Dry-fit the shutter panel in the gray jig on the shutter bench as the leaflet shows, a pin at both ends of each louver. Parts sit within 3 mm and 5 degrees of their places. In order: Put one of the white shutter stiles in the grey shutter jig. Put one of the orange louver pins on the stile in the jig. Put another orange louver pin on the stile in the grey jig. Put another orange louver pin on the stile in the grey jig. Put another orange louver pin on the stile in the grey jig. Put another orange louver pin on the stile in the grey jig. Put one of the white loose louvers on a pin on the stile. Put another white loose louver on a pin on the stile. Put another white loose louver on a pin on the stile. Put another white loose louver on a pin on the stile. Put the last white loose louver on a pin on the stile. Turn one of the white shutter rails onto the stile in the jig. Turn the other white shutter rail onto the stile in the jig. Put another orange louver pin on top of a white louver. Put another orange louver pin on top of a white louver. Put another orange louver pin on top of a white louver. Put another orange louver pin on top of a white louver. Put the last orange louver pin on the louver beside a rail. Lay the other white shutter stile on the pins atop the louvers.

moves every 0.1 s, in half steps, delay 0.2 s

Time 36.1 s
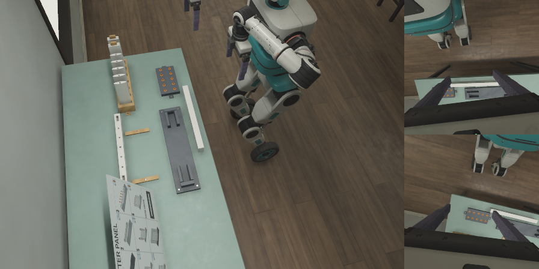C560 R495768565500600500532500405128e512713637 L543765488500600500532500405128e593711433

hold
B500500503
B500500509
B500500518
B500500528
L501500498 B500500537
R500500497 B500500545
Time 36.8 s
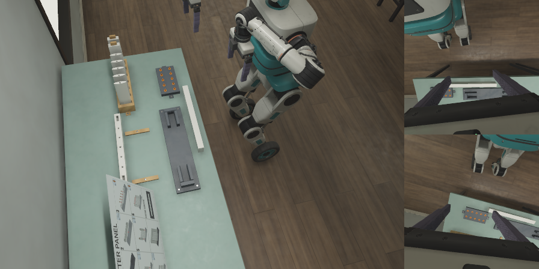C560 R495768560500600500536500407128e510713634 L545765486500600500536500407128e596711433

B500500553
R501500498 B500500560
B500500565
B500500570
B500500574
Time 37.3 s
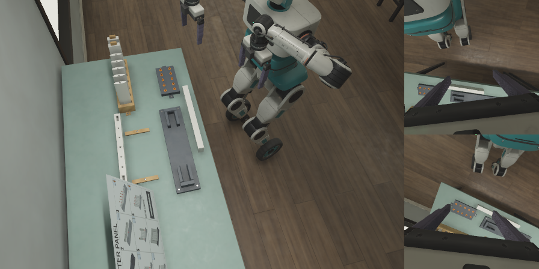C560 R496768541500600500551500414128e497713615 L559765476500600500552500414128e619711434

B500500577
L503500500 B500500579
B500500580
B500500579
B500500578
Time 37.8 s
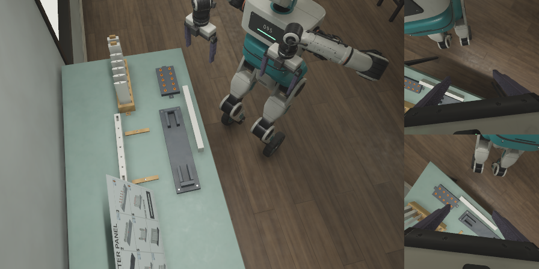C560 R507768508500600500576500435128e485713582 L587765466500600500576500435128e654711443

R500500500 B500500576
B500500572
B500500567
B500500561
L497500500 B500500555
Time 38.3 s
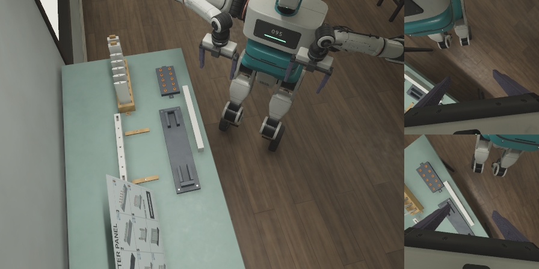C560 R525768481500600500591500459128e483713546 L614765464500600500591500459128e686711462

B500500548
B500500540
B500500531
R497500500 B500500522
B500500513
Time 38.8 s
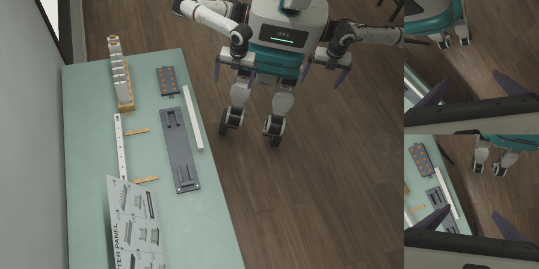C560 R541768468500600500597500477128e488713522 L631765468500600500597500477128e703711480

L498500499 B501500504
R499500502 B508500499
B519500498
B531500498
B541500497
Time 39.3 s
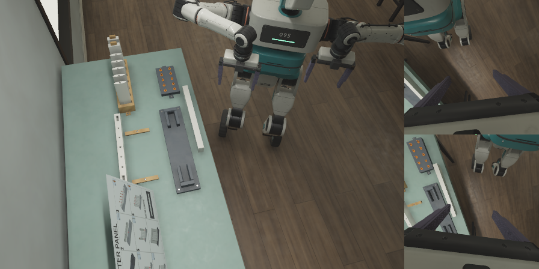C560 R543768465500600500598500480128e489713516 L633765467500600500598500480128e706711483

B550500496
B557500495
B562500495
B564499495
B564499495
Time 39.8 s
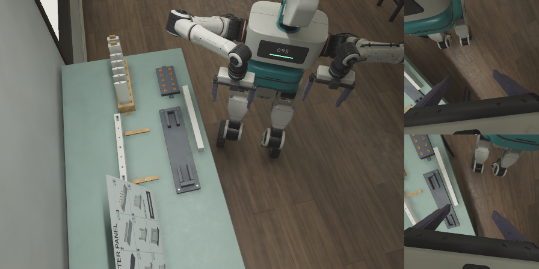C560 R536768439500600500598500478128e484713494 L626765440500600500598500479128e700711459

B562500495
B557500495
B551500495
B543500496
B533500497
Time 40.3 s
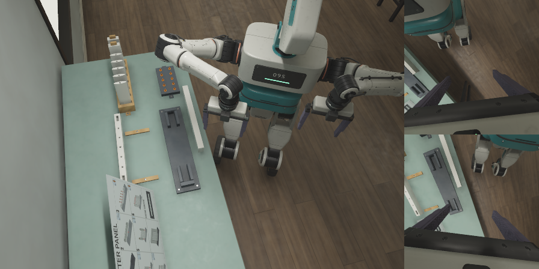C560 R526768407500600500597500476128e475713463 L617765406500600500597500477128e691711423

B522500498
B510500499
B502500497
B501500489
B505500477
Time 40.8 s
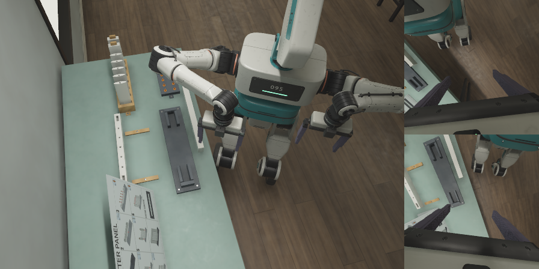C560 R522768395500600500597500476128e471713448 L613765393500600500597500476128e686711406

L497500498 B508499466
B510499457
B512500449
R499500502 B513500441
B514499434
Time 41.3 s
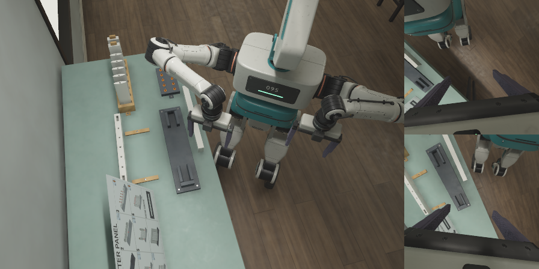C560 R513768399500600500594500466128e467713458 L603765389500600500594500467128e677711394

L497500500 B515499429
L497500500 B516499425
R499500502 B517499423
B517499422
B516499423
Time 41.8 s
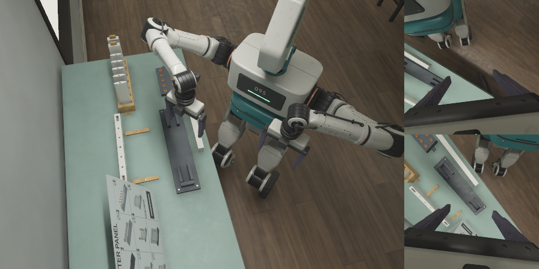C560 R491768414500600500582500443128e461713482 L575765381500600500583500444128e648711367

B515499426
B515499430
B514499435
R501500498 B513499441
B511499448
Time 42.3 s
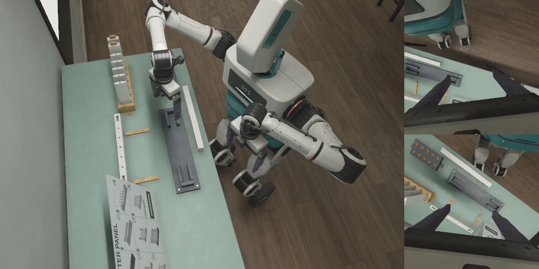C560 R471768439500600500561500420128e463713511 L540765381500600500561500421128e609711347

B509499457
B507500467
L503500500 B505500478
R500500497 B502500489
hold
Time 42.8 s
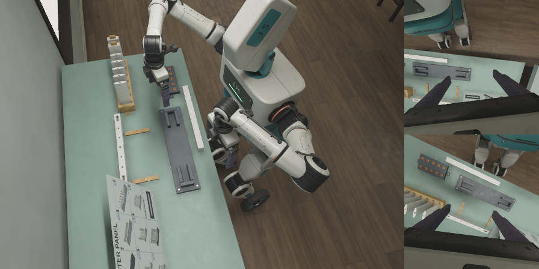C560 R463768455500600500546500411128e468713528 L522765386500600500547500412128e581711340

hold
hold
R500500500
hold
hold
R491510496500508500460 L501500488500508500500
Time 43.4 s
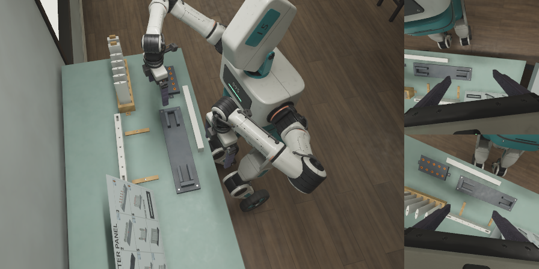C560 R463768455500600500545500411128e469713529 L521765386500600500546500411128e578711340

R483522490500518500460 L499500474500518500500
R474534484500528500460 L499500460500528500500
R468540482500534500460 L499500453500534500500
R467542481500536500460 L501500451500536500500
R468542482500536500472 L501502451500536500500
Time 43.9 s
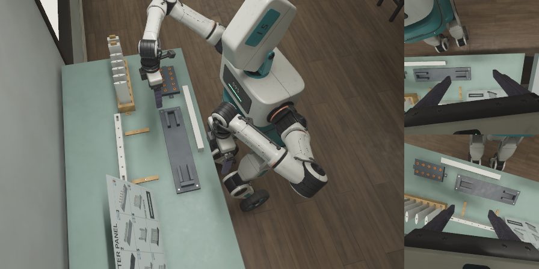C560 R458774453500600500530500405092e468714527 L521765380500600501531501405128e580714338

R467542484499536502500 L500502448498534499500
R467542481499536502500e494506481 L499500450498534499500
R467542481500536500500 L501500451499536502500
R467542481500536500500 L502500450499536502500
R467542481499536502500 L499500450498536499500e513510495
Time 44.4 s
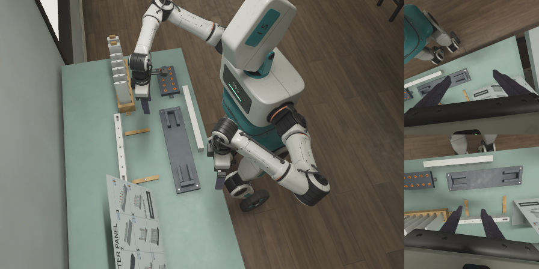C560 R449786448500600500496500400056e465718522 L521765366500600501497501400128e584721334

R467540481499536502500 L499500450498536499500
R467542481499536502500 L499500453500536500500
R467542481499536502500 L501500451499536502500
R467542481500536500500 L499500450499536502500
R466542483500536500500 L499500450498536499500
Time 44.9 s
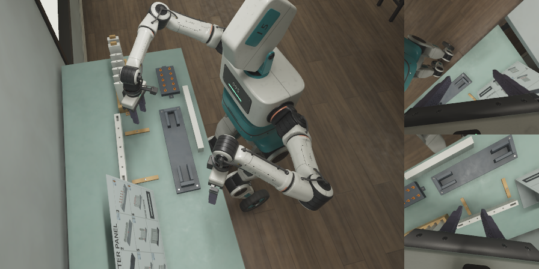C560 R440797443500600500462500408056e462722515 L521765353500600501463501407128e587725332

R467542481499536502500 L499500450498536499500
R467542481499536502500 L501500451499536502500
R467540481499536502500 L502500450499534502500
R467540481499536502500 L499500450498534499500e506494502
R467542481500534500500 L499500450498536499500e505488503
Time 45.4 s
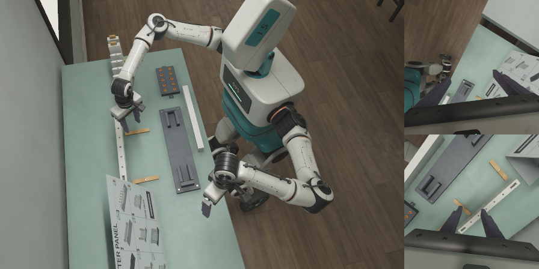C560 R431809438500600500432500426056e460728506 L521765339500600501433500425128e588729331

R467542481500534500500 L499498450499536502500e502496501
R467542481499536502500 L501500451499536502500e500502500
R467542481500536503500 L501502451498536499500
R466542483500536503500 L499500450498536499500
R468540482499536502500 L499500453499534502500
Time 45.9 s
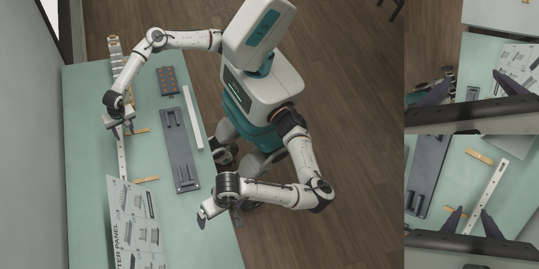C560 R421821433501600500411501454056e459736496 L520765325500600501412500452128e589728331

R473534486499530502500 L499500460499530502500
R479526488499522502500 L499500470500522500500
R487514493 L499500484498512499500
R497504498500502500500
L500500500
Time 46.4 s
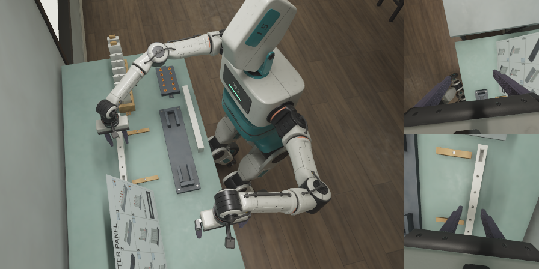C560 R414830429500600500402500480056e461746486 L520765314500600501403501477128e587728331

R500500500
R497504500
R498518499
R501536496
R501554496
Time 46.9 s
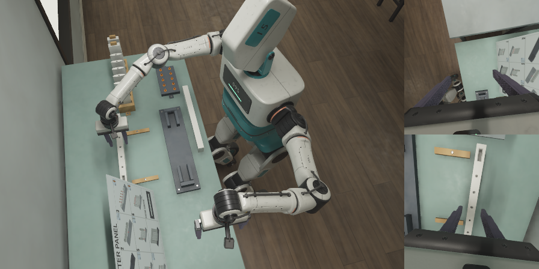C560 R414831429500600500402500480056e461747485 L520765314501600500402501478128e586728331

R498564499
R498558499
R500544500
R500524500
hold
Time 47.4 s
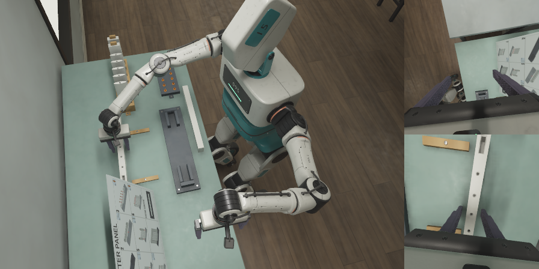C560 R414845428501600500402501479056e463756481 L520765314501600500402501478128e586728331

hold
hold
R500500500499500502460
R500500500499500502460
R500500500500500500460
hold
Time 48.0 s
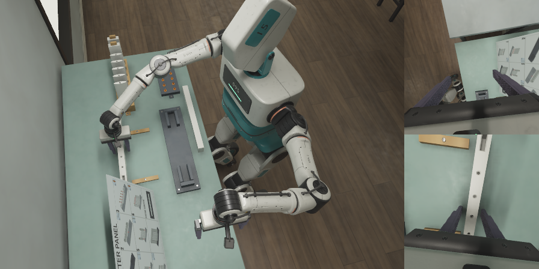C560 R414847428500600500402500479056e463758481 L520765314501600500402501478128e586728331

hold
hold
hold
R500500500500500500463
hold
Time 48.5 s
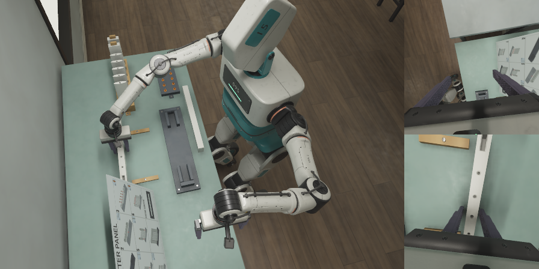C560 R414847428500600500402500479048e463758481 L520765314501600500402501478128e586728331

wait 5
R504474501
R514448500e486448522
R538432502
R566434508
R585444509
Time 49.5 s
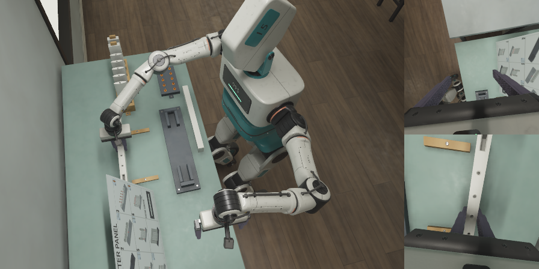C560 R415842428499600500402499479028e461753484 L520765314501600500402501478128e586728331

R596456510501498498500
R605466509
R605472509e508450523
R605476509e511454515
R606478510501498498500e512458511
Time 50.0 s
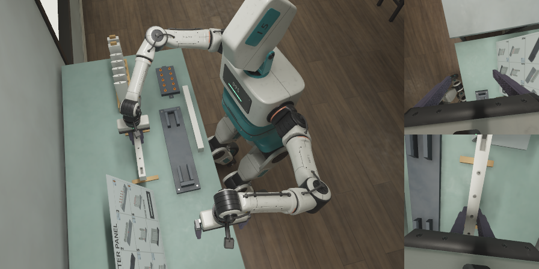C560 R438828430499600500402498479028e460734497 L520765314501600500402501478128e587728331

R606484510e512464504
R605490509e513470495
R601508506500498497500e512480484
R591526506
R560542506
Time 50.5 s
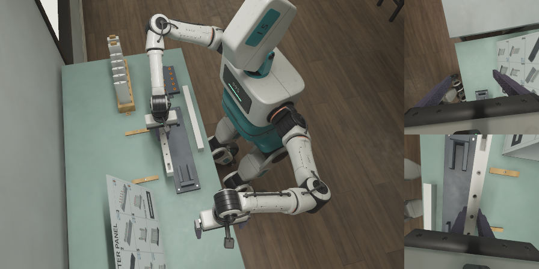C560 R467823433498600500403499478028e463722500 L520765314501600500402501478128e586728331

R528548503
R510534500 L500500500
hold
hold
hold
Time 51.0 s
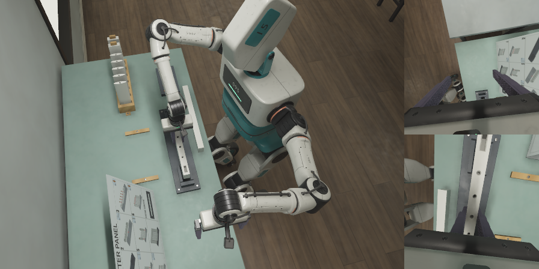C560 R481833434500600500403500477028e464724494 L520765314501600500402501478128e586728331

R498512499
R500524497
R500526497
R501522498
R500520500
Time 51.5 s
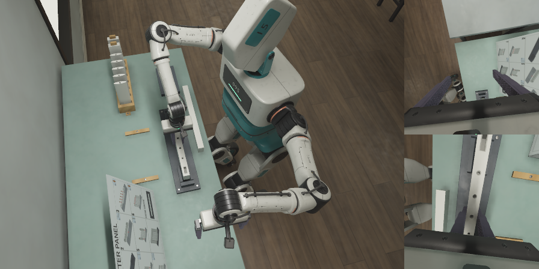C560 R481835434500600500403500477028e463726493 L520765314501600500402501478128e587728331

R500520500
R500520500
R500518500
R500510500
hold
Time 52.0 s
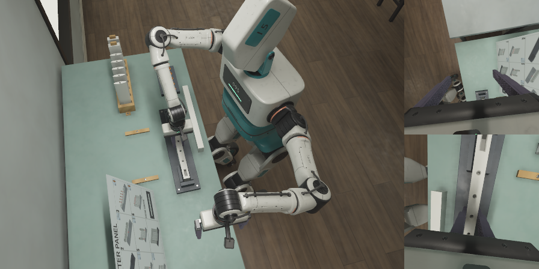C560 R481842433500600500403500477028e463729490 L520765314501600500402501478128e587728331

hold
R499502502502500501512
hold
hold
hold
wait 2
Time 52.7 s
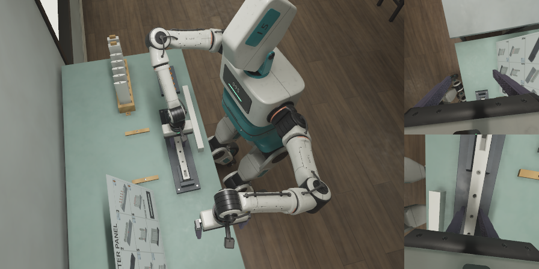C560 R481844433499600500403499477040e463730490 L520765314501600500402501478128e587728331

R500474500
R500446500
R497430505500510500500e509454529
R490428517501522498500e509452539
R479446536501530498500
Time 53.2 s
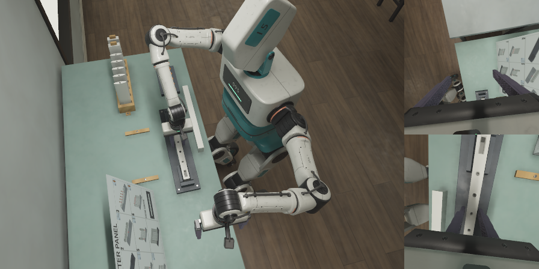C560 R481838433499600500403499477040e463727492 L520765314501600500402501478128e586728331

R468472555500536500500
R467490567500536500500
R470496569500536500500e489514583
R475498573501536498500e487534594
R480500576501536498500e493540596
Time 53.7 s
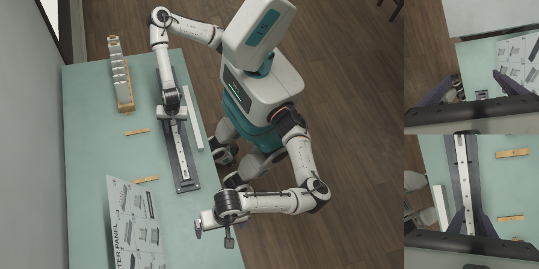C560 R475826445500600500400500505040e464718508 L520765314501600500402501478128e586728331

R487500577502536501500e501538592
R490498576502536501500e509536590
R492498576500536500500e518540592
R497500576501536498500e524546594
R500500579503536500500e532542589
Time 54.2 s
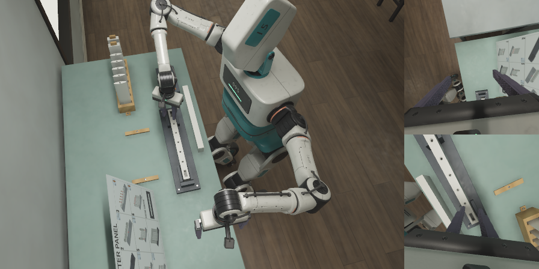C560 R470825466500600500408500539040e463728535 L520765314500600500402501478128e586728331

R503500578502536501500e541540586
R504498577502536501500e550542585
R504498577503536500500
R506498578501536498500
R508500577500536500500
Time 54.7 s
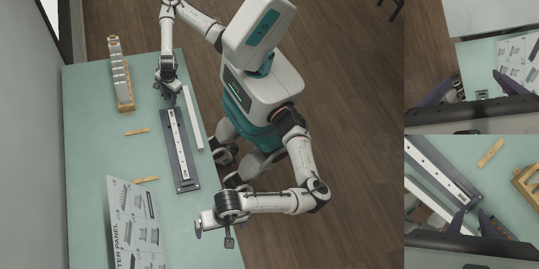C560 R470825487500600500427500569040e474740560 L520765314501600500402501478128e586728331

R511502577502538501500
R510504576503536500500
R508514575501536498500
R505526568503534500500
R505536545503528500500
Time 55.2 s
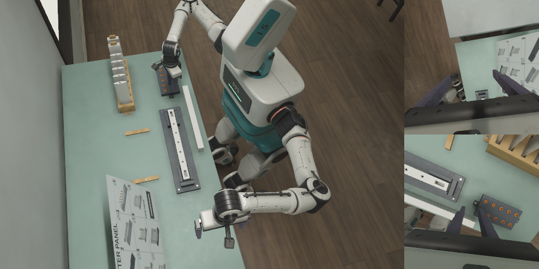C560 R472825506500600499453500588040e496754580 L520765314501600500402501478128e586728331

R502540521502518501500
R500526507502508501500
hold
R500500500500500500500
hold
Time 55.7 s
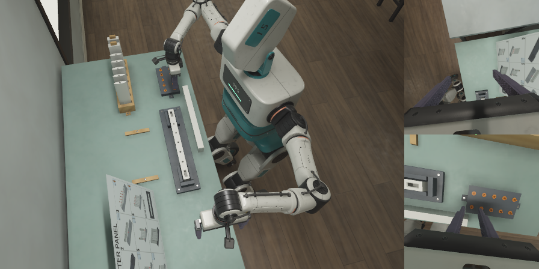C560 R474833519500600500476500597040e509760585 L520765314501600500402501478128e586728331

R501500498500500500482
hold
R500500500
hold
R500502500
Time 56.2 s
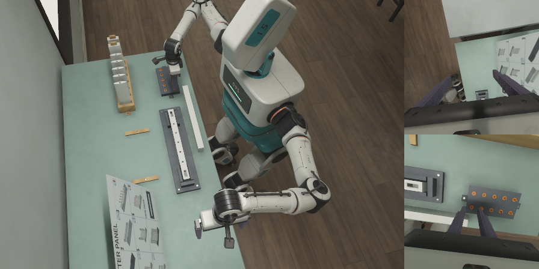C560 R474834519500600500476500597025e508759585 L520765314501600500402501478128e586728331

R500516500
R500532500e490484497
R500540500
R500536500
R498520499500502500500
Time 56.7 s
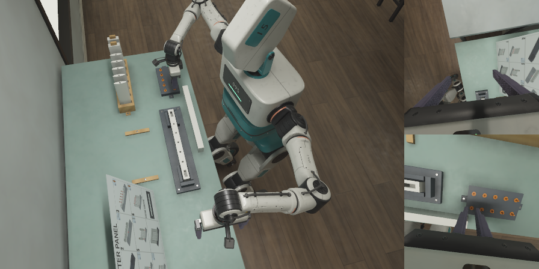C560 R474837519500600500476500597022e507758585 L520765314501600500402501478128e586728331

hold
R500500500
R500500500
R500500500500500500478
hold
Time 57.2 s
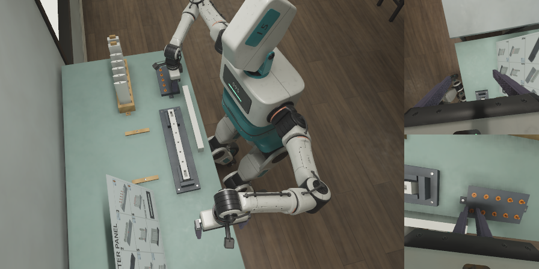C560 R474842519500600501477499597022e505757584 L520765314501600500402501478128e586728331

hold
hold
hold
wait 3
R500474500
R498448496
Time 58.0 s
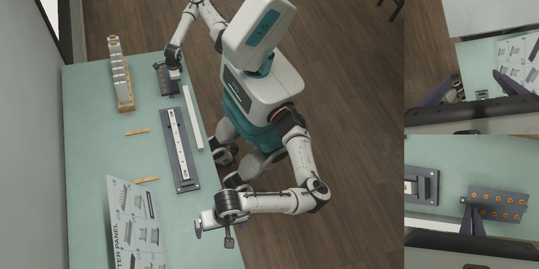C560 R474842519500600501477499597004e505757584 L520765314501600500402501478128e586728331

R495438477
R489440450
R483458424
R481478403498500499500
R487488395
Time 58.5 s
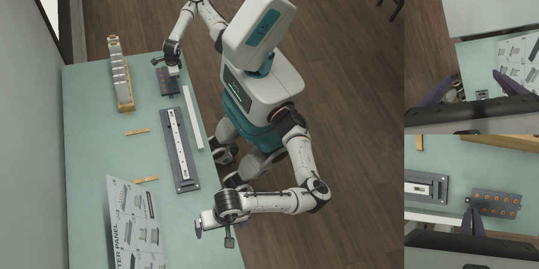C560 R472830513500600501477499597004e501755582 L520765314501600500402501478128e586728331

R493488394
R498488393
R505488393
R513488393e440470395
R517488394e451472393
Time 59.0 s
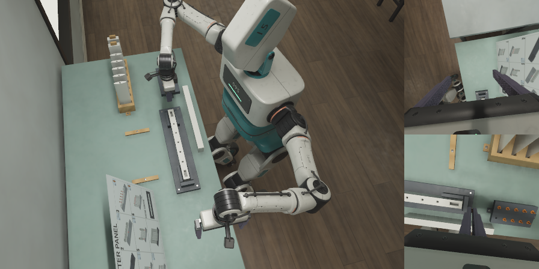C560 R469825485500600501477499597004e472744559 L520765314501600500402501478128e586728331

R519488395e462482389
R521490395e471486393
R526490395e481486393
R529488398
R531488399
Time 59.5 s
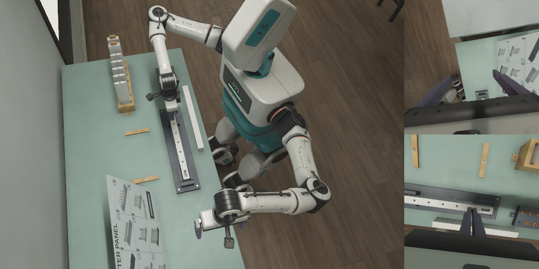C560 R473822459500600501477499597004e459738527 L520765314501600500402501478128e586728331

R531490399
R529490398
R531492399
R530502401
R525516410
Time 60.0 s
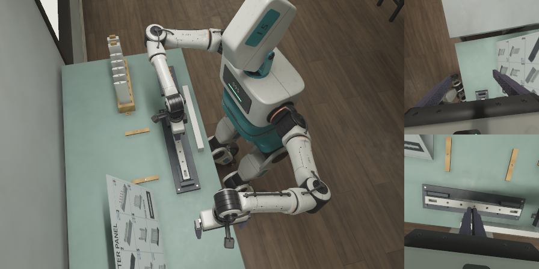C560 R481819430500600501477499597004e459737497 L520765314501600500402501478128e586728331

R516530440
R505540472
R499528492
R498510499
hold
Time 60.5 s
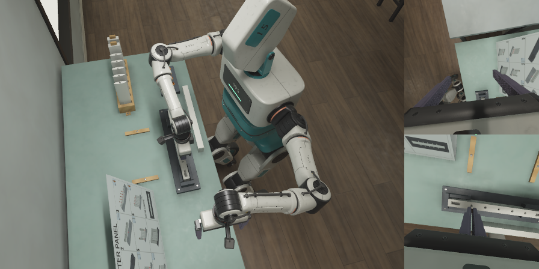C560 R488824408500600500477500597004e465741478 L520765314501600500402501478128e586728331

hold
R496512502500498500500
R496524502
R497526500
R500522500
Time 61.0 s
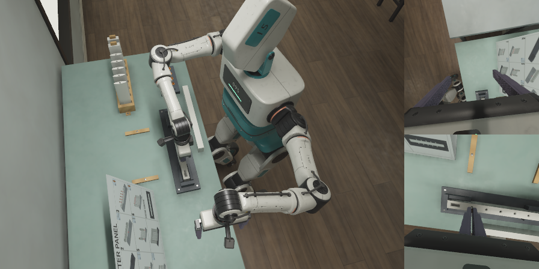C560 R487826408500600500477500597004e465743478 L520765314501600500402501478128e586728331

R500520500
R500518500
R500512500
hold
hold
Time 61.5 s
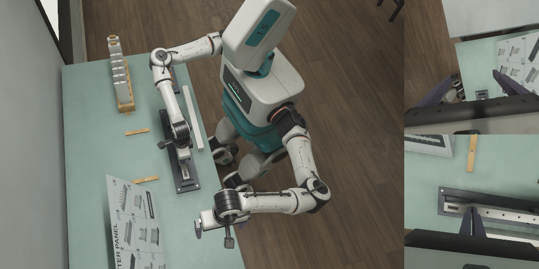C560 R487833408500600500476500597004e465746477 L520765314501600500402501478128e586728331

R500502500500500500517
hold
hold
hold
hold
hold
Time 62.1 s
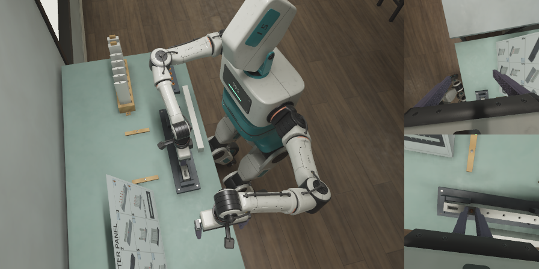C560 R487833408500600500476500597021e465746477 L520765314501600500402501478128e586728331

R500474503
R497448510e497464515
R490442537
R484450567
R479468588
R476488599
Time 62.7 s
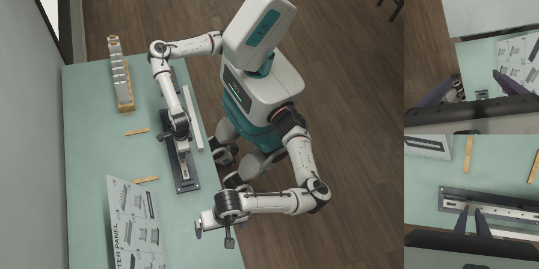C560 R486823414500600500476500597021e463740482 L520765314501600500402501478128e586728331

R474502605
R474510605
R474514605
R474514605
R476512606e513504608
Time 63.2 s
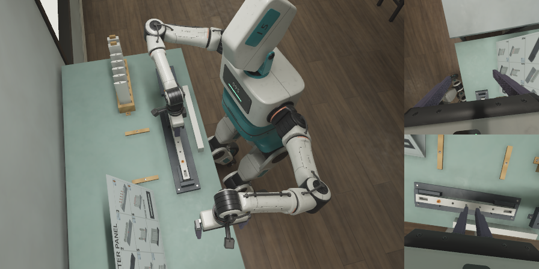C560 R479822441500600499476501597021e458737509 L520765314501600500402501478128e586728331

R474514605e522504610
R475514603
R474514605
R474512605
R474512605
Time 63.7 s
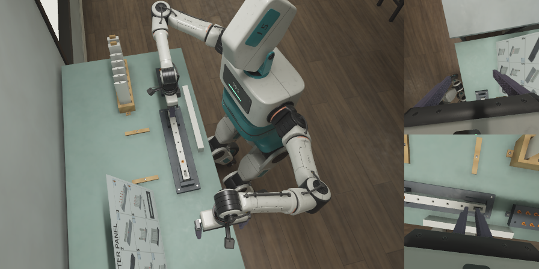C560 R472825470500600499476501597021e463740540 L520765314501600500402501478128e586728331

R475512603
R475514603
R474516605
R475522600
R479538584
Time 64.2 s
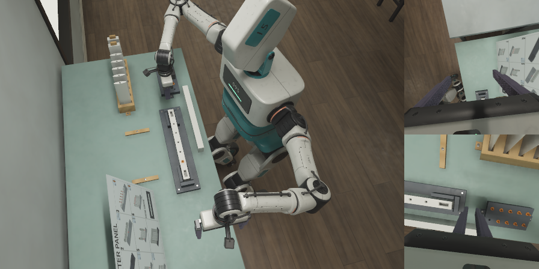C560 R465829499501600499476501597021e481748569 L520765314501600500402501478128e586728331

R485552563
R492550536
R497540510502502501500
R500522500
hold
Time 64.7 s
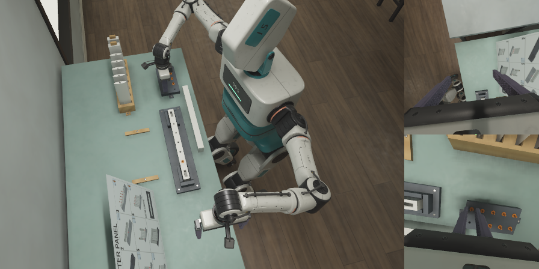C560 R461840516501600500477501597021e497754580 L520765314501600500402501478128e586728331

R500500500
hold
R500500500500500500478
hold
hold
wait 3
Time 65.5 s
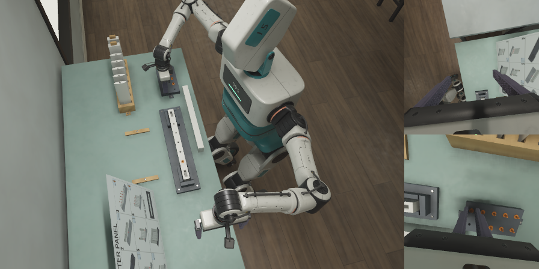C560 R461842516500600500477500597018e496754580 L520765314501600500402501478128e586728331

hold
hold
R500476500
R501450496
R506440475
R512444452
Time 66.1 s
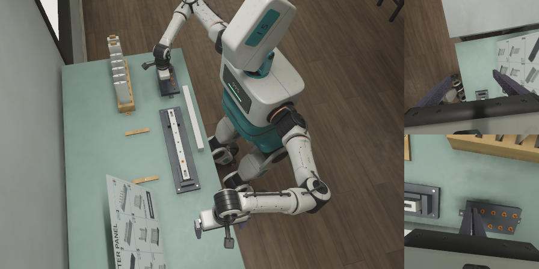C560 R461838516500600500477500597004e496754580 L520765314501600500402501478128e586728331

R518458427
R521472409e423466442
R524482401e416458428
R525486400
R525488400
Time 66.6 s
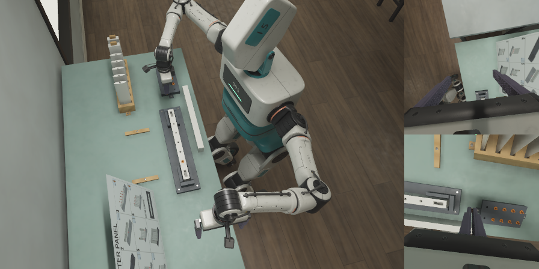C560 R466826498500600501477499597004e485749572 L520765314501600500402501478128e587728331

R525488400
R523488399e445472399
R526488398e454472396
R525486400e465478391
R525488400
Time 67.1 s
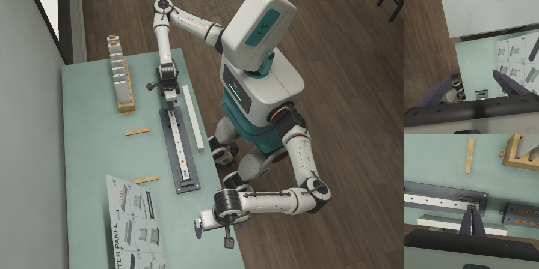C560 R472823470500600501477499597004e465740546 L520765314501600500402501478128e586728331

R525488400
R525488400
R523488399
R524492401
R523502403e512498405
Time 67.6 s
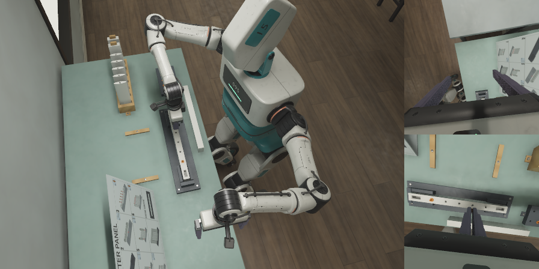C560 R479820445500600501477499597004e458736515 L520765314501600500402501478128e586728331

R520516414
R514530443
R506540475
R500528493
hold
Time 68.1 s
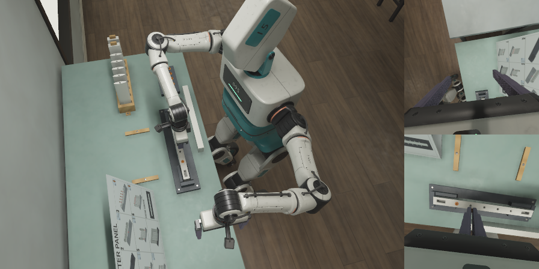C560 R485823421500600501477499597004e461738490 L520765314501600500402501478128e587728331

hold
hold
R497510500
R497522500
R498524499500498500500
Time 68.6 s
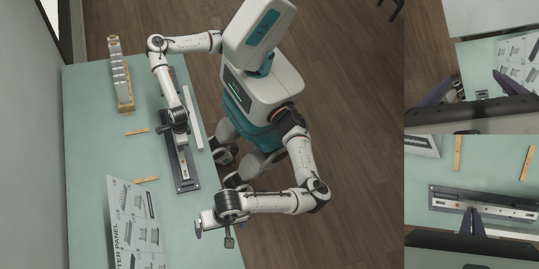C560 R484826421500600500477500597004e461740489 L520765314501600500402501478128e587728331

R498522499
R500520500
R500516500
R500510500
hold
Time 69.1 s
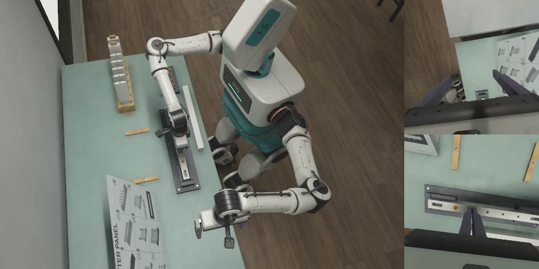C560 R484832421500600500476500597004e460743489 L520765314501600500402501478128e587728331

hold
R500502500500500500517
hold
hold
hold
hold
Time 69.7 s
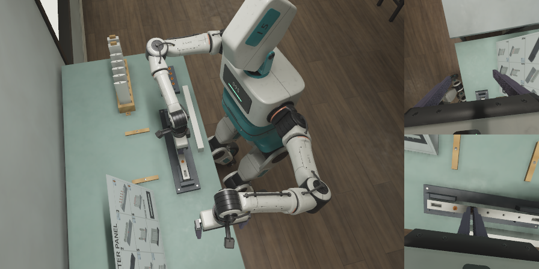C560 R484833421500600500476500597019e460743488 L520765314501600500402501478128e587728331

hold
R500476503
R497456510
R488454538
R480466569
R472484591
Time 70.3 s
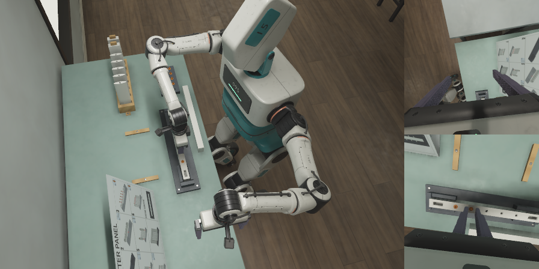C560 R484828421500600500476500597021e460741490 L520765314501600500402501478128e587728331

R470498599
R469506601e499496605
R471508602
R471508602
R471508602
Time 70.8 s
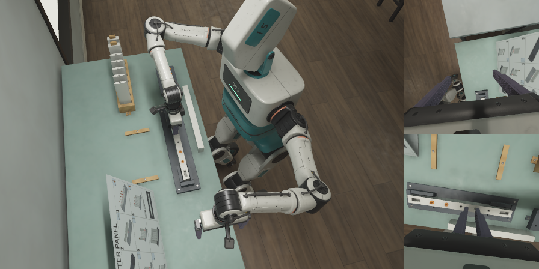C560 R478824443500600499476501597021e458738516 L520765314501600500402501478128e586728331

R473510603
R475508603
R480508604e551514603
R484508604e563516602
R489508605
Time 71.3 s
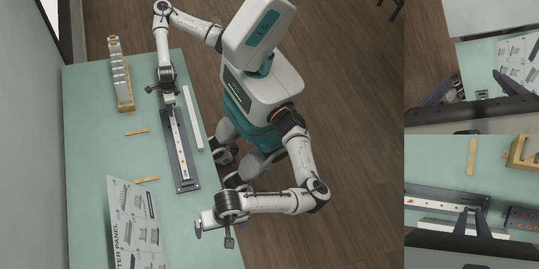C560 R469826474500600499476501597021e465742547 L520765314501600500402501478128e586728331

R493508606
R497508606
R506508605
R513510605
R519516600
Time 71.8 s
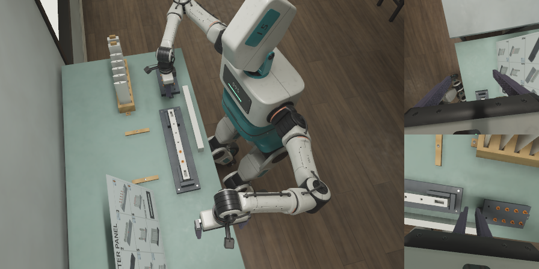C560 R467829503500600499476501597021e488750575 L520765314501600500402501478128e586728331

R519534580503502500500
R514550557e560520516
R505550531
R500540510
R500524500
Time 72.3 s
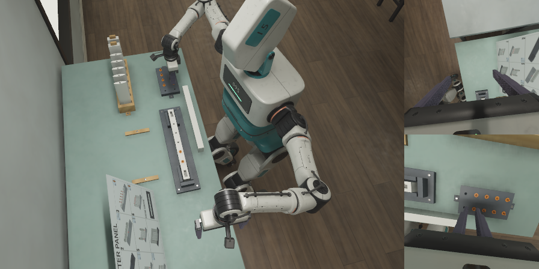C560 R471835525500600499477501597021e515760587 L520765314500600500402500478128e587728331

hold
hold
hold
R500500500500500500478
hold
hold
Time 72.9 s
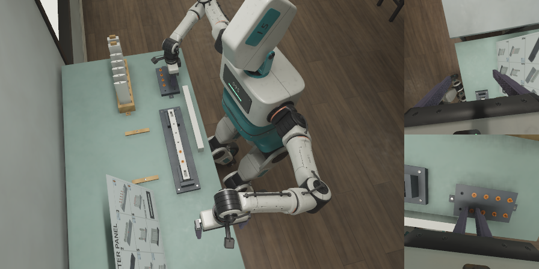C560 R471842527500600500477500597021e515759587 L520765314501600500402501478128e587728331

hold
hold
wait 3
R500474500
R500448497
R494438481
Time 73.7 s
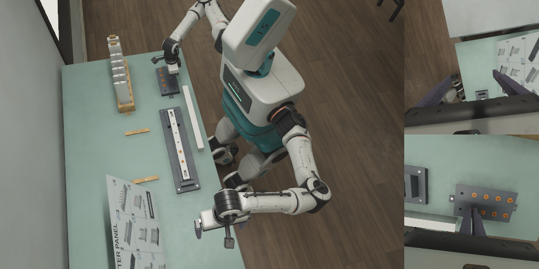C560 R471841528500600500477500597004e515759587 L520765314501600500402501478128e587728331

R486440458
R480456432
R478476410
R483486400
R491488395
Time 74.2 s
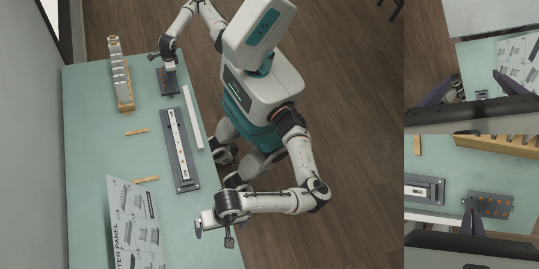C560 R468827516500600501477499597004e505756584 L520765314501600500402501478128e587728331

R499486396
R505486397e417460416
R512488398e427462410
R516488398e436468405
R521488399e445470402
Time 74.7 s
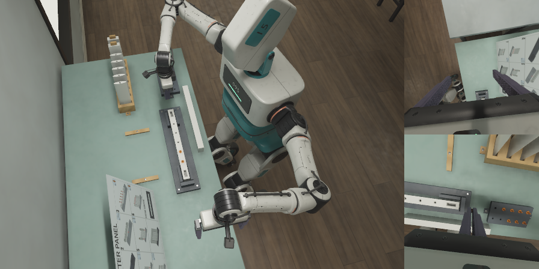C560 R467823488500600501477499597004e476744563 L520765314501600500402501478128e587728331

R524488401e456474397
R527486401e464478396
R530488401e473482394
R530490401e481486396
R528492402e489490399
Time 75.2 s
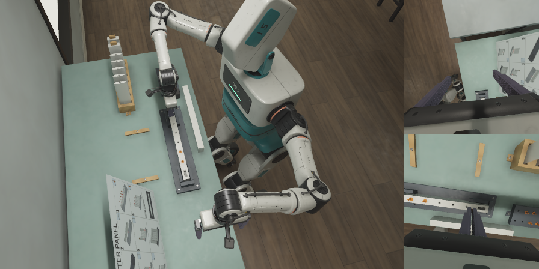C560 R473820460500600501477499597004e461736534 L520765314501600500402501478128e586728331

R528502407
R526516415
R516530443
R506538475
R502528494
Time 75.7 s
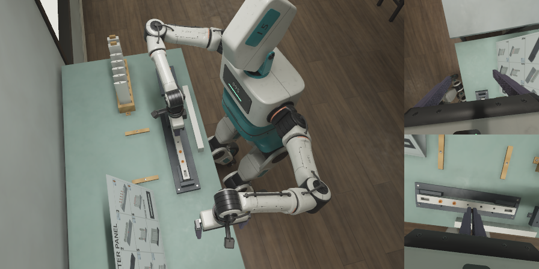C560 R481821435500600501477499597004e458735506 L520765314501600500402501478128e586728331

hold
hold
hold
R497512500
R497522500
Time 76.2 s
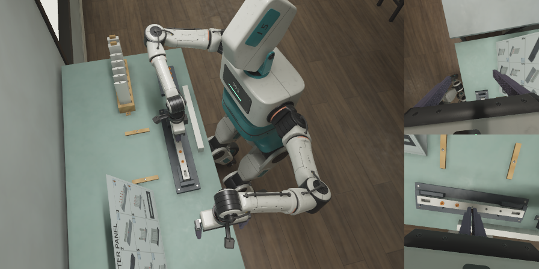C560 R481826433500600500477500597004e458738502 L520765314501600500402501478128e586728331

R497524500
R500522500
R500520500
R500518500
hold
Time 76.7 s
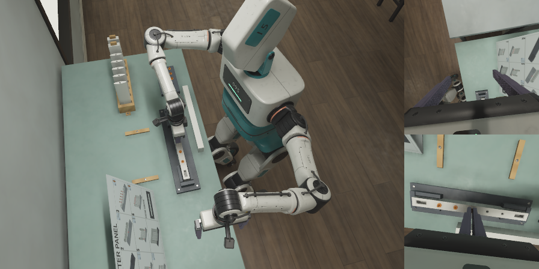C560 R481831433500600500477500597004e458740501 L520765314501600500402501478128e586728331

hold
hold
R500502500500500500517
hold
hold
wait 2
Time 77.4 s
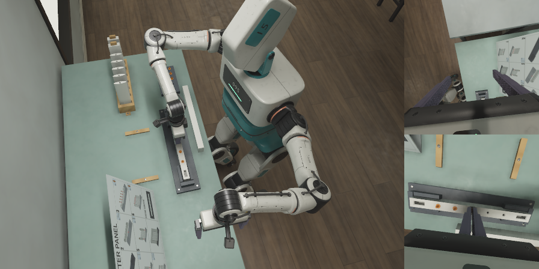C560 R481833433500600500477500597006e458742501 L520765314501600500402501478128e586728331

hold
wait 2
R499478502
R497458510
R490456537
R483466564
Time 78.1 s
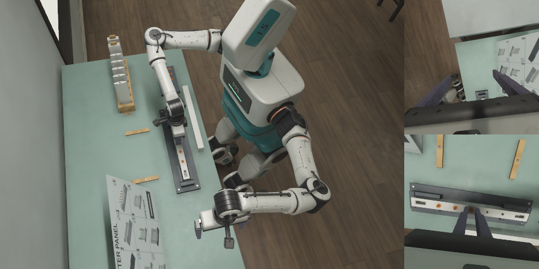C560 R481830434500600500477500597021e458741501 L520765314501600500402501478128e586728331

R478482585e503482588
R478498595
R478506600
R475510600
R476510599
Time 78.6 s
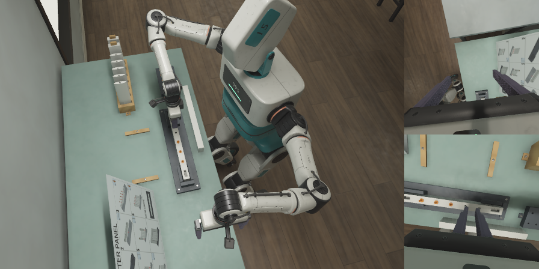C560 R476824454500600500477501597021e458736522 L520765314501600500402501478128e586728331

R476510599502500501500
R476510599
R476508599e558520598
R475508600e567522592
R475508600
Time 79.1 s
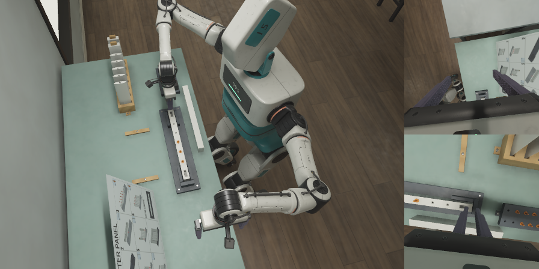C560 R470827479500600499477501597021e468742553 L520765314501600500402501478128e586728331

R476510599
R476510599
R474514597
R477520594
R480536579
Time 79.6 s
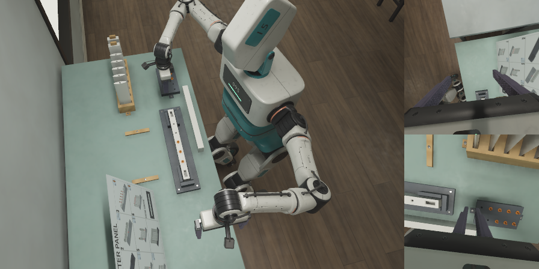C560 R463829506500600499477501597021e490751576 L520765314501600500402501478128e587728331

R486548557
R493548530
R496540509
R497522500
R500506500
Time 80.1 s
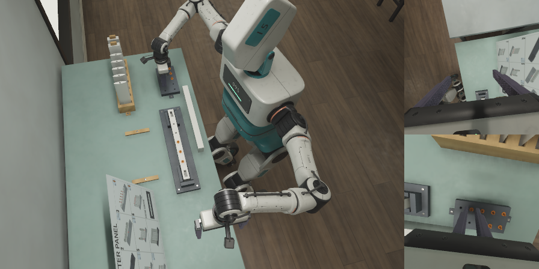C560 R459840525500600500477500597021e503756583 L520765314501600500402501478128e587728331

hold
hold
R500500500500500500478
R500500497
hold
hold
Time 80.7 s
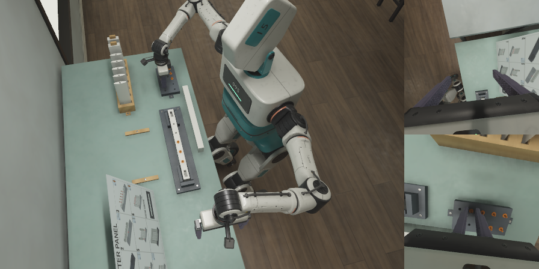C560 R459842525500600500477500597021e503756583 L520765314501600500402501478128e587728331

hold
hold
hold
hold
R500474500
R502446494
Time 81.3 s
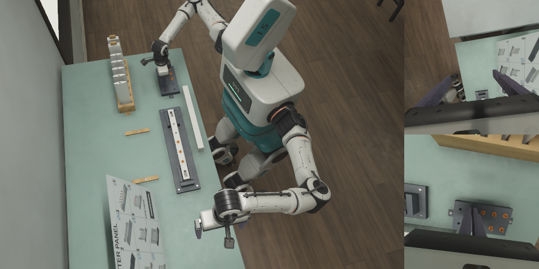C560 R459842524500600500477500597005e502755583 L520765314501600500402501478128e587728331

R508436471
R515442444
R519456418
R524470401
R526480395e414460438
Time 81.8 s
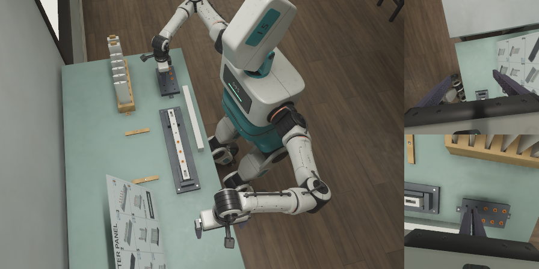C560 R461829518499600500477500597004e500754582 L520765314501600500402501478128e587728331

R527484394
R524484394
R527486394
R525484393
R525484393e444466393
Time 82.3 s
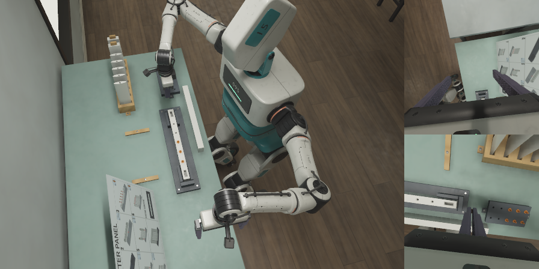C560 R467823490500600501477499597004e476744563 L520765314501600500402501478128e586728331

R525484393e455466391
R526486395
R525498397
R523512406
R515528437
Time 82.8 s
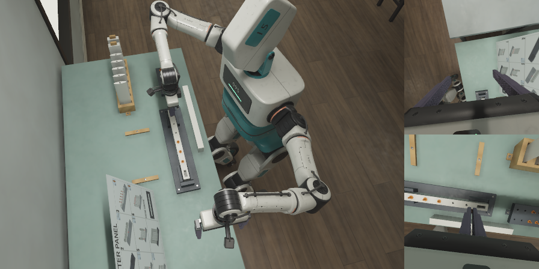C560 R474819460500600501477499597004e461735532 L520765314501600500402501478128e586728331

R507540470497500500500
R500528490
R498510499
hold
R500500500
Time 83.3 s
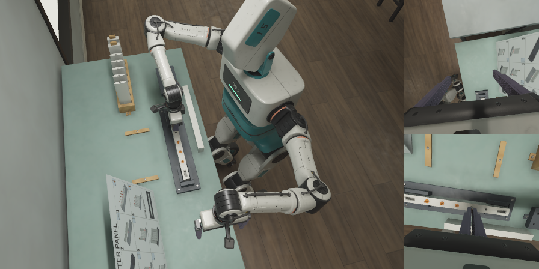C560 R478826446500600500477500597004e457738515 L520765314501600500402501478128e586728331

R500502500
R500512500
R500522500
R500524500
R499520502
R499520502
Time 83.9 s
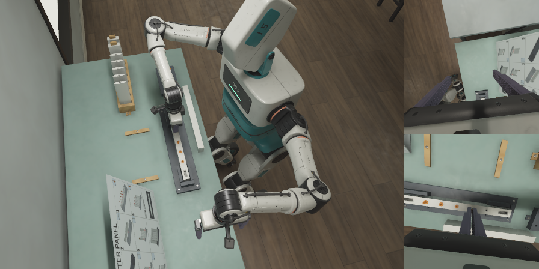C560 R478828446500600500477500597004e457740515 L520765314501600500402501478128e586728331

R500518500
R500510500e501496496
R500502500e502492494
Re500498500
hold
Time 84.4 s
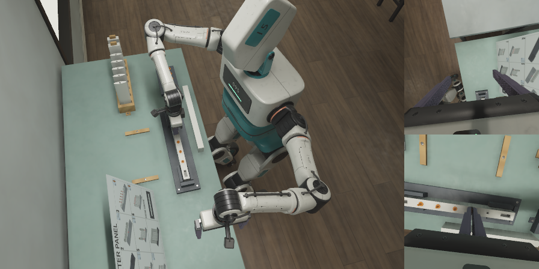C560 R478833446500600500477500597004e457741514 L520765314501600500402501478128e586728331

R500502500500500500517
hold
hold
hold
hold
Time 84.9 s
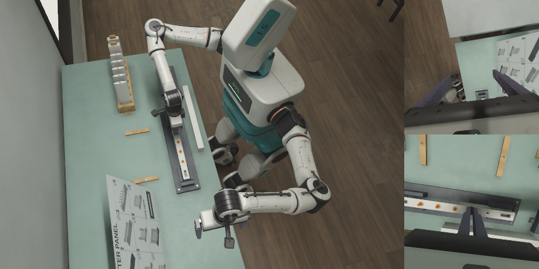C560 R478833446500600500477500597008e457741514 L520765314501600500402501478128e586728331

hold
R500476503
R499454512
R496456544
R492470576
R490486599
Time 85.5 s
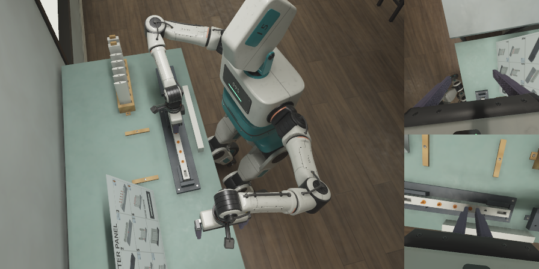C560 R478828447500600500477500597021e457739516 L520765314501600500402501478128e586728331

R489500608
R488508609
R488512609e554522617
R489512608e566524611
R489510608
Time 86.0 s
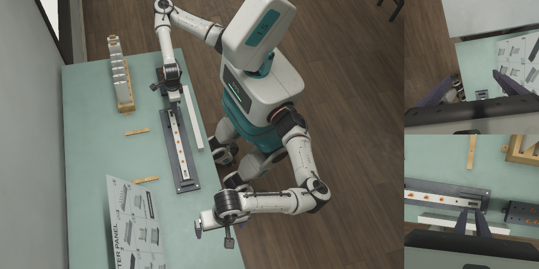C560 R475825476500600499477501597021e465740546 L520765314501600500402501478128e586728331

R490510611
R490510611
R488510609
R488510609e616552561
R488514609e615554546
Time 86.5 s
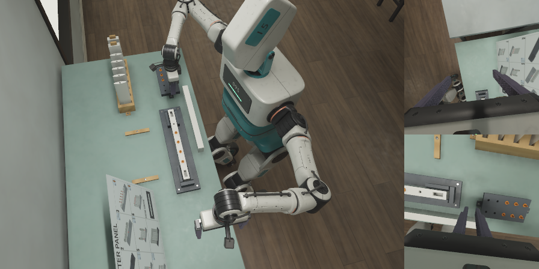C560 R472828506500600499477501597021e490751576 L520765314501600500402501478128e587728331

R487520607
R490534593
R492548573
R494550540
R498544513
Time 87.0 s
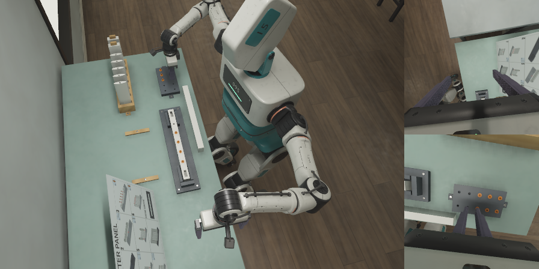C560 R470833531500600499477501597021e520763588 L520765314500600500402500478128e586728331

R499524502
hold
R500500500
hold
R500500500500500500478
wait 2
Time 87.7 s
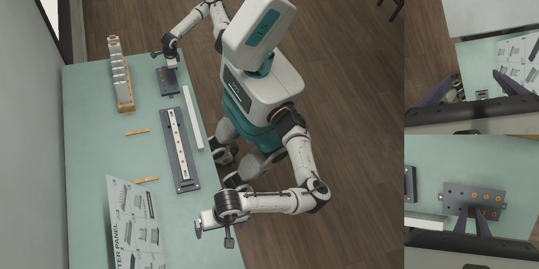C560 R469842536500600500477500597021e522762588 L520765314501600500402501478128e586728331

R499500502
hold
R500500500
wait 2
R500474500e507508500
R501448496e507510500
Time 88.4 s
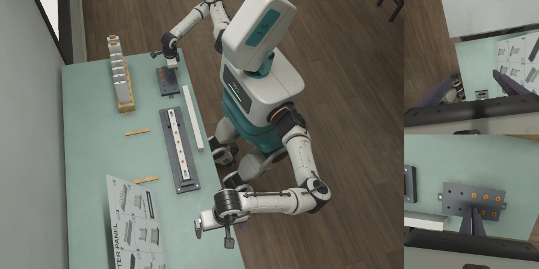C560 R469842536500600500477500597004e522762588 L520765314501600500402501478128e586728331

R503438472e484500498
R504442446e453492493
R506454420
R507470404
R509480395
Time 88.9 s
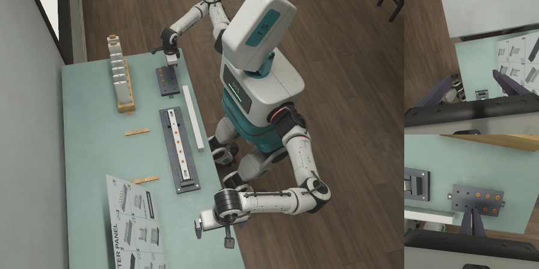C560 R470831532499600500477500597004e519762587 L520765314501600500402501478128e586728331

R510484394
R510484394
R508484393e395444417
R508484393e404442407
R508484393
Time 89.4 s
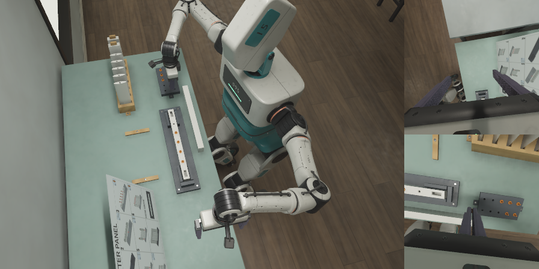C560 R472823502500600501477499597004e488750575 L520765314501600500402501478128e586728331

R507484391
R507486391
R507498394
R506512406e465486398
R505530437
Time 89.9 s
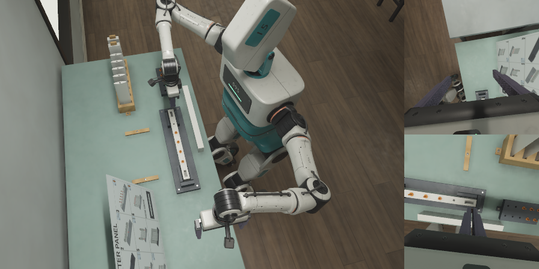C560 R474819473500600501477499597004e465737545 L520765314501600500402501478128e586728331

R499538470
R497528490
hold
R500500500
hold
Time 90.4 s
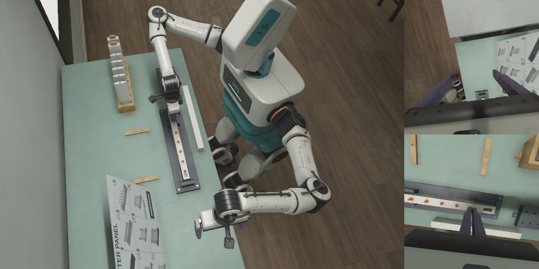C560 R475826459500600500477500597004e459737529 L520765314501600500402501478128e587728331

R500502500
R499512502
R499522502
R500524500
R500522500
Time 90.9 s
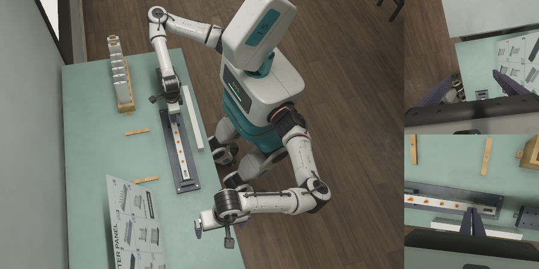C560 R475827459500600500477500597004e459738529 L520765314501600500402501478128e587728331

R500518500
R500516500
R500510500
hold
hold
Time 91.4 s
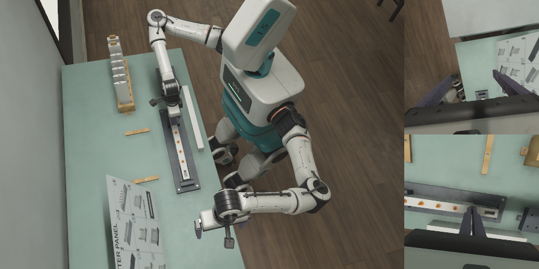C560 R475832459500600500477500597004e459741528 L520765314501600500402501478128e587728331

R500502500500500500523
hold
hold
hold
hold
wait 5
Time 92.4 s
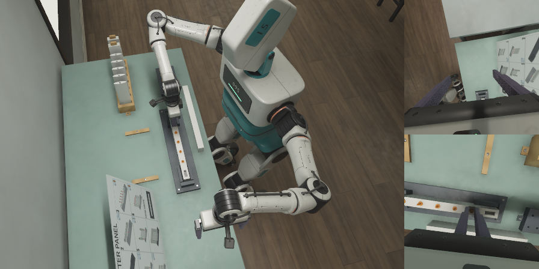C560 R475833459500600500477500597017e459741528 L520765314501600500402501478128e587728331

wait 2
R497472500
R493446503
R476428512
R455420525e520464544
R438424532
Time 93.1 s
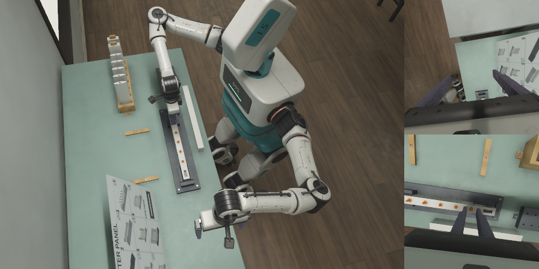C560 R474825459500600500477500597027e459739529 L520765314501600500402501478128e587728331

R429434537
R422444540
R418448542
R417450544
R417454544
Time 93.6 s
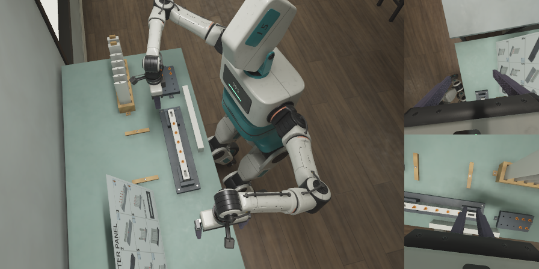C560 R455806469500600500477500597027e465733542 L520765314501600500402501478128e586728331

R415454543
R415454543
R415454543e502486497
R417458544e500484490
R418468542
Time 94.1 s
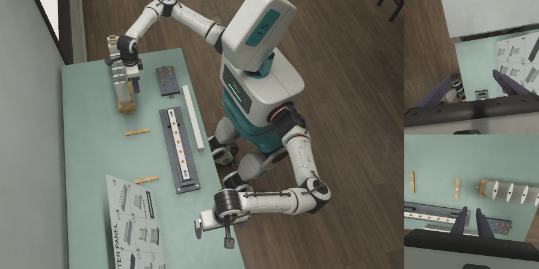C560 R434794480501600499477501597027e467733547 L520765314501600500402501478128e586728331

R426486538
R451512524
R477532511
R492526504
hold
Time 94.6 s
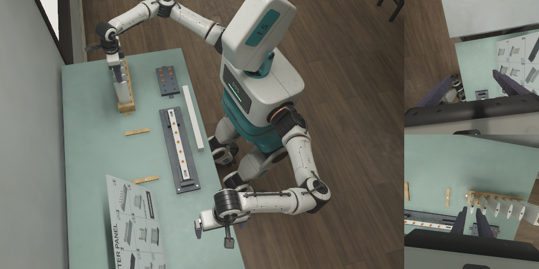C560 R414790490501600500477500597027e466731544 L520765314501600500402501478128e586728331

hold
hold
R498524499
R498550499
R498570499
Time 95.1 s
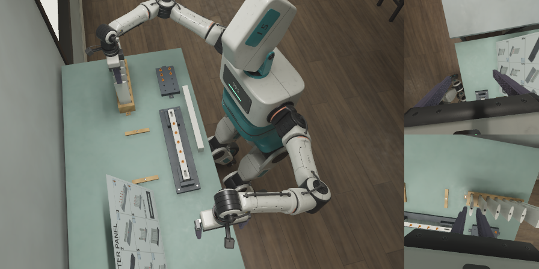C560 R414792491500600500477500597027e466732544 L520765314501600500402501478128e586728331

R500578500
R500572500
R498558499
R500532500e498504499
R500510500
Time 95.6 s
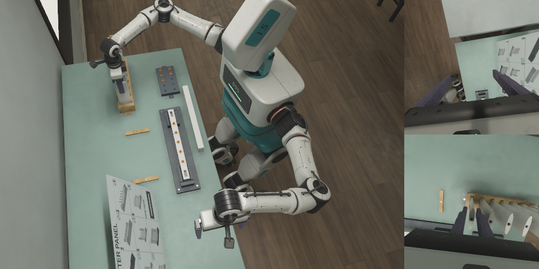C560 R414810491500600500477500597027e465739545 L520765314501600500402501478128e586728331

hold
hold
R500500500500500500472
hold
hold
hold
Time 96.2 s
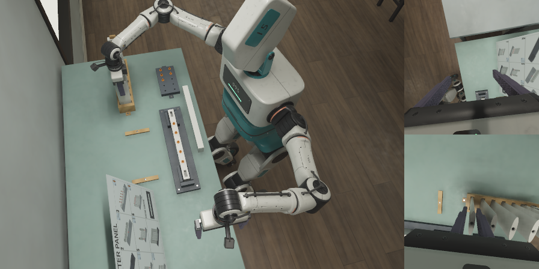C560 R413814490500600500477500597027e465739545 L520765314501600500402501478128e586728331

hold
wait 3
R500472500
R501442498
R505422496
R512418487
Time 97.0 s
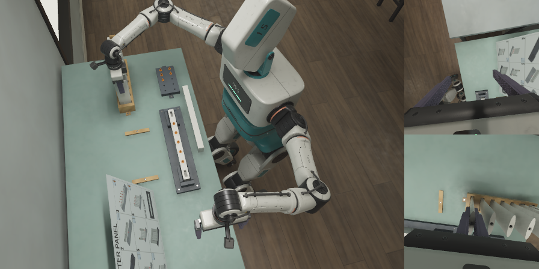C560 R413810490500600500477500597012e465739545 L520765314501600500402501478128e586728331

R532430462
R554450438
R569470424
R573480419e495474469
R573486419
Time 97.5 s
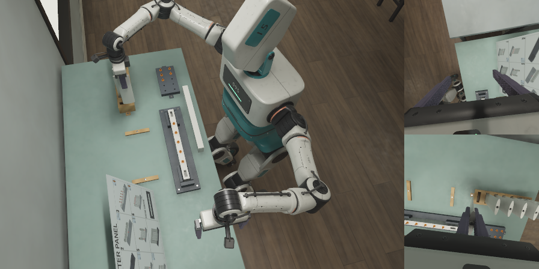C560 R422792480499600500477499597012e465732543 L520765314501600500402501478128e586728331

R574488418
R574488418
R573488419
R573488419e499472440
R574486418e501472434
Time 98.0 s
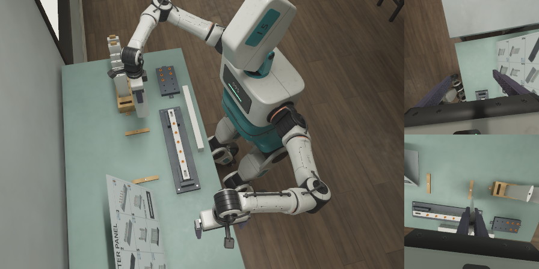C560 R443788458499600501477499597012e463726531 L520765314501600500402501478128e586728331

R574486418e501478430
R573488419e505480427
R573488419
R573486419
R574486418
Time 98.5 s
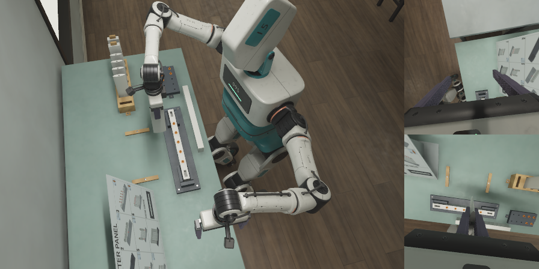C560 R463785435500600501477499597012e463719512 L520765314501600500402501478128e586728331

R573490419
R572500421
R564514428
R542530452
R521540478
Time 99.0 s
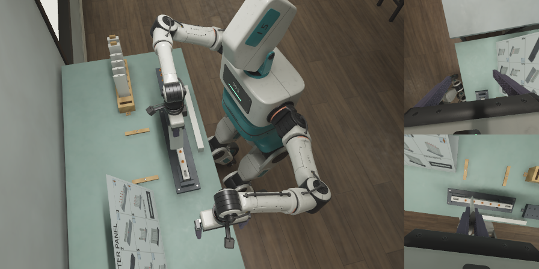C560 R481782415500600501477499597012e469715489 L520765314501600500402501478128e586728331

R507528493
R501510498
hold
hold
R499514502
R499528502
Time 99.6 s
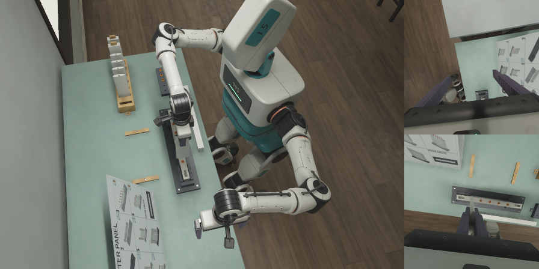C560 R487789408500600500477500597012e471718481 L520765314501600500402501478128e586728331

R499534502
R497536500
R499532502
R499526502
R500522500
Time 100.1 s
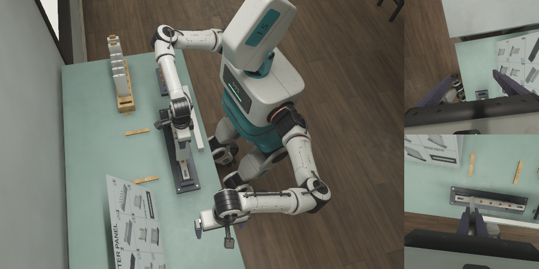C560 R487796408500600500477500597012e470721481 L520765314501600500402501478128e586728331

R500518500
R500510500
hold
hold
R500502500500500500516
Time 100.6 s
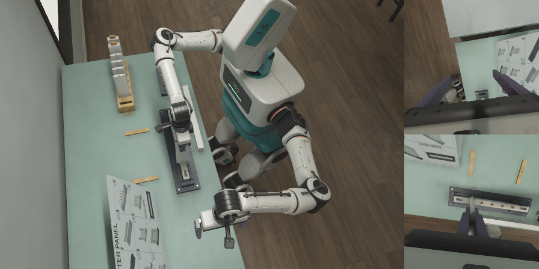C560 R487802408500600500477500597012e469723480 L520765314501600500402501478128e587728331

hold
hold
hold
hold
hold
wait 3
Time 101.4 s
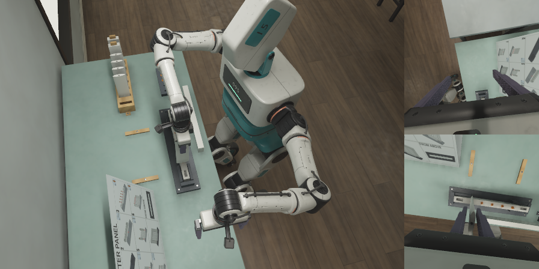C560 R487802408500600500477500597028e469723480 L520765314501600500402501478128e587728331

hold
R500474500
R500444500
R500418500
R498408503e520456510
R487418515
R473440535
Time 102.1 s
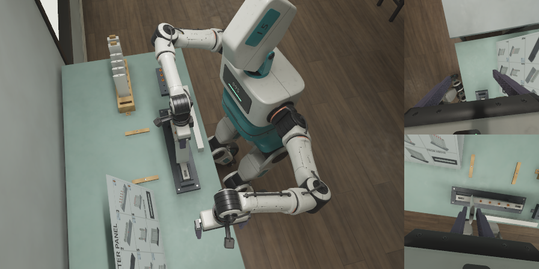C560 R487788408500600500477500597028e471719481 L520765314501600500402501478128e586728331

R455466556
R440486573
R433498583
R432504581
R434506581
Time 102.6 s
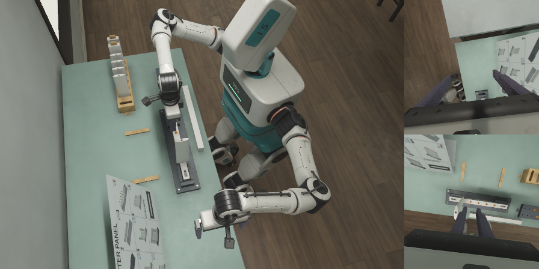C560 R476777422500600499477501597028e469713495 L520765314501600500402501478128e586728331

R434506581
R432506581
R433506583
R433506583e503514568
R434504581
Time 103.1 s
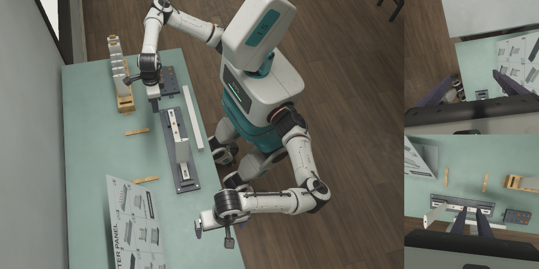C560 R457778445500600499477501597028e464718517 L520765314501600500402501478128e586728331

R433504580
R433506580
R432506581
R434504581
R434506581
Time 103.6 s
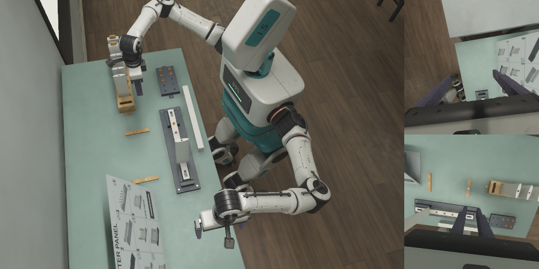C560 R441780465500600499477501597028e465724535 L520765314501600500402501478128e586728331

R434508581
R434512581e509510529
R434520578
R439536572
R447556563
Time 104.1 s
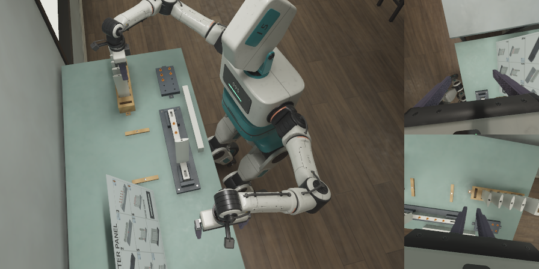C560 R421782490500600499477501597028e468729546 L520765314500600500402500478128e586728331

R466572540
R484584518
R495588506
R500582500
R501564498
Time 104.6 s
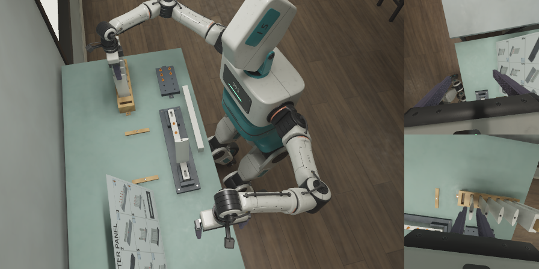C560 R411801502500600500477500597028e468737550 L520765314501600500402501478128e587728331

R500544500
R500522500
hold
R500500500
hold
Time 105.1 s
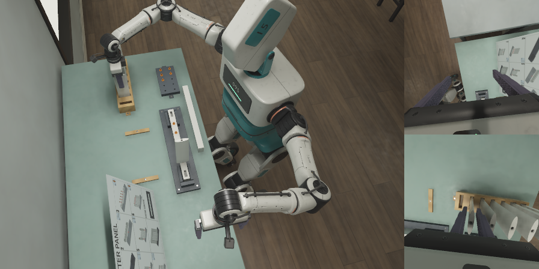C560 R411814502500600500477500597028e467742551 L520765314501600500402501478128e587728331

R500500500500500500472
R501500498
R500500497
R500500497
hold
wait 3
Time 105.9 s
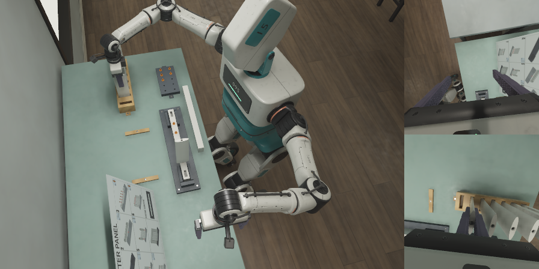C560 R411814501500600500477500597012e467742551 L520765314501600500402501478128e587728331

R500472500e503484500
R501442498
R503422495
R511418488
R533430465
R556450439
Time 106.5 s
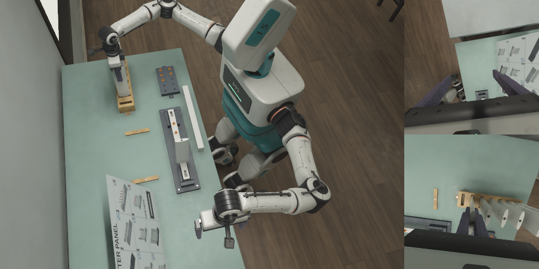C560 R412801501500600500477500597012e468738551 L520765314501600500402501478128e586728331

R566468425
R572482421e493478475
R574488420e493476473
R573486422
R573486419
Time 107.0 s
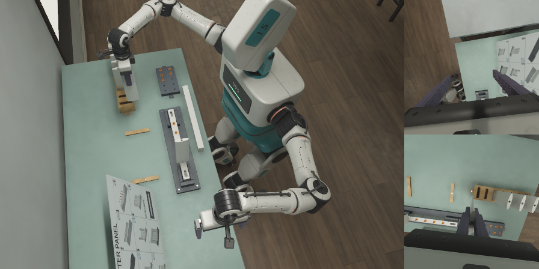C560 R426791485499600500477499597012e467732547 L520765314501600500402501478128e586728331

R573488419
R573488419
R573486419e492472443
R572488421e495470438
R573488422
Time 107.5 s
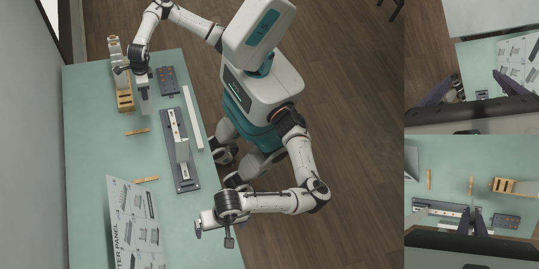C560 R448787460499600500477499597012e464726535 L520765314501600500402501478128e586728331

R574486420
R573486419
R573488419
R573490419
R568500423
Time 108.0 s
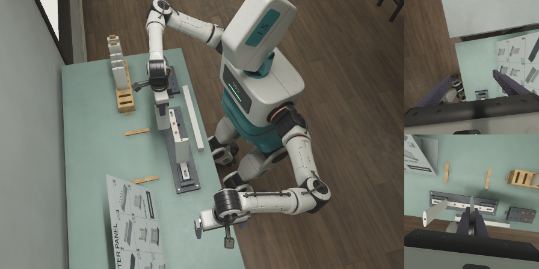C560 R468783438500600501477499597012e464719515 L520765314501600500402501478128e586728331

R565512431e518488427
R544530453
R519540477
R505528494
R500510500
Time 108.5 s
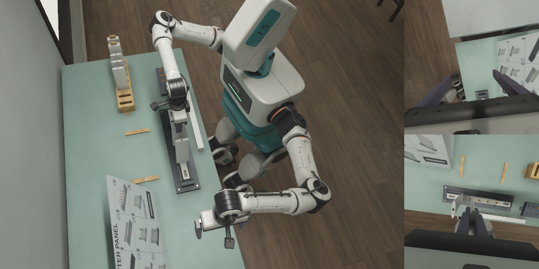C560 R483785421499600501477499597012e467716495 L520765314501600500402501478128e586728331

R500500500500502500500
hold
hold
R499514502
R500528500
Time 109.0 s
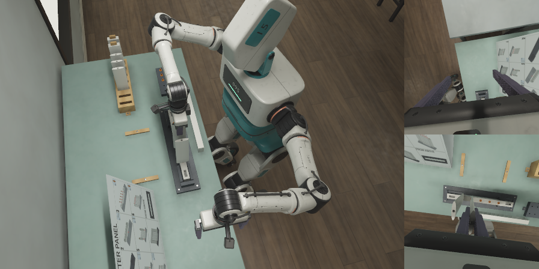C560 R484789421500600500478500597012e467717494 L520765314501600500402501478128e586728331

R502536501500498500500
R502536501
R500532500
R500526500
R500522500
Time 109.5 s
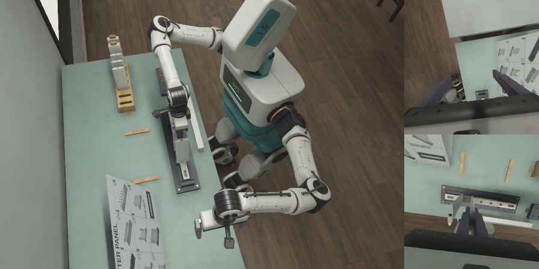C560 R484797421500600500477500597012e466720493 L520765314501600500402501478128e586728331

R500518500
R500510500
R500504500
hold
hold
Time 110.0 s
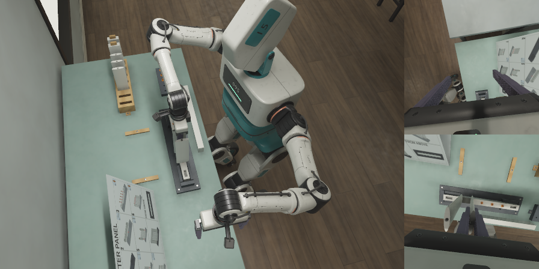C560 R484802421500600500477500597012e465723492 L520765314501600500402501478128e586728331

R500502500500500500516
hold
hold
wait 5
R500474500
R500446500
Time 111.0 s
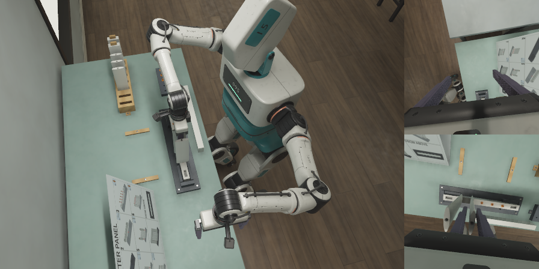C560 R484802421500600500477500597028e465723492 L520765314501600500402501478128e586728331

R500422500
R498410503
R487418515
R475440531
R456466555
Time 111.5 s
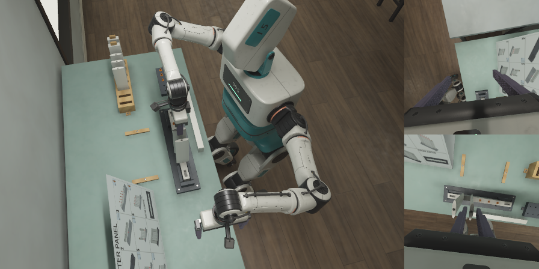C560 R484784421500600500477500597028e467716494 L520765314501600500402501478128e586728331

R441488571
R434502578
R433508580e491516582
R433510580e496518578
R433510580e500522576
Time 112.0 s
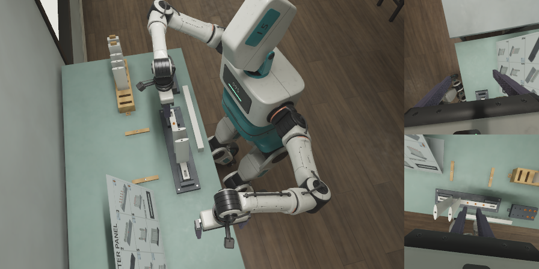C560 R469778439500600500477500597028e465716511 L520765314501600500402501478128e586728331

R433512580e503522571
R433510580
R433508580
R433510580
R434510578
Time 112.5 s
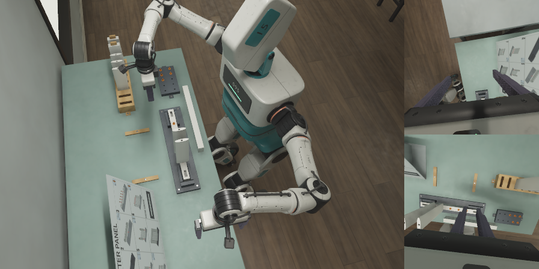C560 R451781461500600500477500597028e465722532 L520765314500600500402500478128e586728331

R434510578
R433510580
R433510580
R433510580e512512528
R434510578e511508523
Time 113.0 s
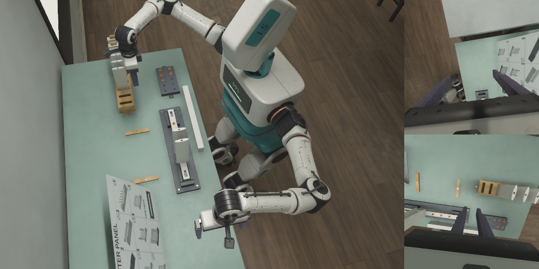C560 R433784483500600500477500597028e468730547 L520765314500600500402500478128e586728331

R434508578
R434514578
R438526573
R446540565
R465560542
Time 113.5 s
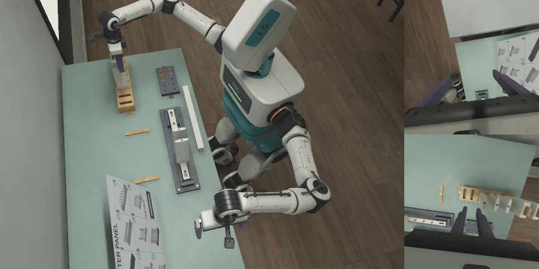C560 R416786503500600500477500597028e470734553 L520765314501600500402500478128e586728331

R486576517
R495582504
R498580499
R501564498e499514504
R501544498e500506503
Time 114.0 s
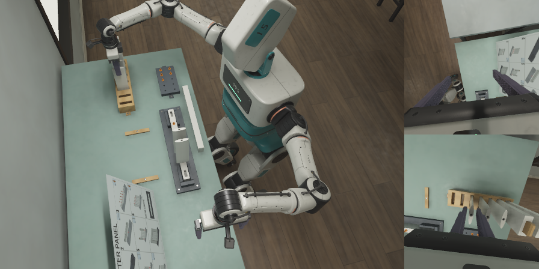C560 R408806513500600500477500597028e470740555 L520765314501600500402501478128e586728331

R500522500
hold
hold
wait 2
R500500500500500500472
hold
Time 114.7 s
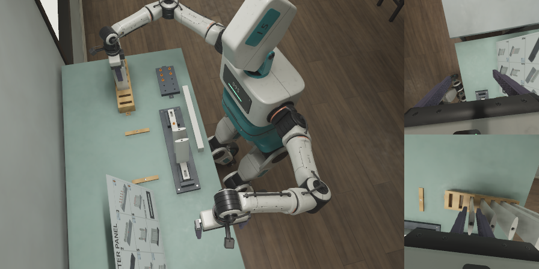C560 R408814513500600500477500597028e470743555 L520765314501600500402501478128e587728331

R501500498
hold
hold
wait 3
R500472500
R500444500
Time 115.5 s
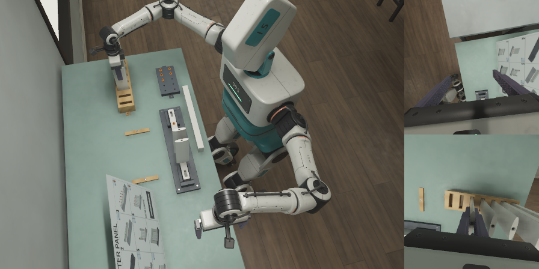C560 R408814512500600500477500597012e470743555 L520765314501600500402501478128e587728331

R503424495
R511418488
R530428465
R552448441
R567468427
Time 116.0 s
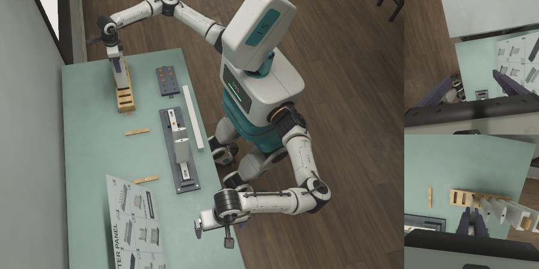C560 R410797510499600500477500597012e470739555 L520765314501600500402501478128e587728331

R572482424e498482489
R573486422e496480485
R574486420e490482476
R574486420e488482472
R573488422e487480466
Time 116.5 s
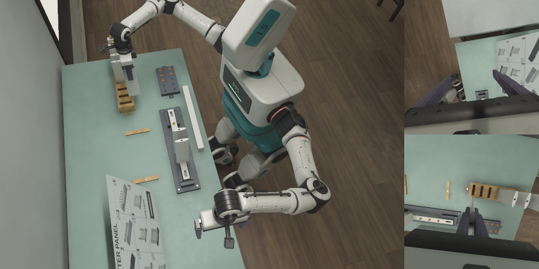C560 R427790492499600501477499597012e470734553 L520765314501600500402501478128e586728331

R573488422e486476458
R574486420e487474453
R573486419
R572488421
R573488422
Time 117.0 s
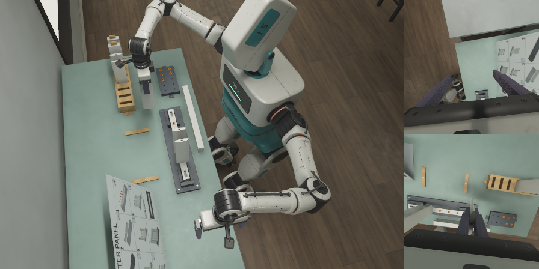C560 R449786468499600501477499597012e467727542 L520765314501600500402501478128e586728331

R573488422
R573486422e498468427
R573488422e503468424
R569500424e504478422
R562514431e505488427
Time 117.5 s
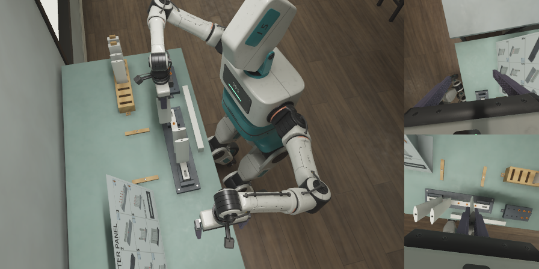C560 R469782446499600501477499597012e464720523 L520765314501600500402501478128e586728331

R543530454
R521540478
R506528495
hold
R500500500
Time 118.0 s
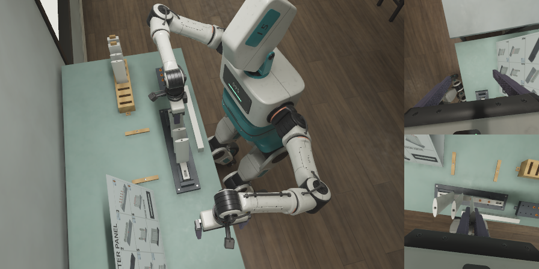C560 R481789433500600500477500597012e465717506 L520765314501600500402501478128e586728331

hold
R500502500
R500514500
R500528500
R500536500
R500536500
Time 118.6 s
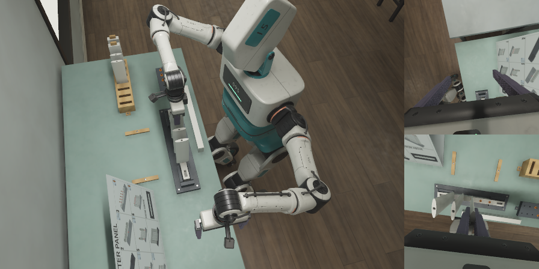C560 R481790433500600500477500597012e464719506 L520765314501600500402501478128e586728331

R500530500
R500526500500502500500
R500522500
R500518500
R500512500
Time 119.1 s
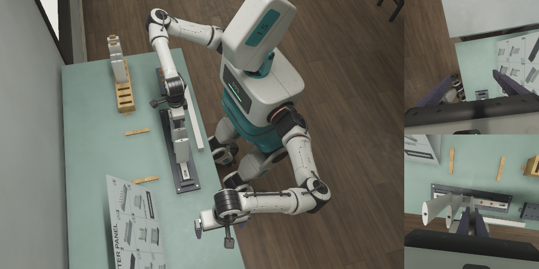C560 R481799433500600500477500597012e462722505 L520765314501600500402501478128e586728331

hold
hold
R500502500500500500516
hold
hold
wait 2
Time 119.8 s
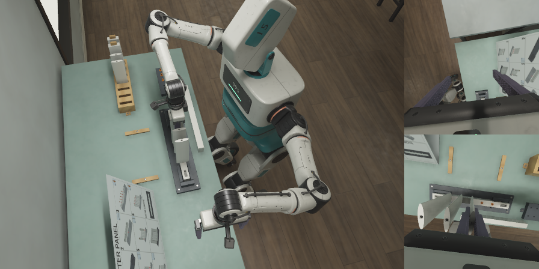C560 R481802433500600500478500597012e462723505 L520765314501600500402501478128e586728331

hold
hold
hold
R500472500
R498440499
R498414499
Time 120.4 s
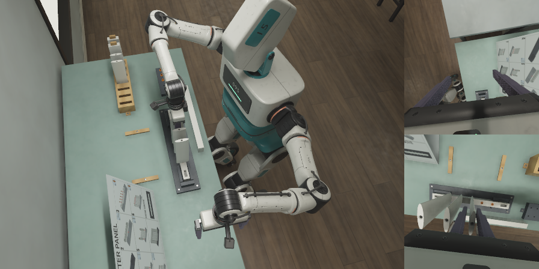C560 R481802433500600500478500597028e462724505 L520765314501600500402501478128e586728331

R498406503
R483420520
R465444542
R446472565e500502569
R434494578e498514582
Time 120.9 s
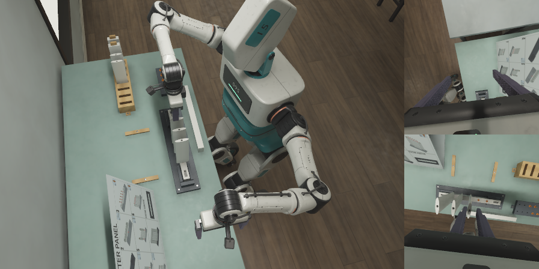C560 R478780436500600500478500597028e465716509 L520765314501600500402501478128e586728331

R429506582e498524585
R428510584e502530580
R428512584e507532576
R429512585e510530571
R429510585e513528564
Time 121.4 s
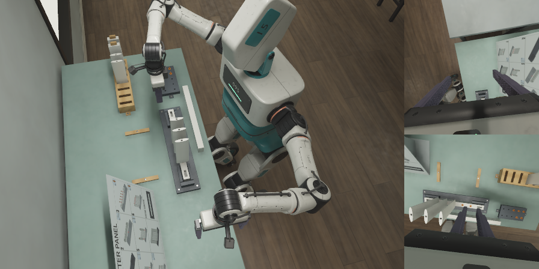C560 R460779458500600500478500597028e465721530 L520765314501600500402501478128e586728331

R428510584500498500500e515528558
R429510582
R431512583502500501500
R428512584
R428510584
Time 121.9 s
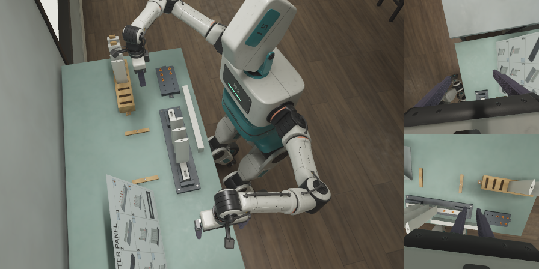C560 R441782481501600499477501597028e469729548 L520765314501600500402501478128e586728331

R429510582
R429510582e508506516
R428510584
R429512582
R432524581
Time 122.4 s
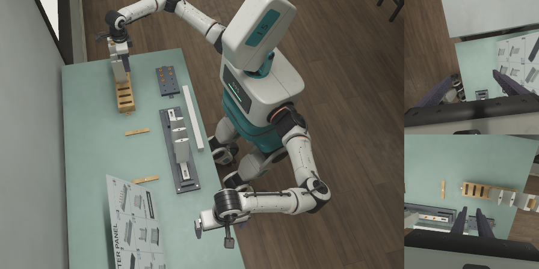C560 R423785502501600499477501597028e472734556 L520765314500600500402500478128e586728331

R436534572
R456556547
R476574522
R490584507
R497584500
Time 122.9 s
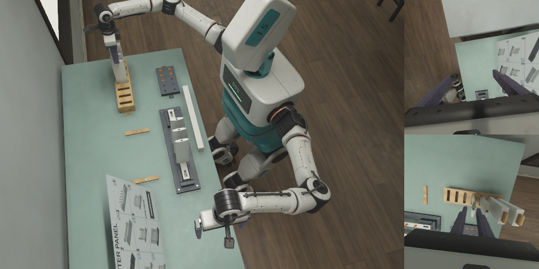C560 R406796523501600499477501597028e472738557 L520765314501600500402501478128e586728331

R501570498
R501548498
R500524500
hold
hold
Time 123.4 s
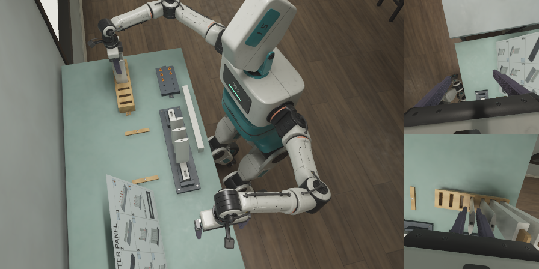C560 R405814523500600500477500597028e472744558 L520765314501600500402501478128e586728331

hold
hold
R500500500500500500472
hold
hold
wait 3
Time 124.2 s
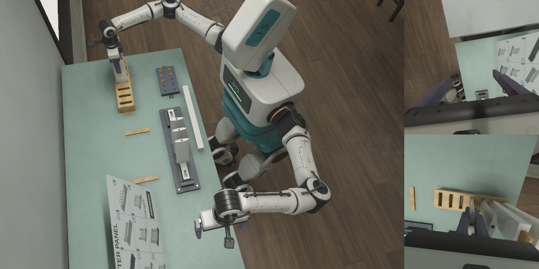C560 R405814523500600500477500597012e472745558 L520765314501600500402501478128e586728331

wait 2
R500474500e500484497
R501446498
R503424495
R510418490
R530430465
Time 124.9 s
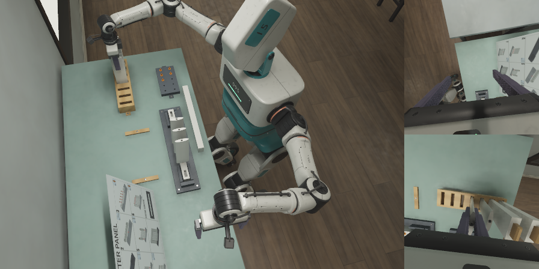C560 R406806523500600500477500597012e472742558 L520765314501600500402501478128e586728331

R552450444
R566466432
R571478425
R573486422
R575488423e495484489
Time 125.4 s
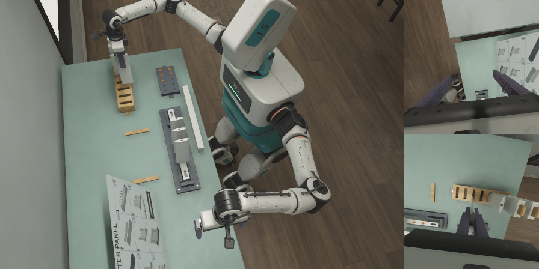C560 R416792512499600500477500597012e473738559 L520765314501600500402501478128e586728331

R575488423e493478483
R574488420
R574488420
R573486422
R573486422
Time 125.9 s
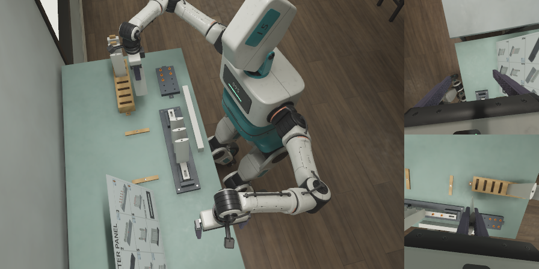C560 R438788489499600500477499597012e472734555 L520765314501600500402501478128e586728331

R573488422
R575488423e484468444
R575488423e487464439
R573486422e488466435
R570488423e490468429
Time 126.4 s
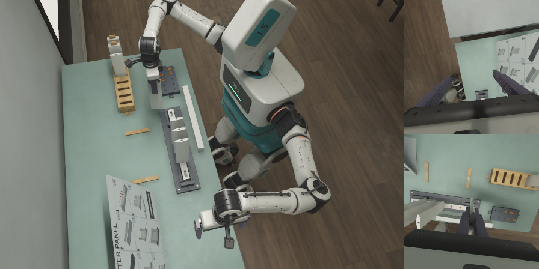C560 R458784467499600501477499597012e467727543 L520765314501600500402501478128e586728331

R571500425e492474425
R565516433e494484429
R543532454e494498454
R520540480
R506526495
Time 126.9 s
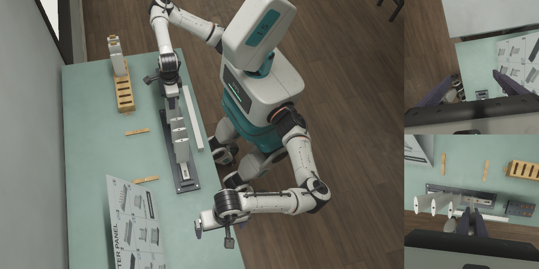C560 R477785448499600501477499597012e464719523 L520765314501600500402501478128e586728331

hold
R500500500
hold
R498504499
R498514499
R497526500
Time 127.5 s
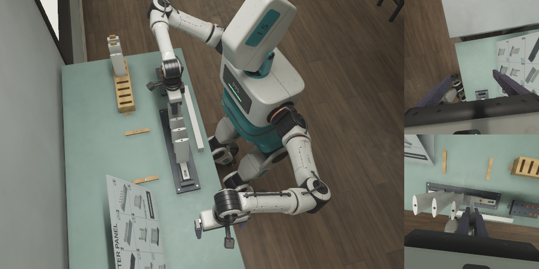C560 R478789446500600500477500597012e463720520 L520765314501600500402501478128e586728331

R497534500
R500536500
R500532500
R500526500
R500522500
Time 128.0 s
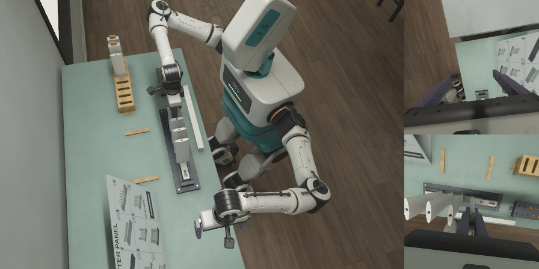C560 R478796446500600500477500597012e462723519 L520765314501600500402501478128e586728331

R500518500
R500510500
R500504500
hold
hold
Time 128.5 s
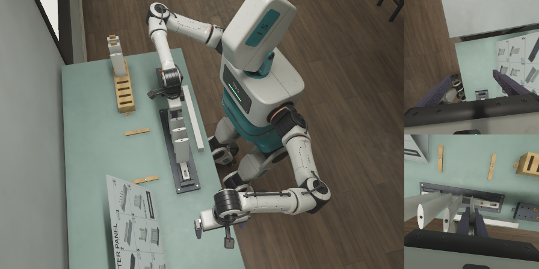C560 R478802446500600500477500597012e461726519 L520765314501600500402501478128e586728331

R500502500500500500516
hold
hold
hold
hold
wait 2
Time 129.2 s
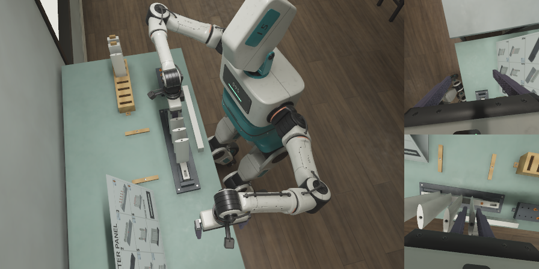C560 R478802446500600500477500597028e461726519 L520765314501600500402501478128e586728331

hold
hold
R500472500
R500442500
R498416499
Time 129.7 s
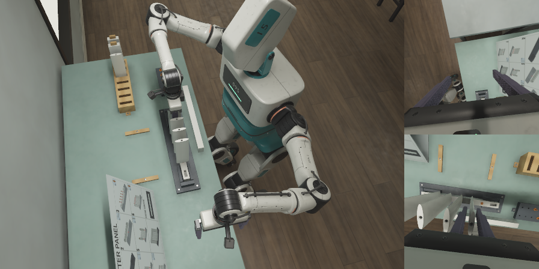C560 R478802446500600500477500597028e461726519 L520765314501600500402501478128e586728331

R498406503
R484420518e516468522
R466444540
R448472561501500498500
R434494575
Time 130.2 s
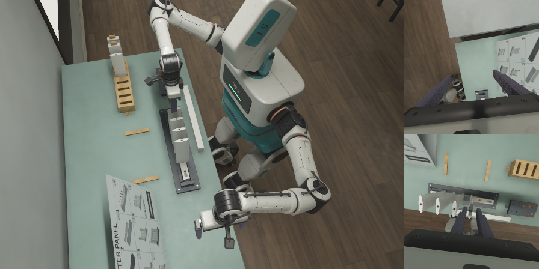C560 R476781447500600500477500597028e465718522 L520765314501600500402501478128e586728331

R429506582
R429510585
R428510584
R429510582e520526558
R429510582e521524552
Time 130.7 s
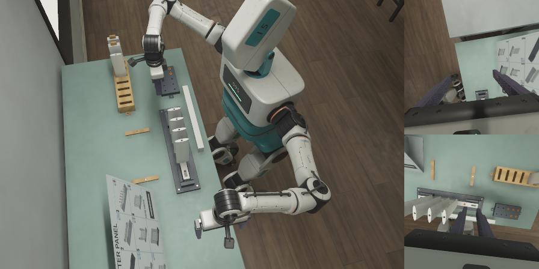C560 R461778465501600500477501597028e467725542 L520765314501600500402501478128e587728331

R429510582e519524546
R429510582
R431512583
R431512583
R429510582
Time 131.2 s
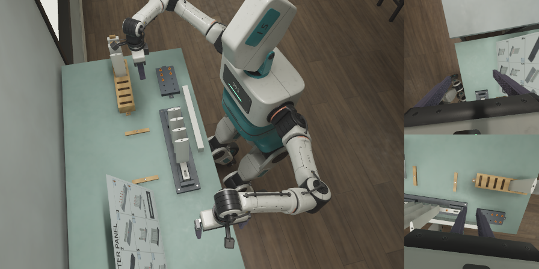C560 R439781491501600500477501597028e473732556 L520765314500600500402500478128e587728331

R429510582
R427510581
R427510581
R427512581e496500495
R430522577e493500490
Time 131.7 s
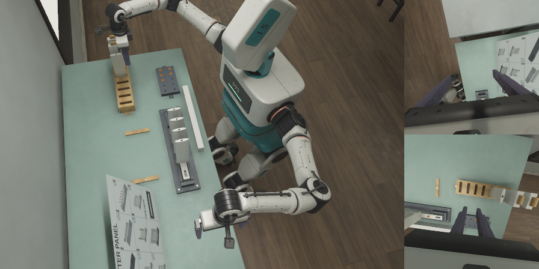C560 R422784512501600500477501597028e475737561 L520765314501600500402501478128e587728331

R437534571e489504487
R457556546e492514494
R478574521e498522503
R491584506e503524510
R497584500
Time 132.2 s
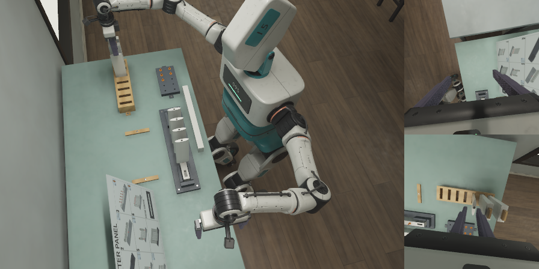C560 R404793533501600500477501597028e473739558 L520765314501600500402501478128e587728331

R498568499
R498548499
R500524497
hold
hold
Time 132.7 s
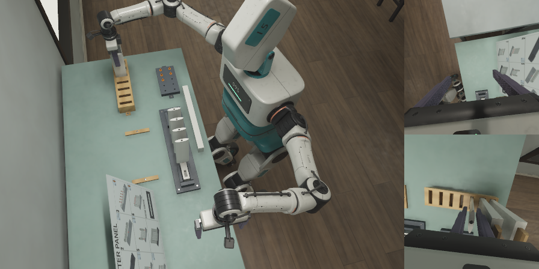C560 R403813534501600500477500597028e473745560 L520765314501600500402501478128e587728331

hold
R499500502500500500472
hold
hold
hold
hold
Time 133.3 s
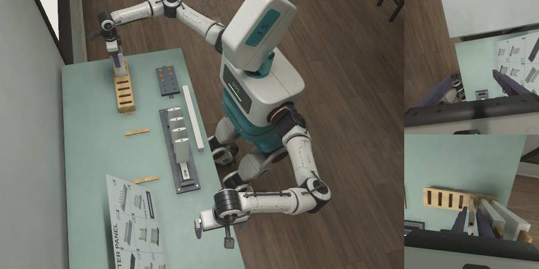C560 R403814534500600500477500597028e473745560 L520765314501600500402501478128e587728331

hold
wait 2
R500474500
R500446500
R504424498
R511418491
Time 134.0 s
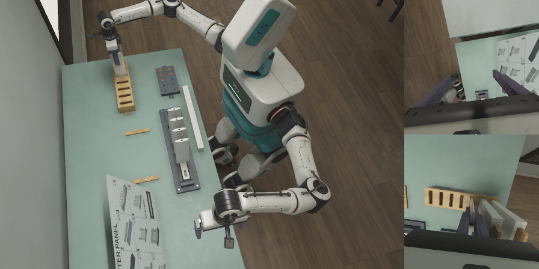C560 R403810534500600500477500597012e473744560 L520765314501600500402501478128e587728331

R531430468
R552448444
R566466432
R572480426e510490510
R574488425
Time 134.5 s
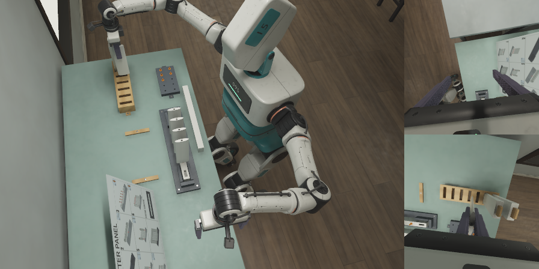C560 R411792526499600501477499597012e475740561 L520765314501600500402501478128e586728331

R575488423
R575488423
R575488423
R575488423
R573488422e486478475
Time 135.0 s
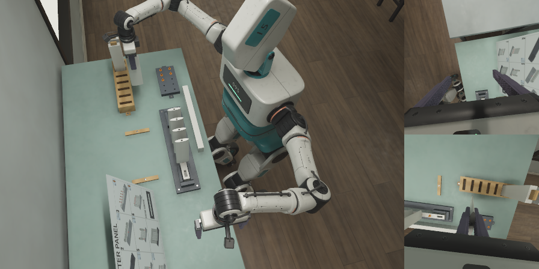C560 R431788505499600501477499597012e476738562 L520765314501600500402501478128e586728331

R574488420e485472472
R576488422
R575486423
R575488423
R573488422
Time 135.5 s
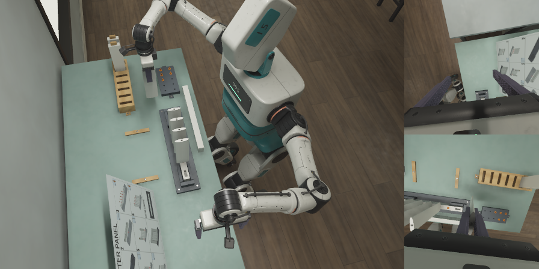C560 R451784484500600501477499597012e472732555 L520765314501600500402501478128e586728331

R573492422e483464438
R571502425
R564514435
R541530456
R521540478
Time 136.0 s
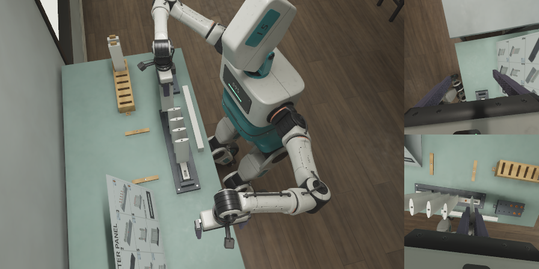C560 R471783463500600501477499597012e467723539 L520765314501600500402501478128e586728331

R507528493
R501510498
hold
hold
R497512500
R497528500
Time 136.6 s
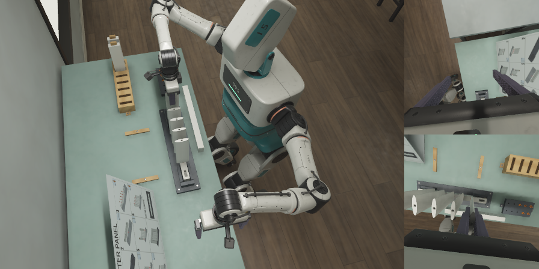C560 R475789459500600500477500597012e465724533 L520765314501600500402501478128e586728331

R500536500
R500536500
R500530500
R498524499
R500522500
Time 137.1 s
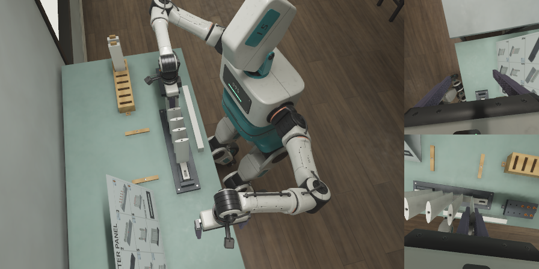C560 R475797459501600500477500597012e463727533 L520765314501600500402501478128e586728331

R500520500
R500510500
hold
hold
R500502500500500500522
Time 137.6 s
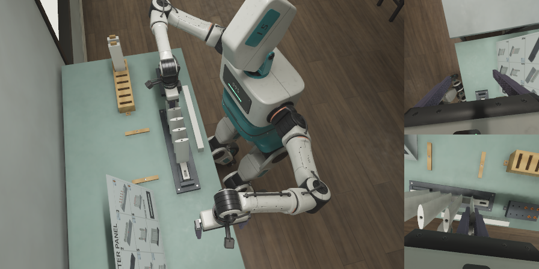C560 R475802459500600500477500597012e462729532 L520765314501600500402501478128e586728331

hold
hold
hold
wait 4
R500474500e506482502
R500444500
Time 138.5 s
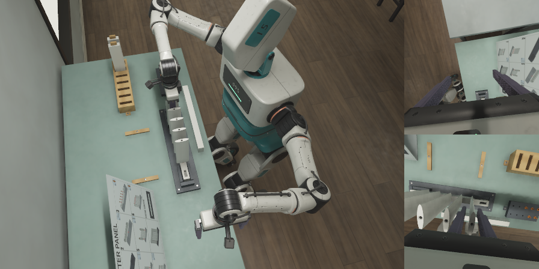C560 R475802459500600500477500597034e462729532 L520765314501600500402501478128e586728331

R500418500
R498408503
R486416517
R471436533
R452460557
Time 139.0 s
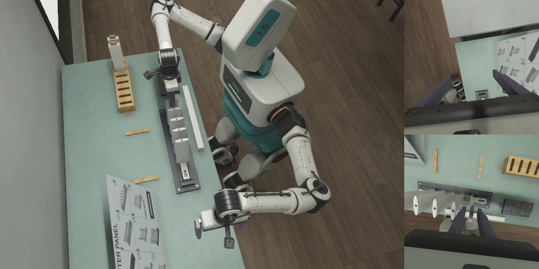C560 R474786459500600500477500597034e465723533 L520765314501600500402501478128e586728331

R438478573
R430490580e521524564
R430496580e522522558
R430498580
R430498580
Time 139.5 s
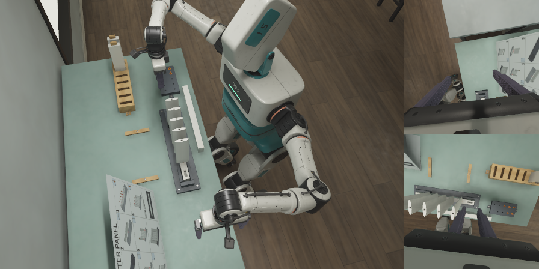C560 R461775475501600500477501597034e470725547 L520765314501600500402501478128e586728331

R430498580
R430498580
R430498580
R427498581
R427498581e511508515
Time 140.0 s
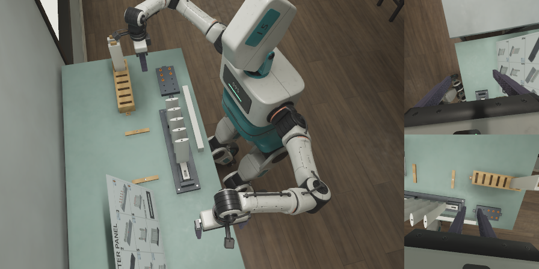C560 R442774497501600500477501597034e475733559 L520765314501600500402501478128e586728331

R430498580e507498507
R430496580
R428496579
R428502579
R428506579502500504500
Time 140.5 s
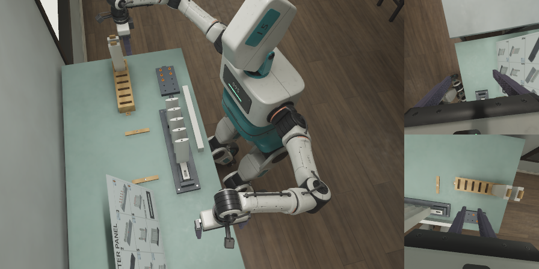C560 R425774517501600499477501597034e477735562 L520765314500600500402500478128e587728331

R430520577
R434534571
R451558551
R469576529
R483584513
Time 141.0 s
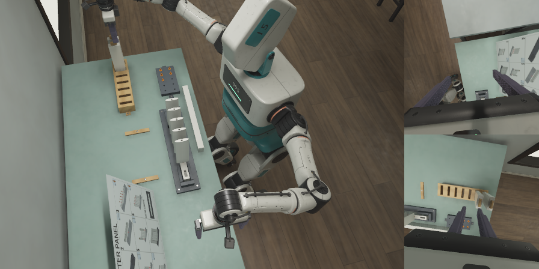C560 R405778541501600499477501597034e473735557 L520765314500600500402500478128e587728331

R493582503
R497566500
R500546500
R500524500
hold
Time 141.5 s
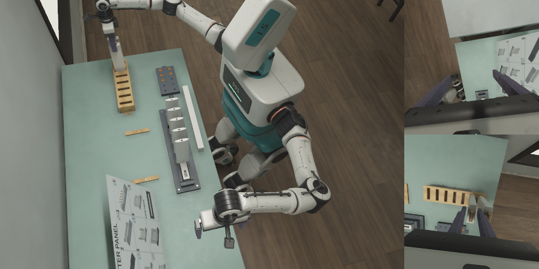C560 R400798545500600500477500597034e473742560 L520765314501600500402501478128e586728331

hold
hold
hold
R501500498500500500466
hold
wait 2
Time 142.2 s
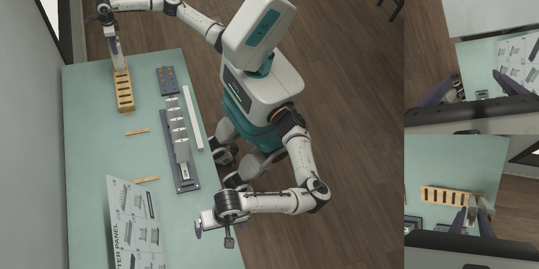C560 R400802545500600500477500597034e474743560 L520765314501600500402501478128e586728331

hold
hold
hold
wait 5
R500472500
R501444498e499472492
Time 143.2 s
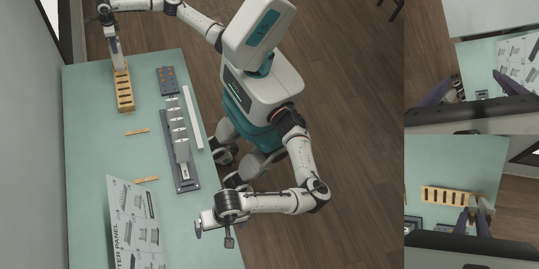C560 R401802545500600500477500597022e474743560 L520765314501600500402501478128e586728331

R502424494500496500500e498466486
R508418486500492500500
R520434458500486500500
R534454428500480500500
R544474411500476500500
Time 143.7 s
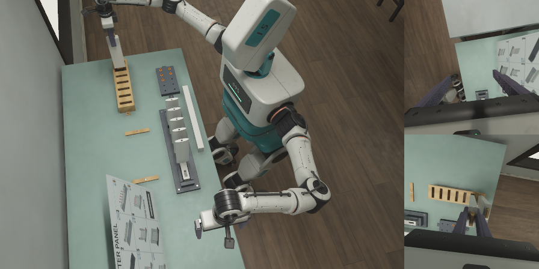C560 R401787544500600500474500597022e473737558 L520765314501600500402501478128e586729331

R549486405498474499500
R549494405500474497500
R548496402500476497500
R548496402498476499500
R548496402498474499500e488484476
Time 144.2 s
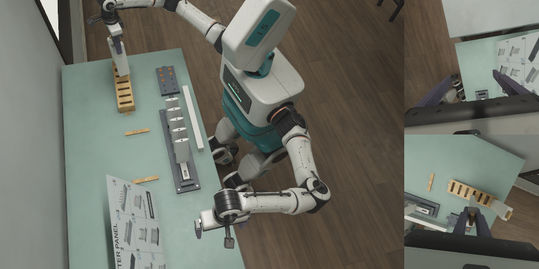C560 R413779520499600501453499588022e474735558 L520765314501600500402501478128e586728331

R548496402498474499500
R547494401498476499500
R548494402498476499500
R547494403498474499500
R547494403498474499500
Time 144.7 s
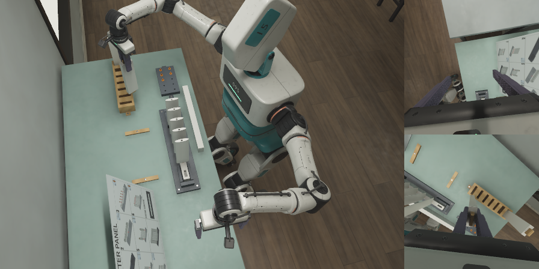C560 R426778493499600501434499575022e470732551 L520765314501600500402501478128e586728331

R547496403498476499500e483476441
R548494402500476500500
R548492402500476500500
R547494403498474499500
R547494403498474499500
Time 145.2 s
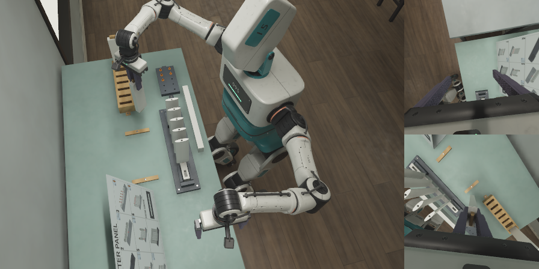C560 R439777466500600500418499557022e464726535 L520765314501600500402501478128e586728331

R547494403497476500500
R547494403499476502500
R547496403500474500500
R547496403498474499500e513486411
R547494403497476500500
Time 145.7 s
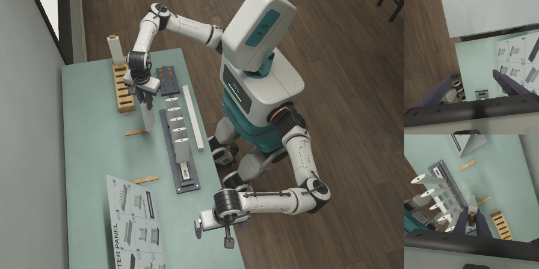C560 R452775439500600500407500536022e462723512 L520765314501600500402501478128e586728331

R547492403499476502500
R547494403499476502500
R547496403497476500500
R547494403497474500500
R549494407500474500500
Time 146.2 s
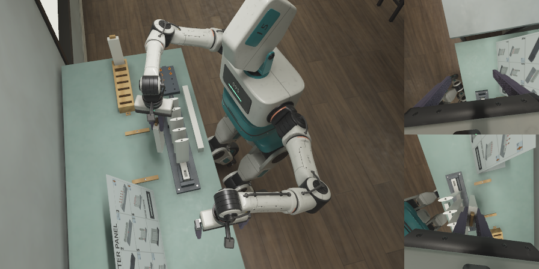C560 R465774412500600501401500512022e468720486 L520765314501600500402501478128e586728331

R554496425500478500500
R559498452499480502500
R567504489497480500500
R569518517497480500500
R546534521498486499500
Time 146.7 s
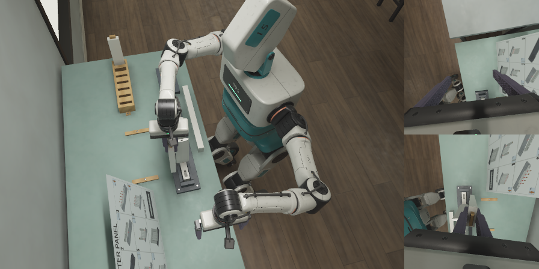C560 R480773391500600501401500490022e481721464 L520765314501600500402501478128e586728331

R523544512501490498500
R508532503
R500510500501498498500
R500500500
hold
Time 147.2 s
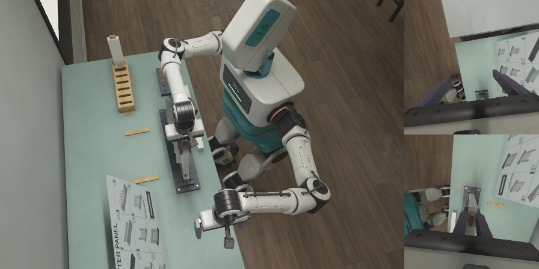C560 R490781394500600500403500477022e477723467 L520765314501600500402501478128e586728331

R500502500
R500514500
R501528498
R503536500
R503536500
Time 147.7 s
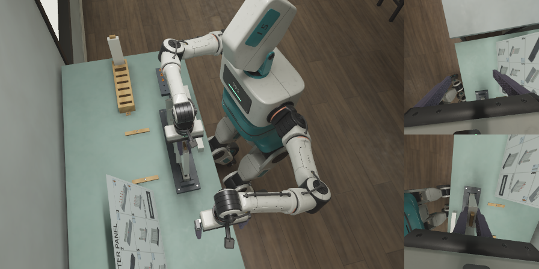C560 R491782394500600500403500477022e477724467 L520765314501600500402501478128e586728331

R500532500
R500526500
R500522500
R503520500500500500500
R501512498
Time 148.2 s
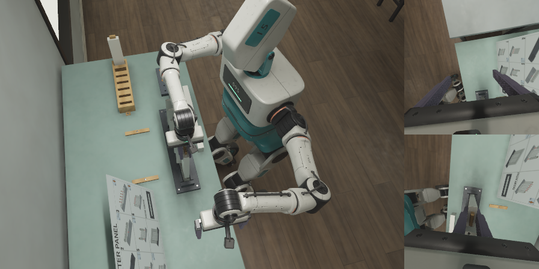C560 R491791393500600500403500477022e475728467 L520765314501600500402501478128e586728331

hold
hold
hold
R500502500498500499512
hold
hold
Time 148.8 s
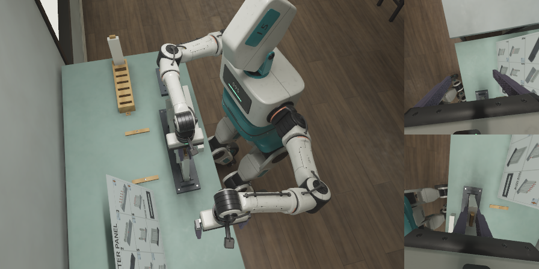C560 R491794393500600500403500477022e475730466 L520765314501600500402501478128e586728331

hold
hold
R500500500
hold
hold
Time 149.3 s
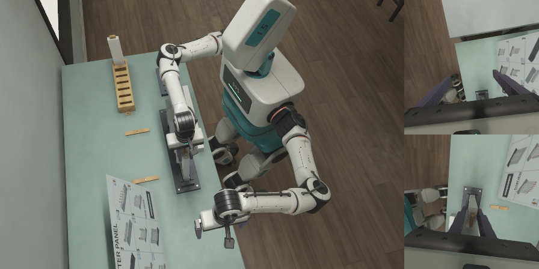C560 R491795393500600500403500477034e475730467 L520765314501600500402501478128e586728331

R500474500
R500446500
R502422501502502501500
R498414506502504501500
R485426528500510500500
R468450555500518500500e478466555
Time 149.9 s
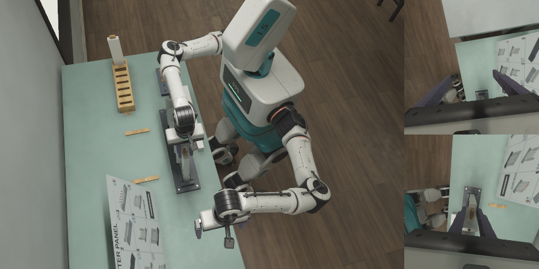C560 R491784393500600500402500478034e477725467 L520765314501600500402501478128e586728331

R454472578500522500500
R449488589500524500500
R447498590501526498500
R446500592501524498500
R446502592503524500500
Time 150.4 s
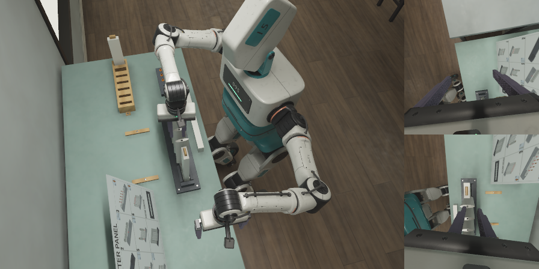C560 R482772409499600499400499494034e470718483 L520765314501600500402501478128e587728331

R448502593503524500500
R448502593502524501500
R446500592500524500500
R446500592501524498500
R446500592503524500500e504510584
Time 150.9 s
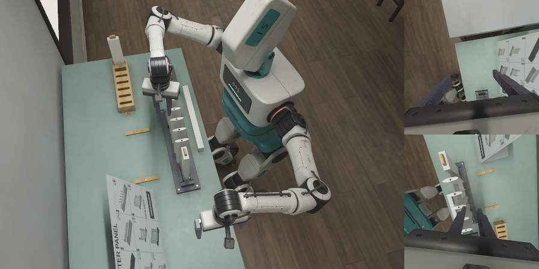C560 R467772435499600499402500518034e463720509 L520765314501600500402501478128e587728331

R446500592502524501500e511510581
R446500592502524501500e513514578
R446500592503524500500
R447500590501524498500
R447502590500524500500
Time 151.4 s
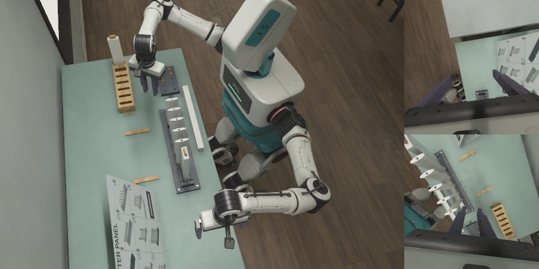C560 R453772460499600499408500540034e464724533 L520765314501600500402501478128e586728331

R448502593502524501500
R448500593502524501500
R446500592502526501500
R446500592502524501500e521512540
R446502592502524501500e520508534
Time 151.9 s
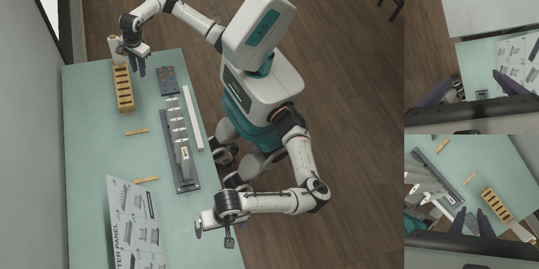C560 R438772486500600499420500560034e470730550 L520765314501600500402501478128e586728331

R447500590502524501500
R447500590500524500500
R446500592500524500500
R446502592502524501500
R447502590502524501500
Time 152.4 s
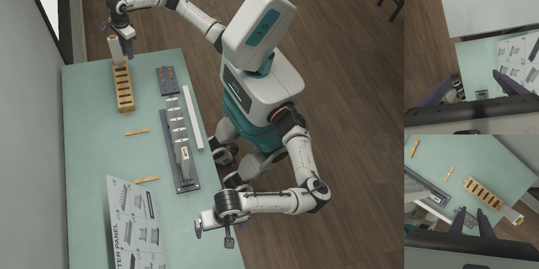C560 R425772509500600499435500576034e475734559 L520765314501600500402501478128e587728331

R446500592502524501500
R445504591502524501500
R446510589503524502500
R447522588503524502500
R450536580502524501500
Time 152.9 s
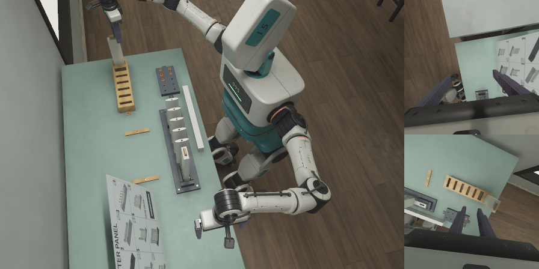C560 R409773537500600499456501590034e475735559 L520765314500600500402500478128e587728331

R464558558502522501500
R476578534503516502500
R487586515503510502500e510528520
R495582504
R498564499
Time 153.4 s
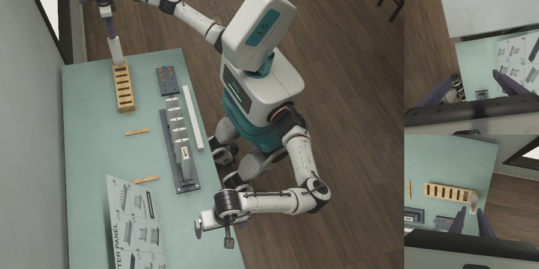C560 R399786556500600500476501597034e471738555 L520765314501600500402500478128e587728331

R498546499
R498522499
R500506500
hold
hold
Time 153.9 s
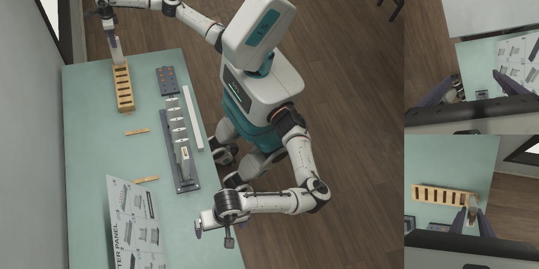C560 R398801556500600500477500597034e473743559 L520765314501600500402501478128e586728331

R500500500499500502466
hold
hold
hold
hold
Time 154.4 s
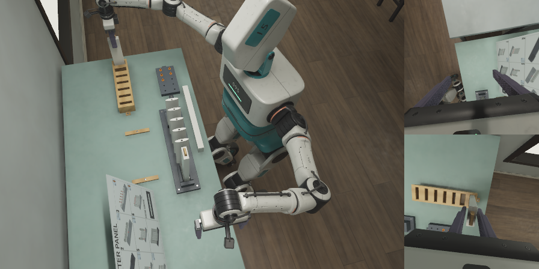C560 R398801556499600500477500597034e473743560 L520765314501600500402501478128e586728331

hold
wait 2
R500472500
R501442498500498500500
R505422494500492500500
R512416487501486498500
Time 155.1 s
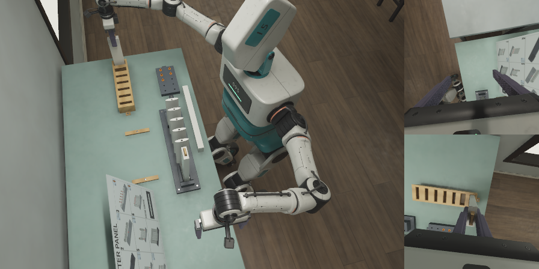C560 R398801556499600500477500597022e473742559 L520765314501600500402501478128e586728331

R532432466501476498500
R551456446500468500500
R563474432500464500500
R568486426498462499500
R568492426500462497500
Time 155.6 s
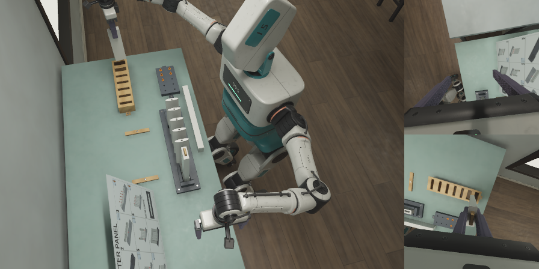C560 R404781549499600501460499592022e475737561 L520765314501600500402501478128e586728331

R568492426498462496500
R569492424498462496500e512498511
R569494424498462499500
R569494424498462499500
R569494424500462497500
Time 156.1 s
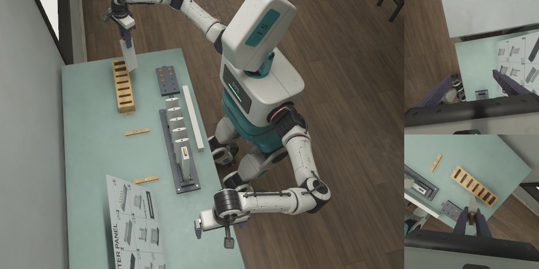C560 R423778529499600501430499572022e481739567 L520765314501600500402501478128e586728331

R568494423500462497500
R568494423500462497500
R569492424497462498500
R569494424497462498500e486478478
R569494424500462497500
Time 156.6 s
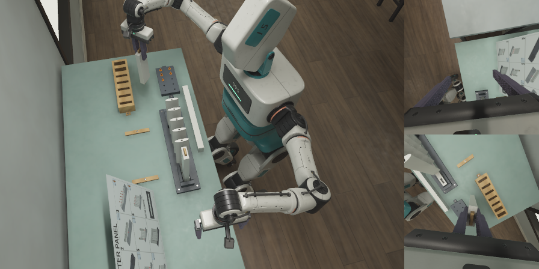C560 R439776510499600501411498545022e479738566 L520765314501600500402501478128e586728331

R569492424500462497500
R569494421498462499500
R568496423498462499500
R567506427500462497500e477470449
R561518433500464497500
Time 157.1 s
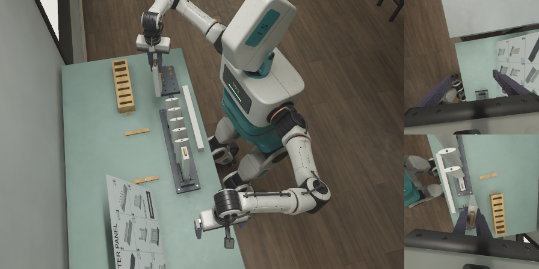C560 R460774488499600500400499507022e474731557 L520765314501600500402501478128e586728331

R543534454498472499500
R522542476498480499500
R509528491
hold
hold
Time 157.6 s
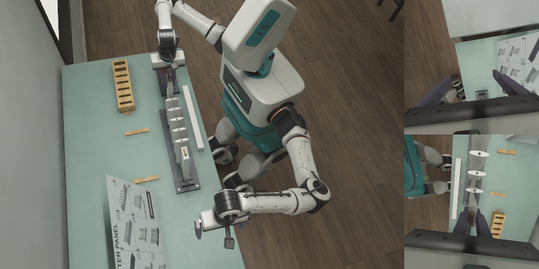C560 R473780473499600500402499478022e469728547 L520765314501600500402501478128e586728331

R500500500
R498502499
R497516500
R497530500
R496536502498500499500
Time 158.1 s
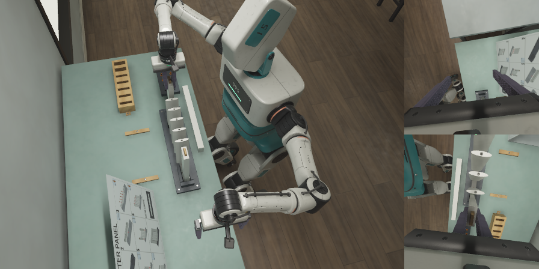C560 R473782473499600500403499477022e468729547 L520765314501600500402501478128e586728331

R494534501
R497530500
R500526500
R501522498
R500520500
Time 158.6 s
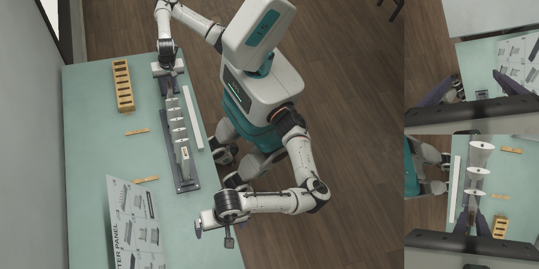C560 R472791473500600499403500477022e468733548 L520765314501600500402501478128e586728331

R500512500
hold
hold
R500502500500500500512
hold
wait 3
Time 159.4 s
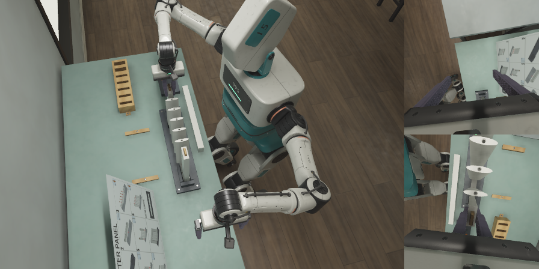C560 R472794473500600499403500477022e467735548 L520765314501600500402501478128e586728331

hold
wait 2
R500476500
R500448500e505474496
R500424500500502500500e507464493
R499414504500506500500e509464494
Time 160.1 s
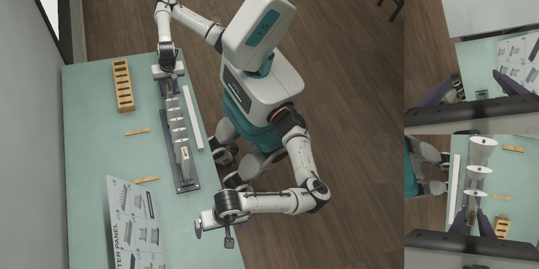C560 R472792473500600499403500477034e468734548 L520765314501600500402501478128e586728331

R496432519501516498500
R490462535501526498500
R487498549500532500500
R485522558500534500500
R486536561501536498500
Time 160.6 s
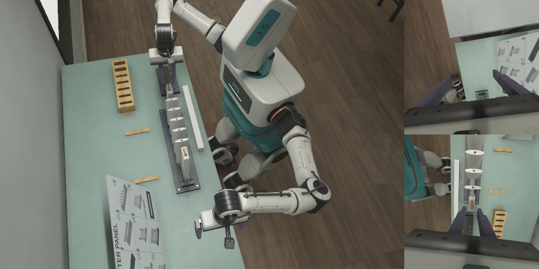C560 R471775477500600499401500489034e471728550 L520765314501600500402501478128e587728331

R485542558503536500500
R486546557502536501500
R488548555500536500500
R486546554500534500500
R487546552503534500500
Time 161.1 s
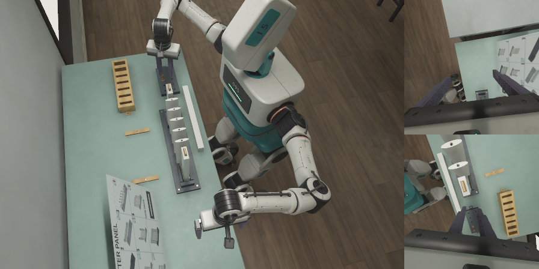C560 R467784493500600499403500523034e479738565 L520765314501600500402501478128e587728331

R487546552503536500500
R486546554500536500500
R486546554500534500500
R487548552502534501500
R487548552502536501500
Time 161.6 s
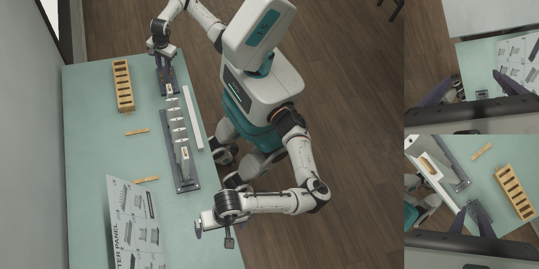C560 R463797508500600499416501554034e490748576 L520765314501600500402501478128e587728331

R488548551502536501500
R487550549502536501500
R486554547500534500500e542522518
R489556543500534500500e537522514
R489556539502536501500
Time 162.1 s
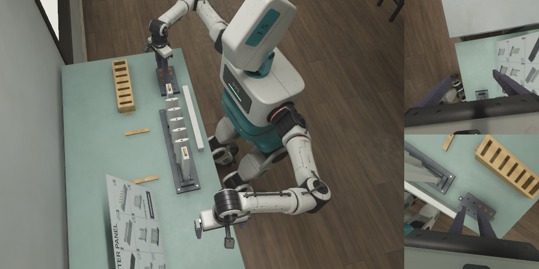C560 R460811522500600500439500579034e502754583 L520765314501600500402501478128e587728331

R491560533502536501500
R495564528500534500500
R496556516500526500500
R498544506500518503500
R499526502
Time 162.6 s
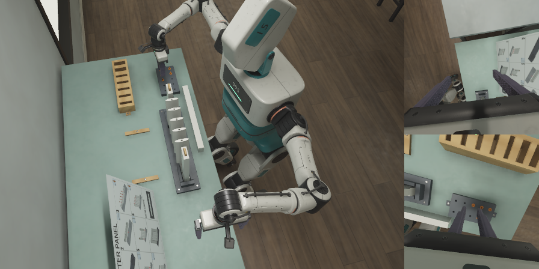C560 R457827532501600500469500595034e510757586 L520765314501600500402501478128e587728331

R502508501500502500500
hold
hold
R498498499500500500488
hold
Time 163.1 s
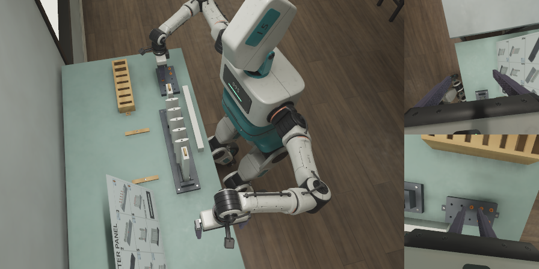C560 R457834533500600500477500597034e510757586 L520765314501600500402501478128e587728331

R500500500
hold
hold
hold
R500502500
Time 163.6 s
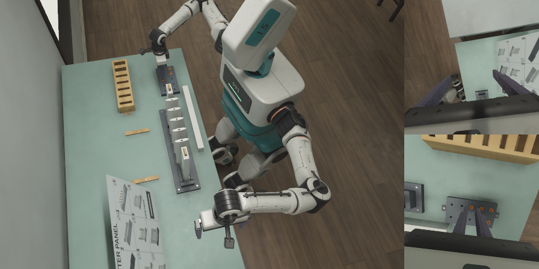C560 R457834533500600500477500597022e510757586 L520765314501600500402501478128e587728331

R500516500
R500532500
R500538500499500502500
R500536500e497504498
R500522500e497506498
R498506499
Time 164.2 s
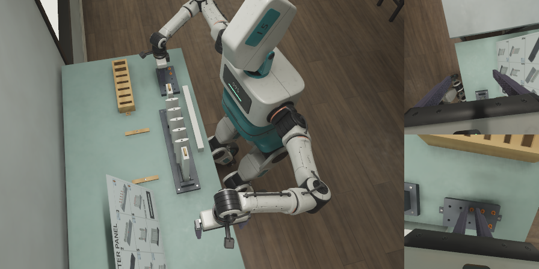C560 R457839533500600500477500597022e509756585 L520765314501600500402501478128e587728331

hold
hold
R500500500500500500478
hold
hold
R499500502
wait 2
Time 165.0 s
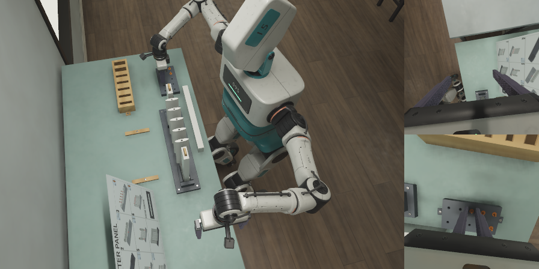C560 R457842533500600500477500597022e509757585 L520765314501600500402501478128e586728331

hold
hold
R502474501
R501444496
R499424477
R499414457
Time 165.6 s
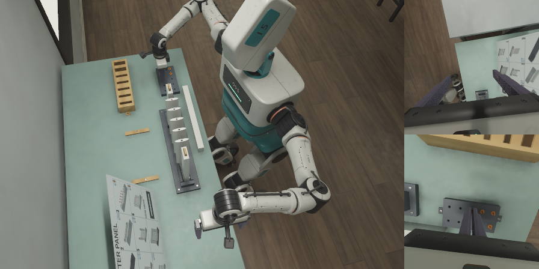C560 R457838534500600499477500597004e509757586 L520765314501600500402501478128e586728331

R498420434
R498432417
R499444408
R497452404
R497456402e420456440
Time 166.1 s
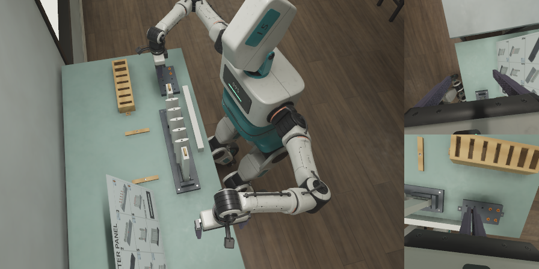C560 R456819520499600500477500597004e499754582 L520765314501600500402501478128e586728331

R498458400
R498458400
R498458400
R495458400
R497458402
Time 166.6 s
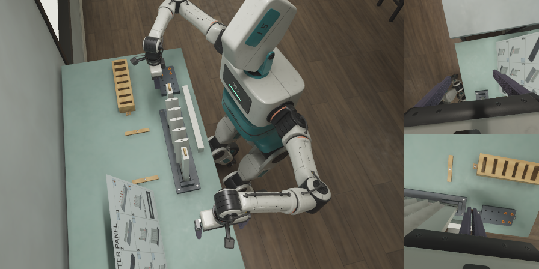C560 R456805490500600500477500597004e477742564 L520765314501600500402501478128e586728331

R500458401e461456410
R502458401
R508456403
R514456402
R520456404
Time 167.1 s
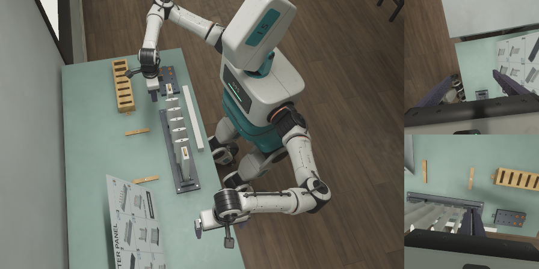C560 R456793463500600500477500597004e464730540 L520765314501600500402501478128e586728331

R528456407
R535454410
R543454413e516464413
R551456416e522464415
R556456419e527468418
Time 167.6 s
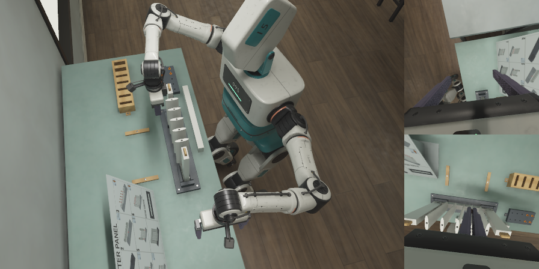C560 R463781437500600500477500597004e462722514 L520765314501600500402501478128e587728331

R561456426
R566460429
R568472433
R562490441500500500500
R541516460
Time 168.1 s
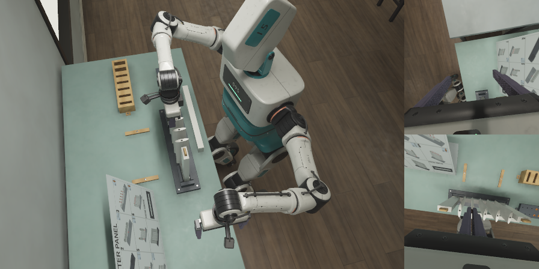C560 R480769415500600500477500597004e470713491 L520765314501600500402501478128e586728331

R520532482
R506526495
hold
hold
hold
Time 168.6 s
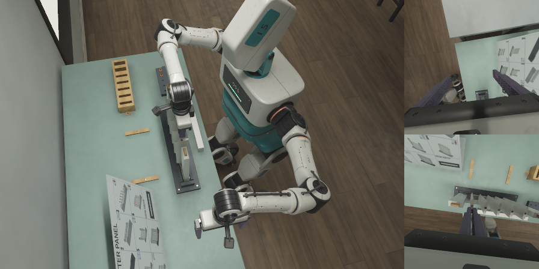C560 R487773408500600500477500597004e474713481 L520765314501600500402501478128e586728331

R497516500
R497532500
R497538500
R499534502
R499528502
R500524500
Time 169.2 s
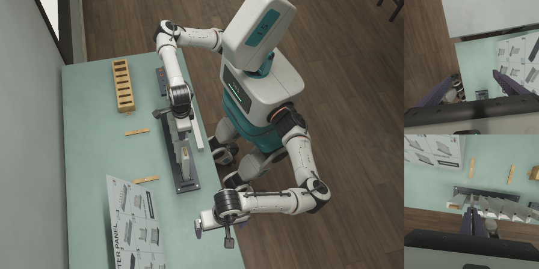C560 R487779408500600500477500597004e472716481 L520765314501600500402501478128e586728331

R500514500
hold
hold
R500502500500500500517
hold
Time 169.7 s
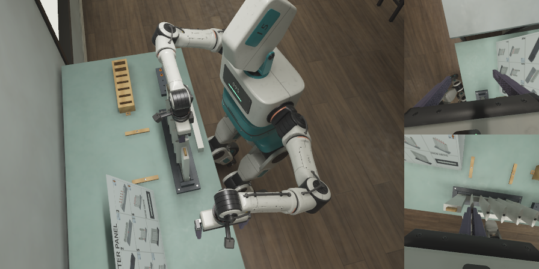C560 R487784408500600500477500597004e471718481 L520765314501600500402501478128e586728331

hold
hold
hold
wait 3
R500476503
R501454513
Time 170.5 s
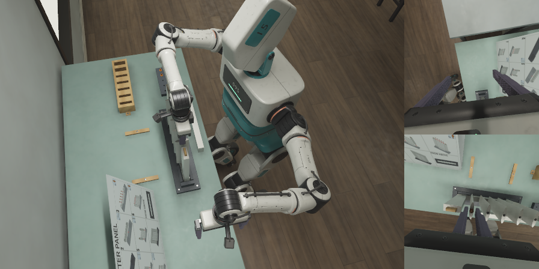C560 R487784408500600500477500597021e471718481 L520765314501600500402501478128e586728331

R505456541
R509472573
R513494595
R513510605
R508518609
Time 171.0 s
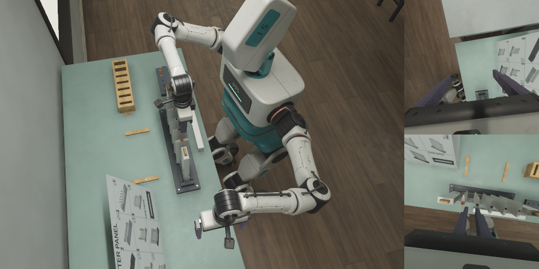C560 R488775420499600500477500597021e470714490 L520765314501600500402501478128e586728331

R503518608
R500518610e493512603
R495518610e499518608
R491518609e505528610
R486518608e513538613
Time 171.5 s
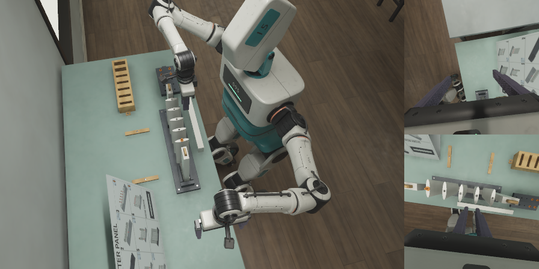C560 R490780449499600499477501597021e466715518 L520765314501600500402501478128e586728331

R482518610e522546614
R478520610e532552614
R475520607e544556610
R473520606
R471520605
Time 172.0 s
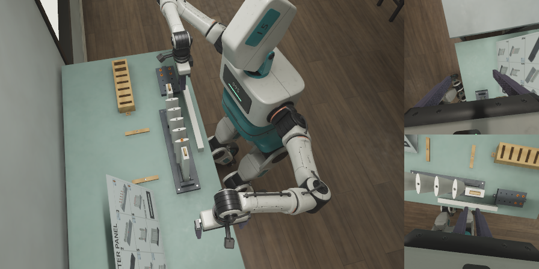C560 R485785479500600499477501597021e471727550 L520765314501600500402501478128e586728331

R470524607
R470530604
R471534602
R470540599
R472548598
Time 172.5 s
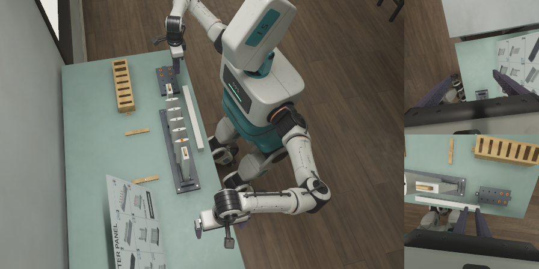C560 R478792507500600499477501597021e490746576 L520765314501600500402501478128e586728331

R472558593
R474566587
R477574580e580512518
R479584571
R484594557
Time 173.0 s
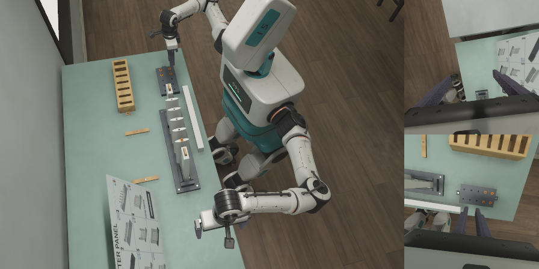C560 R471807532500600499477501597021e515760587 L520765314500600500402501478128e586728331

R487600545
R491600530e516498502
R494594518e503502500
R497574508e494500498
R498548503e496498499
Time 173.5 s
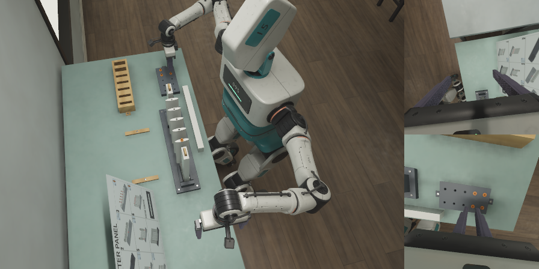C560 R467833544501600500477500597021e527760589 L520765314501600500402501478128e586728331

R500524503
R500508500
hold
hold
R500500500500500500478
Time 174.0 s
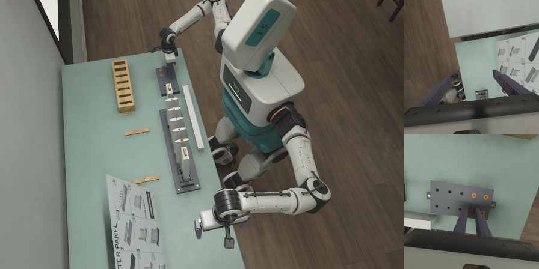C560 R467842545500600500477500597021e526760589 L520765314501600500402501478128e586728331

hold
hold
hold
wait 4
R500474500
R501444496
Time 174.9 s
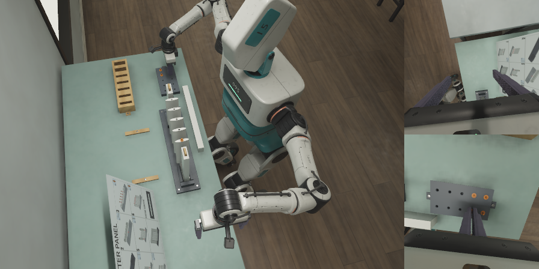C560 R467842545500600500477500597004e526760589 L520765314501600500402501478128e586728331

R500424480
R494416461e466500496
R490422439e440498491
R490432421e419486486
R487442412e406478477
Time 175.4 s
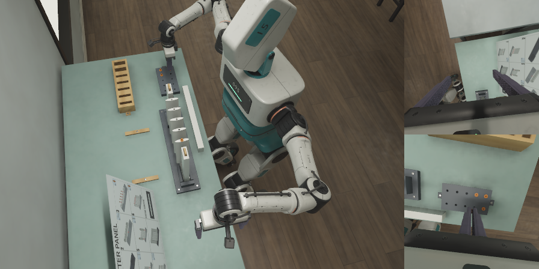C560 R466827541499600500477500597004e525760589 L520765314501600500402501478128e586728331

R488450407
R486454403
R487458402
R487458402
R486458403
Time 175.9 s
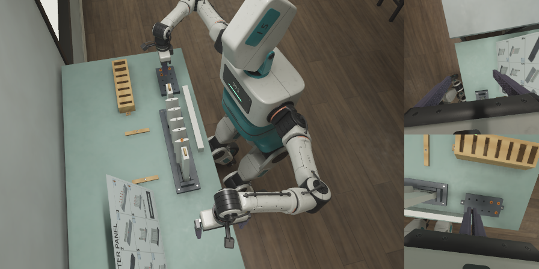C560 R463812519500600501477499597004e499753581 L520765314501600500402501478128e587728331

R486458403
R488458403
R490458404e441454418
R493458404
R497456404
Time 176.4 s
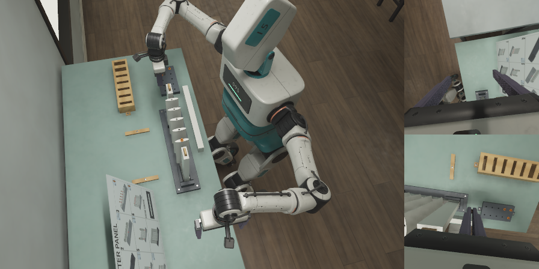C560 R459800492500600501477499597004e475742562 L520765314501600500402501478128e587728331

R503456404
R512454405
R518454407
R525454410e491458413
R533456410
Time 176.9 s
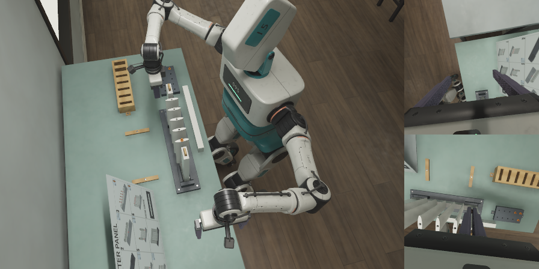C560 R459788466500600501477499597004e464730537 L520765314501600500402501478128e586728331

R540456413
R548456416
R554456421
R559460424
R559472429
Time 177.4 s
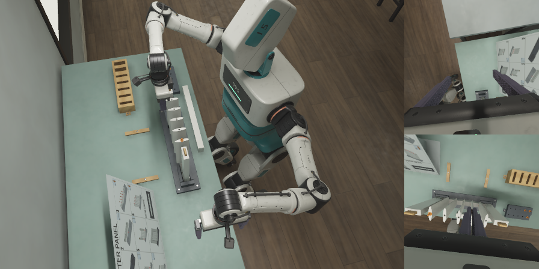C560 R469774439500600501477499597004e463720512 L520765314501600500402501478128e586728331

R554490438
R536516460
R516532482
R503526495
hold
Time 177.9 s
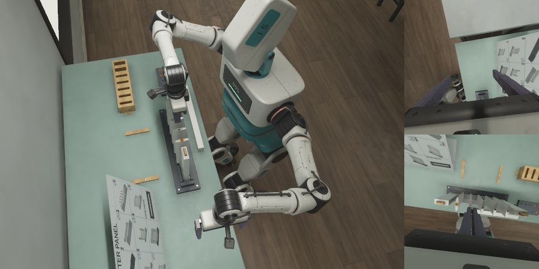C560 R483770421499600501477499597004e468715494 L520765314501600500402501478128e586728331

hold
hold
R500516500
R500534500
R500538500
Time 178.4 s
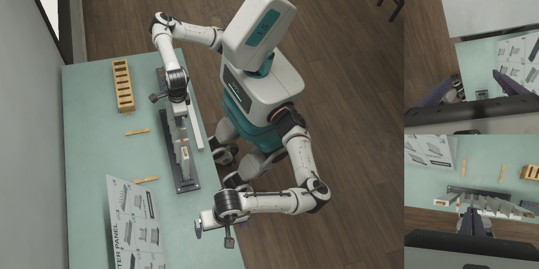C560 R484773421500600500477500597004e468716493 L520765314501600500402501478128e586728331

R500534500
R500530500
R502524501
R500514500
hold
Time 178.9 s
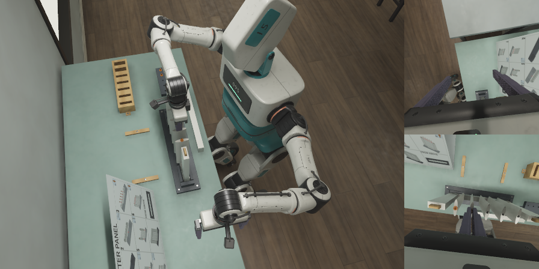C560 R484783421500600500477500597004e466720493 L520765314501600500402501478128e586728331

hold
R500500500500500500517
hold
hold
hold
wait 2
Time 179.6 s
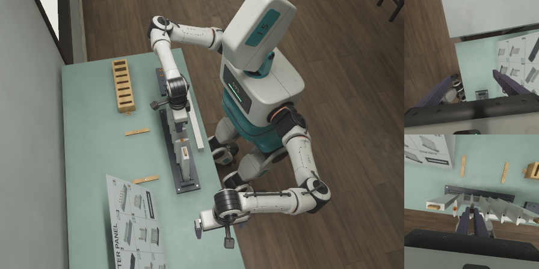C560 R484784421500600500477500597021e465721493 L520765314501600500402501478128e586728331

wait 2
R499478502
R493458507
R471464526e499484532
R449484547e490496555
R434508561
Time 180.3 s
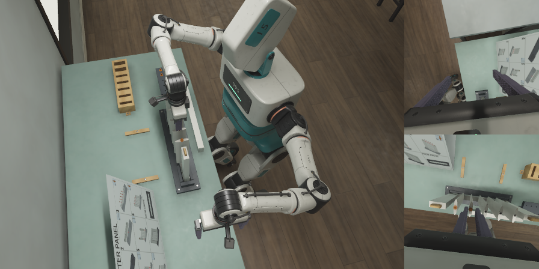C560 R483779421500600500477500597021e466719494 L520765314501600500402501478128e586728331

R430526570
R432534577
R437536581
R447536585
R455536591
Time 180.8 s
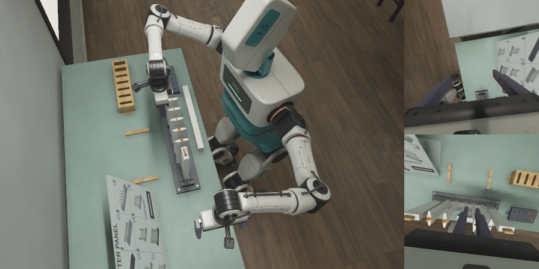C560 R465783440500600499477501597021e462723513 L520765314501600500402501478128e586728331

R462536594
R468536595
R477536597e525528589
R485536600e533528588
R492534600e540532588
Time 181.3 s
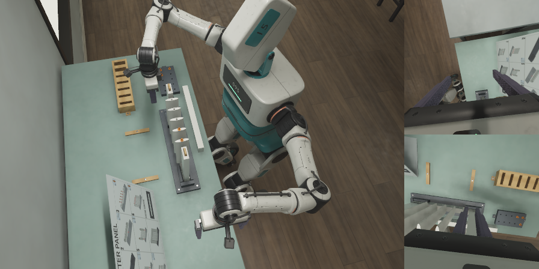C560 R454793466500600499477501597021e463733538 L520765314501600500402501478128e586728331

R498536602e547536583
R501534602e555536581
R504534601
R504534601
R504536601
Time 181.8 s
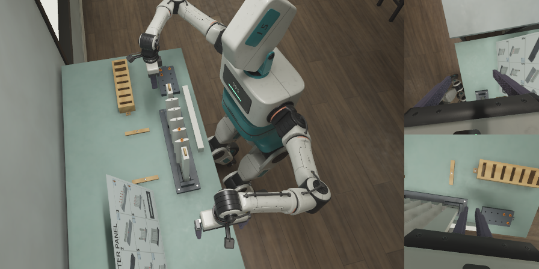C560 R453803494500600499477501597021e476742563 L520765314501600500402501478128e586728331

R505540600
R504544597
R504548594
R504556591
R504566584e564520524
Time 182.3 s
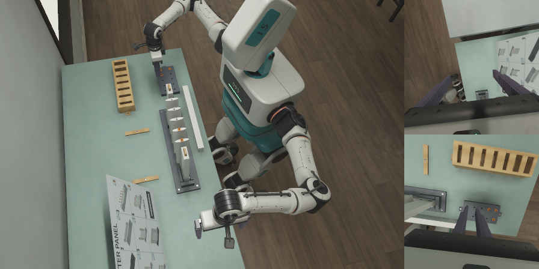C560 R454814521500600499477501597021e497752580 L520765314501600500402501478128e586728331

R504574574e554516517
R503580554e533508509
R500580534e515500503
R500566517e501504498
R499544504500500500500
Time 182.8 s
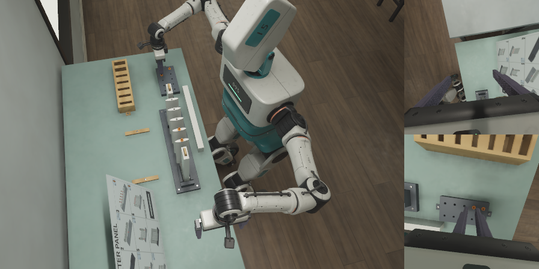C560 R455834541500600500477500597021e513757587 L520765314500600500402500478128e586729331

R500524500
hold
hold
hold
R500498500500500500478
hold
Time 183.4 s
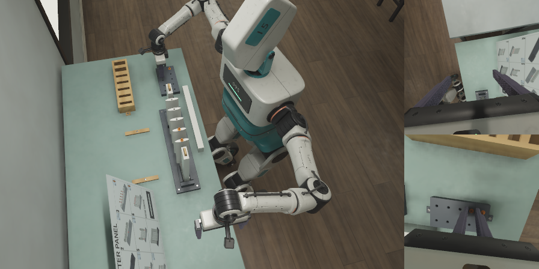C560 R455842542501600500477500597021e513757587 L520765314501600500402501478128e587728331

hold
hold
hold
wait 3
R500474500
R501446496
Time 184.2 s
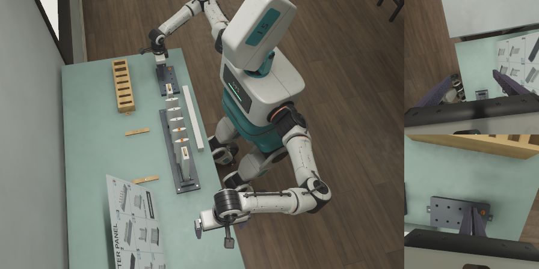C560 R455842542501600500477500597004e513757587 L520765314501600500402501478128e587728331

R502424480
R502414462
R504416444
R506426426
R508436417
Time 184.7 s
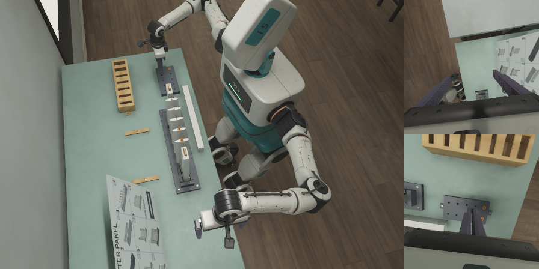C560 R455824536500600500477500597004e513757587 L520765314501600500402501478128e587728331

R507442411
R506446409
R508448407
R509448408
R508448407
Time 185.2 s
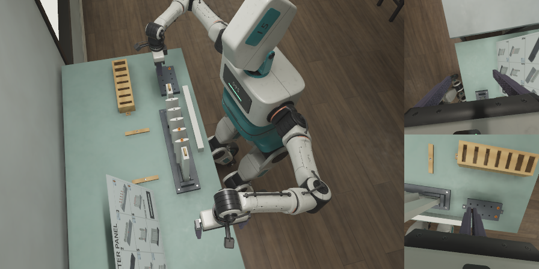C560 R457807513500600501477500597004e495751579 L520765314501600500402501478128e587728331

R508450407e435454433
R509450408
R511448409
R514448409
R516448408
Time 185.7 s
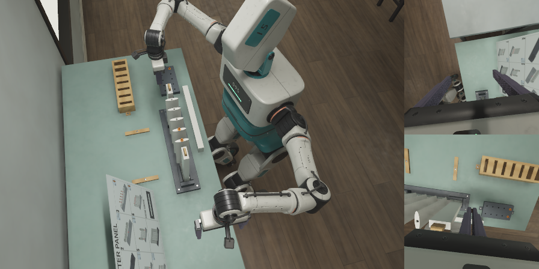C560 R460793487500600501477499597004e476739562 L520765314501600500402501478128e586728331

R520448411
R524448411
R529446412e487450415
R533448416
R538448416
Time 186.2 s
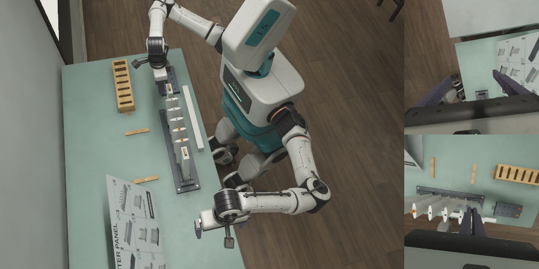C560 R465778462501600501477500597004e465727538 L520765314501600500402501478128e586728331

R544450418
R549458422
R547484431
R538510444
R523534465
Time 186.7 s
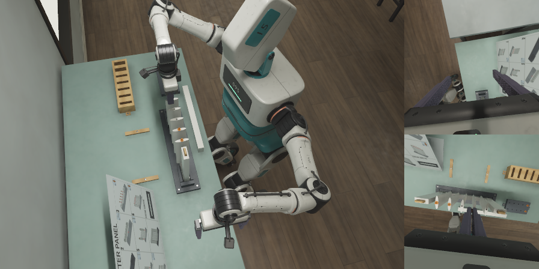C560 R475766442500600501477499597004e466715514 L520765314501600500402501478128e586728331

R509546484
R502534497
hold
hold
hold
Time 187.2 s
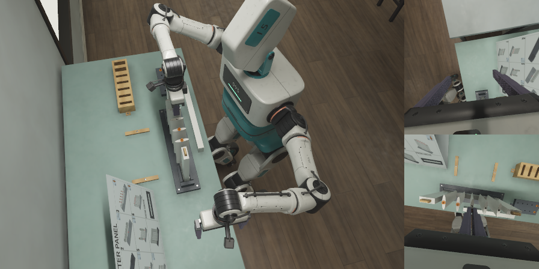C560 R481773433501600500477500597004e465716506 L520765314501600500402501478128e586728331

R500516500
R500534500
R500538500e496508499
R500532500
R499528502
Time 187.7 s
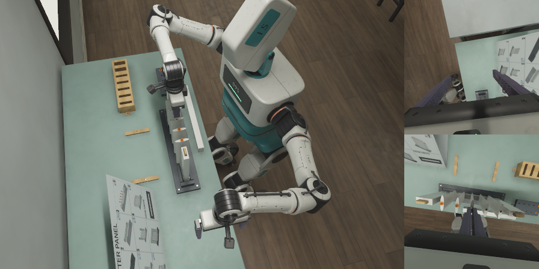C560 R481778433501600500477500597004e464718506 L520765314501600500402501478128e586728331

R499524502
R500514500
hold
hold
hold
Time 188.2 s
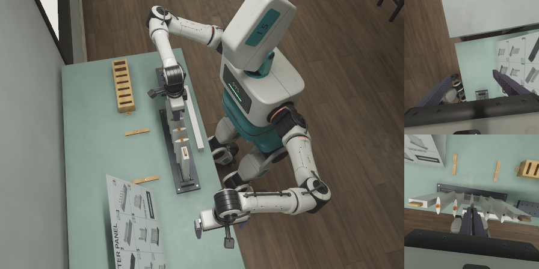C560 R481783433501600500477500597005e463720506 L520765314501600500402501478128e586728331

R499504502502500501517
hold
hold
hold
hold
hold
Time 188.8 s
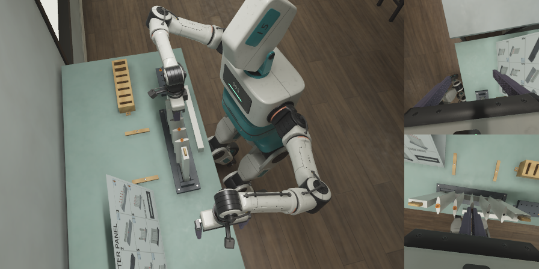C560 R481783433500600500477500597004e463719506 L520765314501600500402501478128e587728331

R501498498
hold
hold
hold
R499474502
R493450507
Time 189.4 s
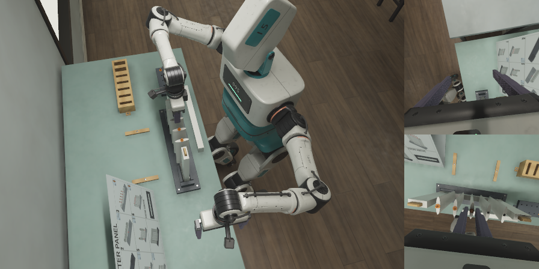C560 R481784433500600501477499597021e463720506 L520765314501600500402501478128e586728331

R478450524
R461466544
R444492561
R436520572
R437538578
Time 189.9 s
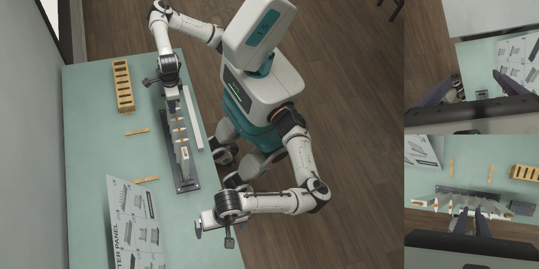C560 R475774440500600500477500597021e464717512 L520765314501600500402501478128e587728331

R443542580
R453544582
R463544586
R471546592e523536588
R478546595e531534587
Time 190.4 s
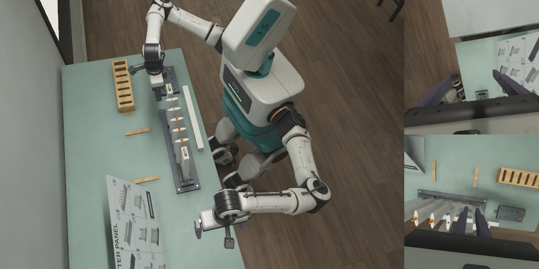C560 R460785462500600500477500597021e463727534 L520765314501600500402501478128e587728331

R488544595e539538587
R496544595e545540584
R500544596
R506544598
R512542597
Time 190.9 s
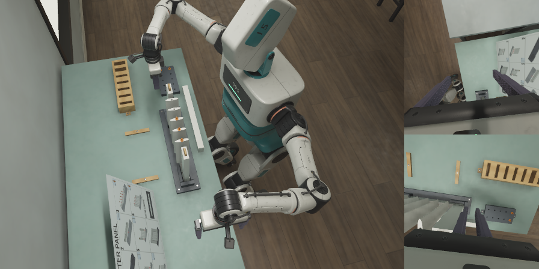C560 R456797489500600500477500597021e473738559 L520765314501600500402501478128e586728331

R514542597
R514542597
R514542597
R514542597
R514542597e592538534
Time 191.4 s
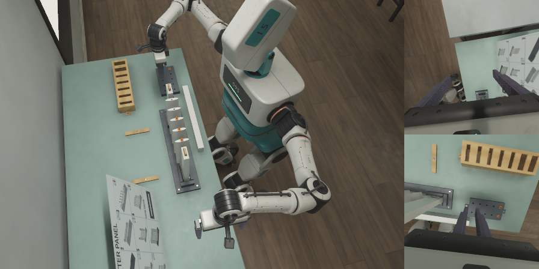C560 R459809515500600500477500597021e494751579 L520765314501600500402501478128e586728331

R513544595
R514548591
R515556589
R512564580
R509572563e546508504
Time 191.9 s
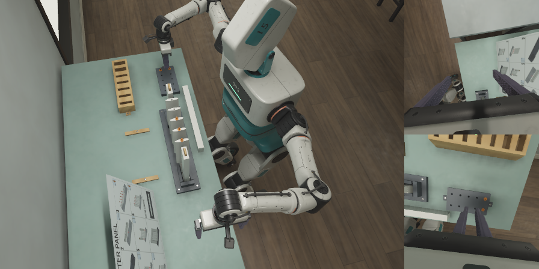C560 R464822542500600500477500597021e520760588 L520765314501600500402501478128e587728331

R505576541e526508501
R503562520e512504501
R501544506e500500500
R500522503
R500506500
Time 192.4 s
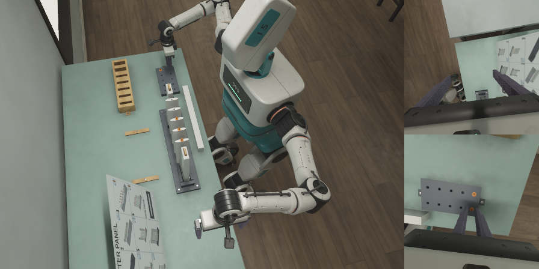C560 R465839554500600500477500597021e531762589 L520765314501600500402501478128e586728331

hold
hold
R500500500500500500478
hold
R498500499
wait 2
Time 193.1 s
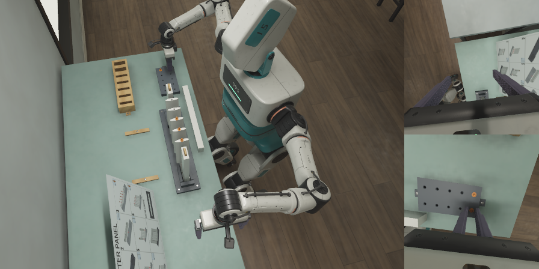C560 R465842554500600501477500597021e531762589 L520765314501600500402501478128e586728331

hold
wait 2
R500474500
R501444498
R504422488e504502501
R504410474e488504499
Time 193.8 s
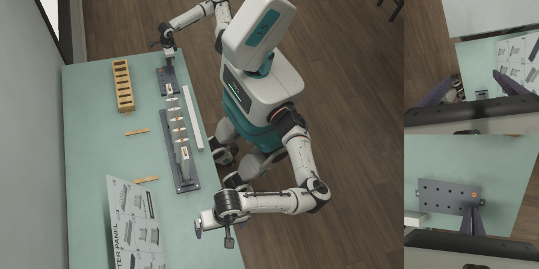C560 R465840554500600500477500597005e531762589 L520765314501600500402501478128e586728331

R505408459e471498499
R506412443
R509420433e444474496
R509426425
R511434419
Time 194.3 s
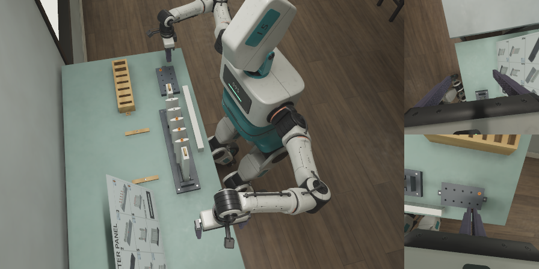C560 R466816545499600501477499597004e526762589 L520765314501600500402501478128e586728331

R509438415498500499500
R510440414
R513442411
R511446409
R511446409
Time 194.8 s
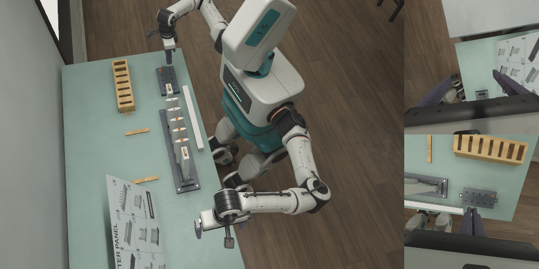C560 R469799525500600501477499597004e505754584 L520765314501600500402501478128e586728331

R511446409e418448436
R510446411
R510446411
R511448409
R511448409
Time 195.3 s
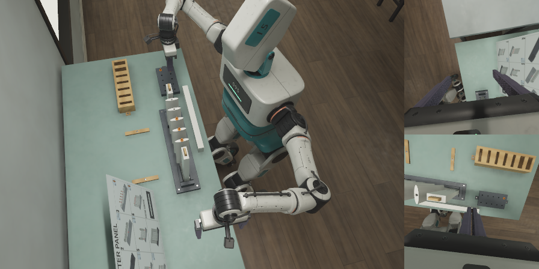C560 R472784501500600501477499597004e481741568 L520765314501600500402501478128e586728331

R513448411
R512452408e473444414
R512456405e484440412
R511464402e489448409
R511476402
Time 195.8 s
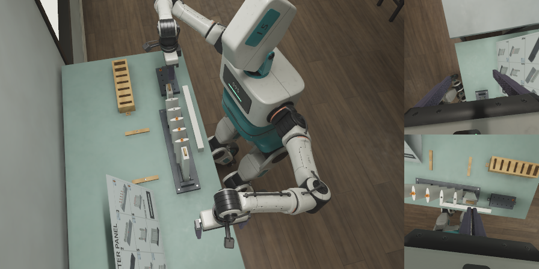C560 R475768473500600501477499597004e468725543 L520765314501600500402501478128e586728331

R510504414
R507530429
R504548456
R501552481
R501534496
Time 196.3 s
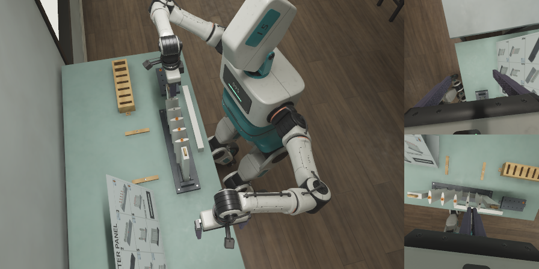C560 R478764450500600501477499597004e465717520 L520765314501600500402501478128e586728331

R500512500
hold
hold
R499516502
R502532501500502500500
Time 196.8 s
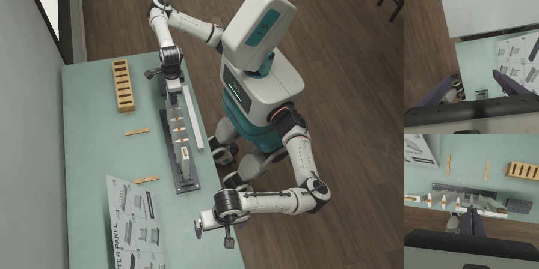C560 R478773446500600500477500597004e463720518 L520765314501600500402501478128e586728331

R502538501
R500536500
R500530500
R502524501498500499500
R500514500
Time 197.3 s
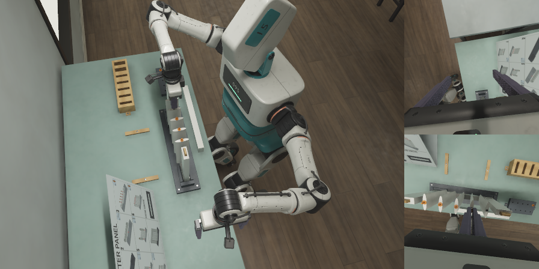C560 R478780446500600500478500597004e462723519 L520765314501600500402501478128e586728331

hold
R500500500
hold
R500500500500500500517
hold
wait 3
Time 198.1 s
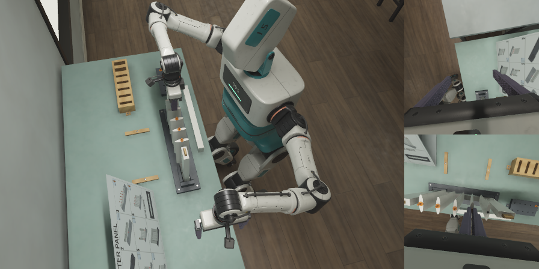C560 R478783446500600500478501597004e462725519 L520765314501600500402501478128e586728331

hold
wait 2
R499478502
R493458507
R472464522
R449484540
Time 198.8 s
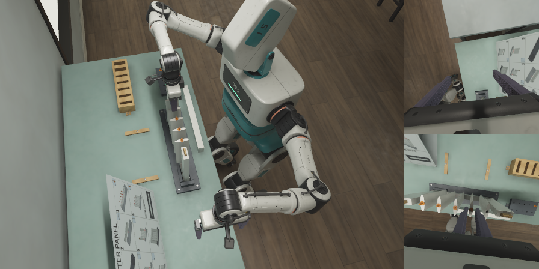C560 R478780446500600500478501597021e462724519 L520765314501600500402501478128e586728331

R434510554e504518557
R430530563e505526565
R433538570
R440540577502500501500
R448540583
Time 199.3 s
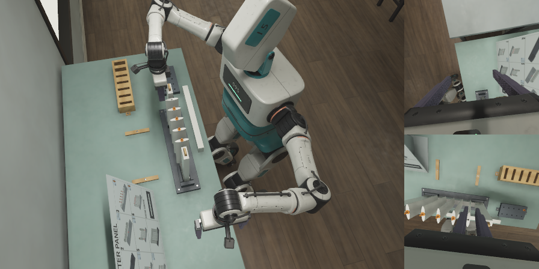C560 R463781460501600499478501597021e463727532 L520765314500600500402500478128e586728331

R457540587
R466540592
R475540593
R484540594
R492540597
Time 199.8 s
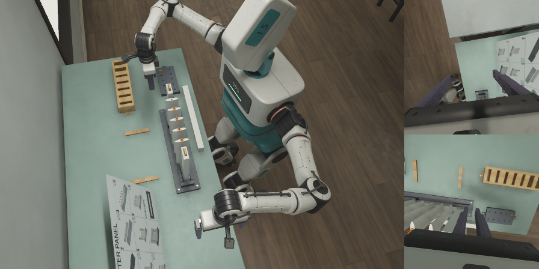C560 R450792484500600499478501597021e469738553 L520765314501600500402501478128e587728331

R498538599
R503536598
R506538598
R506540598
R507544596
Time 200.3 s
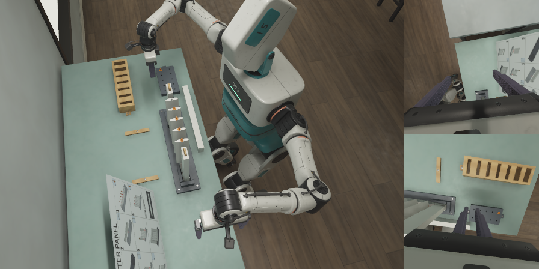C560 R449803511500600499478501597021e486748573 L520765314501600500402501478128e587728331

R507548593e575526536
R507552589502498501500e571526529
R507558586e567524523
R506568578
R504576570
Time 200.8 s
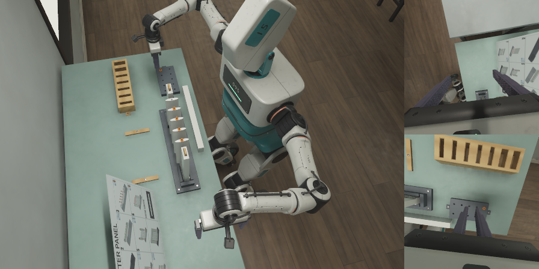C560 R452816537500600500477500597021e507755585 L520765314501600500402501478128e586728331

R503580551
R502580531
R502564514
R499544504
R498522499
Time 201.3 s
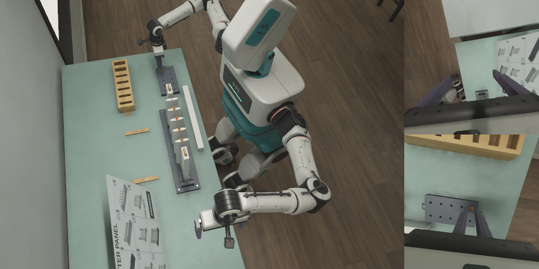C560 R453838551500600500477500597021e517757588 L520765314501600500402501478128e587728331

R500506500
hold
hold
R500500500500500500478
hold
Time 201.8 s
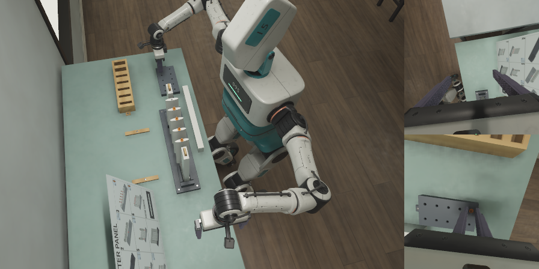C560 R453842551500600500477500597021e516756587 L520765314501600500402501478128e587728331

R500500497
hold
hold
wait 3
R500474500e510508503
R501448498e515510503
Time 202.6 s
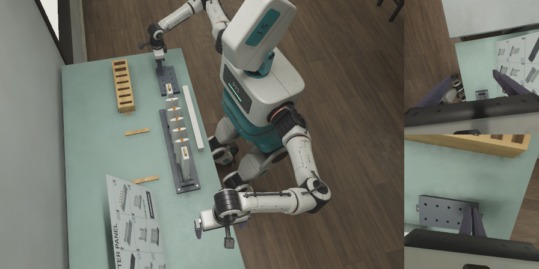C560 R453842551500600500477500597004e516756587 L520765314501600500402501478128e587728331

R503424490e509508501
R506410477
R509410460
R513416448
R515422437
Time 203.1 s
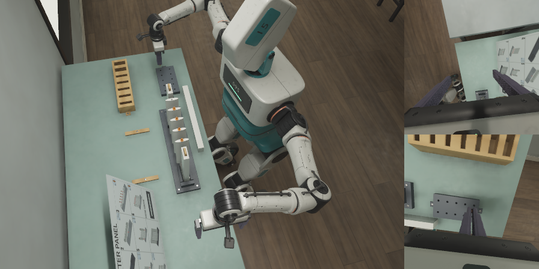C560 R454824547499600500477500597004e518758588 L520765314501600500402501478128e587728331

R517426428
R518432424
R520438421
R519442418
R521444416
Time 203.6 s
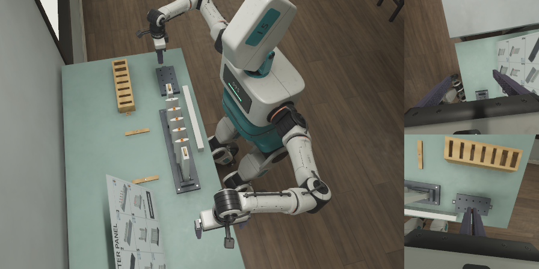C560 R458803529499600501477499597004e507754585 L520765314501600500402501478128e587728331

R521446416
R519448415
R520448414
R520448414e438450438
R520448414e445446433
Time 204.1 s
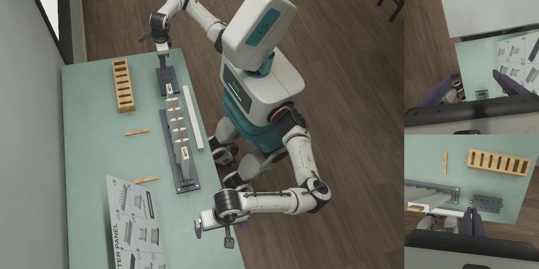C560 R463788505499600501477499597004e487746574 L520765314501600500402501478128e587728331

R522446415
R522448415
R520450414
R521454412
R523460410e486438421
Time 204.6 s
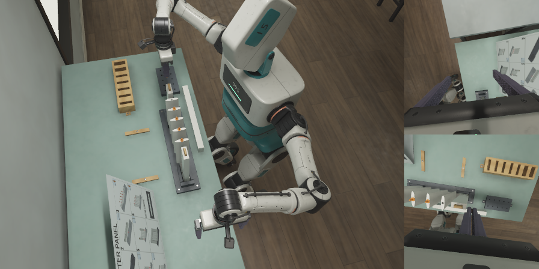C560 R469773482500600501477499597004e472732554 L520765314501600500402501478128e586728331

R521482416e496444430
R517504428
R510528455
R503540482
R500530497
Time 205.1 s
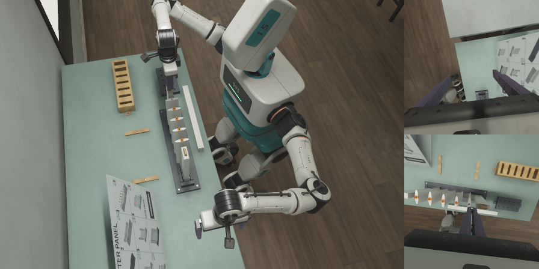C560 R475768460500600501477499597004e467719533 L520765314501600500402501478128e586728331

R500510500
R500500500500502500500
hold
hold
R500518500
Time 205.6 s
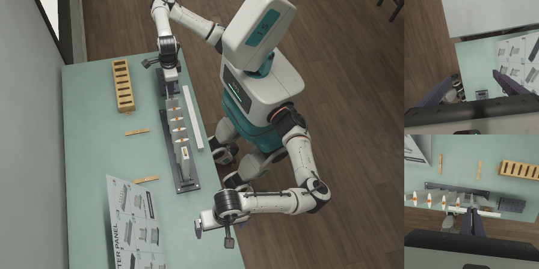C560 R475773459500600500477500597004e465721531 L520765314501600500402501478128e586728331

R500534500
R499538502
R499534502
R500530500
R500522500
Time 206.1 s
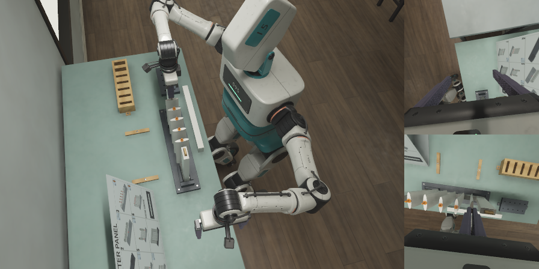C560 R474779459500600500478500597004e465723532 L520765314501600500402501478128e586728331

R500512500
hold
R500502500
hold
R500502500500500500517
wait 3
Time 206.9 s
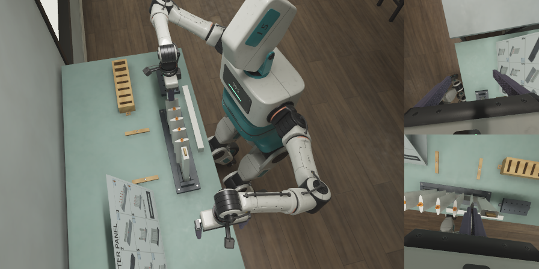C560 R475783459500600500478500597004e464725532 L520765314501600500402501478128e586728331

hold
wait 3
R497476500 L500510524500500500460
R489456505 L499522553500500500460
R462454512 L501530577502500501460
R430464521 L500536593502500501500e521508498
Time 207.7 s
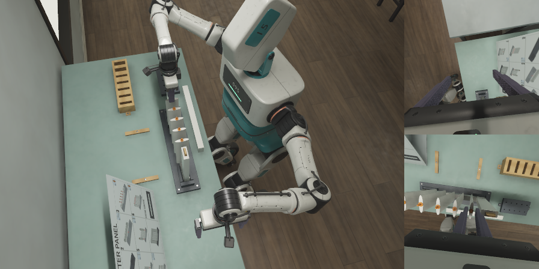C560 R474782459500600500478500597021e464725532 L520766316501600500402501478128e587729330

R410482529 L498538602502500501460
R401498532 L498538602503500500460
R398506533e501510513 L499540600503500500476
R397508530 L498540602
R396506531 L500540603
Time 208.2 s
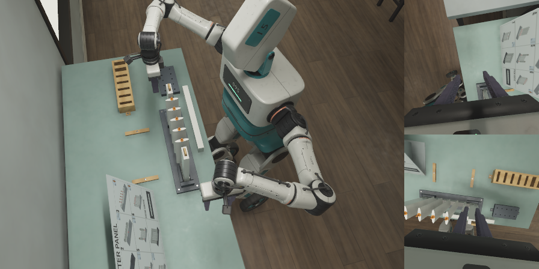C560 R455774465501600500478500597021e465726537 L520776341500600499403500478059e591731330

R398506533 L500540603e470488503
R396506531 L498538602e464482506
R400508529 L498538602e451482509
R415506525 L498540602e442484512
R436504518 L497540601e431484517
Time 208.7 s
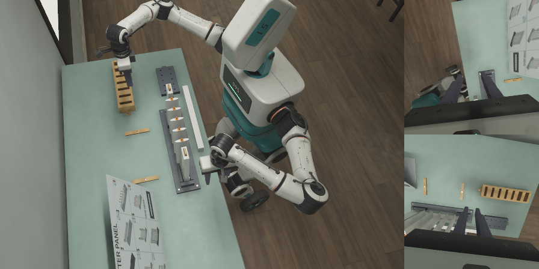C560 R427775474501600500478500597021e464729536 L520787369500600499403500478056e584729330

R464502509 L495540603e422482523
L491540602e413480531
R498500499 L489540601e406486541
L487540601e403488553
L481540602
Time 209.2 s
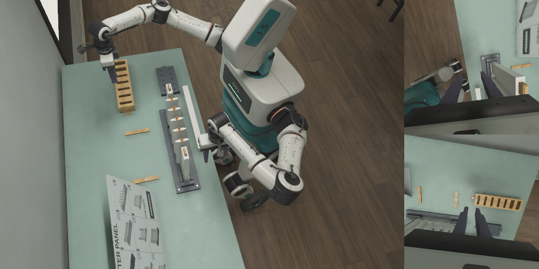C560 R413776478501600500478500597021e462729531 L519798396500600499403500478056e564724337

R500500500 L478540600
L473540599
L470540599e414508586
L468540600e423512590
L464540598e432520591
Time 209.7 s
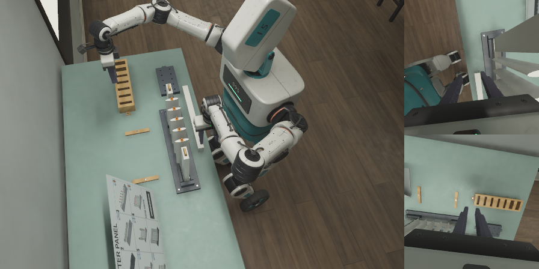C560 R413776478500600500477500597021e462729531 L516808421500600499403500478056e537723355

L461540595e441524593
L461538592
L466534579
L471526561
L482514532
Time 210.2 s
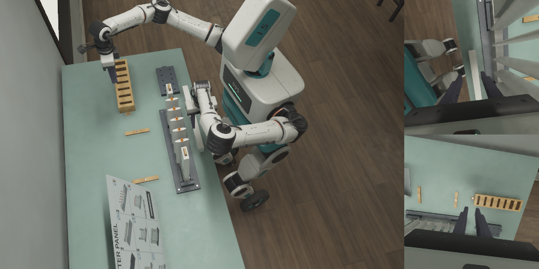C560 R413776478500600500477500597021e462729531 L506820450501600500403501478056e519728380

L493504510
hold
hold
L495516514503500502500
L490536527506500502500
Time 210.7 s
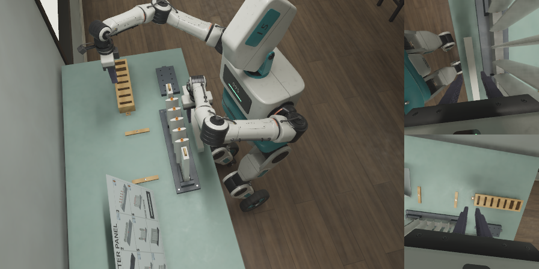C560 R413776478500600500477500597021e462729531 L502823458500600500403500478056e516732388

L489552536508500503500
L487560542510500503500
L486562547512500504500e489542526
L487562545512500504500
L489554539510500503500e494548515
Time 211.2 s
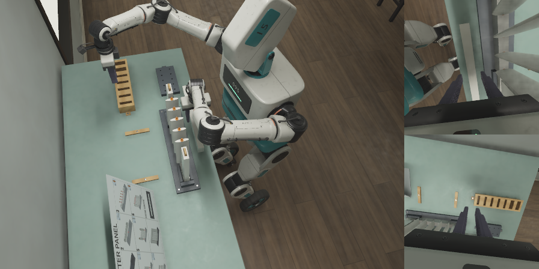C560 R413776478500600500478500597021e462729531 L500832464498600505403500478056e513740392

L491540530508500503500e496552509
L496522516e498536499
L498506506e500512500
hold
hold
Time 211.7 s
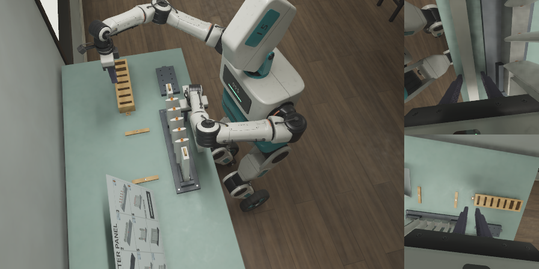C560 R413776478500600500477500597021e462729531 L497846475496599513403499478056e511752397

L503500500500500500460
L503500500500500500460
L500500500500500500460
hold
L500500500500500500460
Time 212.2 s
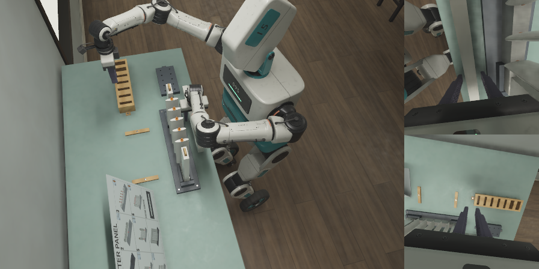C560 R413776478500600500478500597021e462729531 L498846475496599514403499478056e511752397

L500500500500500500472
hold
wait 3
L502474497
L506444495
L513420485
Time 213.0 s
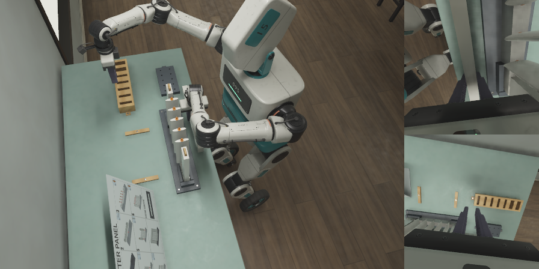C560 R413776478500600500478500597021e462729531 L498846475496599513403499478028e511752397

L523408472e512444459
L534408460e518440447
L541414450e524444439
L535416444e529450435
L526414443500500497500e534456436
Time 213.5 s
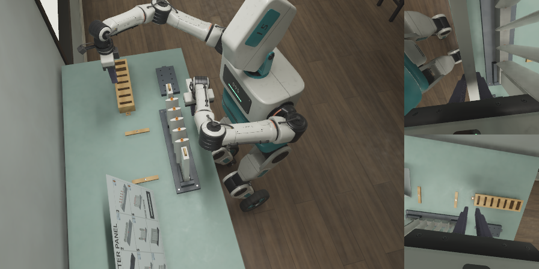C560 R413776478500600500478500597021e462729531 L504823467495599514403499478028e514739387

L509412443e538458441
L492412443
L474412447
L461412452
L451414455
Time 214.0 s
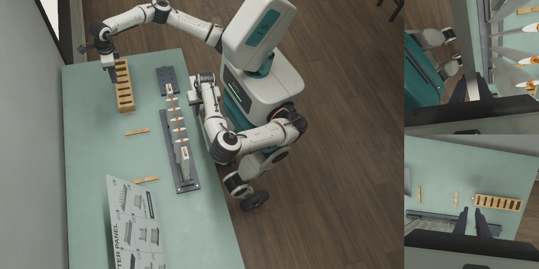C560 R413776478500600500478500597021e462729531 L506799452496599514403499478028e524727370

L444418458
L438420460e513476499
L435426463e507476507
L437440465e501482513
L443462469
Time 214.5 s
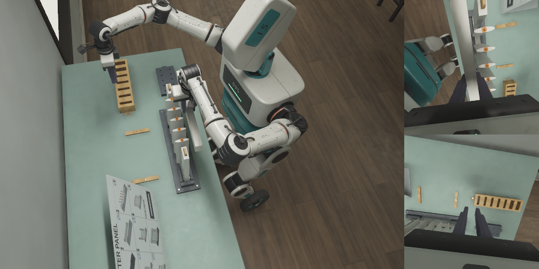C560 R413776478500600500478500597021e462729531 L492776440497599514402500478028e529721365

L462496480
L483522490
L492522497
hold
hold
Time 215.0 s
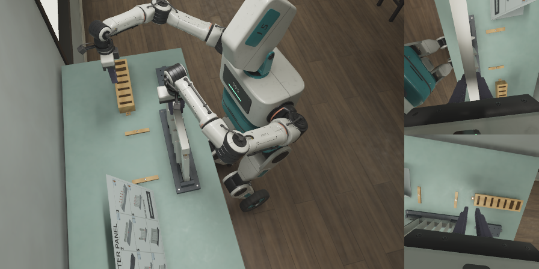C560 R413776478500600500478500597021e462729531 L481773434497599514403500478028e528721367

hold
L503514500500498500500
L503528500
L500530500
L500524500
L502522501
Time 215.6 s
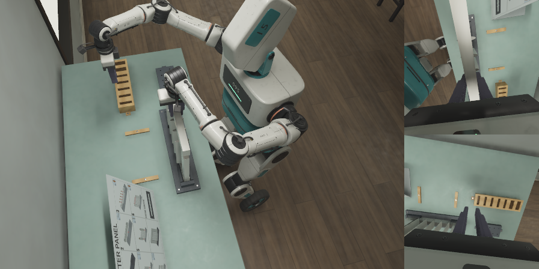C560 R413776478500600500478500597021e462729531 L481776434496599514403500477028e528723366

L500520500
L500512500
hold
hold
hold
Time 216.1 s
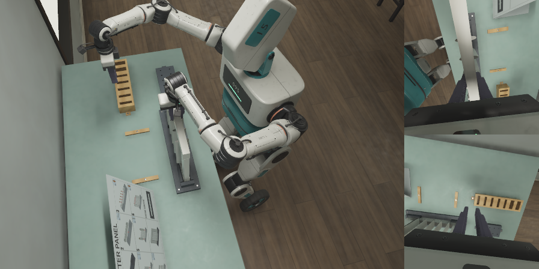C560 R413776478500600500478500597021e462729531 L481782434497599514403500477028e527726365

hold
L500502500501500498528
hold
L500502500500500500500
L500502500
hold
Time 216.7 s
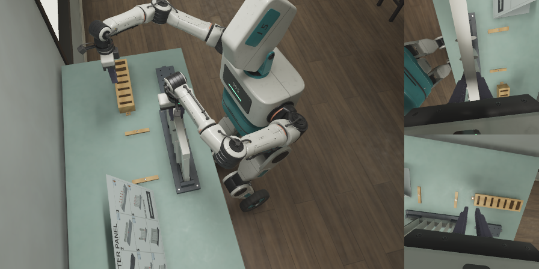C560 R413776478500600500478500597021e462729531 L481782434497599514403501477036e527726365

hold
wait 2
L500474500e504482505
L501446498e507468510
L506426495
L514422483
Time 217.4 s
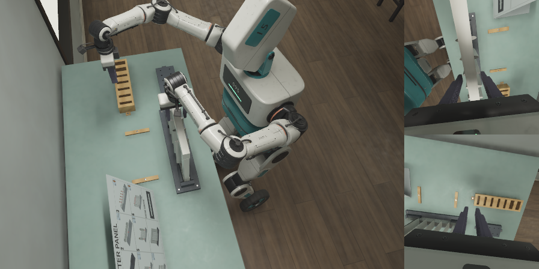C560 R413776478500600500478500597021e462729531 L481782434497599514403500477056e528725365

L535436461
L556456439
L566472425e562494434
L568482423e567498435
L558488436
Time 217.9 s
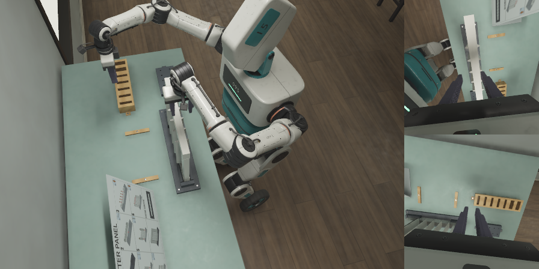C560 R413777478500600500478500597021e462729531 L489763426496599514403500477056e535718360

L544492453
L524498473
L509500491
hold
hold
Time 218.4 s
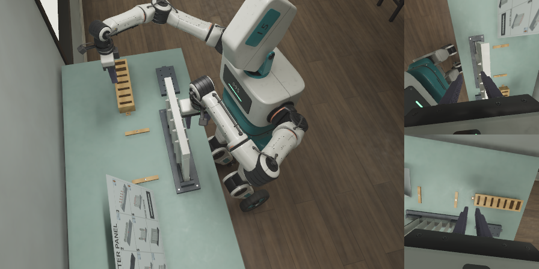C560 R413776478500600500478500597021e462729531 L502759411496599514403500477056e549719347

hold
hold
hold
hold
hold
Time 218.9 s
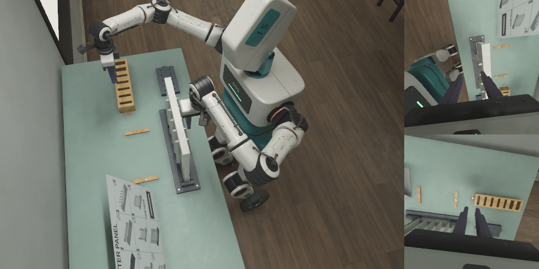C560 R413776478500600500478500597021e462729531 L502759411497599514403500477056e549719347

hold
hold
hold
hold
hold
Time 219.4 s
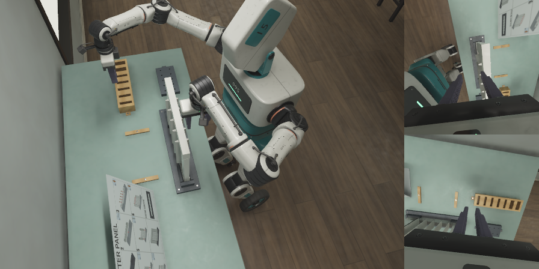C560 R413776478500600500478500597021e462729531 L502759411497599514403500477056e548719347

done
